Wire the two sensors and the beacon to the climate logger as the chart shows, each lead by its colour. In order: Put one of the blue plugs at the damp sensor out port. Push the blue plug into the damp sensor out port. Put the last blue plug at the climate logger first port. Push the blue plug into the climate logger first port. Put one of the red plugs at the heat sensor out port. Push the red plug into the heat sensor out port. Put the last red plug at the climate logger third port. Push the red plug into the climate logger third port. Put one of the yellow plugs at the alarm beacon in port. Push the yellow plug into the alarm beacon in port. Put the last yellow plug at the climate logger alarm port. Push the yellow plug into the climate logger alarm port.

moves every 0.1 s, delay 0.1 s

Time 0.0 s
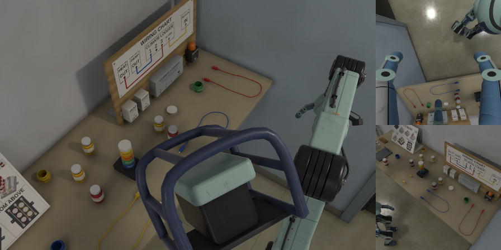C551 R605724427500600500403500477142t500418647i571541647m429541647e568662349

hold
B502499503
B507495512
B513490524
B520486536
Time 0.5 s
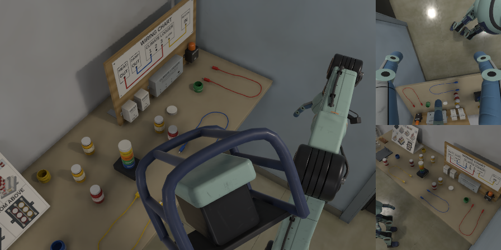C551 R604724429500600501403500475142t500418647i571541647m429541647e568662350

B527482548
B533479558
B537477564
B541474570
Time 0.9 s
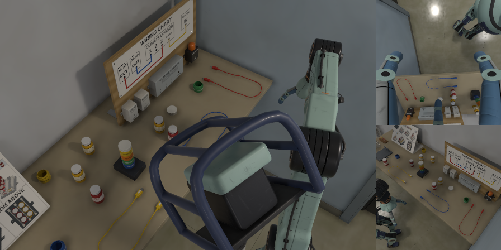C551 R593724449500600500408500460142t500418647i571541647m429541647e570662363

B542473574
B544472578
B544473578
B543473575
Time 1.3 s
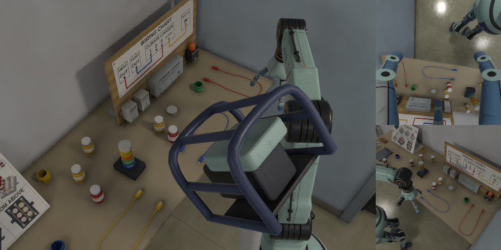C551 R573725474500600500420500441142t500418647i571541647m429541647e570662384

B541474572
B538476566
B534479558
B528482550
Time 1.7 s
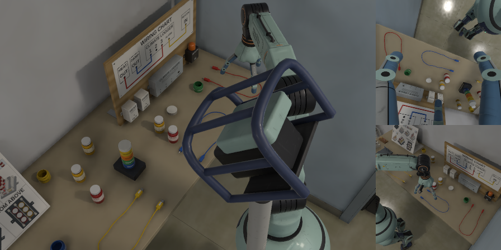C551 R549725492500600500434500425142t500418647i571541647m429541647e564662404

B522485539
B515489528
B509494517
hold
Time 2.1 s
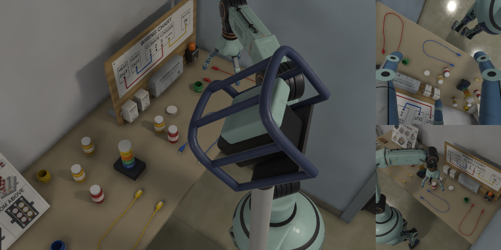C551 R535725500500600500442500418142t500418647i571541647m429541647e559662415

hold
hold
hold
hold
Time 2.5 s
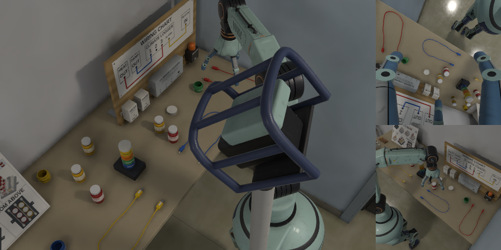C551 R535724499500600500443500418142t500418647i571541647m429541647e559662416

hold
hold
Rt500503500i497499500m503499500
Rt500504501i493496502m507496502
Rt500525507i480489506m520489506
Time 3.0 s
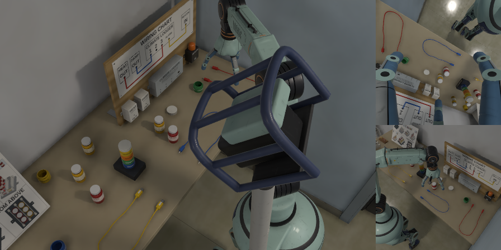C551 R535724499500600500443500418142t500420647i569540647m431540647e559662416

Rt500529507i480488505m520488505
Rt500530504i480488503m520488503
Rt500534498i480488501m520488501
Rt500536493i480489499m520489499
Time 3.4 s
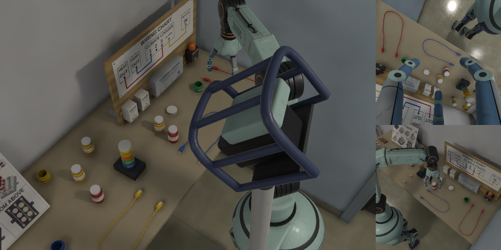C551 R535724499500600500443500418093t500449654i549528652m451528652e559662416

Rt500535488i482490498m518490498
Rt500532483i487492497m513492497
Rt500529479i491494496m509494496
Rt500525476i493496496m507496496
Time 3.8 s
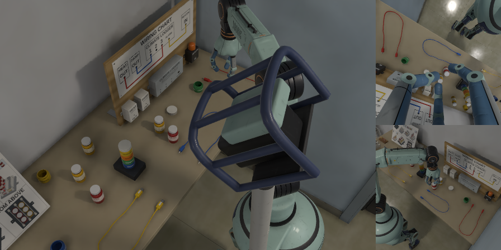C551 R535724499500600500443500418023t500499638i525515650m475515650e559662416

Rt500520479
R500502499t500516482
R498509495499500501500t500509483
R495519490498500502500t500504491
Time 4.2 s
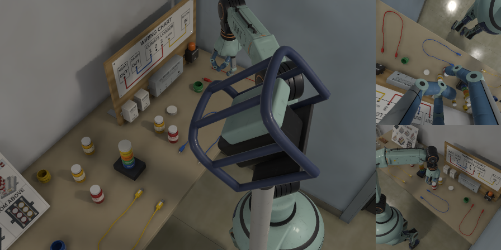C551 R534725499500600500443500418033t500526611i520512647m480512647e559662416

R491532484496499503500t500500495
R488541480495499503500t500499496
R487546477494499503500
R487548476494499504500t500500496
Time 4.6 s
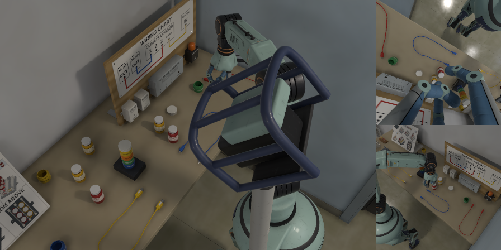C551 R530740491496600494444493418033t500527602i520512647m480512647e559662414

R487549475494499505500
R487549475494500505500
R487548476494500504500
R487550475494499504500t500500501
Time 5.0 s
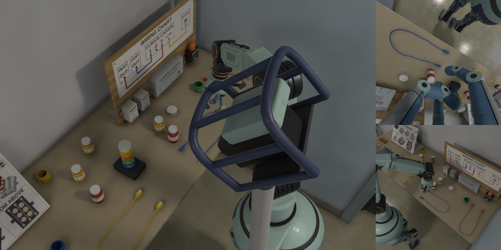C551 R525759482490599486445483418033t500528599i520512647m480512647e558663416

R487550475494499504500
R487549475495499504500t500500502
R488547477495500504500
R490545480495500504500t500501502
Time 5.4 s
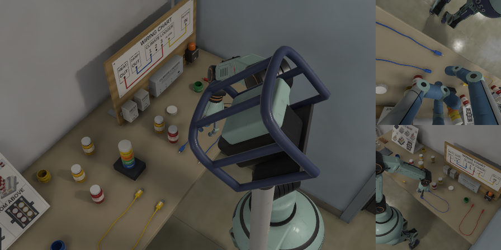C551 R518783469485596476448472419033t500528601i520512647m480512647e553665424

R492541485496500503500
R495534492498500502500
R498527496
R500520499
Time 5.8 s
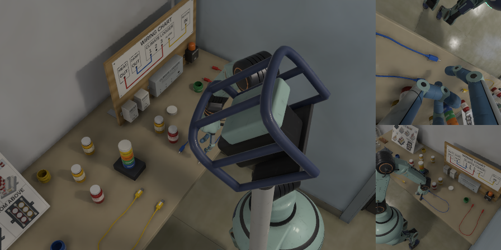C551 R515800464482594471449466421034t500529602i520512647m480512647e547671434

R500511500
R500504500
hold
hold
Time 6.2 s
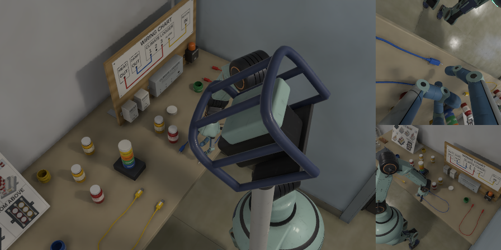C551 R515804464481594471449466421034t500529602i520512647m480512647e545673438

R501511501
R502522502500499500500
R503525502
R503521501
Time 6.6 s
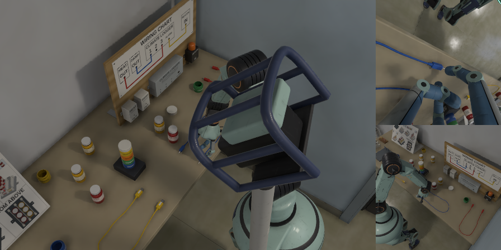C551 R516810464482594471450466421034t500529602i520512647m480512647e544675442

R502513500
hold
hold
hold
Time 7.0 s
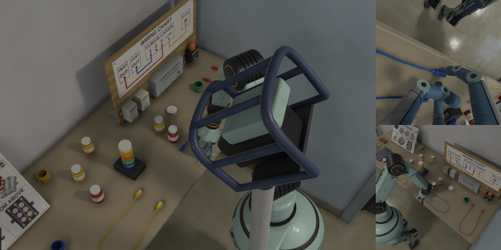C551 R516815464482594471450466421034t500529602i520512647m480512647e542679446

hold
R499501500500499500500
R499503501
R499504501
R500505500
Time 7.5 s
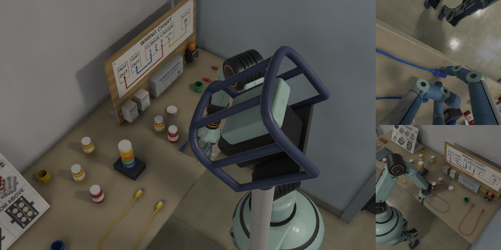C551 R516816465482594471450466420034t500529602i520512647m480512647e541679447

R500505499
R500506499
R500505500
R500504500
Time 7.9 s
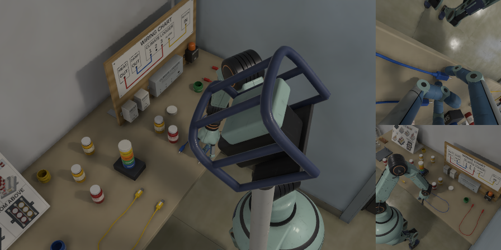C551 R516818464482594471450466420034t500529602i520512647m480512647e541681448

R500504500
R500504500
R500500500
Ri499499500m500499500
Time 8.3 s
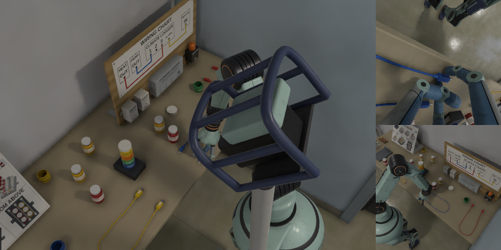C551 R516819465482594471451466420034t500529602i520512647m480512646e540681449

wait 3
Ri501500500
Rm501499500
R500499500m501498501
R500497500
Rm500499500
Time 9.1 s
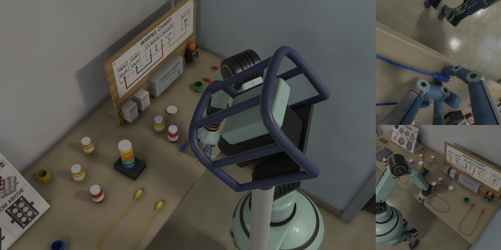C551 R516819464482594471450466420034t500529602i520511647m480511647e540681449

Rm500501499
hold
hold
Ri492496500m508496500
hold
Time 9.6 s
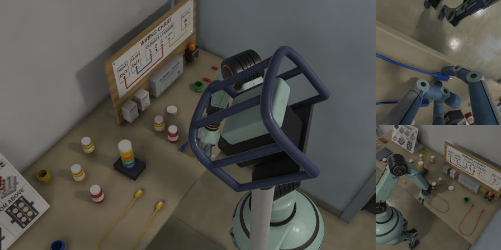C551 R516818464482594471450466420033t500529602i520511647m481511646e540681449

Ri491495500m509495500
Ri490494498m510494497
Ri490494497m511494496
Ri488494495m512494495
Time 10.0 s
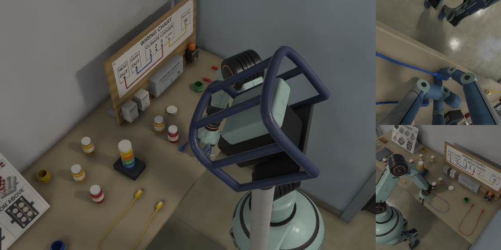C551 R516818464482594471450466420021t500529602i513506648m488505647e540681449

hold
Ri488496496m512497496
Ri488497496
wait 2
R500490501
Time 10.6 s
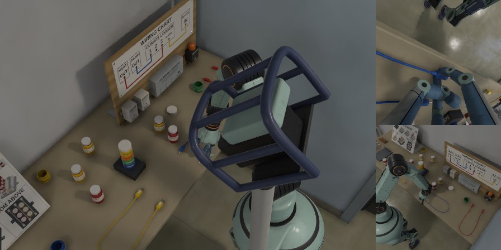C551 R516818464482594471450466420020t500529602i512505648m488504648e540681448

R500479505
R500476521500497500500
R499480540500493500500t500499498
R498486553500492500500
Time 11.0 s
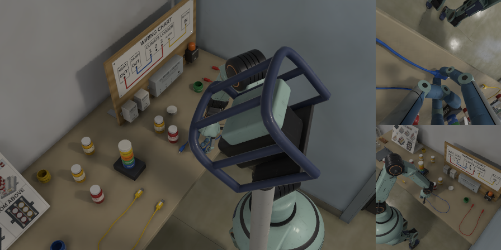C551 R516810471483594471453466418020t500529602i513504649m489503648e543678445

R498492557499492500500
R499495557500491500500
R499496557500491500500
R498496557500491500500
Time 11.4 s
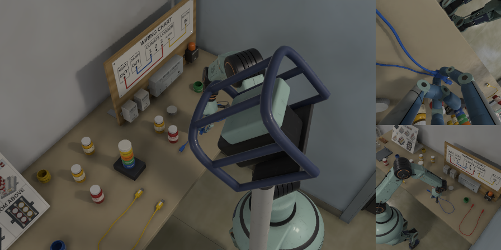C551 R516806495487594468464465413019t500528600i513504649m489503648e543685455

R499496558501492500500
R502495557501492500500
R505493557501492500500
R513491553501494500500
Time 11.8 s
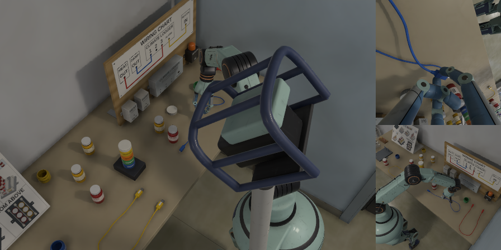C551 R516803520492594466476465409019t500528600i513504649m489503648e543698468

R522488549501496501500
R532483542
R540479534500500500500
R543473526500505500500
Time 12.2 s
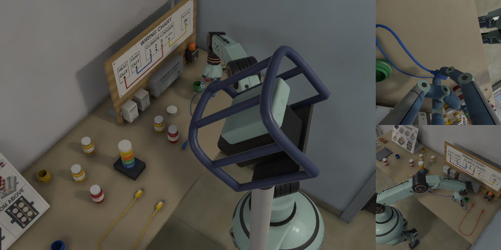C551 R527797540493594466480466408019t500528600i513504649m489503648e548712479

R540468521500510500500
R531458516500516500500
R519451512500522500500
R504449506500528500500
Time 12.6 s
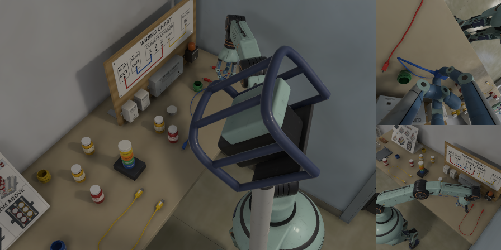C551 R542781549486594468463466414019t500528600i513504649m489503648e558715483

R491453500500532500500
R477465492500534500500
R466480486500535500500
R457495480500534500500
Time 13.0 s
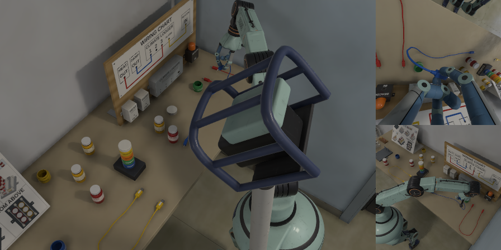C551 R536763548473594479427466440019t500528600i513504649m489503648e560703477

R452506477500532500500
R450513475500530500500
R450516475500528500500
R451517475500528500500
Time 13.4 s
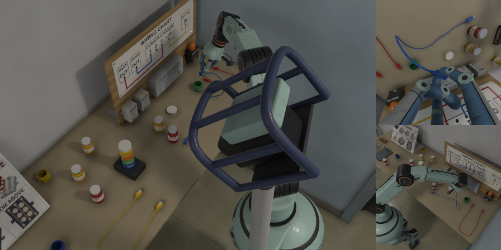C551 R515767538467594493408466480019t500528600i513504649m489503648e553687462

R449517475500528500500
R450517475500528500500
R450517476500528500500
R450517476500527500500
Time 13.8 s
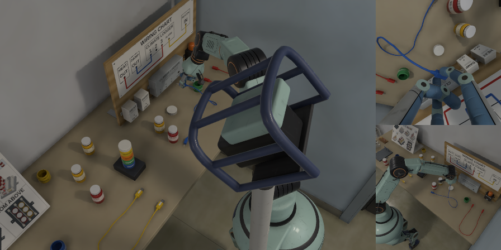C551 R493775528467594507408466520019t500528600i513504649m489503648e545681451

R452515477500525500500
R461513481500521500500
R472509487500516501500
R486505493500508501500
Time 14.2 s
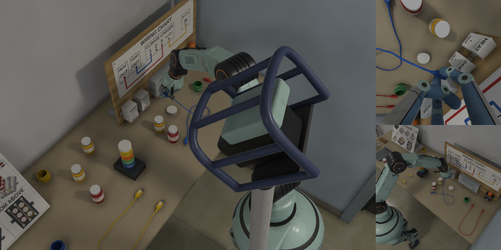C551 R476780520471594517418466547019t500528600i513504649m489503648e536681445

hold
R500500500
hold
R499501500
R496508501
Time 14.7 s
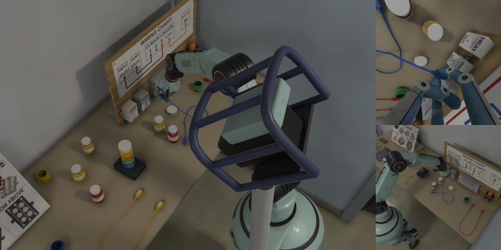C551 R472781518472594519422466553019t500528600i513504649m489503648e534681444

R491516503500499500500
R486524505500498499500
R483530506500497499500
R483530505
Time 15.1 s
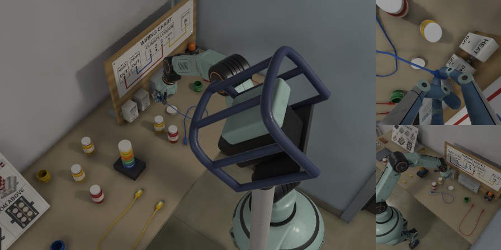C551 R469788519472594519421466552019t500528600i513504649m489503648e530685447

R486525505500498500500
R489520504
R491517504
R493514504
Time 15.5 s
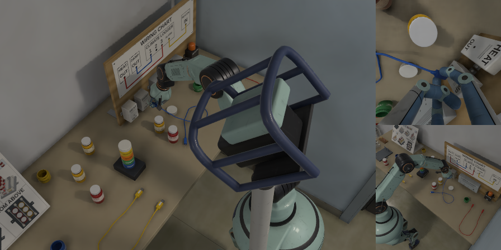C551 R463798521472594518419467549019t500528600i513504649m489503648e525693453

R494511504
R497507502
R499502501
hold
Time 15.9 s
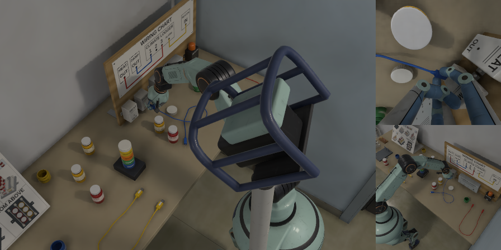C551 R460804523472594518419467549019t500528600i513504649m489503648e522697455

hold
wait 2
R499500501500499501500
R498500502
R497500503500500501500
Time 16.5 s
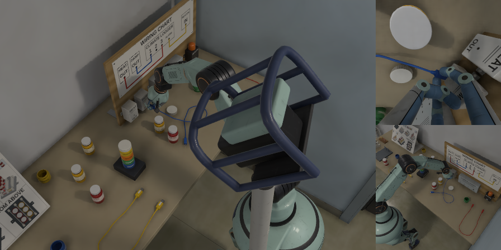C551 R460804523471594518420466549019t500528600i513504649m489503648e522698455

R495500503
R495500503
R496500503
R495499504
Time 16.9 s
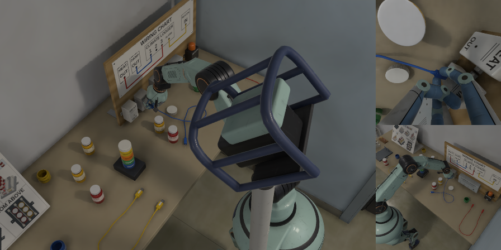C551 R458804524471594517420466549019t500528600i513503648m489502648e522699456

R495500504
R494501504
R494501504
hold
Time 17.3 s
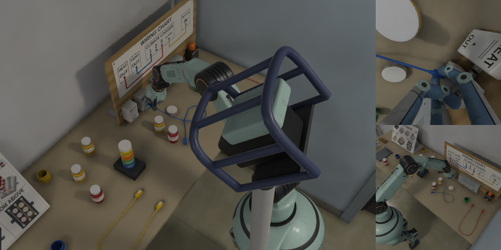C551 R456804526471594517420466549018t500528600i513500648m489499647e521700457

R500500500500500500500
R500500500
hold
hold
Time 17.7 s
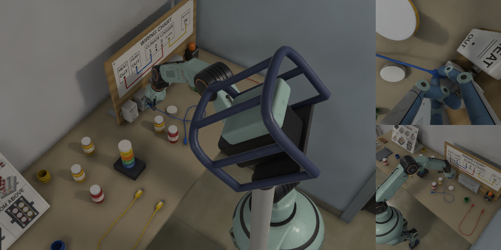C551 R456804526471594517420466549018t500528600i513500648m489499647e521701457

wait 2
Rt500500499i497502499m502502499
Ri507504500m493504500
hold
Ri507504499m493504499
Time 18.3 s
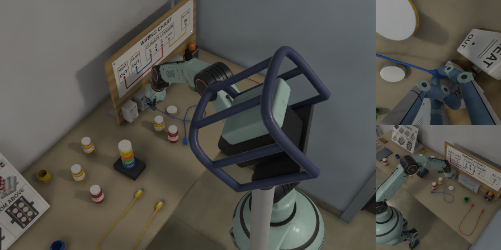C551 R456804526471594517420466549021t500528599i514501648m487500647e521701457

Rt500500501i504505500m494506500
Rt500500502i501505500m498506500
Ri499504500
Rt500501502i498503499m502503500
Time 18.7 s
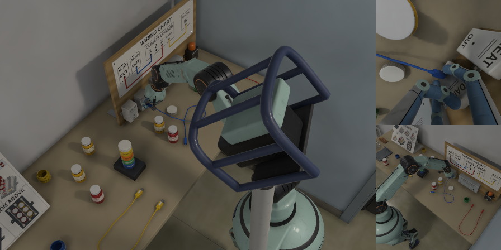C551 R456804526471594517420466549030t500528600i520506647m480506647e521701457

Rm501502500
hold
hold
R505502496500502500500
R510503491500504500500
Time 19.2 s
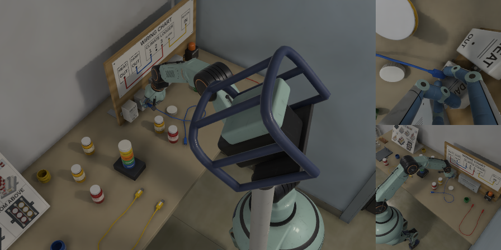C551 R456804526471594517420466549031t500529602i518510646m482510647e521701457

R512504490500503500500
R511505491500502500500
R507504495
hold
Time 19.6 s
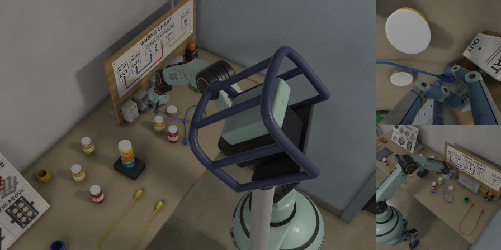C551 R460806522471594519422466552031t500529602i518510646m482510647e522697455

R501500500
hold
Ri492496501m508496500
Ri489494498m511494498
Ri488494497m512494497
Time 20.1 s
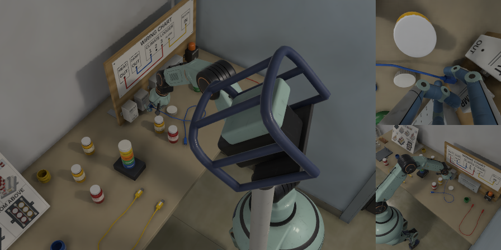C551 R461806522471594519422466553029t500529602i517509647m483509647e523697455

Ri490494496m510494496
Ri489494495m511494495
Ri486493493m514493493
Ri484494491
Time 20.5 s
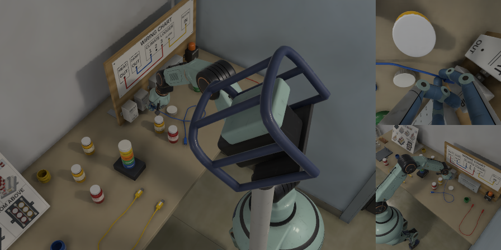C551 R461806522471594519422466553016t500529602i509504646m491504646e523697455

Rt500499499i482495490
Rt500499498i481496488
Ri480498488
hold
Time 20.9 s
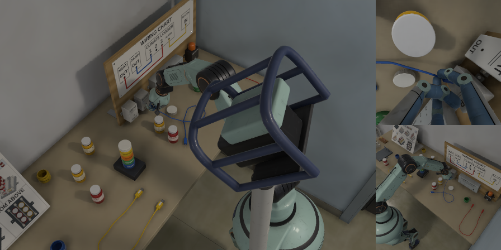C551 R461806522471594519422466553014t500528601i507502645m491502646e522697455

hold
R498500502501501500500
R494499504
R492499505
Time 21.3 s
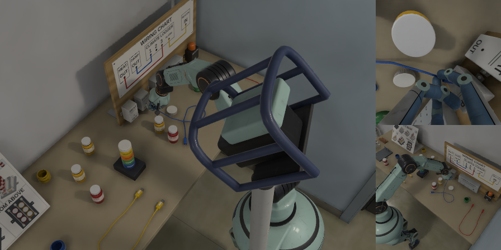C551 R461806522472594519422466553014t500528600i506501644m490501646e522697455

R492499506
R492499506
R491499506i497506501
R491499507t500500499i495512502
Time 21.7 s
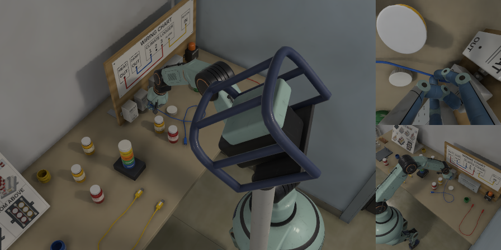C551 R459806524472594519422466553015t500528600i504496641m488494645e521699456

R491500506i495514503
R491500505i495514503
R491500506t500500501i495514503
Rt500500502i495514503
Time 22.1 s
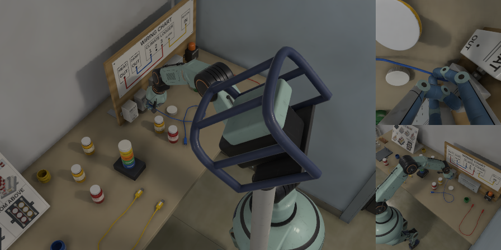C551 R458805524472594519422466553018t500528599i507492642m491492643e520700456

hold
hold
R493499504
hold
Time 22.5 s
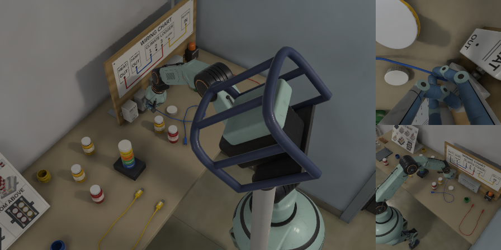C551 R457805525472594519422467553019t500528601i509491643m492491643e520701456

R492498504
hold
hold
hold
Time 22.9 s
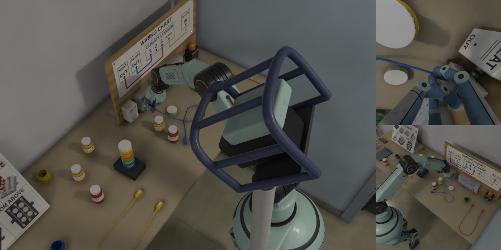C551 R457805525472594519422466553018t500528601i509492644m493492643e520700456

hold
hold
R502500498
R507500494
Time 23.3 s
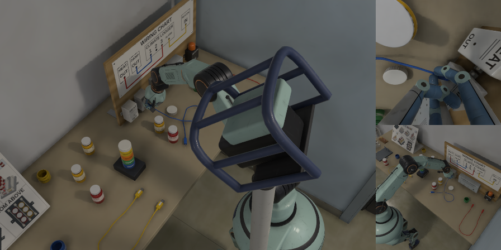C551 R456805525472594519422466553017t500528601i510493644m493493643e520701456

R506500495t500501501i490508496
R502500498i485507493
Rt500500499i481505491
Ri478502488
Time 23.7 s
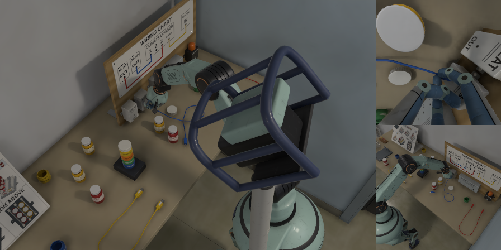C551 R459805524472594520423465553013t500528602i509502646m494501645e522698455

Ri495508497m493504501
Ri505510500m492505500
Ri506509499m492505499
Rt500500501i507506499m492505499
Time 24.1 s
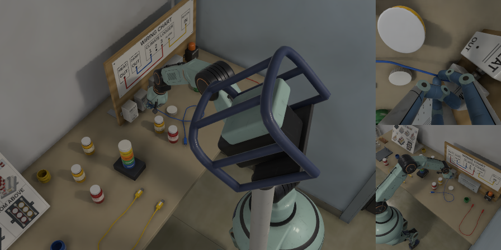C551 R459805523472594520422466553015t500528601i507504644m490502645e522698455

Ri508504499m490506501
Ri511502500m494503502
Rt500500501i511502503m498502502
Ri505502504m501501501
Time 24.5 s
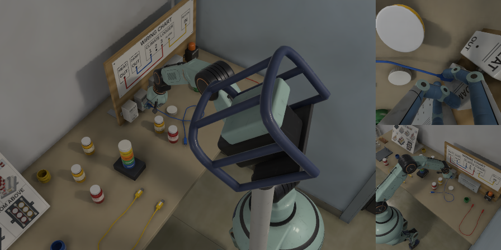C551 R459805523472594520423465553031t500528602i517510642m479509646e522698455

Ri500501503m502501500
Rm501501500
Ri497500501m501501500
hold
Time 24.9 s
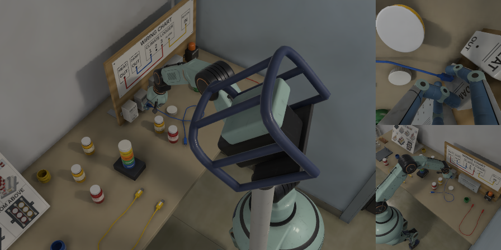C551 R459805523472594520423465553035t500528602i522511646m480510646e522698455

hold
R503491498
R508480495
R517469495
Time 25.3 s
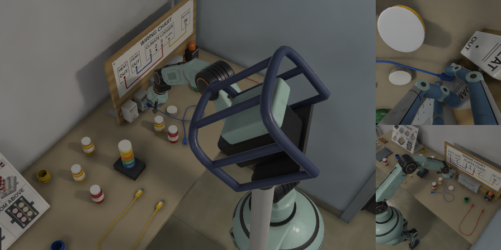C551 R459803523472594520423465553033t500528602i520512647m480511646e522697454

R526464497
R537468502
R546476508
R552487511
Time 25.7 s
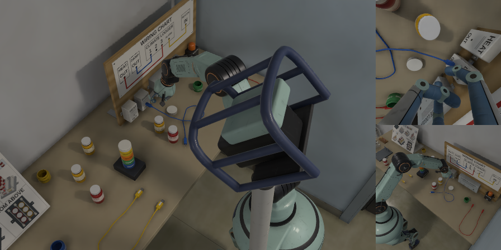C551 R470790522471594520423465553033t500528602i520512647m480511646e531686449

R553497511
R551510511
R546523510
R537535508
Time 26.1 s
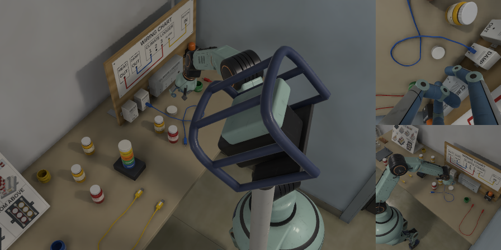C551 R492788527471594520423465553033t500528602i520512647m480511646e541681449

R530543506
R521543504
R515539503
R510532502
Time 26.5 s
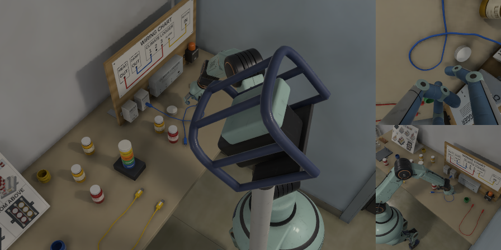C551 R506805530471594519423465553033t500528603i520512647m480511646e543687458

R505526501
R502521500
R500517500
R500509499
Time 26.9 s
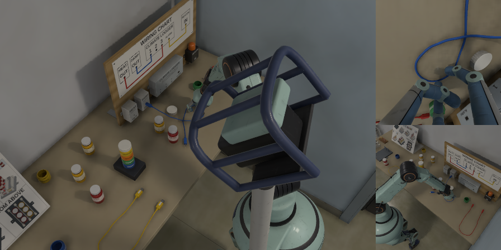C551 R509817530472594520423465553033t500528602i520512647m480511646e542693463

R500503500
R500502500i501499500
Ri502498500
Ri493493500m508495501
R499502500499500499500i493493501
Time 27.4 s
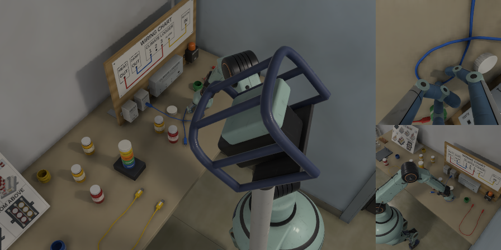C551 R509819530471594520423465553033t500528602i519512646m481512646e542694464

Rm506495501
R500504499i499498501m501497500
Ri502499501m497499501
Ri504499502m496499501
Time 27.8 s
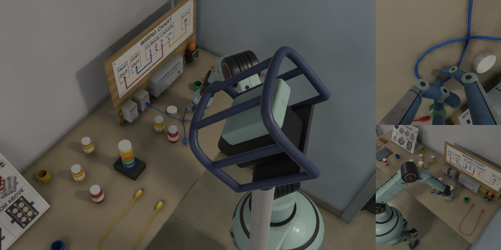C551 R508818530472594520423466553026t500528602i515509648m486509648e542694464

Ri505499502m495498502
hold
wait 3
R500508500
R500510500
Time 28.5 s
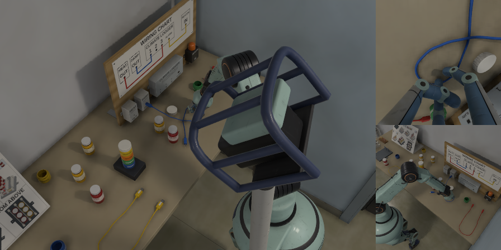C551 R508818530472594520423465553026t500528602i515509649m486509649e542694464

R500500500500500500500
hold
Ri502499501m497498501
Rm499499501
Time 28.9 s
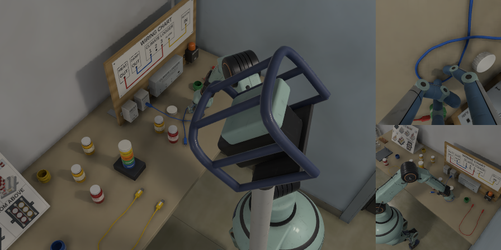C551 R509818530471594520423465553029t500528602i518509650m483508650e542693464

Ri499498501m500499501
Ri497496500
R501502502
R507502508m501499500
R514501514499500499500m503498500
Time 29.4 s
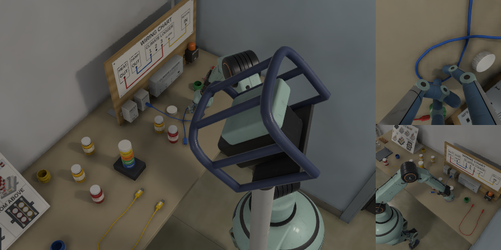C551 R509818530471594520423465553028t500528603i518508651m483507650e542693464

R518501518m503497500
R519501520
R519501519i499498500m500498501
R519501519500501500500i499498501
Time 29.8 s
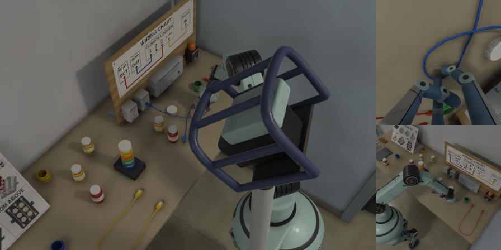C551 R516817539472594519422466553023t500528602i516505650m488505650e546696467

R519501519i499498501m498499502
R519501519i499497501
R518501518m499498502
R515502516
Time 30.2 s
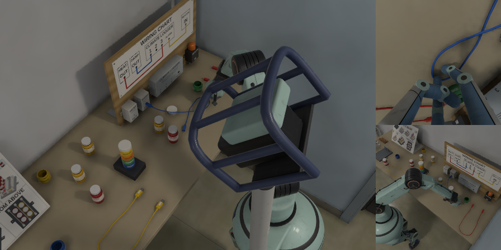C551 R524817546472594519423466554024t500528602i518505652m488504651e550699471

R509502510i497497499m502497500
Rm499498501
Rm497499501
Ri499499500m495499501
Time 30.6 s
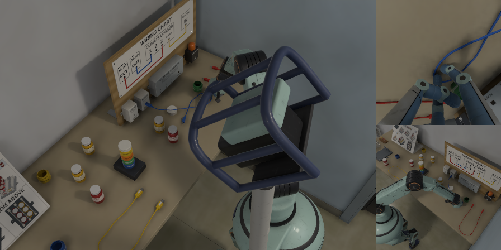C551 R527817550472594519423466554020t500528603i516503652m491503652e552701473

R499502498i500499501
R495499493i500498501m494499502
R491494490
R490482491i500498500m499499501
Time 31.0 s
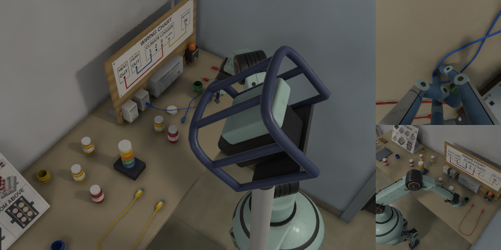C551 R526816548472594519423466554023t500528602i516502653m486503653e552700472

R494473494m501499500
R498475497
R500488499
R500497501
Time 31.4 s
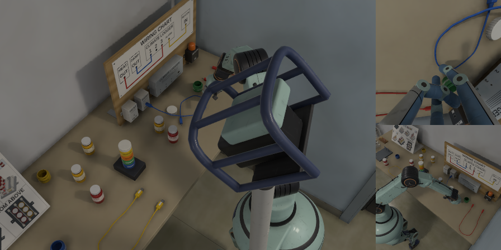C551 R523807546472594520423466554022t500528602i516501653m486502654e551694467

hold
hold
R500497500
R500495500501499501500
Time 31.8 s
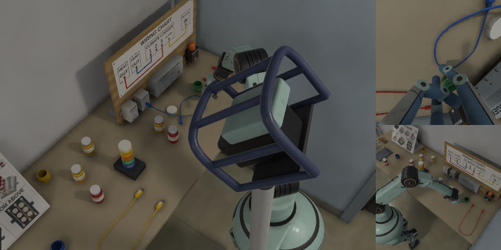C551 R523807546472594519423466554022t500528602i516501653m486502654e551693467

R501496500
hold
hold
hold
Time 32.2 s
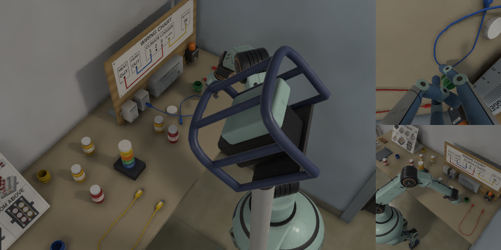C551 R523805546471594520423465553022t500528603i516501653m486502654e551692466

R500488500
R499476500500498500500
R495468496500488500500
R490469491499477500500
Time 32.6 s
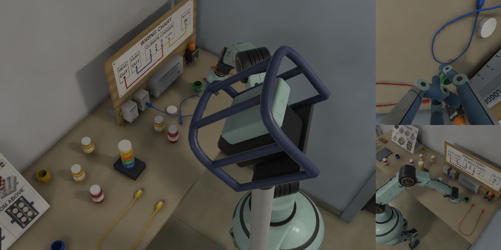C551 R523799545470594519421465550022t500528602i516501653m486502654e552690465

R486476489500468500500
R484487487500464500500
R483492487499463500500
R482493487499463500500
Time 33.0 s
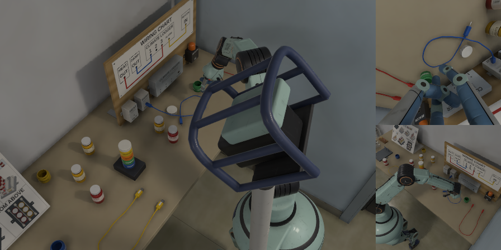C551 R518790541466594506407465514022t500528603i516501653m486502654e552688463

R482495487499463500500
R481498486500463500500
R481503486500463501500
R480508485499463501500
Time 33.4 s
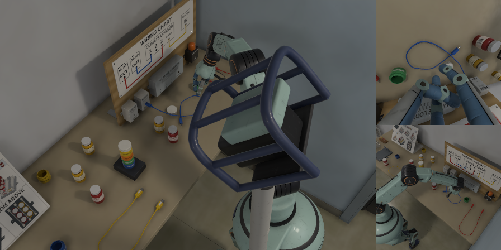C551 R509788533470594484417466457022t500528602i516501653m486502654e548693466

R480515485499463500500
R479519484500462500500
R478521484500463500500
R478522484500463500500
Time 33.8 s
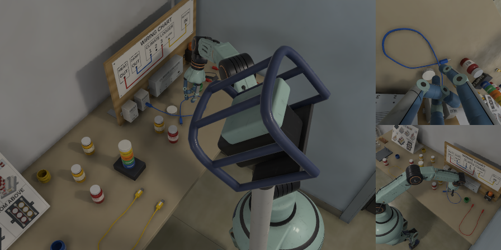C551 R501794526483594470453465419022t500528603i516501653m486502654e540701470

R479524484500464500500
R480525483500466501500
R483528486500472501500
R488529490501480500500
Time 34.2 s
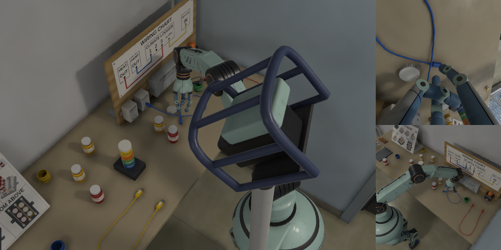C551 R492805519500594465500465406022t500528602i516501653m486502654e530710471

R494528495501490500500
R498522498
R500512500500500500500
R500504500
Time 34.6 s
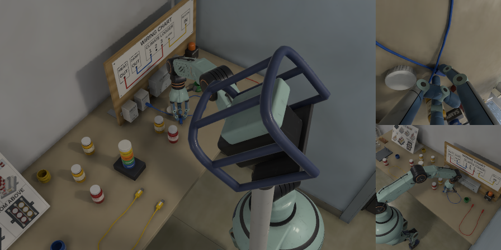C551 R490815517505594466512466407022t500528602i516501653m486502654e525717471

hold
hold
R500502499500502500500
R499504498500503500500
R498506497500503500500
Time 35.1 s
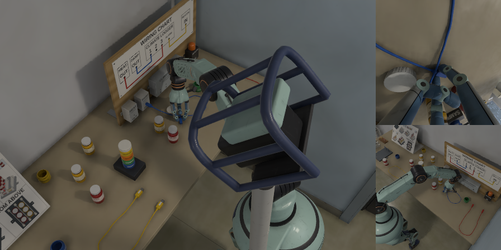C551 R490816517504594466511466407022t500528603i516501653m486502654e525718472

R499508498500502500500
R500511498500501500500i498500500
R500514498
hold
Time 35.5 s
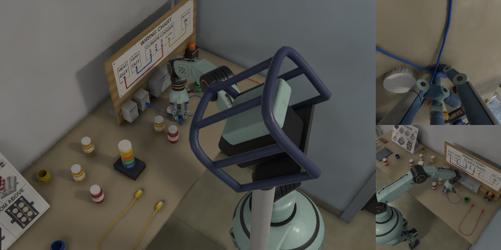C551 R490817517503594466508466406021t500528602i516501653m488502653e525717472

Ri499499500
hold
hold
Ri504510501m495508501
hold
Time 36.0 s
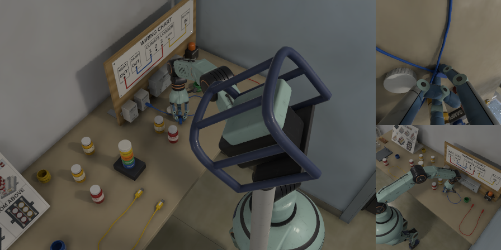C551 R490817517503594466508466406021t500528602i516501653m488502653e525718472

R499514497i502506501
Rm497504501
R501513496
hold
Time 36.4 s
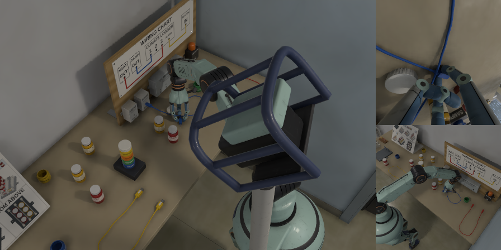C551 R489817517503594466508466406023t500528602i516506653m488505652e525718472

hold
hold
hold
hold
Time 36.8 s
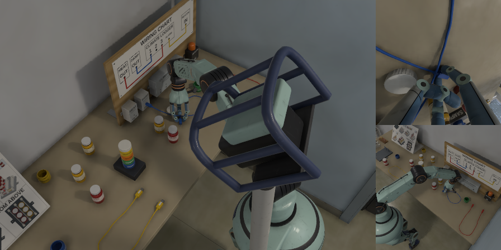C551 R489817517503594466508466406023t500528602i516506652m487506652e525718472

hold
hold
hold
hold
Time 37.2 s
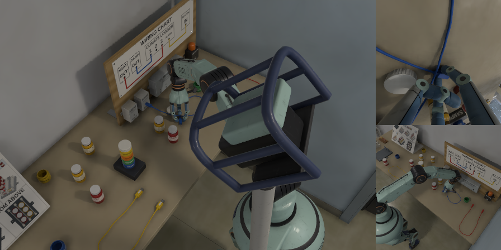C551 R490817517503594466508466406023t500528602i515506652m487506652e525718472

hold
hold
hold
hold
hold
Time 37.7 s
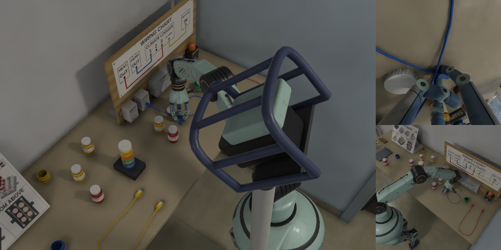C551 R490817517503594466508466406023t500528602i515506652m487506652e525718472

hold
hold
hold
hold
R500512496
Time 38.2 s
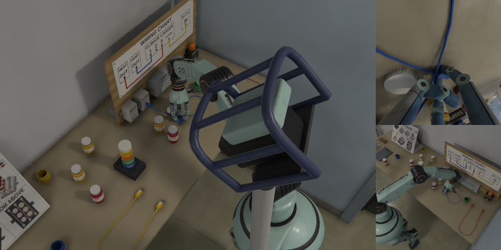C551 R490817517503594466508466406023t500528602i515506652m487506652e525718472

R500508496
R500503497
hold
R500503498
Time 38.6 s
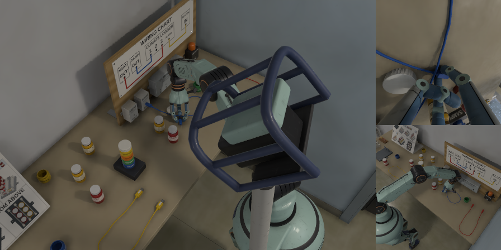C551 R490817517503594466508466406024t500528603i516505653m486508653e525718471

Rm498502501
Ri502501501
R500502499m499501500
R501501499500497500500
R502501499500494500500
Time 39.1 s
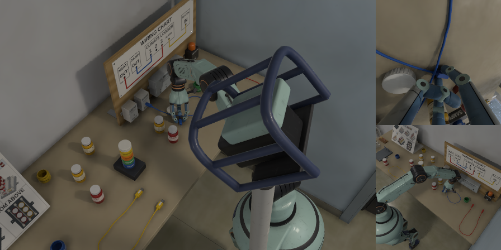C551 R489817516503594466508466406026t500528602i516505653m484509654e525717471

hold
hold
hold
hold
Ri506506500m495503499
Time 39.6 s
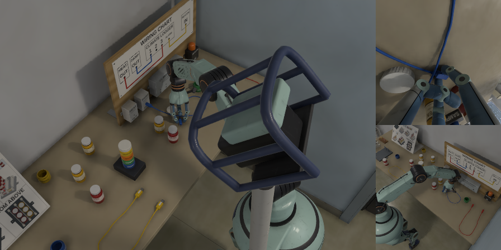C551 R490817516505594466513466407026t500528602i516506653m484509654e525717471

Ri502504499m504497497
R500500500i493500497m506496497
Ri490495495m509495495
Ri490495495m507496496
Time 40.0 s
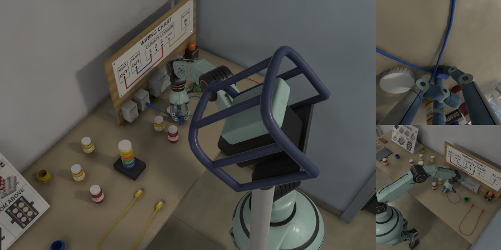C551 R490817516505594466513466407026t500528602i517510652m486508651e525717471

Ri490494495m507497496
Ri486494493m511497494
Ri483494491m513498494
hold
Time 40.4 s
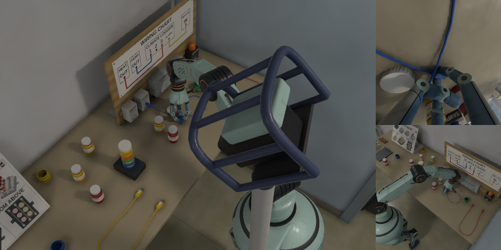C551 R490817516505594466513466407020t500528602i512504649m488503649e525717471

Ri484497493m512500495
Rm513500495
hold
R500498499
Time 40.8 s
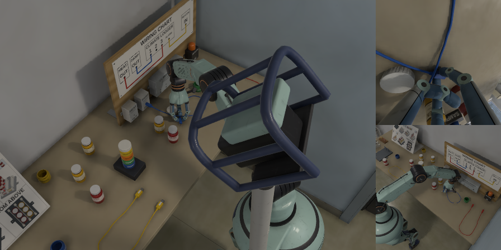C551 R490817516505594466513466407019t500528602i511504649m488503649e525717471

R500489499
R500476500500502500500
R501461498500511500500
R503452495500522500500
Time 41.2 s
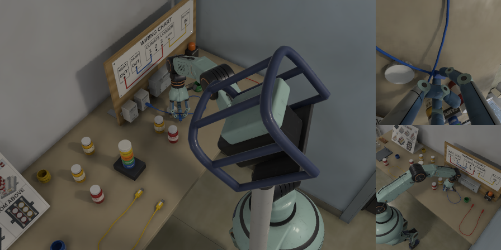C551 R490810516504594466510466407019t500528603i511504649m487503649e526714470

R504449493500529500500
R505450492499533500500
R504456492499535500500
R504462494499535500500
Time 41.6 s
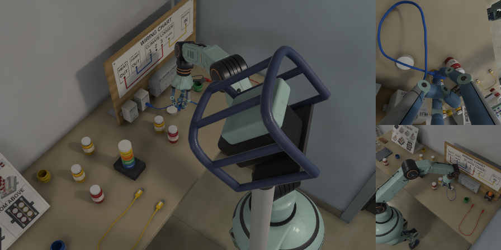C551 R491788513488594468469466411019t500528602i511504649m487503649e533697463

R503468496499535500500
R502475498499535500500
R502482500500535500500
R501488502500534499500
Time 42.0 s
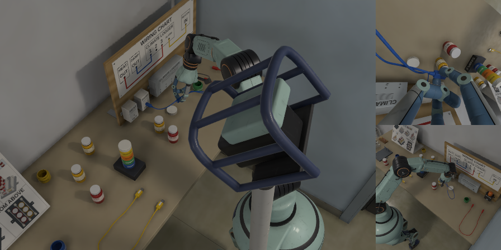C551 R492777511475594476432465435019t500528602i511504649m487503649e540685454

R501492507499534499500
R502496512499535500500
R502501520500535500500
R501506527501535500500
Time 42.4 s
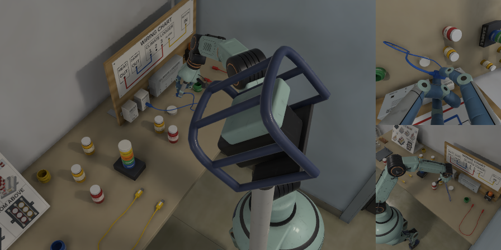C551 R492773516466594493408465483019t500528602i511504649m487503649e544679448

R497514534501535500500
R492521537500534500500
R484530536500531500500
R477537532501526499500
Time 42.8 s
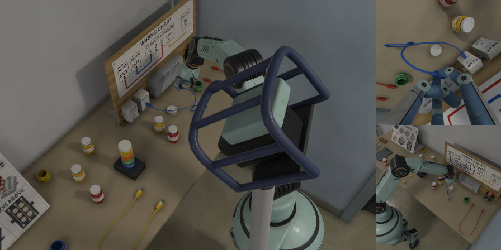C551 R491778529467594509410466526019t500528602i511504649m487503649e542682452

R475539526501519500500
R476538521501512500500
R482532515
R485526510501501500500
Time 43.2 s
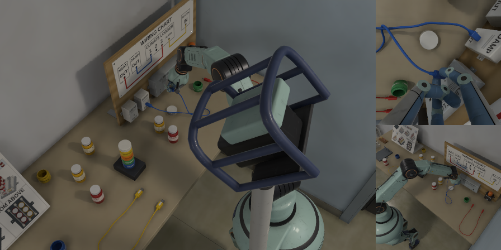C551 R480796542472594518422466553019t500528603i511504649m487503649e534695461

R488521507
R491517505
R495510503
hold
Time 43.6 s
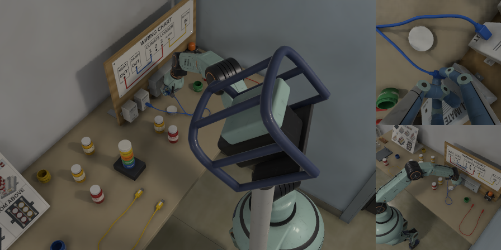C551 R476804545472594519422466552019t500528602i511504649m487503649e530704466

hold
hold
R500500500500501501500
R498500501502501503500
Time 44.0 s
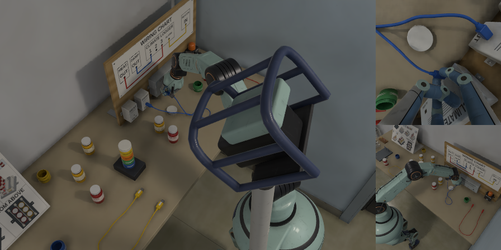C551 R476804545471594519422466552019t500528602i511504649m487503649e530704466

R496499502504500505500
R496499503504500505500
R496499503502501503500
R496500503
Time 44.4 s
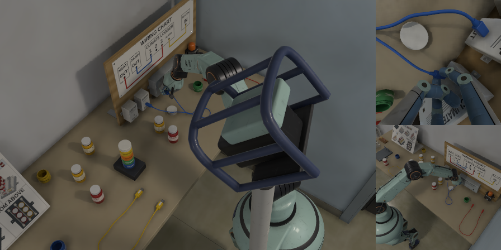C551 R474804546466591523425459551019t500528602i511504649m487503649e530703466

R496500503
R496500503
R496500503
R495501503
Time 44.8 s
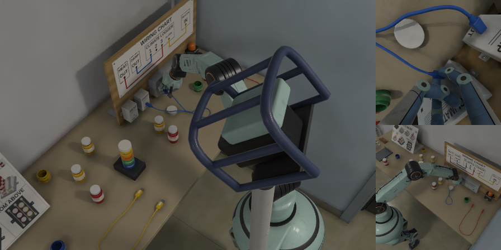C551 R472804547466591523425459552019t500528602i511503649m487502649e530704466

R495501503
R495500504
R501500500
hold
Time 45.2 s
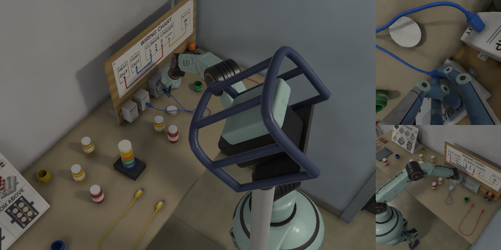C551 R471804548466591523425459552019t500528603i511501648m487500648e529706467

R501501499
hold
hold
hold
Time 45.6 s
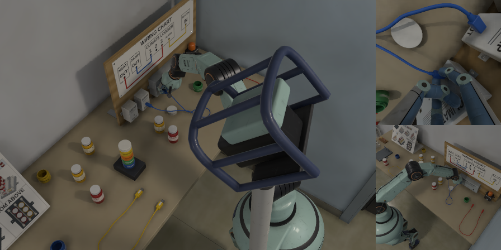C551 R472804548466591524425458552019t500528602i511503649m487502649e529705466

Rt500500499i507504500m492505500
Rm493504500
Rt500500501i507504499m493504499
Rt500500501i507504500m496503500
Ri503503499m500503499
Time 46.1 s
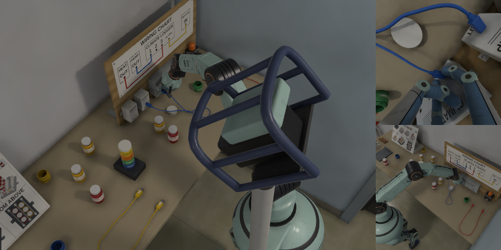C551 R472804548466591524425458552029t500528603i517507648m480506648e529705466

Rt500500497i500503499m502503499
hold
Rm501502499
hold
Rt500500501m500501500
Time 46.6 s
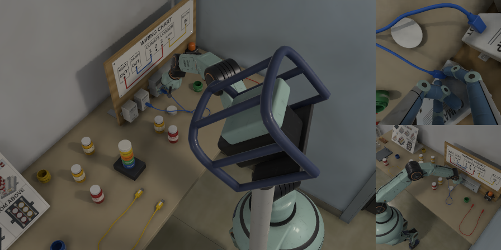C551 R472804548466591524425458552030t500528600i518510647m482510646e529705466

hold
Rt500500502
R501500499t500500502
R505501497499499498500
R509502495497499495500
R511504493497500495500
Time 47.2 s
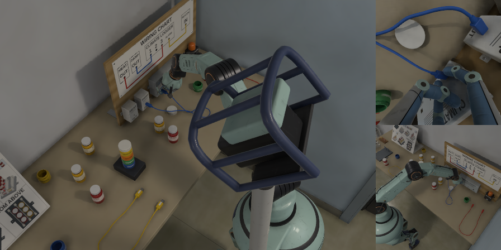C551 R473804547467592522424461552031t500528602i518510647m482510647e529704466

R510505493498500497500
R506504496
R502502498499500499500
hold
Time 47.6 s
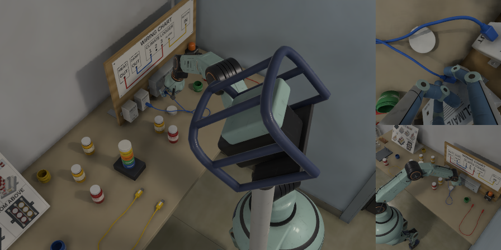C551 R477806544471594520423465553030t500528603i518510647m482510647e530704466

hold
Ri492495500m508495500
Ri489494498m511494498
Ri488493497m512493497
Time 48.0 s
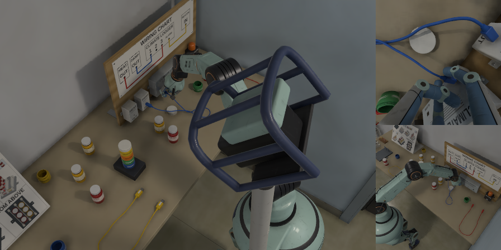C551 R477806544472594519422466553025t500528602i515508647m485508647e530704466

Ri490494496m510494496
Ri488493494m511494495
Ri486493493m514493493
R501500500i486495493m513495493
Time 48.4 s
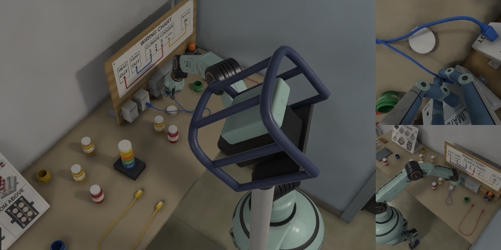C551 R476806544472594519422466553016t500528603i509504646m491504646e530704466

Rm513496494
Rt500500498
hold
hold
hold
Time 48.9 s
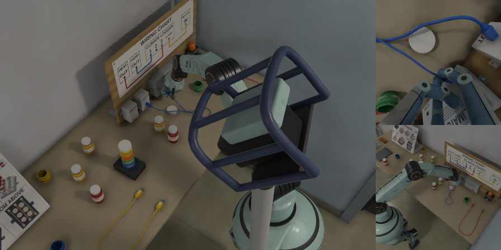C551 R476806545472594519422466553015t500528601i509502646m492502646e530704466

R497499502
R494499504
R492500505
R492499506
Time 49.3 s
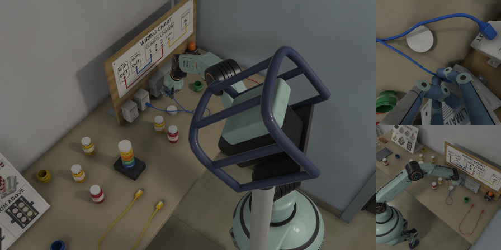C551 R475806545472594519422466553015t500528601i509498645m492498645e529705467

R492499506
R491499506
R491500506
R492500506
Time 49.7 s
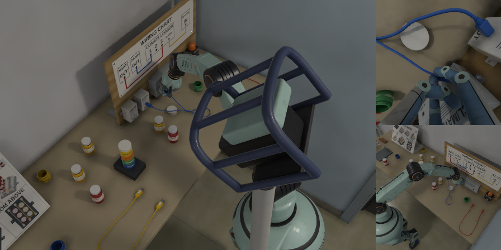C551 R473805547472594519422466553018t500528601i509493644m491493644e528708468

R493499505
R493499505m513507497
R493500505i487508497m513508497
Rt500500501
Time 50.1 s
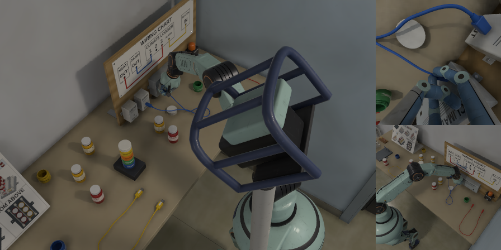C551 R472805548472594519422466553019t500528601i509492643m491492644e527709468

hold
Rt500500502
hold
hold
R502500499
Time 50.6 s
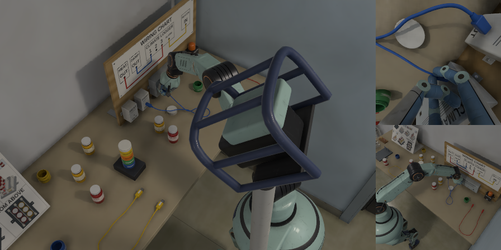C551 R472805548472594519422466553019t500528603i509491643m491491643e527709468

R508500495
R507501496
hold
hold
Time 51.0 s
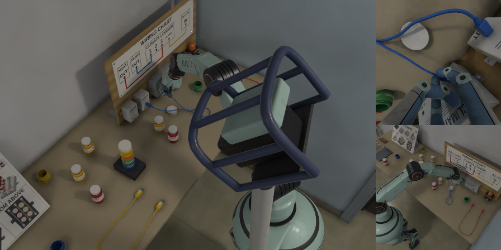C551 R474805547472594519422466553015t500528603i509499646m491499646e528706467

R500500500
Ri505504500m495504500
Ri508505500m492505500
Ri508505500m492504500
R500500500i508504499m492504499
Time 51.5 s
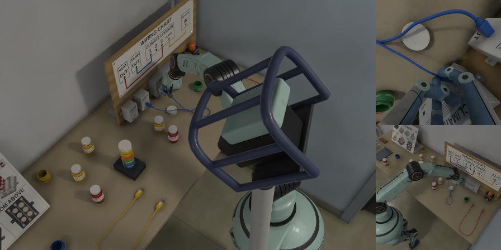C551 R474805546472594519422466553019t500528603i512502645m488502646e529706467

Rt500500498i507506500m493507500
Ri504506501m496506501
Rm499505501
Ri500502501
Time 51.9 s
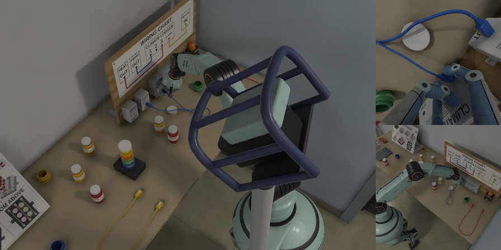C551 R474805546472594519422466553032t500528601i520509645m480509646e529706467

hold
Rt500500501
Ri499501500
Rt500500501
hold
R501498500
R504490498
R508480496
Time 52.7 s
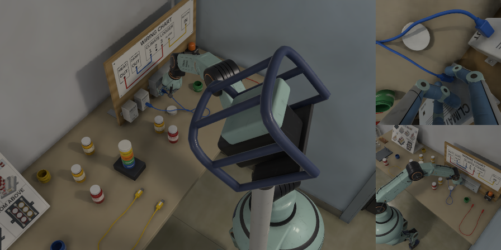C551 R474805546472594519422466553033t500528602i520512646m480511646e529706467

R516469500500499500500
R525464506500498500500
R533469518500498500500
R538477529500497500500
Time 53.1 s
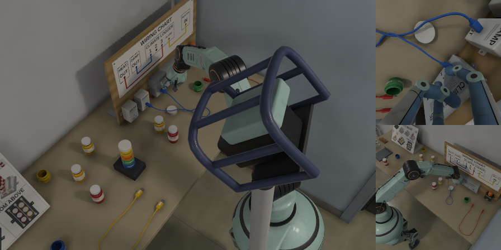C551 R481793547471594519422465552033t500528602i520512646m480511646e534698464

R542485535499497500500
R543493536499497500500
R544501536500497499500
R544506536501497499500
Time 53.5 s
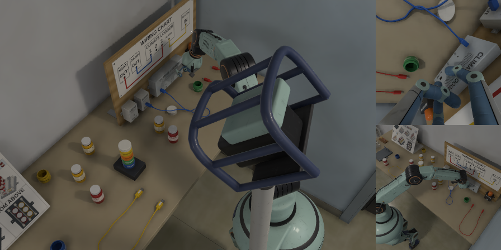C551 R498786560470594517420466549033t500528602i520512646m480511646e542702471

R541516534501497500500
R538525532500497500500
R532534526500498500500
R526539521
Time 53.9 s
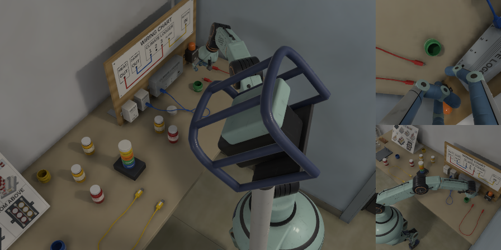C551 R516792575470594516417466544033t500528602i520512646m480511646e551716482

R518538514501499500500
R509532508
R504526504
R501521502
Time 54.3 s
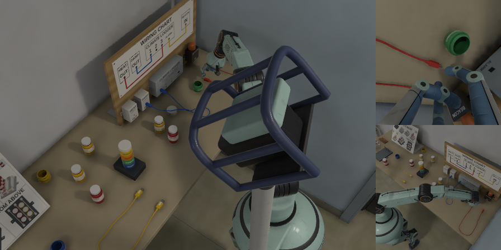C551 R524808582470594515416466543033t500528602i520512646m480511646e555731488

R500512500
R500504500
hold
hold
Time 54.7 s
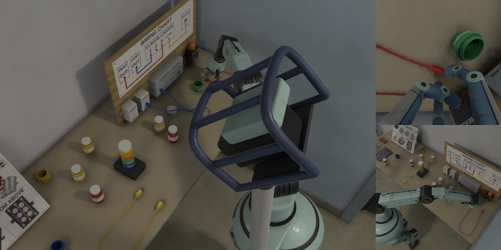C551 R525814582470594516416466543033t500528602i520512646m480511646e555734489

R501501499
R502502498
R503503498
R503504498
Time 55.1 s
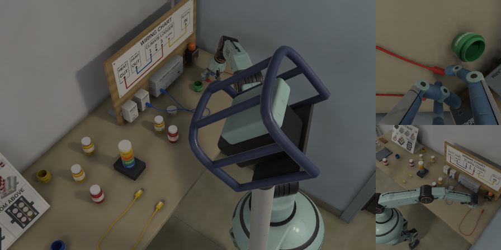C551 R525814581470594516416466543033t500528602i520512646m480511646e555733488

R502504498
R501505499
R500506500
R500506500
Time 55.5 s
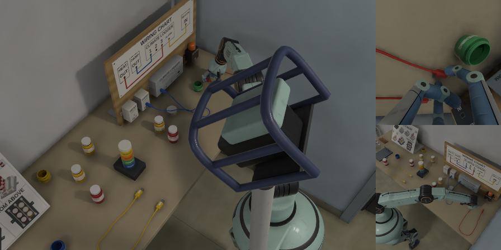C551 R526816581470594516416466543033t500528602i520512646m480511646e556733488

R500505500
R500505500
R500504500
R500504500
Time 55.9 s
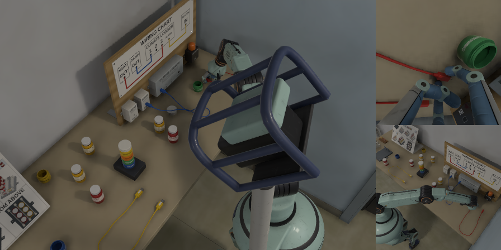C551 R526819581470594516416466543033t500528602i520512646m480511646e556734489

R500500500
Ri500499501m500500501
hold
hold
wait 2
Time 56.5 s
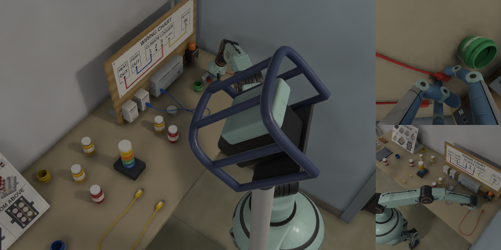C551 R526818581470594516416466543033t500528602i520511647m480511647e556734489

Ri501500499m500500499
R500499500
R500498500
hold
R500499500
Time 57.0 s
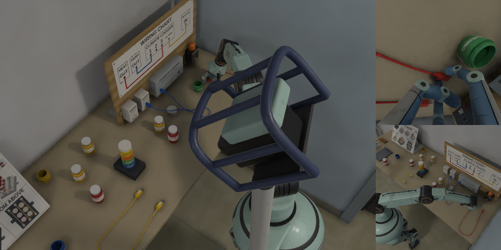C551 R526818581470594516416466543034t500528602i520511646m480511646e556734489

Ri499500500
hold
Ri496498500m503498500
Ri493496501m507496501
Ri493496501m507496501
Ri491495499m509495499
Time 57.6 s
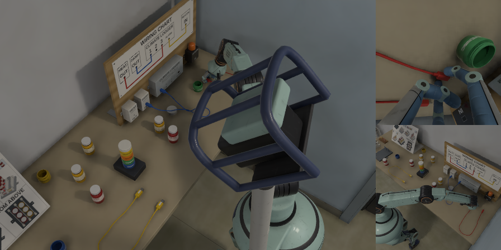C551 R526818581470594516416466543031t500528602i518510646m482510646e556734489

Ri490494497m510494497
Ri489494496m511494496
Ri488495496m512495496
Rm513497495
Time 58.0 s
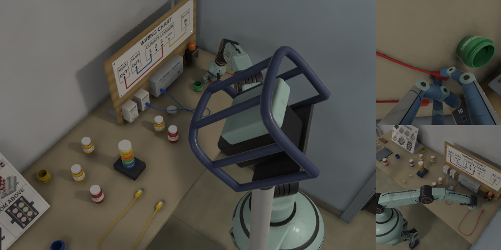C551 R526818581470594516416466543020t500528602i512505647m488505647e556734489

Ri488497495m513498495
hold
Rt500500498
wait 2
R500490500
R500478498500501500500
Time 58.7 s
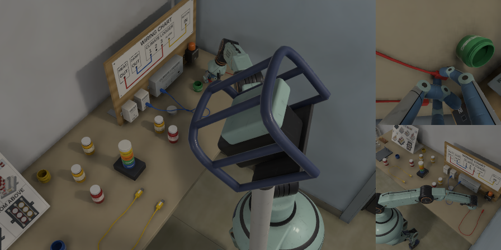C551 R526818581470594516416466543020t500528600i512504648m488504648e556734489

R500464491500503500500t500500501
R499456483500506500500
R498452477500509500500t500500502
R497450472499511500500
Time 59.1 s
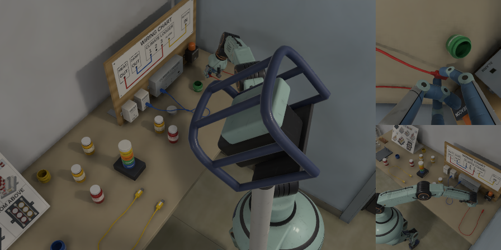C551 R526804577470594518419465547020t500528601i512503648m488504648e555719484

R497453470499511500500
R497453468499511499500
R495456465499511499500
R492459461499510500500
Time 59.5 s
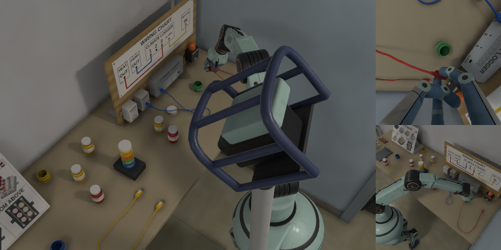C551 R525783565474594523428465560020t500528602i512503648m488504648e554696470

R490464458499508500500
R488469455499507500500
R487475453499505500500
R485479450499504500500
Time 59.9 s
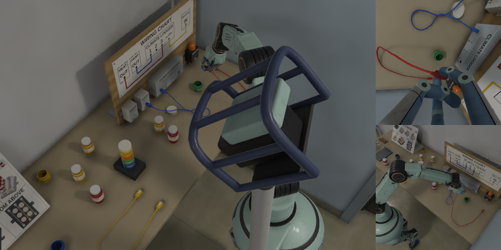C551 R522769549476594526435465568020t500529602i512503648m488504648e552679451

R483483449
R482485448499502500500
R483486450499502500500
R483486450499502500500
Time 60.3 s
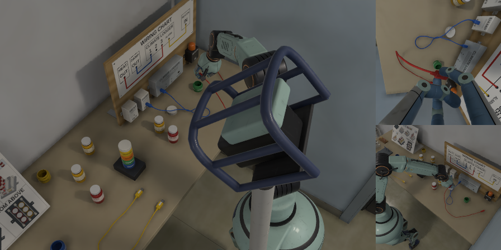C551 R515760525478593527440465572020t500528603i512503648m488504648e553668431

R482486449499502500500
R482486448499502500500
R483486448
R482487449499501500500
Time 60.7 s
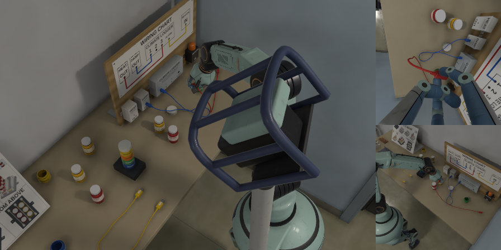C551 R507754502478593528443464574020t500528602i512503648m488504648e557662413

R480487451499501500500
R476487451499501500500
R469488456500499500500
R462490463500498500500
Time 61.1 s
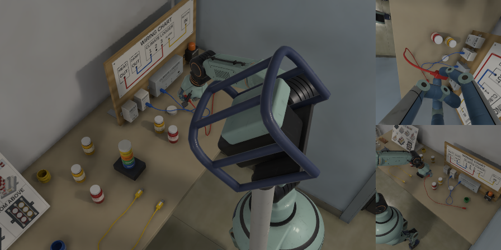C551 R499748481479593529444464575020t500529602i512503648m488504648e565660401

R454494474499496500500
R448499485500493500500
R447511497504491497500
R452524506509491493500
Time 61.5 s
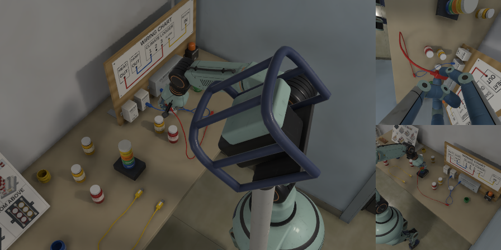C551 R483745469478593529441464572020t500528603i512503648m488504648e562660404

R460535514515492489500
R469542518519493485500
R475547521521493483500
R478548524520493484500
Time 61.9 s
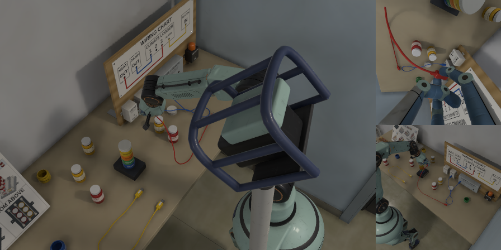C551 R464758474489589545426463556020t500529602i512503648m488504648e542666414

R481547525514494488500
R484548526507495492500
R484548527502495496500
R485547528500495498500
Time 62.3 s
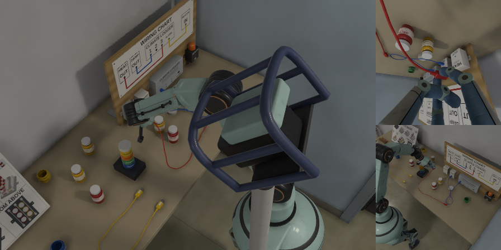C551 R456776483500579561416467543020t500528603i512503648m488504648e521678421

R487541527499496498500
R489535526
R491528523
R494522520
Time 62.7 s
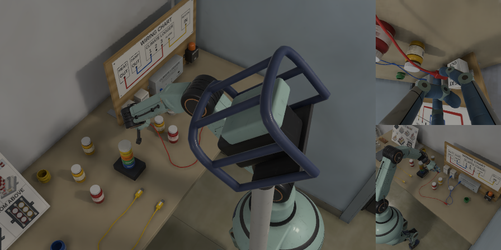C551 R450796496500580560412472538020t500528602i512503648m488504648e510691430

R496517516
R497513513
R498507508
hold
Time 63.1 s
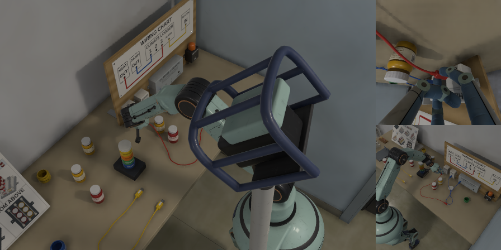C551 R447804503500580560412471538020t500529602i512503648m488504648e506698435

R500500500
hold
hold
R498500501500501501500
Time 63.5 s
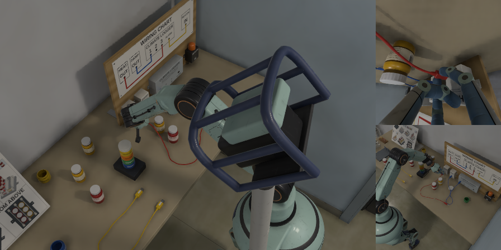C551 R447804504500580560412471538020t500528602i512503648m488504648e505698435

R496500503501502501500
R496500504501502500500
R495500503
R495500503
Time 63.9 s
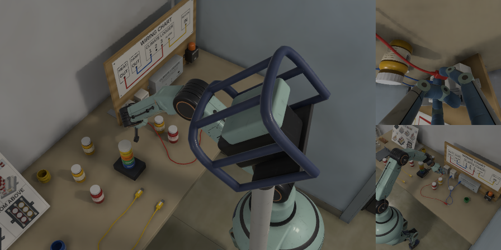C551 R446804505501579561413470540020t500529602i512503648m488504648e504699435

R496500503
R496500503
R495500504
R494500504
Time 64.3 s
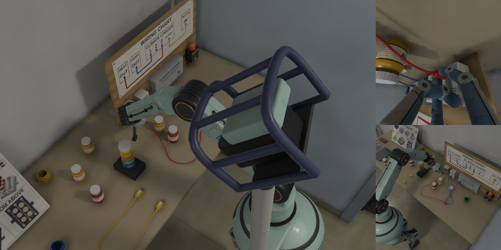C551 R444804506501579561413470540019t500528603i512501647m489502647e503701436

R494500504
R501501500
R503501498
hold
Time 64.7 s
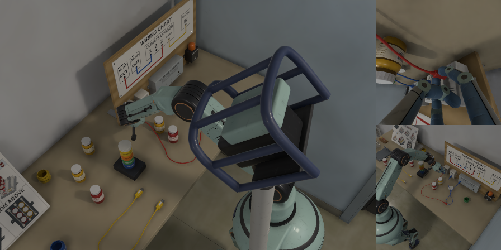C551 R444804506501579561413470540019t500529602i512502648m488502647e503702436

hold
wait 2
Ri508504500m492504500
Ri507504500m493504500
Rt500499497i507504499m493504499
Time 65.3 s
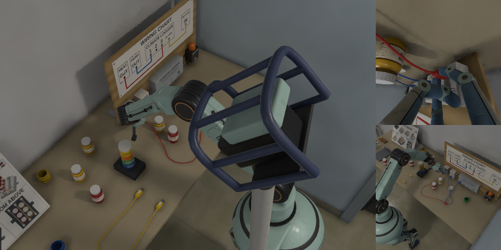C551 R444804506501579561413470540020t500528603i513503647m487503647e503701436

Ri505505500m494505500
Ri501504500m498504500
Ri499503500m500503500
Rm502502500
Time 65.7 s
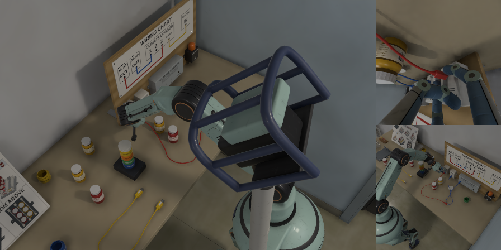C551 R444804506501579561413470540031t500528600i520508647m480508647e503701436

Rt500500501i499501500
Rt500501502
hold
Rt500501502
Rt500500501
R501500500
R505501498
R510503495499499500500
R512504494
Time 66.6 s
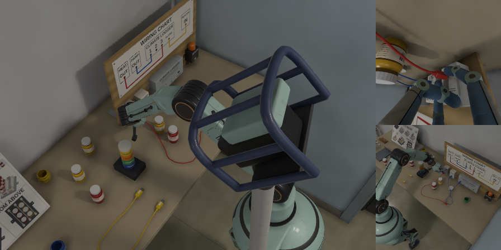C551 R444804506501579561413470540031t500528602i519510647m482510647e504701436

R512504495
hold
R502501500
hold
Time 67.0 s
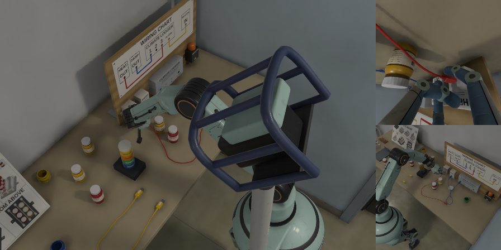C551 R449806504500580561413470539031t500528602i519510647m482510647e505698436

hold
Ri491496500m508495500
Ri488494498m511494498
Ri488493497m512493497
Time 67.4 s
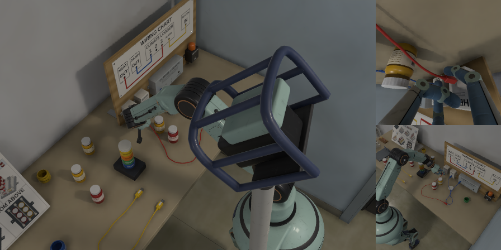C551 R449806504500580560413471539029t500528602i517510647m483510647e505698436

Ri490494496m510494496
Ri488493494m512494495
Ri485493492m515493492
Rm516493491
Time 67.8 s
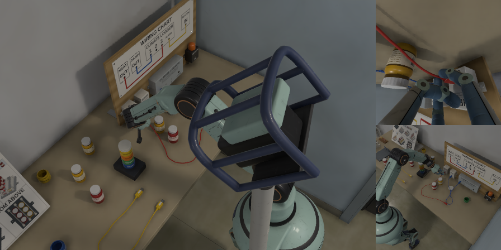C551 R449806504500580560413471539016t500528602i509504646m491504646e505698436

R501500499t500500498m518494488
Rm520496488
Rm520498488
hold
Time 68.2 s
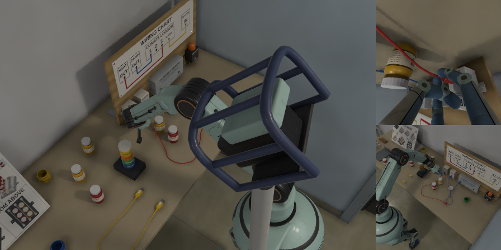C551 R449806504500580560413471539014t500528601i509501646m493501645e505698436

hold
R497499502500499500500
R494499504500498499500
R492499505
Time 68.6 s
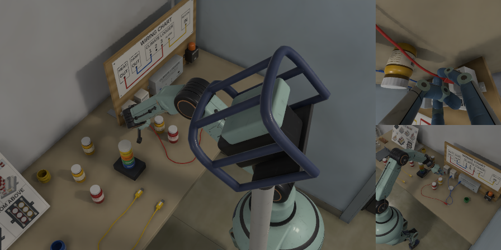C551 R448806504500580560413471539014t500528600i510500646m494501644e505699436

R491499505
R491499505
R491500506
R491500505t500500499m502512503
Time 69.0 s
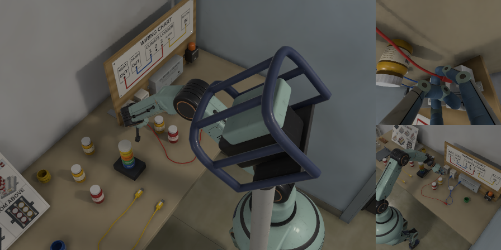C551 R446806506500580560412472538015t500528600i511495645m497495640e504701437

R491499504500500501500m500517507
R490499504t500499500m498518507
R490500506t500500501m497519507
Rt500500502m495520508
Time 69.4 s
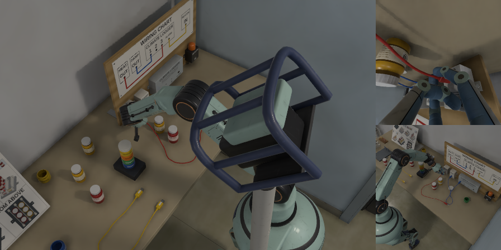C551 R445806507501580560412472539017t500528600i508492643m494491641e503702437

R493500504m495520508
R499499499
R504499496
R503499497
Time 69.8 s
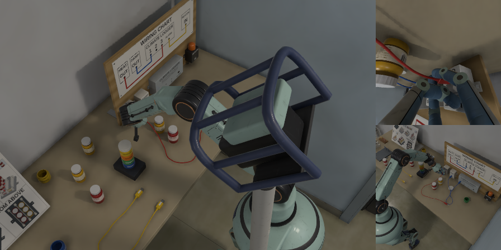C551 R445806506500580560412471539016t500528602i505493642m490493644e504702437

Rt500500499m514509494
R499498501m517507493
Rt500500499m519505491
Rm520504489
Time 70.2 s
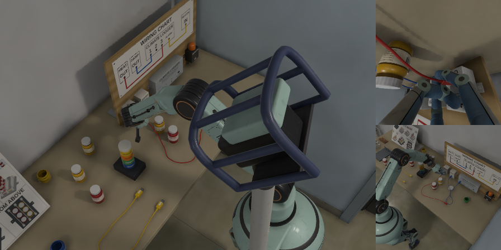C551 R447807506500580560412471538010t500528601i504498644m492499645e504700437

R496498500m520504488
R493498502t500500501m520503488
R489498504t500500502m502503501
R487498505m503507502
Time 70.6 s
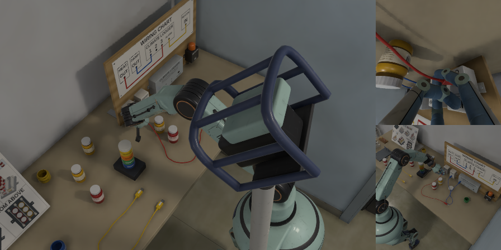C551 R447807506500580560412471539009t500528600i505497643m496499642e504701437

R488498504m505514503
Rm504515504
R499501501500500500500t500500498m502516505
Rm500517505
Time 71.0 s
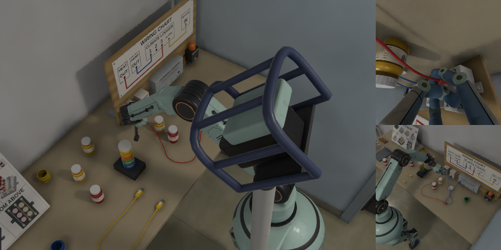C551 R445807507501580560412472539016t500528602i504490641m495492642e503702437

Rm499518504
Rm499517503
Rm500517502
hold
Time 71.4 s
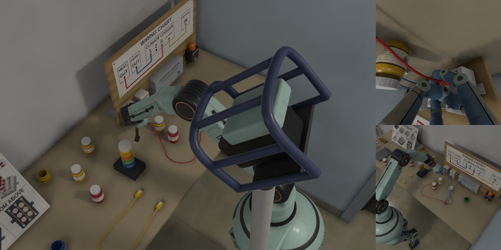C551 R446807507501580560412472539012t500528600i502494642m494496643e503702437

R495497501
R495495499501499501500
R495495499
R495495500500499501500
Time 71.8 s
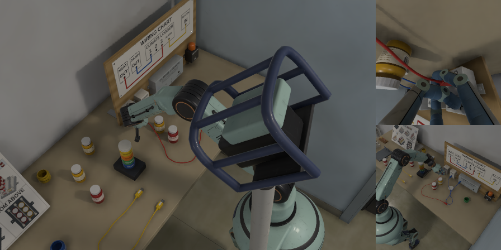C551 R446807506501580560412472539011t500528600i502495641m493497643e504702437

hold
hold
Ri513507505m490505501
Ri511506503m492505499
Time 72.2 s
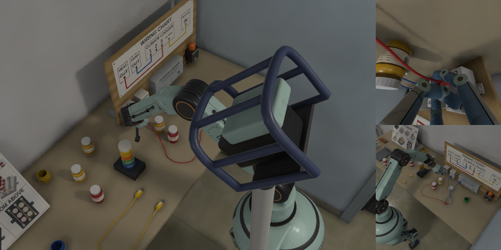C551 R446807506501580560412472539012t500528600i502495642m492497643e504701437

Ri510507503m492506500
Rt500500501i508512503m493507499
Rt500500502i508515504m491509501
Ri509510503m492507503
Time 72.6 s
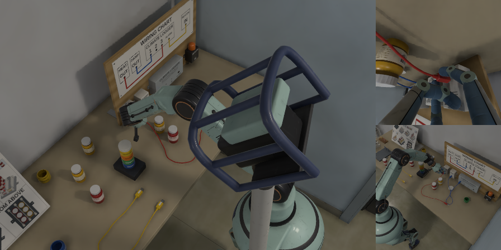C551 R445806506500580560412471538025t500528601i515504646m482504642e504701437

Ri504504501m499504504
Ri500500499m503501503
Rt500500498i498499499m505500501
Rm504500501
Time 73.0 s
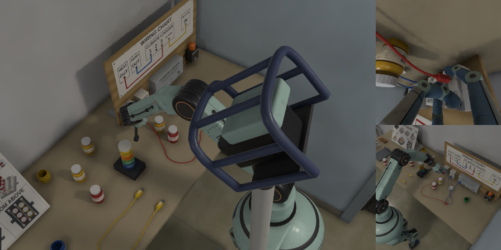C551 R445806506500580560412471538033t500528602i520510647m479510646e504701437

Ri499500500
Rm501501500
Rt500500501
R505499496
R509498493t500500501
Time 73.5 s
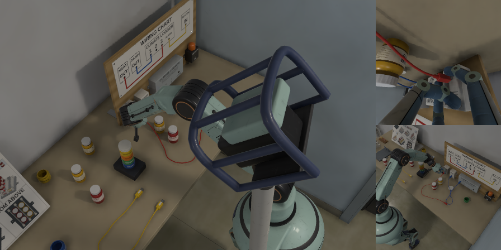C551 R445806506500580560412471538031t500528601i519510647m482510646e504701437

R507499494t500500501
R502500498
hold
hold
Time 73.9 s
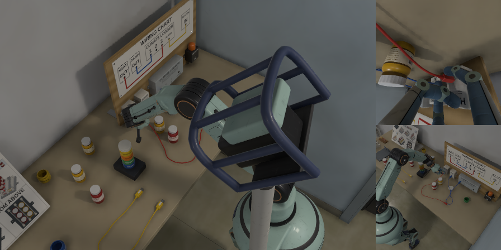C551 R447805504500580560412471538031t500528602i518510647m482511646e505699436

Ri492496500m508495501
Ri489494498m510494499
Ri488493497m512493497
Ri489494496m513493494
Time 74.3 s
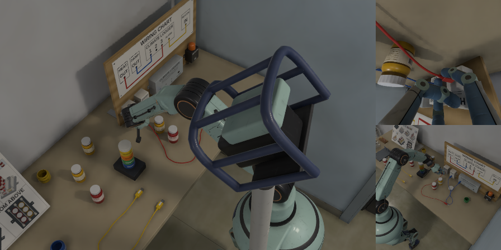C551 R447806504500580560412471538020t500528602i511506646m488506647e505699436

Ri487493494m515494493
Ri485494493m516495492
Ri483494491m517496491
Rt500500499i481495489m519497489
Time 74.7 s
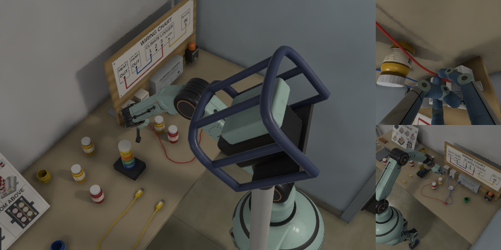C551 R447805505500580560412471538014t500528602i509503646m492502645e505699436

Rt500500498i480497488m520498488
Ri479498488m521499488
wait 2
R499500501
R498500502
R495500504501500500500t500500502i493497496m507498496
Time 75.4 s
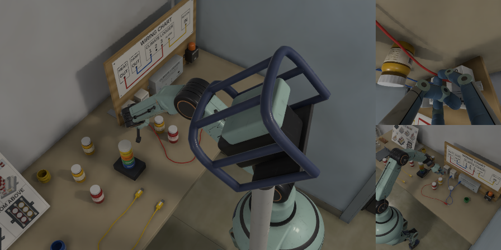C551 R447805504500580560412471538013t500528600i507503646m493503645e505699436

R493500505i489496493m511498494
R492501506i485497491m516499492
R492501506t500500499i481501490m520504491
R492500506t500500498i479503490m520504491
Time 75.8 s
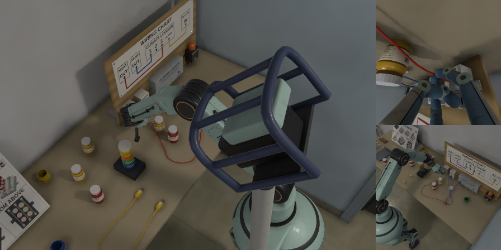C551 R446805506500579561412471538014t500528602i507497643m493496643e504700436

R491500506m520504492
R491501506500500501500
R492501506
R493501505
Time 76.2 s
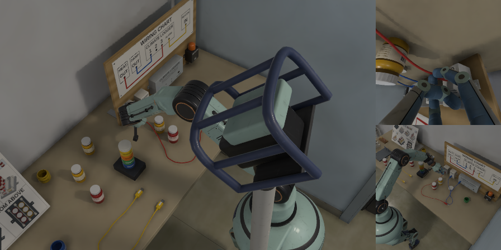C551 R445805506501580561413471539017t500528600i507492642m493491642e503702437

hold
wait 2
R493500504
hold
R494500504
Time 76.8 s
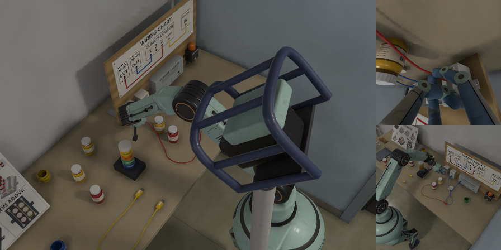C551 R444805507501580561413471539018t500528600i507492642m494490642e503702437

hold
hold
hold
R502500499
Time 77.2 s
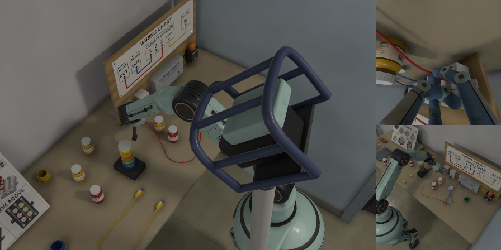C551 R444805507501580561413471539017t500528600i507492642m494491642e503702437

R508500495
R506500496
hold
R501500499
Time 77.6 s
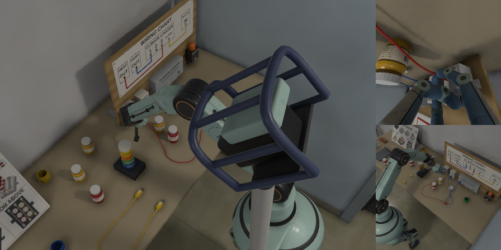C551 R446805505500579561413471539012t500528600i508500645m494499645e504700436

hold
Ri508504500m490505502
R500500500m492504500
Ri509503499m491503499
Rt500500501i509504499m492504499
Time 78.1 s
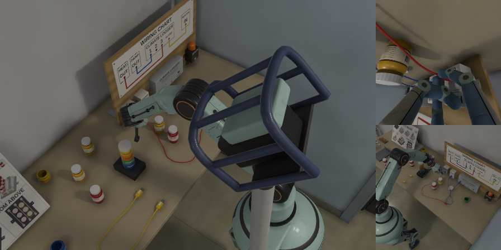C551 R446805505500579561413471539015t500528600i509502645m491501645e504700436

Ri507506501m491507501
Rt500500502i504506502m495507502
hold
Ri500502501
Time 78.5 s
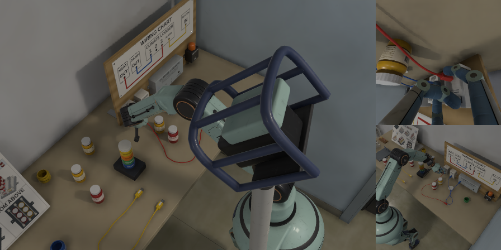C551 R446805505500579561413471538031t500528601i519508645m481507645e504700436

hold
Rm500501500
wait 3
R499491494
R499482487499500500500
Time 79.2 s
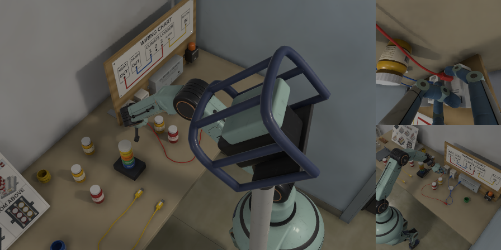C551 R446805505500579561413471538033t500528602i520511646m480511646e504700436

R503474478495500504500
R509472473489501508500
R511472477483507514500
R510476484480514519500
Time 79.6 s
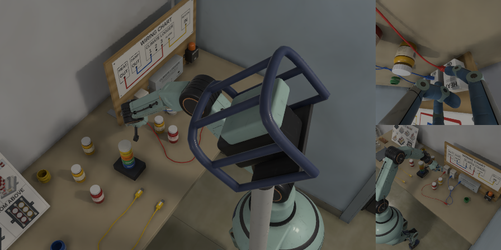C551 R447795497495584555414468541033t500528602i520511646m480511646e511690431

R505478490482521519500
R501478494485526515500
R498479497489530511500
R498482499492530507500
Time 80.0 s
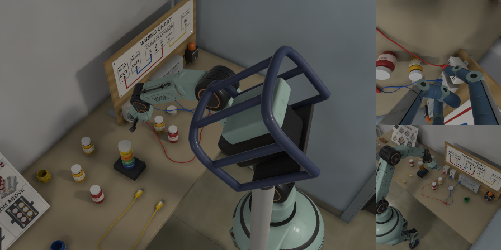C551 R450785491485592535440463571033t500528602i520511646m480511646e521681430

R497486499496524504500
R498490500498517502500
R499495500499509500500
hold
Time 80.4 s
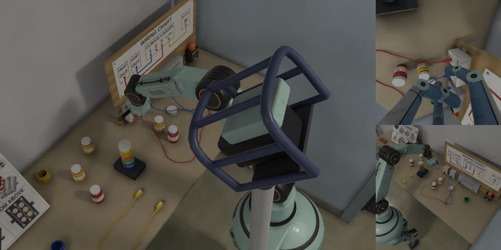C551 R449779490489594533470465589033t500528602i520511646m480511646e521681430

hold
R500500500500500500500
hold
B500497500
B500493500
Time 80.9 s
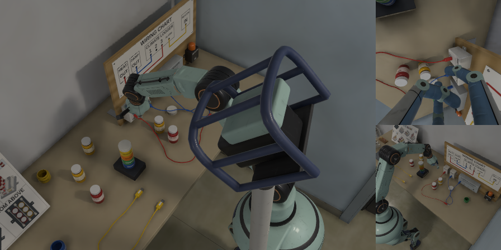C551 R449778490491594533475466591033t500528602i520511646m480511646e521681430

B500487501
B501482501
B501477501
B501473501
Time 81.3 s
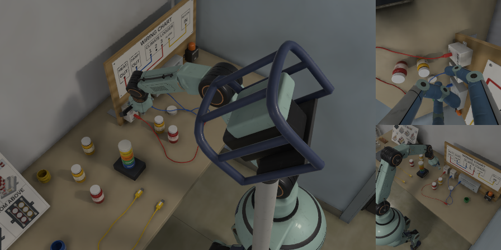C551 R452778495491594533475466591033t500528602i520511646m480511646e523681434

B501470501
B501467501
B501465501
B501464502
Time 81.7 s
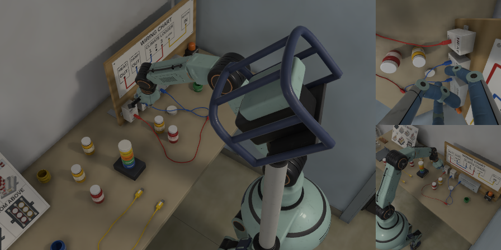C551 R459778506491594533475466590033t500528602i520511646m480511646e530681444

B501463502
B502464501
B502465501
B501468501
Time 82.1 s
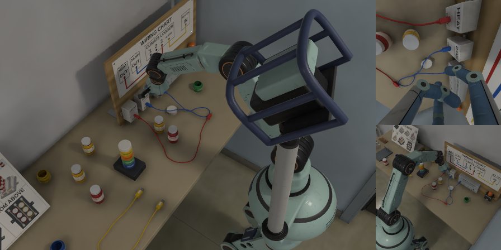C551 R466778517491594533474466590033t500528602i520511646m480511646e539681457

B501470501
B501474501
B501478501
B500483501
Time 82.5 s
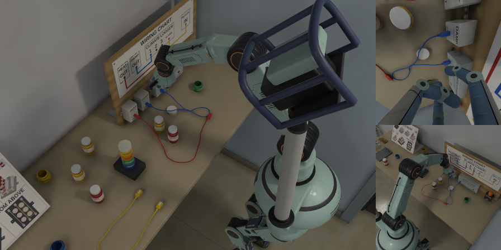C551 R474778529491594533474466590033t500528602i520511646m480511646e546681468

B500487501
B500493501
hold
hold
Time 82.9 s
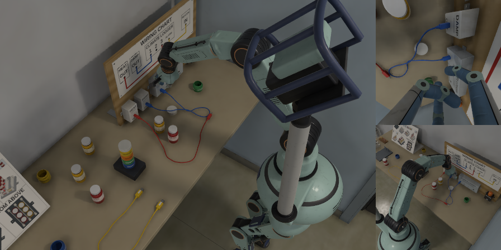C551 R476778533491594533474466590033t500528602i520511646m480511646e549681473

hold
hold
hold
R511502498500504500500
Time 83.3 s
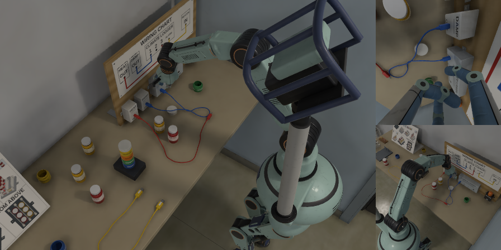C551 R476778532491594533474466590033t500528602i520511646m480511646e549681473

R523504495500509500500
R537506492500513500500
R547507490500517500500
R553508489500520500500
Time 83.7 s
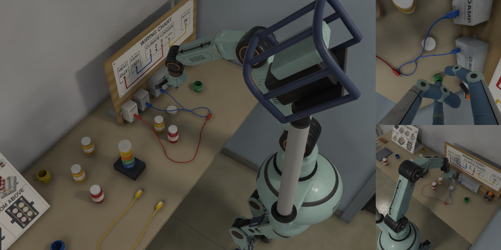C551 R488781530495594534487466593033t500528602i520511646m480511646e553678471

R555509489500520499500
R553510489500520499500
R550512490500519499500
R538517493499515499500
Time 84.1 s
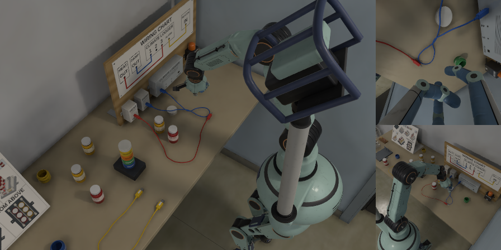C551 R509784526504594534512466593033t500528602i520511646m480511646e563671467

R526522495499510499500
R513523497500505499500
R504521499
R500513500500500500500
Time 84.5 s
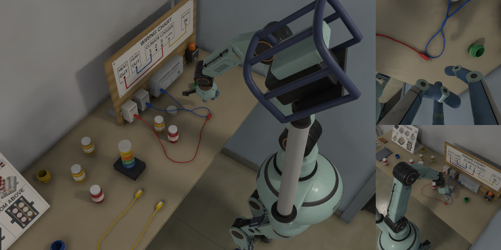C551 R521794523510594533527466590033t500528602i520511646m480511646e563671468

hold
hold
hold
R501511497500504500500
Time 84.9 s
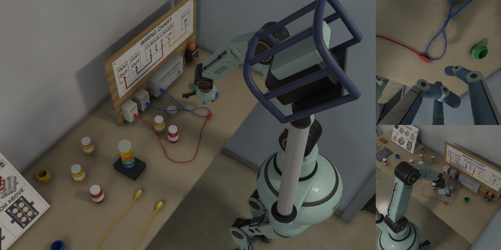C551 R521796523510594533527466590033t500528602i520511646m480511646e562672469

R502524493500508500500
R502532491500510500500
R503534490500511500500
R503530491500510500500
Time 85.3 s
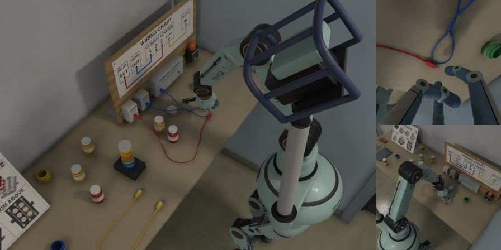C551 R522807521514594531537466586033t500528602i520511646m480511646e556676472

R502523493500508500500
R501512496
R501504498
hold
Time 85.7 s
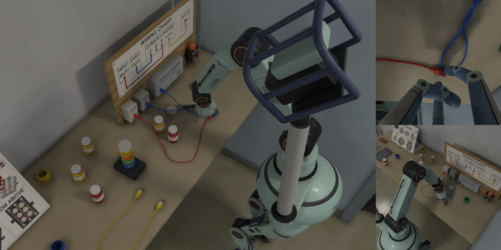C551 R523815518517594530545466582033t500528602i520511646m480511646e550682475

R500500500
hold
R499503501
R499505501
R499507500
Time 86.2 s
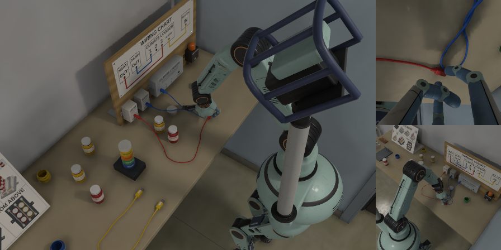C551 R523815518517594530545466582033t500528602i520511646m480511646e549682475

R500507500
R500504500
R500501500
hold
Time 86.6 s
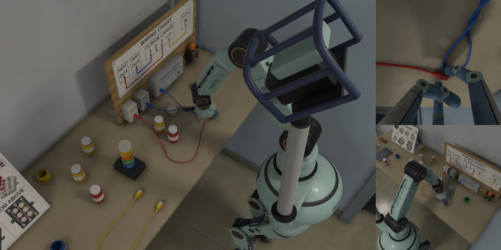C551 R523818518517594530545466582033t500528602i520511646m480511646e548683476

hold
Ri493496501m507496501
hold
Ri492496500m508496500
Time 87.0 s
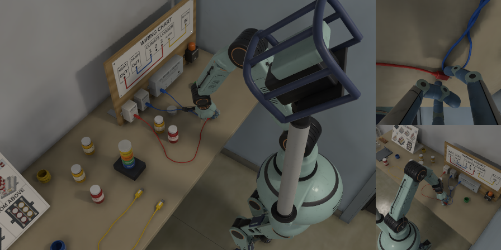C551 R523818518517594530545466582032t500528602i519510647m481511647e548683476

Ri490494497m510494497
Ri489494496m511494496
Ri488495496m511495496
Ri488496496m513497496
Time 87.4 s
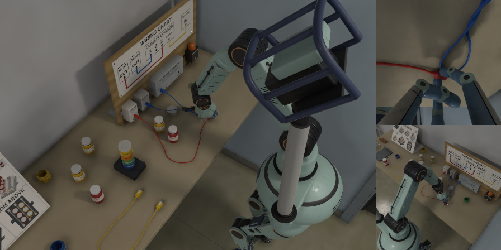C551 R523818518517594530545466582021t500528602i512505647m488505647e548683476

hold
Ri488497495
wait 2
R500491500
R499479501500499501500
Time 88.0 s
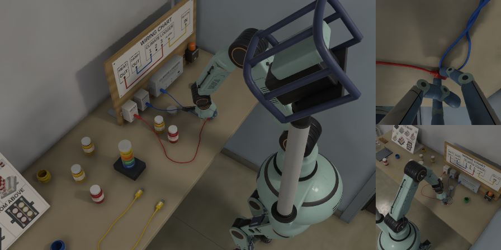C551 R523817518517594530545466582020t500528602i512504648m488504648e548683476

R497467506500493501500m512498495
R495460513500484500500t500500498
R492465520500476500500t500500497i488498495
R489475524500470500500
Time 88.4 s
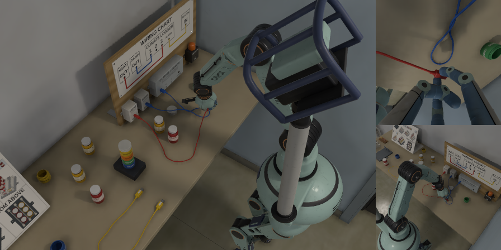C551 R521802522511594532531466589019t500528601i512503648m488504648e556676472

R487484526501467500500
R485489527501468500500
R482490531500468500500
R479491534500467500500
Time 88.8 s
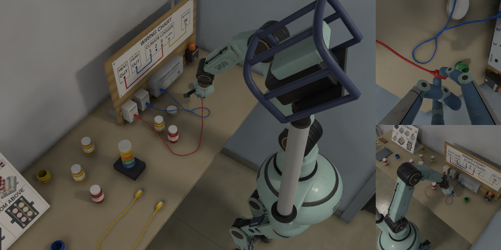C551 R514796533495594534487466593019t500528599i512503648m488504648e562673473

R476491537501466500500
R475491537501467500500
R474493537501467500500
R475497535500468500500
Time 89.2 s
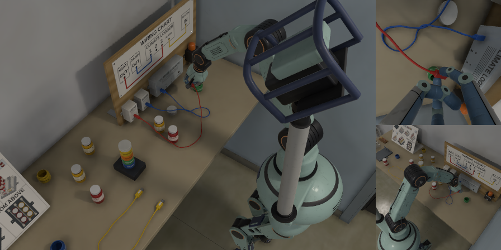C551 R503792549480594528445466576019t500528599i512503648m488504648e561677480

R475508530500474500500
R477518523501484501500
R482522516501492501500
R486522510
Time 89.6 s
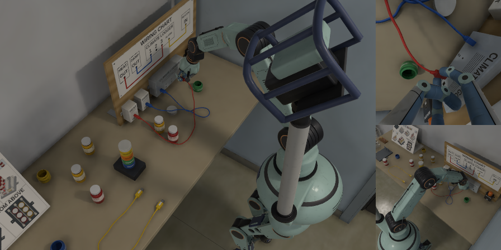C551 R494795560472594520424466556019t500528599i512504648m488504648e556687491

R490518506
R492515505
R496508503
hold
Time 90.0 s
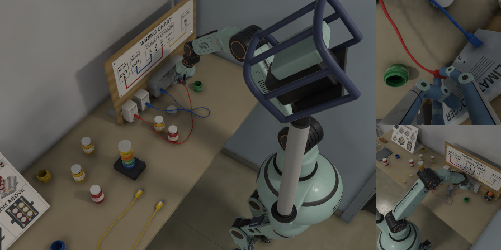C551 R489803564472594520423465553019t500528599i512504648m488504648e551694496

hold
hold
hold
R498500502500499499500
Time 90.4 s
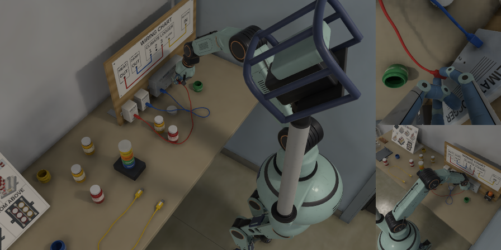C551 R489803564471594520423465553019t500528599i512504648m488504648e551695497

R496501503499498499500
R495501503
R496500503
R495499504
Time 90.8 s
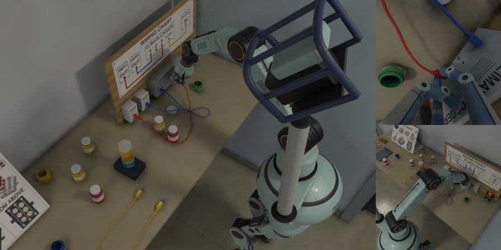C551 R487804565472594518422466552019t500528599i512504648m488504648e550696498

R495500503
R496501503
R495500504
R495500504
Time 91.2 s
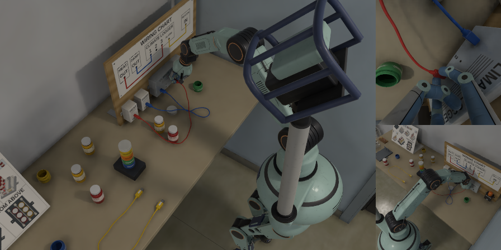C551 R485804566472594518422466552019t500528599i513502648m489502648e549698498

R494500504
R494500503
R501501498500500500500
R503501498
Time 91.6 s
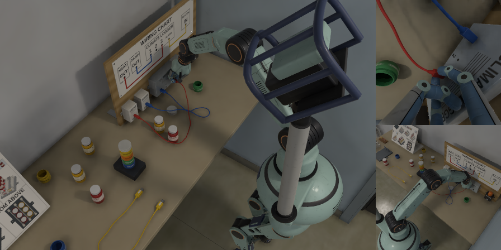C551 R484803567472594518422467552019t500528599i513499647m489500647e549699499

hold
hold
hold
hold
Rt500500502i507504499m493504499
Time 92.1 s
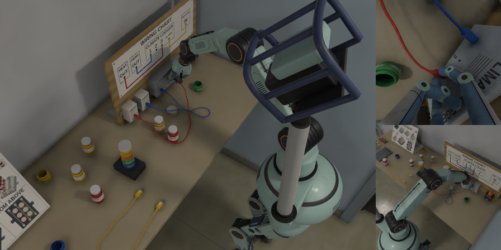C551 R485804566472594518422466552019t500528599i513502648m489502648e549699499

Rt500499500
Ri507504499m493504499
Rt500500499i506505501m494504501
Ri501504501m498504501
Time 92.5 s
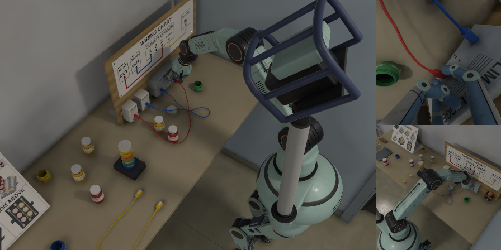C551 R485804567472594518422466552027t500527600i518505647m483505646e549699499

Ri499503500m500503500
Rt500500501m501502500
Rt500500502
Ri499501500m501501500
Rt500501502
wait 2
R504502496
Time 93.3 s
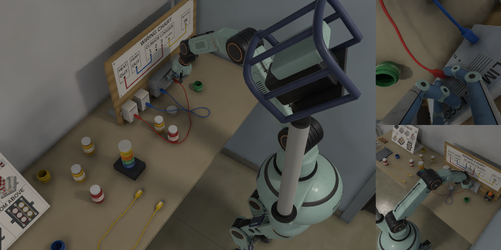C551 R485804567472594518422466552031t500528602i518510647m482510647e549699499

R509504492500501500500
R512505491
R511506492
R507504496
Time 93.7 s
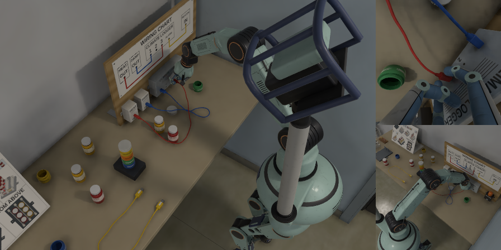C551 R488805564472594519422466553031t500529602i518510647m482510647e550696497

R502501499
hold
hold
Ri492496500m508495500
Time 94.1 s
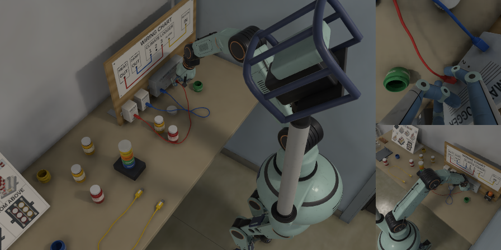C551 R489806563472594519422466553031t500529602i518510647m482510647e551695497

Ri489494498m512494498
Ri488493497m512493496
Ri490494496m510494496
Ri487493494m512494494
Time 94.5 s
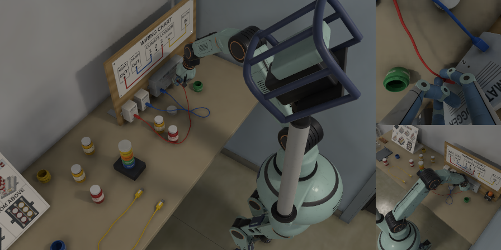C551 R489806563472594519422466553018t500529602i510505646m491505646e551696497

Ri486493493m515493492
Rm517493490
Rt500499499m518494489
Rt500499498m520496488
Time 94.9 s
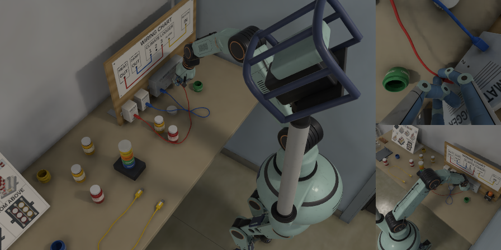C551 R489806563472594519422466553015t500529602i509502646m492502645e551696497

Rm520498488
hold
hold
R498500502501501500500
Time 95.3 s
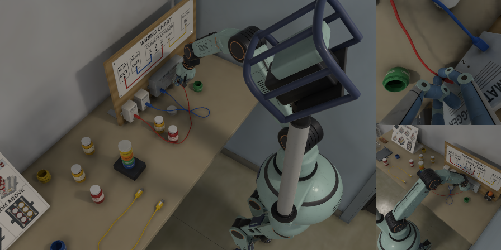C551 R489806563472594519422466553014t500528600i510502646m493502645e551696497

R494500504
R492499505
R492499506
R492499506
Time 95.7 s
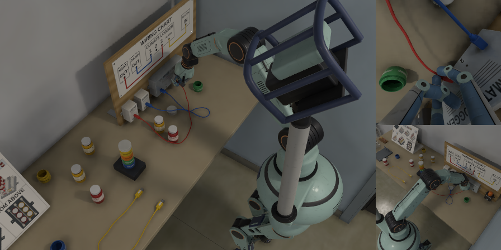C551 R488806564473594519422466553014t500528601i512497646m496497642e550697498

R491499506
R491499506t500500499m502508502
R491499506m502515504
R491499506m499517507
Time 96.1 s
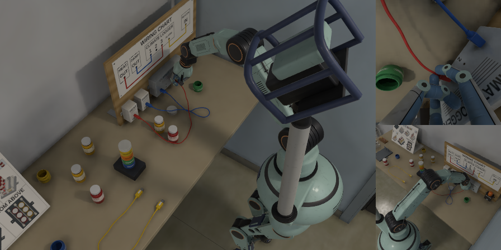C551 R486806565473594519422467554018t500528600i513494645m497493640e549699498

R491499506t500500501m499517506
Rm501517506
Rt500500502m505514502
hold
hold
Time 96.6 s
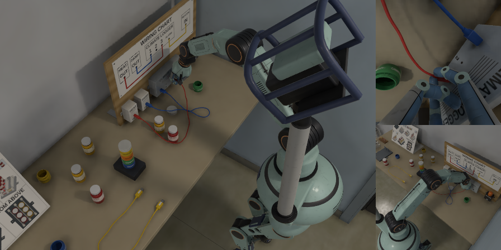C551 R485805566473594519422467554017t500528601i508493644m489495645e548699499

R501500499
R507500495
R505500496
R502500499
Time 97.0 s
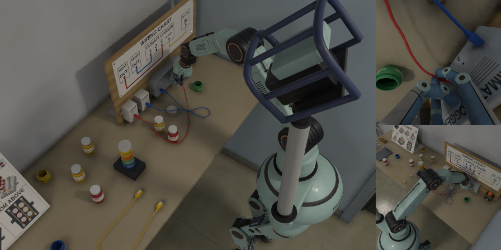C551 R486806565472594520423466554015t500528602i507499645m489501647e549698498

Rt500500499m513498493
hold
Ri506504500m494505500
Rt500500501i508506500m493506499
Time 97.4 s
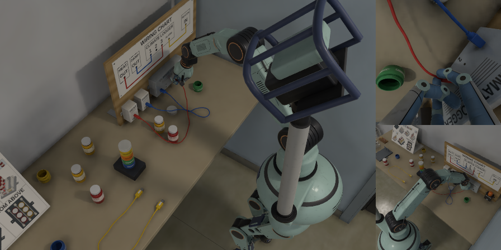C551 R487806565472594520423466553015t500528601i508500645m489502646e550697498

Rm493507499
Ri507506499m491506500
Ri509506500m492505502
Rt500500498i509506501
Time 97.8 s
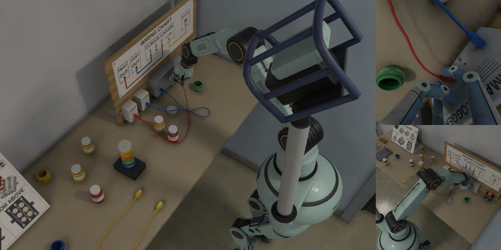C551 R487806565472594520423466553029t500528602i516507644m480510646e550697498

Ri506505502m498502501
hold
Ri500502501
Rt500500501
hold
Rt500500502
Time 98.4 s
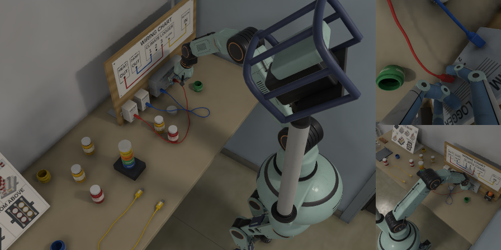C551 R487806565472594520423466553038t500528601i523513647m477513647e550697498

hold
R501498499
R504490497
R507480493500501501500
R507472480500504501500
R504471465500508500500
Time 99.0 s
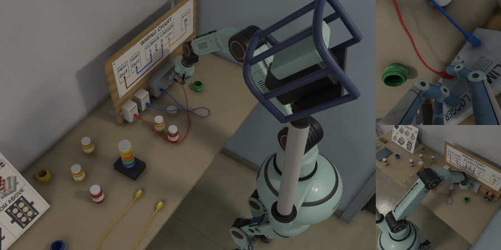C551 R488801563472594520423465554038t500528602i523513647m477513647e552693496

R499475451500511499500
R495482444499514499500
R493486442499515500500
R492488441499516500500
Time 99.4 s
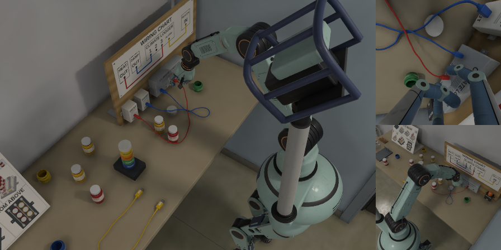C551 R489791545475594524432465565038t500528602i523513647m477513647e555681482

R492491441499516499500
R491494442500516499500
R491495441500516500500
R491497441499516500500
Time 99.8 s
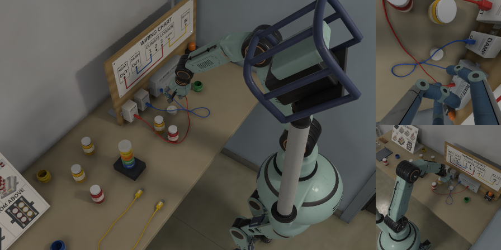C551 R486787519482594530449465579038t500528602i523513647m477513647e557674468

R492499441499516500500
R492500442499517500500
R491500442499517500500
R491500441499516500500
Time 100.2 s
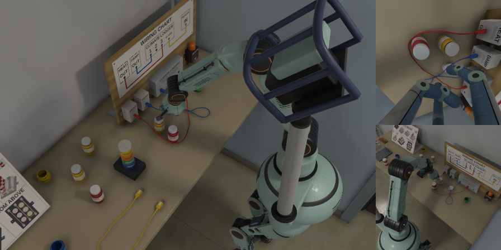C551 R482786494489594533470465589038t500528602i523513647m477513647e555673458

R491501441499516500500
R491501442499516500500
R491501443499516500500
R491502442500516500500
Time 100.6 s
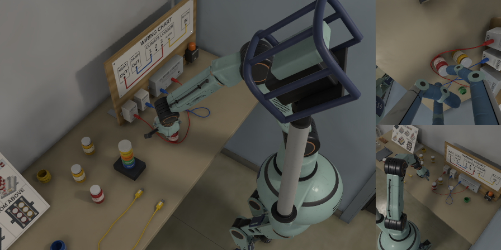C551 R479786469497594535492465593038t500528602i523513647m477513647e550675449

R491505442500516500500
R491509443499516500500
R492514444499515500500
R492517446499515500500
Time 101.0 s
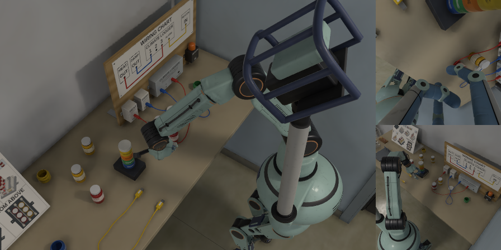C551 R475788443505594535515465593038t500528602i523513647m477513647e541680438

R492520447499515500500
R492523448499514500500
R493526451500513500500
R494527456500512500500
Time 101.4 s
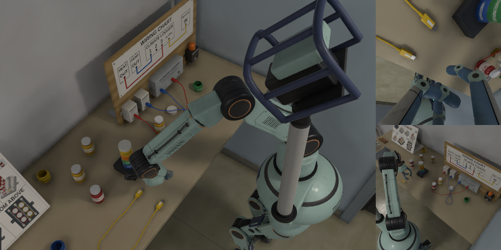C551 R472796420513594532535466587038t500528602i523513647m477513647e532691427

R495527466499510501500
R496528477499507501500
R498525489
R500521497
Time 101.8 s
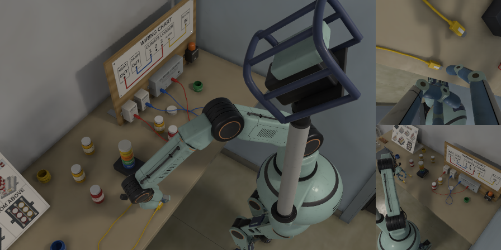C551 R470808404517594530548465581038t500528602i523513647m477513647e525703418

R500512501
R500504501
hold
hold
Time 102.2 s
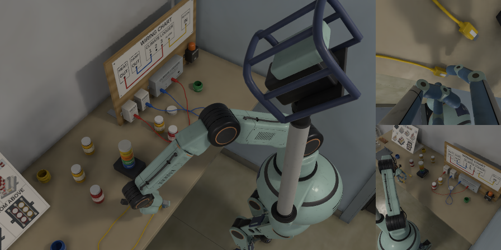C551 R470814404517594530548466581038t500528602i523513647m477513647e523706417

R500503499
R501507498
R501509499
R500508500500500499500
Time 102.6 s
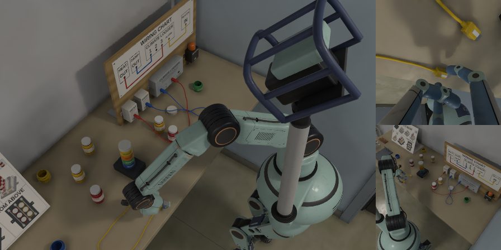C551 R470815403517594530548466581038t500528602i523513647m477513647e523707416

R500505500
R500502500
hold
hold
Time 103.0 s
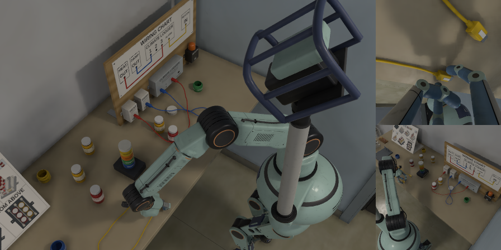C551 R470818403518594530548466581038t500528602i523513647m477513647e522708416

Ri492495501m508496501
Ri490494500m511495499
Ri489494499m512494498
Ri487493496m513493496
Ri487493495m513493496
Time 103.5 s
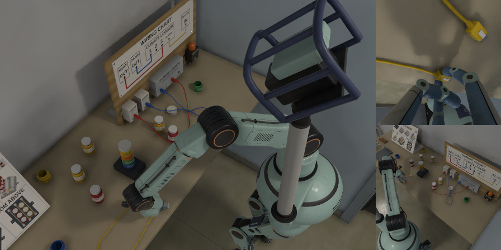C551 R470818403518594530548466581026t500528602i515508647m485508647e522708416

Ri487494495m514494495
Ri487496495
Ri487497495m514497494
hold
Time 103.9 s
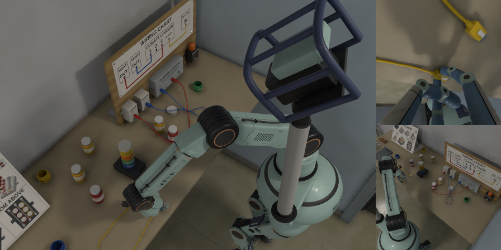C551 R470817403518594530548465581022t500528602i514505648m486505648e522708416

hold
hold
R500490500
R500478503
R504468516
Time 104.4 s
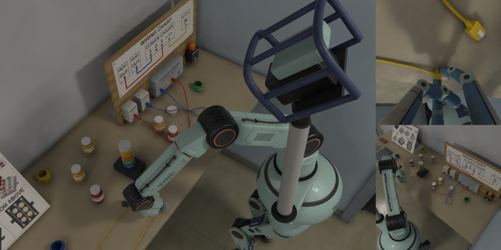C551 R470816403518594530548465581022t500528602i515504648m487505648e522707416

R508465531500501500500
R510466541
R511469547
R511473548
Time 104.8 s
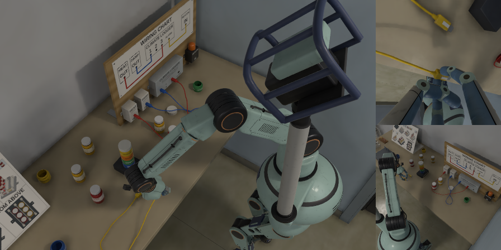C551 R473802415517594529548466581022t500528602i515504648m487504648e529695424

R512473549
R512473549500501500500
R512473549
R512473549
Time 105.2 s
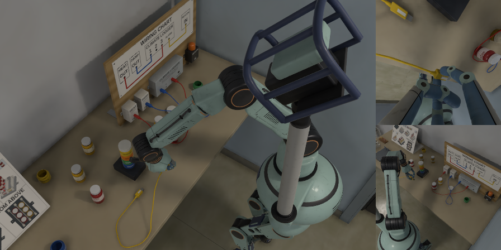C551 R478790436517594529549467581022t500528602i515504648m487504648e537684436

R512475548
R514476549
R518478549501499499500
R522480548501497499500
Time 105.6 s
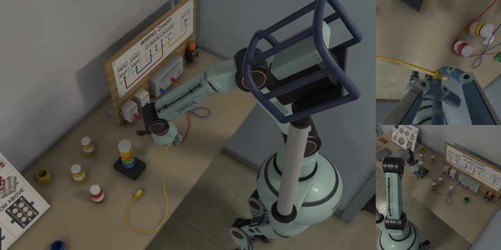C551 R484779457517594528549467580022t500528602i515504648m487504648e547676446

R525483548501496500500
R529487547500495500500
R532490546500493499500
R534492544501492500500
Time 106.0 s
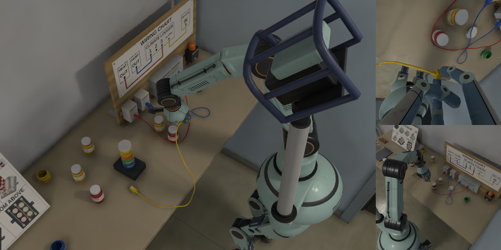C551 R493772476516594529546467582022t500528602i515504648m487504648e559670452

R536493543501492500500
R537494543501492500500
R536495544501492500500
R536495543500492499500
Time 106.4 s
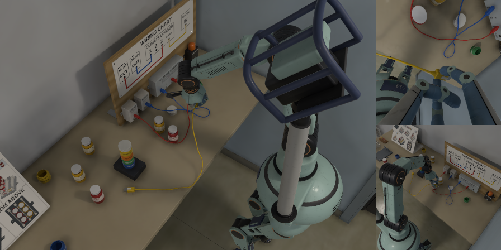C551 R510769498512594531534467588022t500528602i515504648m487504648e573665455

R537494544500492499500
R536494543501492500500
R537495544501492500500
R537496544501491500500
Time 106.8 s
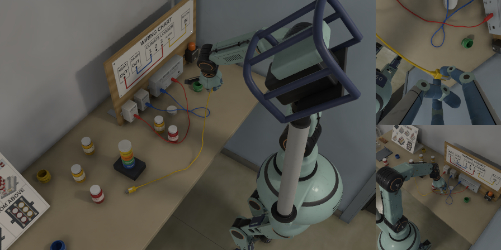C551 R523767514509594532525467591022t500528602i515504648m487504648e582662455

R536496544501491500500
R535496545501491499500
R535497547501491499500
R534499547501490500500
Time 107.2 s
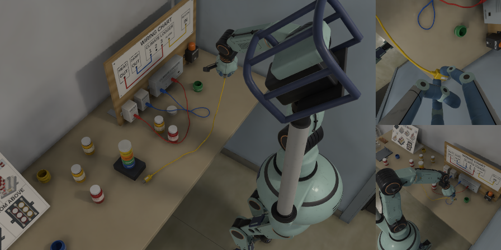C551 R539765533504594533513467593022t500528602i515504648m487504648e585662456

R534500547501489500500
R533500547501489500500
R533501548500489500500
R531503550501488500500
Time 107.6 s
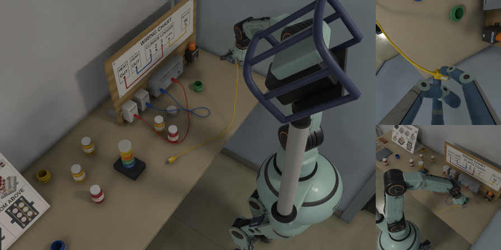C551 R556764556498594533496467594022t500528602i515504648m487504648e584664464

R527505551501486499500
R514508551501482499500
R499513551501478500500
R481518545501477500500
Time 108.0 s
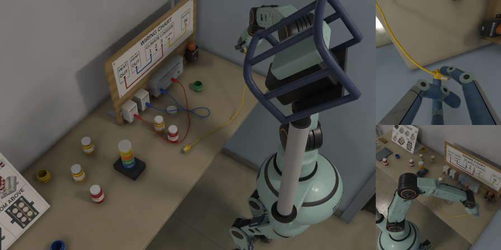C551 R566766578491594532475467591022t500528602i515504648m487504648e585670481

R467521537501476500500
R457522530501476501500
R453521525501478501500
R452521523501478501500
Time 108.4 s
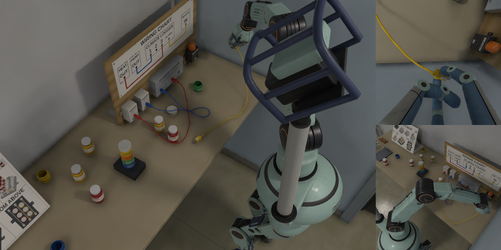C551 R555774594480594527446467577022t500528602i515504648m487504648e581681499

R455520522501479500500
R463516517500483501500
R472512512500488501500
R485506506501494501500
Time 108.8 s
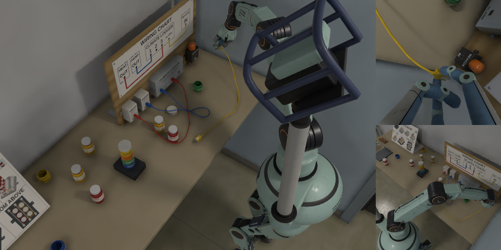C551 R536783604473594520426467558022t500528602i515504648m487504648e575696512

R495502501
hold
hold
R494507501
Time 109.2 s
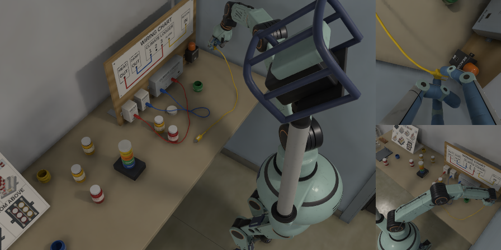C551 R532784605472594519423466554022t500528602i515504648m487504648e573699514

R488514501
R482522501
R479526500
R480525501
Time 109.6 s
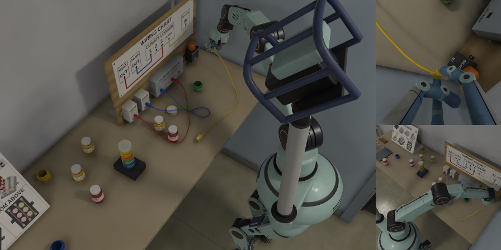C551 R528790606471594519423466554022t500528602i515504648m487504648e571703515

R482522502
R487518502
R490515503
R493513504
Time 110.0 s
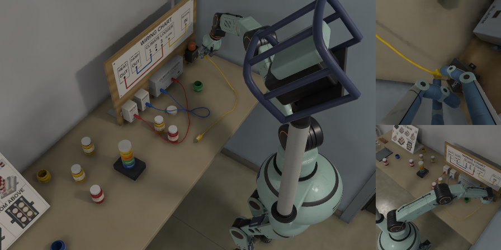C551 R520799606472594519423466554022t500528602i515504648m487504648e566710518

R494511504
R497507502
hold
R500500500
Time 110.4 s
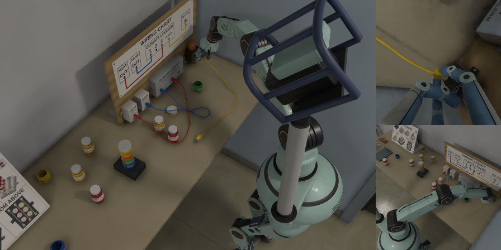C551 R518804608472594519423466554022t500528602i515504648m487504648e565714520

R500499500500500499500
R500500500
hold
hold
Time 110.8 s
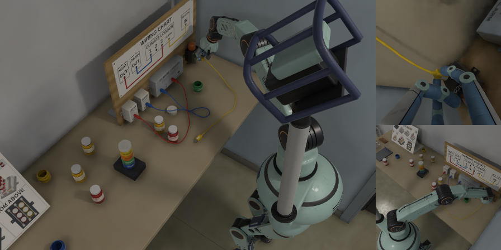C551 R518804608472594519423466554022t500528602i515504648m487504648e565715520

R499500501500499500500
R497500502500498500500
R496500502
R495500503
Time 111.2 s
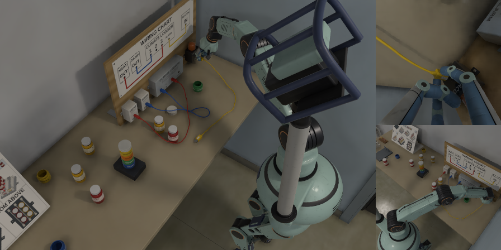C551 R517804608472594519422466553022t500528602i515504648m487504648e564716520

R496500503
R496500503
R496500503
R495501503
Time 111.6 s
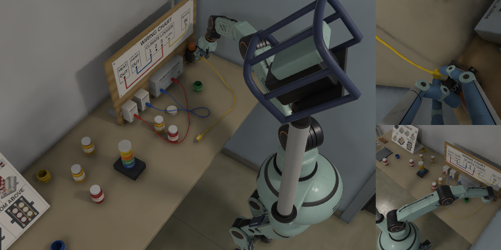C551 R516804609472594519422466553022t500528602i515503648m487503647e564718521

R495501503
R495501503
R494501503
R495501503
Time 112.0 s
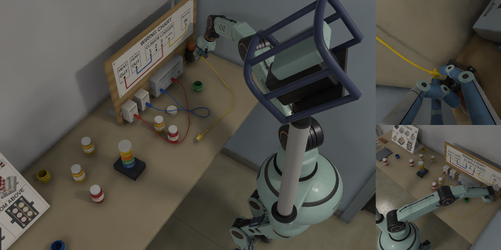C551 R514804610472594519422466553021t500528602i515500647m487501647e563720522

hold
hold
hold
hold
Ri506504500m494504500
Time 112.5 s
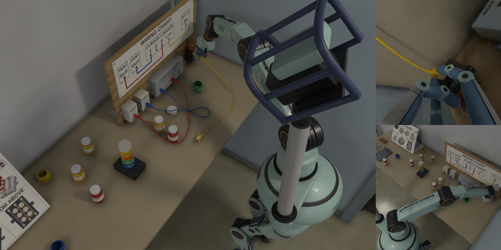C551 R514804610472594519422466553021t500528602i515499647m487499646e563721522

Rt500500498i508505499m492505499
Ri508505499m492505499
Ri509507500m492506500
Ri503507501m495507501
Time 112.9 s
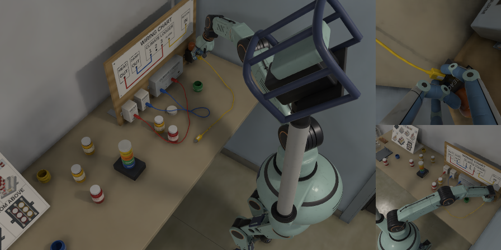C551 R513804611472594519422466553028t500528601i520502646m482503645e563721522

Ri499506501m499506501
Rt500500501i497504501m501504501
Rt500500502m501503501
Ri497503500m502503501
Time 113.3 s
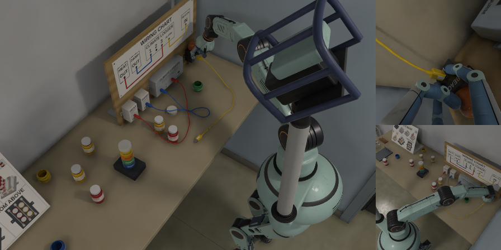C551 R513804611472594519422466553036t500528600i523510647m477510646e563721522

Ri496504499m503504501
Ri495504499m504504500
Ri495504499m505504500
R499500500m504503499
R504501496i498504500
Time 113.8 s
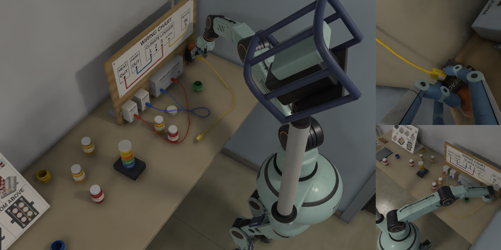C551 R513804611472594519422466553034t500528602i520512646m479513647e563721522

R511502492i501504501m501501498
R515504490i504500501m498499499
R514505491i503498500m497498500
R509504494500501500500i502497500
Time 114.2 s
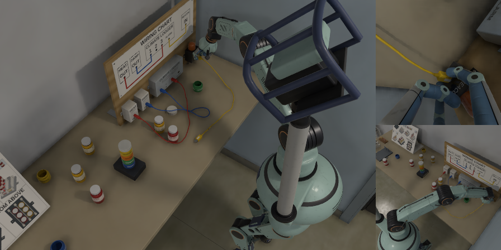C551 R517805608472594519422466553035t500528602i519515647m481514645e564716520

R503501498m499499501
R500500500500500500500
hold
hold
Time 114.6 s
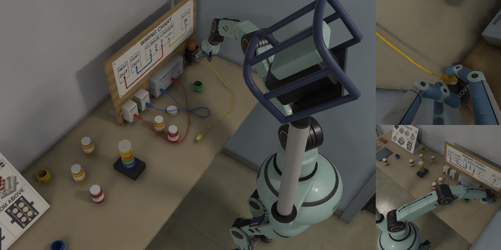C551 R519806606472594519422466553036t500528602i521512647m479512646e565713520

hold
R500499500
hold
hold
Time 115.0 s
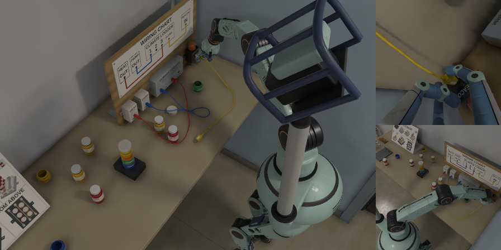C551 R519806606472594519422466553035t500528602i521512647m479512647e565713520

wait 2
Ri492495500m508495500
Ri490494500m510494500
Ri489494499m511494499
Ri488493496m512493496
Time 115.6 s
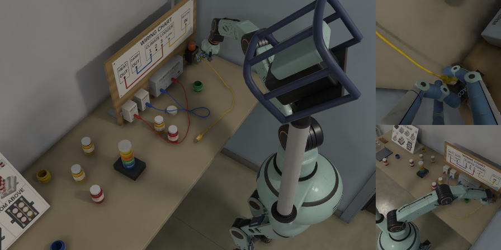C551 R519806606472594519422466553027t500528602i516509647m484509647e565713520

Ri489494496m510494496
Ri489494495m510494495
Ri486493493m514493493
Ri484494492m516494492
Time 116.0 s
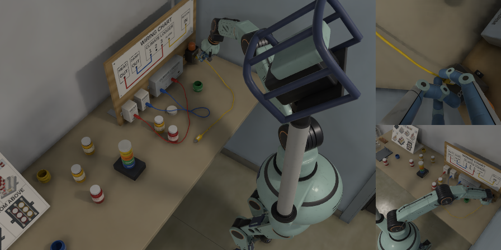C551 R519806606472594519422466553016t500528602i509504646m491504646e565713520

Ri483495490m518495490
Ri481496488m519496488
Ri480497488m520498488
hold
hold
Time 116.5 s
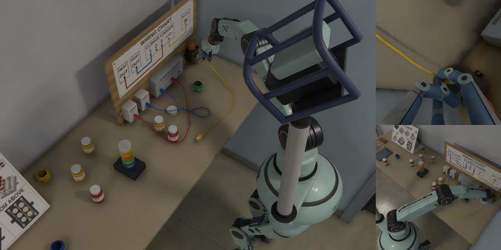C551 R519806606472594519422466553014t500528602i508502645m492502645e565713520

R498500502500501500500
R494500504
R492500505
R491499505
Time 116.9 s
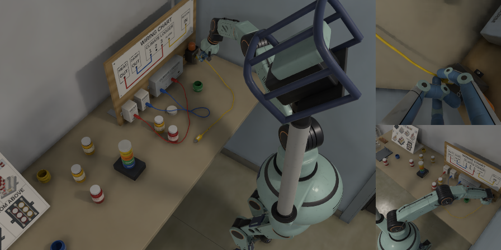C551 R518806607472594519423466554014t500528602i508501645m492501645e565715520

R491499506
R491499506
R490500505i490509498m511508498
R490499505i488509498m513509498
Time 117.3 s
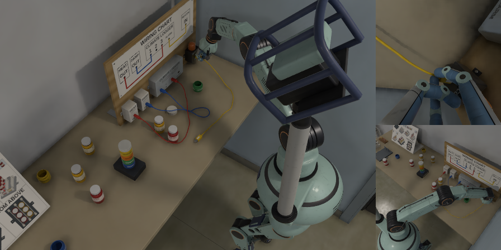C551 R517806609472594519423466554016t500528602i508494643m492495643e564718521

R491500505i486509497m515508497
R492500505i483507496m517507495
Rt500500498i481505494m518506493
Ri479504492m519506492
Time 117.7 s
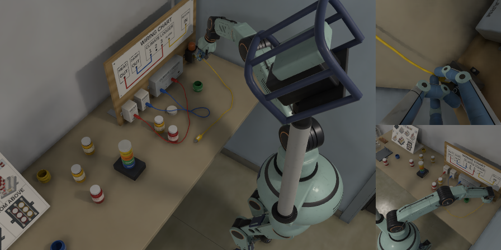C551 R515805609472594519423466554016t500528602i509494644m492495644e563719522

hold
hold
hold
R501501499
R506501495
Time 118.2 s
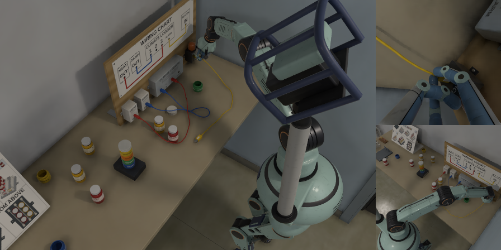C551 R515805610472594519423466554017t500528600i509492644m492493643e563720522

R506501496
R502501498
hold
hold
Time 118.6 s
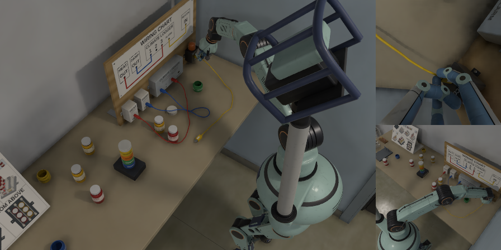C551 R517805608472594520423466554014t500528600i508500646m492501646e564716520

Ri508505500m492505500
hold
Ri508504499m492505499
Ri508504499m492505499
Rt500500501i510505500m491505499
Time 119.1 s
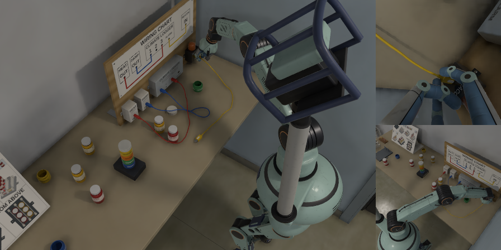C551 R517805608472594520423466554023t500528600i515504645m485505645e564716520

Ri508507501m492506501
Rt500500502i504506502m496505502
Ri501504501
Ri500502501
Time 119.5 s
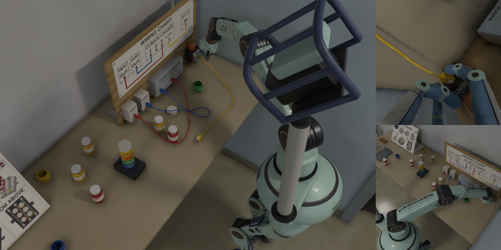C551 R517805608472594520423466554037t500528601i523511646m476511645e564716520

hold
Ri500501500m501501500
hold
R501498500
R504490498
R507480493
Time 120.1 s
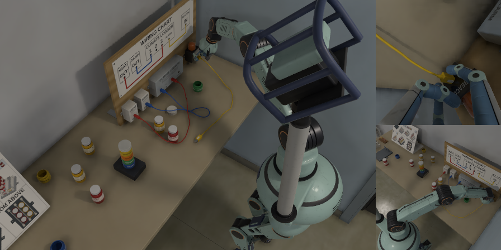C551 R517805608472594520423466554038t500528603i523513646m477513646e564716520

R508472481500495500500
R508469469499490500500
R505472458499485500500
R501479451499482500500
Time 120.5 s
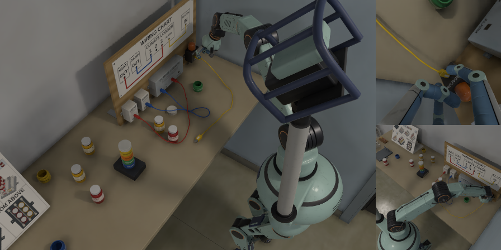C551 R520794600470594518419465548038t500528602i523513646m477514646e567703514

R498485447499479499500
R497489445499478499500
R497492446499478500500
R496494445499478500500
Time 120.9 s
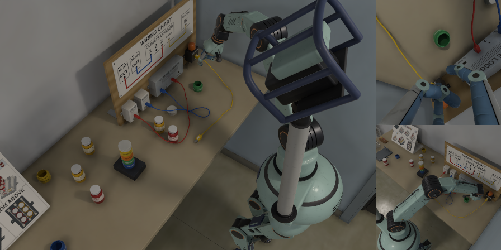C551 R520787578467594509409466523038t500528603i523513646m477514646e569688502

R496498445499478500500
R496499444499477500500
R496500444499477499500
R496500445499478499500
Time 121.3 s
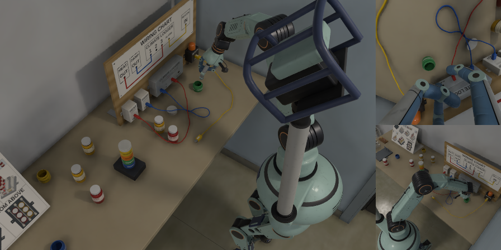C551 R518786554465594498407465492038t500528602i523513646m477514646e570679490

R496502445499478500500
R496504445499478500500
R495509446499478500500
R495514446499478500500
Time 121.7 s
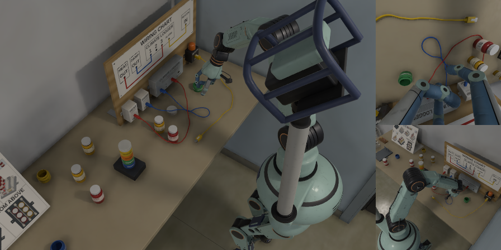C551 R517786530469594487414466463038t500528602i523513646m477514646e571673480

R495520448499479500500
R496525450499480500500
R496528455499482500500
R496530460499485500500
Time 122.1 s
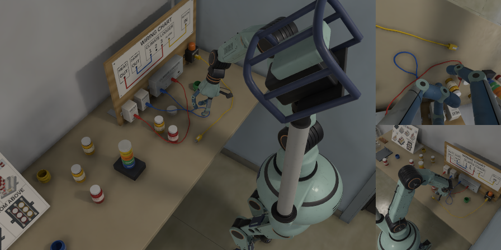C551 R515793509473594479427466440038t500528602i523513646m477514646e568672475

R497530470500488500500
R499528481500492500500
R500525491
R500521497
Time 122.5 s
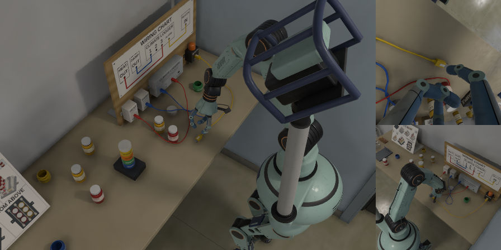C551 R514806494479594473441466426038t500528602i523513646m477514646e560676477

R500512500
R500503501500500500500
hold
R500500500
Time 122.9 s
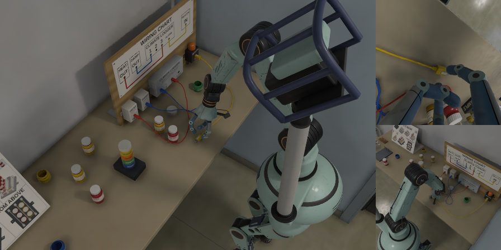C551 R514813492479594473443466426038t500528603i523513646m477514646e557679480

R500501500
R502503499
R503506499500501500500
R502507499
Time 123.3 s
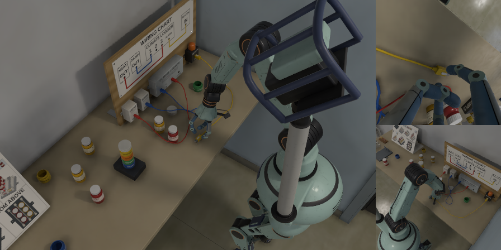C551 R514814492479594473442466426038t500528602i523513646m477514646e557679480

R501507500
R501507500501500500500
R501506500
hold
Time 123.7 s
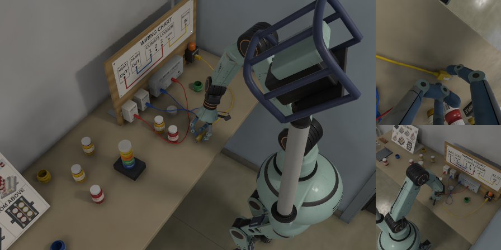C551 R515817492479594473442466426038t500528603i523513646m477514646e556681481

R500501500
hold
hold
Ri492496500m509495501
Ri491495501
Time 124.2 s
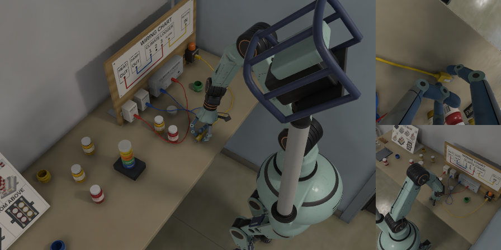C551 R515818492479594473442466426038t500528602i523513646m477514646e555681482

Ri490494500m510494500
Ri488493498m512493497
Ri487493495m513492495
Ri486494494m513493494
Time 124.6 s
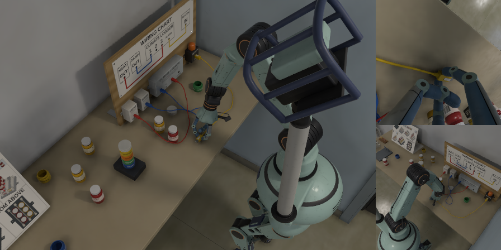C551 R515818492479594473442466426026t500528602i515508648m485508648e555681482

Ri487496495m513496495
Ri487498495m513498495
hold
hold
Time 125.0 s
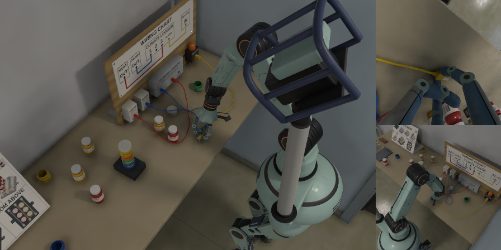C551 R515818492479594473442466426022t500528603i514505648m486505648e555681482

R500489500
R499476501500501500500
R497462506500506500500
R495453511500511500500
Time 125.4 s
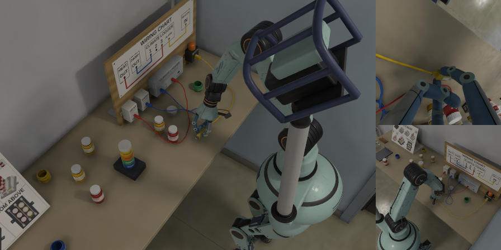C551 R514811493479594474440466427022t500528602i514505648m486505648e558678479

R493448515499515500500i487497495
R490447518499519500500
R489449522500521500500
R489452525500522500500
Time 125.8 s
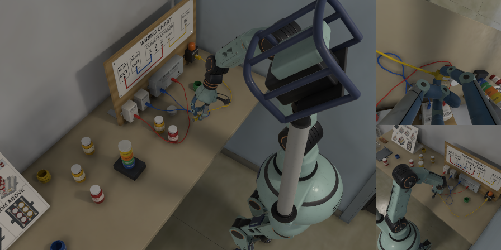C551 R511791499473594479427466441022t500528602i514504648m486505648e570669469

R489456531500525500500
R490462537500527500500
R491472543500529500500
R491480549500530500500
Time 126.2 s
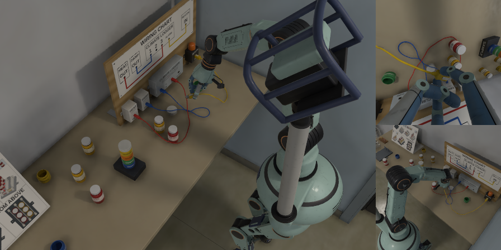C551 R506770514467594491409466476022t500528602i514504648m486505648e576666465

R492492553500529500500
R494503553500528500500
R497514552501526500500
R499521550501523500500
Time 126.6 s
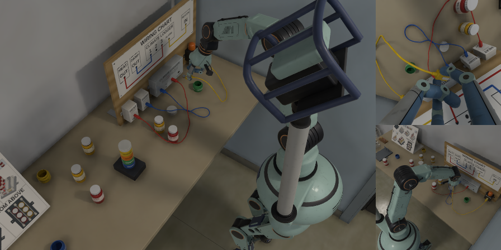C551 R503768537467594505407466516022t500528602i514504648m486505648e572669472

R501527549501521501500
R502532547501518501500
R501536545501515500500
R499538542501513500500
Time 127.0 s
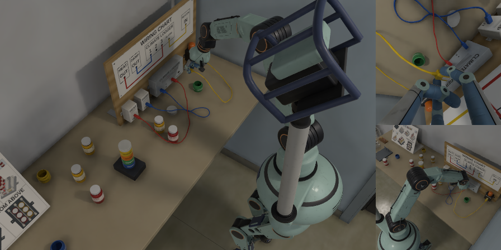C551 R504778556469594514415466540022t500528602i514504648m486505648e566677485

R495539535501510500500
R491537527501506500500
R488533518501503500500
R488528511
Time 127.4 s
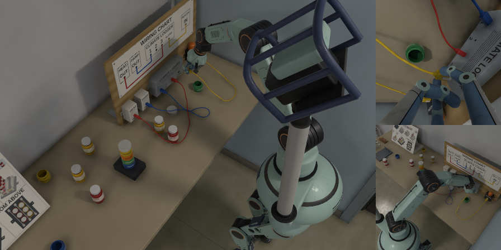C551 R502794572472594518422466553022t500528602i514504648m486505648e559690498

R489521507
R491516505
R495509503
hold
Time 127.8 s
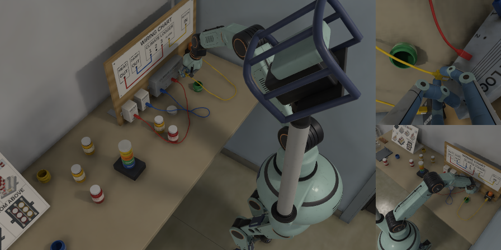C551 R497804576472594519422466553022t500528602i514504648m486505648e555698503

hold
hold
R500500500500501500500
R499500500500503500500
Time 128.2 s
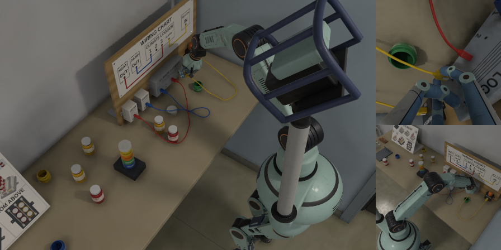C551 R497804576472594519422466553022t500528602i514504648m486505648e555699503

R497500501500504500500
R496500502
R496500503
R496500503
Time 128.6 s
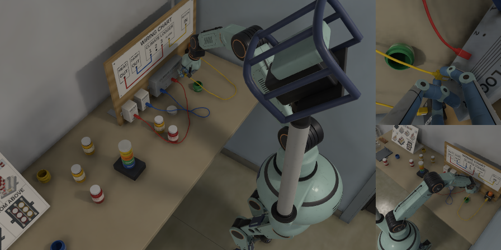C551 R496804577473594520425466556022t500528602i514504648m486505648e554699503

R496500503
R496500502
R495500503
R495500503
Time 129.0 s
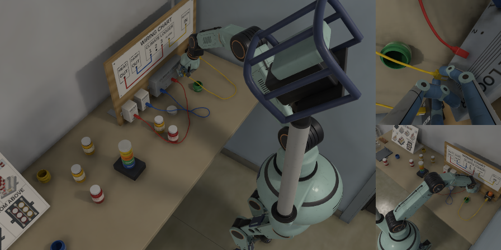C551 R494804578473594520425466556021t500528602i514502647m486502647e553700504

R495500503500500500500
R495500503
R495501503
hold
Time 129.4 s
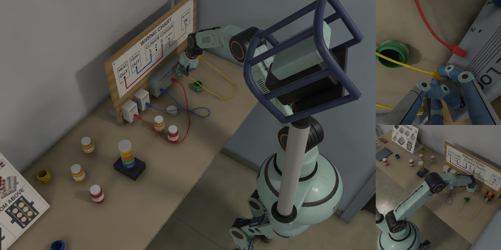C551 R493804579473594520424466556021t500528603i514500647m486500647e553702504

R497501502
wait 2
Rt500500499i507505500m494504500
Ri508505499m492505499
Rt500500501i508505499m492505499
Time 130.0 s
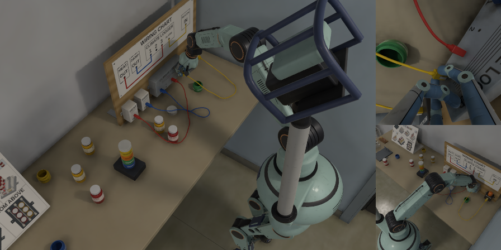C551 R493804579473594520424466556021t500528602i514499647m486500647e552702505

Rt500500501i508507500m491507500
Ri504507501m496506501
Ri500506501m500505501
Ri498504501m502503501
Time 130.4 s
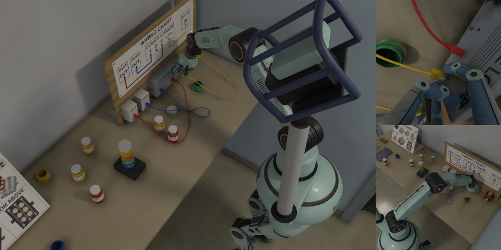C551 R492804579473594520425466556036t500528603i524508646m476508646e552702505

Rm502502500
Ri498503500
Ri497504500
Ri497505500
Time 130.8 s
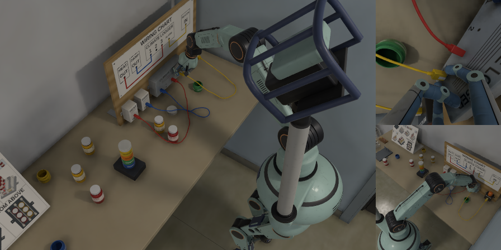C551 R492804579473594520424466556036t500528603i522511647m478511646e552702505

hold
R500500500i499505500
R505501497500499500500i500505500
R511503493500498500500i501504500
R513504491500498500500i502499500
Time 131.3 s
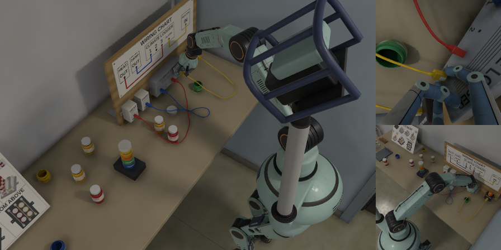C551 R493804579473594520424466556035t500528603i520513647m478512646e553702504

R512504492i501497500m500501500
R508503495i501497500
Ri500498500
hold
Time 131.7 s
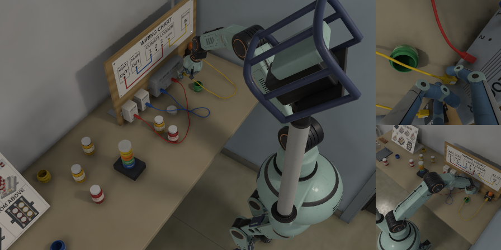C551 R498806575472594520423466554036t500528603i522514647m478512646e555698503

hold
Ri491495501m509495501
Ri490494500m510495500
Ri489493498m511494499
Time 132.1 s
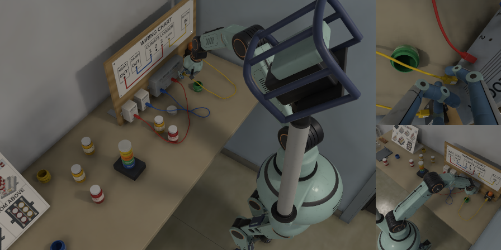C551 R498806575472594520423466554030t500528603i518511648m482510647e555698503

Ri487492496m513493496
Ri490494496m511494496
Ri490494496m511494495
Ri485493492m515492492
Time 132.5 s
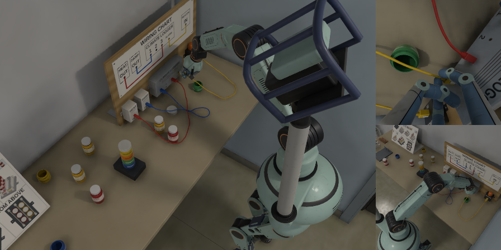C551 R498806575472594520423466554016t500528603i509504646m491505646e555698503

Ri483494490m516492490
Rt500500498i481495488m518493488
Ri480498488m519496488
Ri479500488m520498488
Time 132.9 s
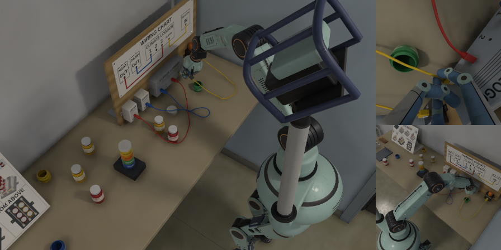C551 R498806576472594520423466554014t500528602i508501645m492502645e555699503

hold
R500500500
R497500502500499501500
R494500504
R493499505
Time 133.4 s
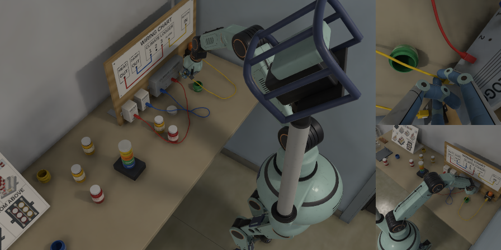C551 R497806576471594519423466553014t500528601i507501645m491502645e555699503

R492500505
R491500506
R491500506501499500500
R491500506
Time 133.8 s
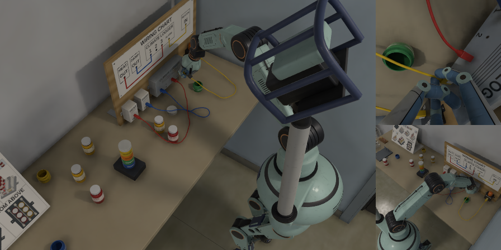C551 R496806577472594519423466553014t500528601i507496643m491497643e554701504

R491500506
R491500506i493509501m509509500
R492500505i492512501m512510500
R493499504t500500501i490511500m514509499
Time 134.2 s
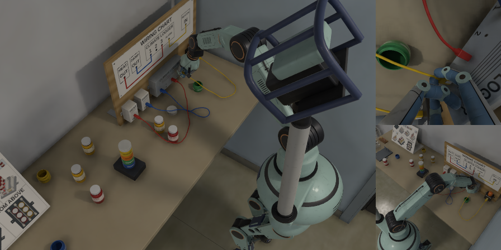C551 R494806578472594519422466553016t500528601i508495643m491495643e553702505

R495499503i488510499m515508498
R500499500t500500502i486509497m516507496
R505499496t500500501i484508494m517507493
R505500496
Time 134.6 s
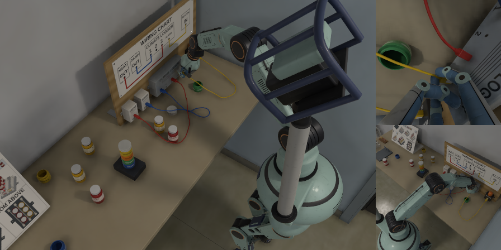C551 R494806578472594519422466553015t500528602i509496645m492496645e553702505

hold
hold
hold
Rt500500499i508505500m492505500
hold
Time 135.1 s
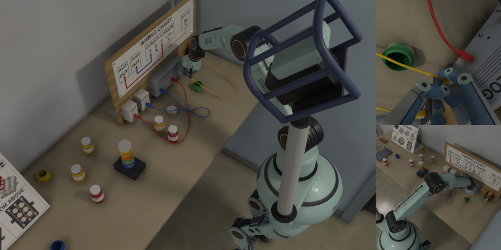C551 R496806577471594519422466552014t500528602i509502646m492502646e554700504

Ri508505500m492505500
Rt500500501i508505499m492505499
Ri508505499m493506499
Ri508505500m490507500
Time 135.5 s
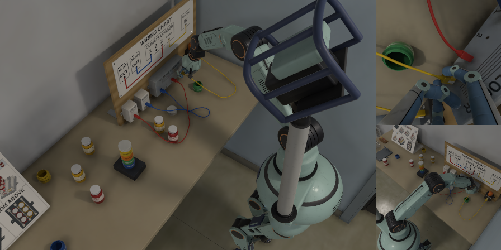C551 R496806577471594519422465552029t500528602i518508645m483507645e554700504

Ri505504501m494505501
Ri501503502m498502502
hold
Rm501500501
hold
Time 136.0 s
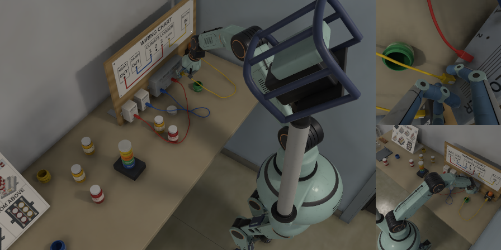C551 R496806577471594519422465552039t500528602i523513647m476513647e554700504

hold
R503491498
R506482496
R509470494
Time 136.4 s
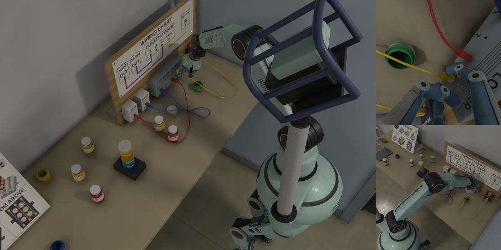C551 R496803576471594520422465552038t500528602i523513647m477513647e554699503

R511463492
R510457493
R507459495
R504466497
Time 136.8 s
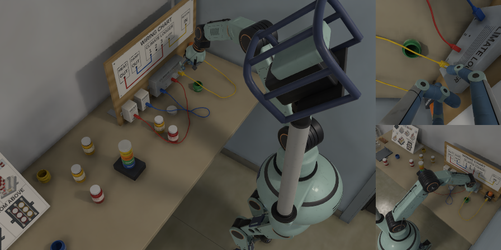C551 R501787574471594520422465552038t500528603i523513647m477513647e559689497

R503477498
R501488500
hold
R500500500
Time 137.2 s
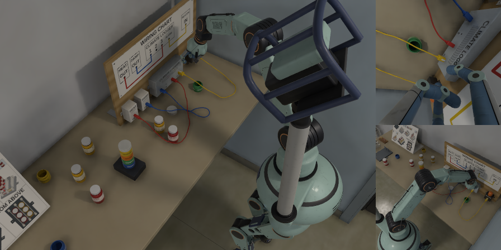C551 R502778573471594520422465552038t500528602i523513647m477513647e562685494

hold
R501499499t500488519i497499500m503499500
R505494493t500455540i508505500m492505500
R510487485t500431539i519511500m482511500
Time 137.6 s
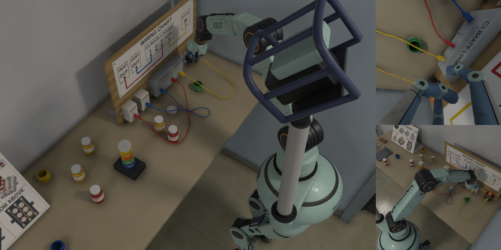C551 R502778572471594519422465552033t500521615i522513647m478513647e562685493

R516478475t500437523i527515500m473516500
R521471468t500457506
R523468465499500500500t500478500
R522470466
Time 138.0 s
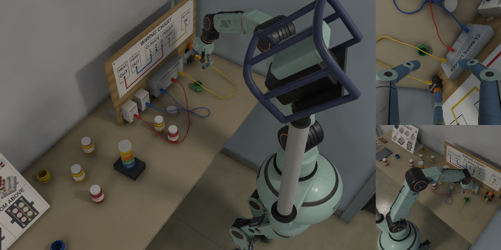C551 R508770563471594520422465552086t500452648i546526647m454527647e568675483

R518476472
R513483480
R506491490
R502497497
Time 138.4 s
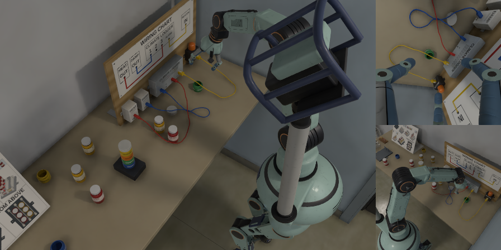C551 R516759550471594520422465553099t500442647i550529647m450529647e577667471

R500500500
hold
hold
hold
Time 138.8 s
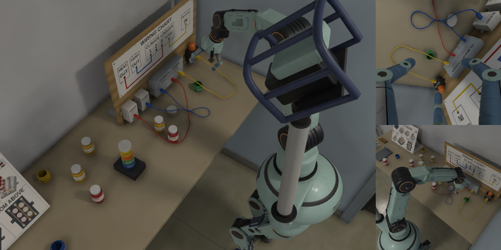C551 R517758550471594519422465553099t500442647i550529647m450529647e577667470

hold
hold
hold
hold
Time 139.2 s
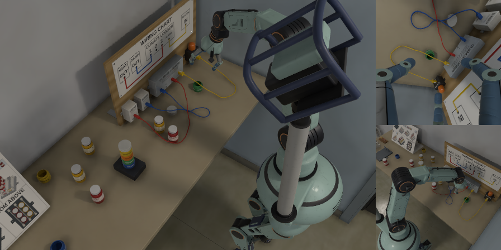C551 R517758550471594519422466553099t500442647i550529647m450529647e577667470

hold
hold
hold
hold
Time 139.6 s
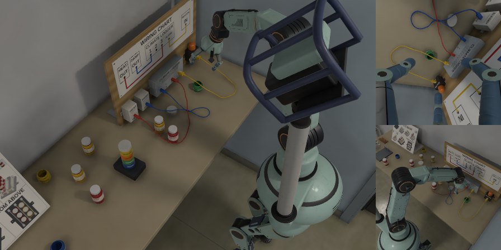C551 R517758550471594519422466553099t500442647i550529647m450529647e577667470

done
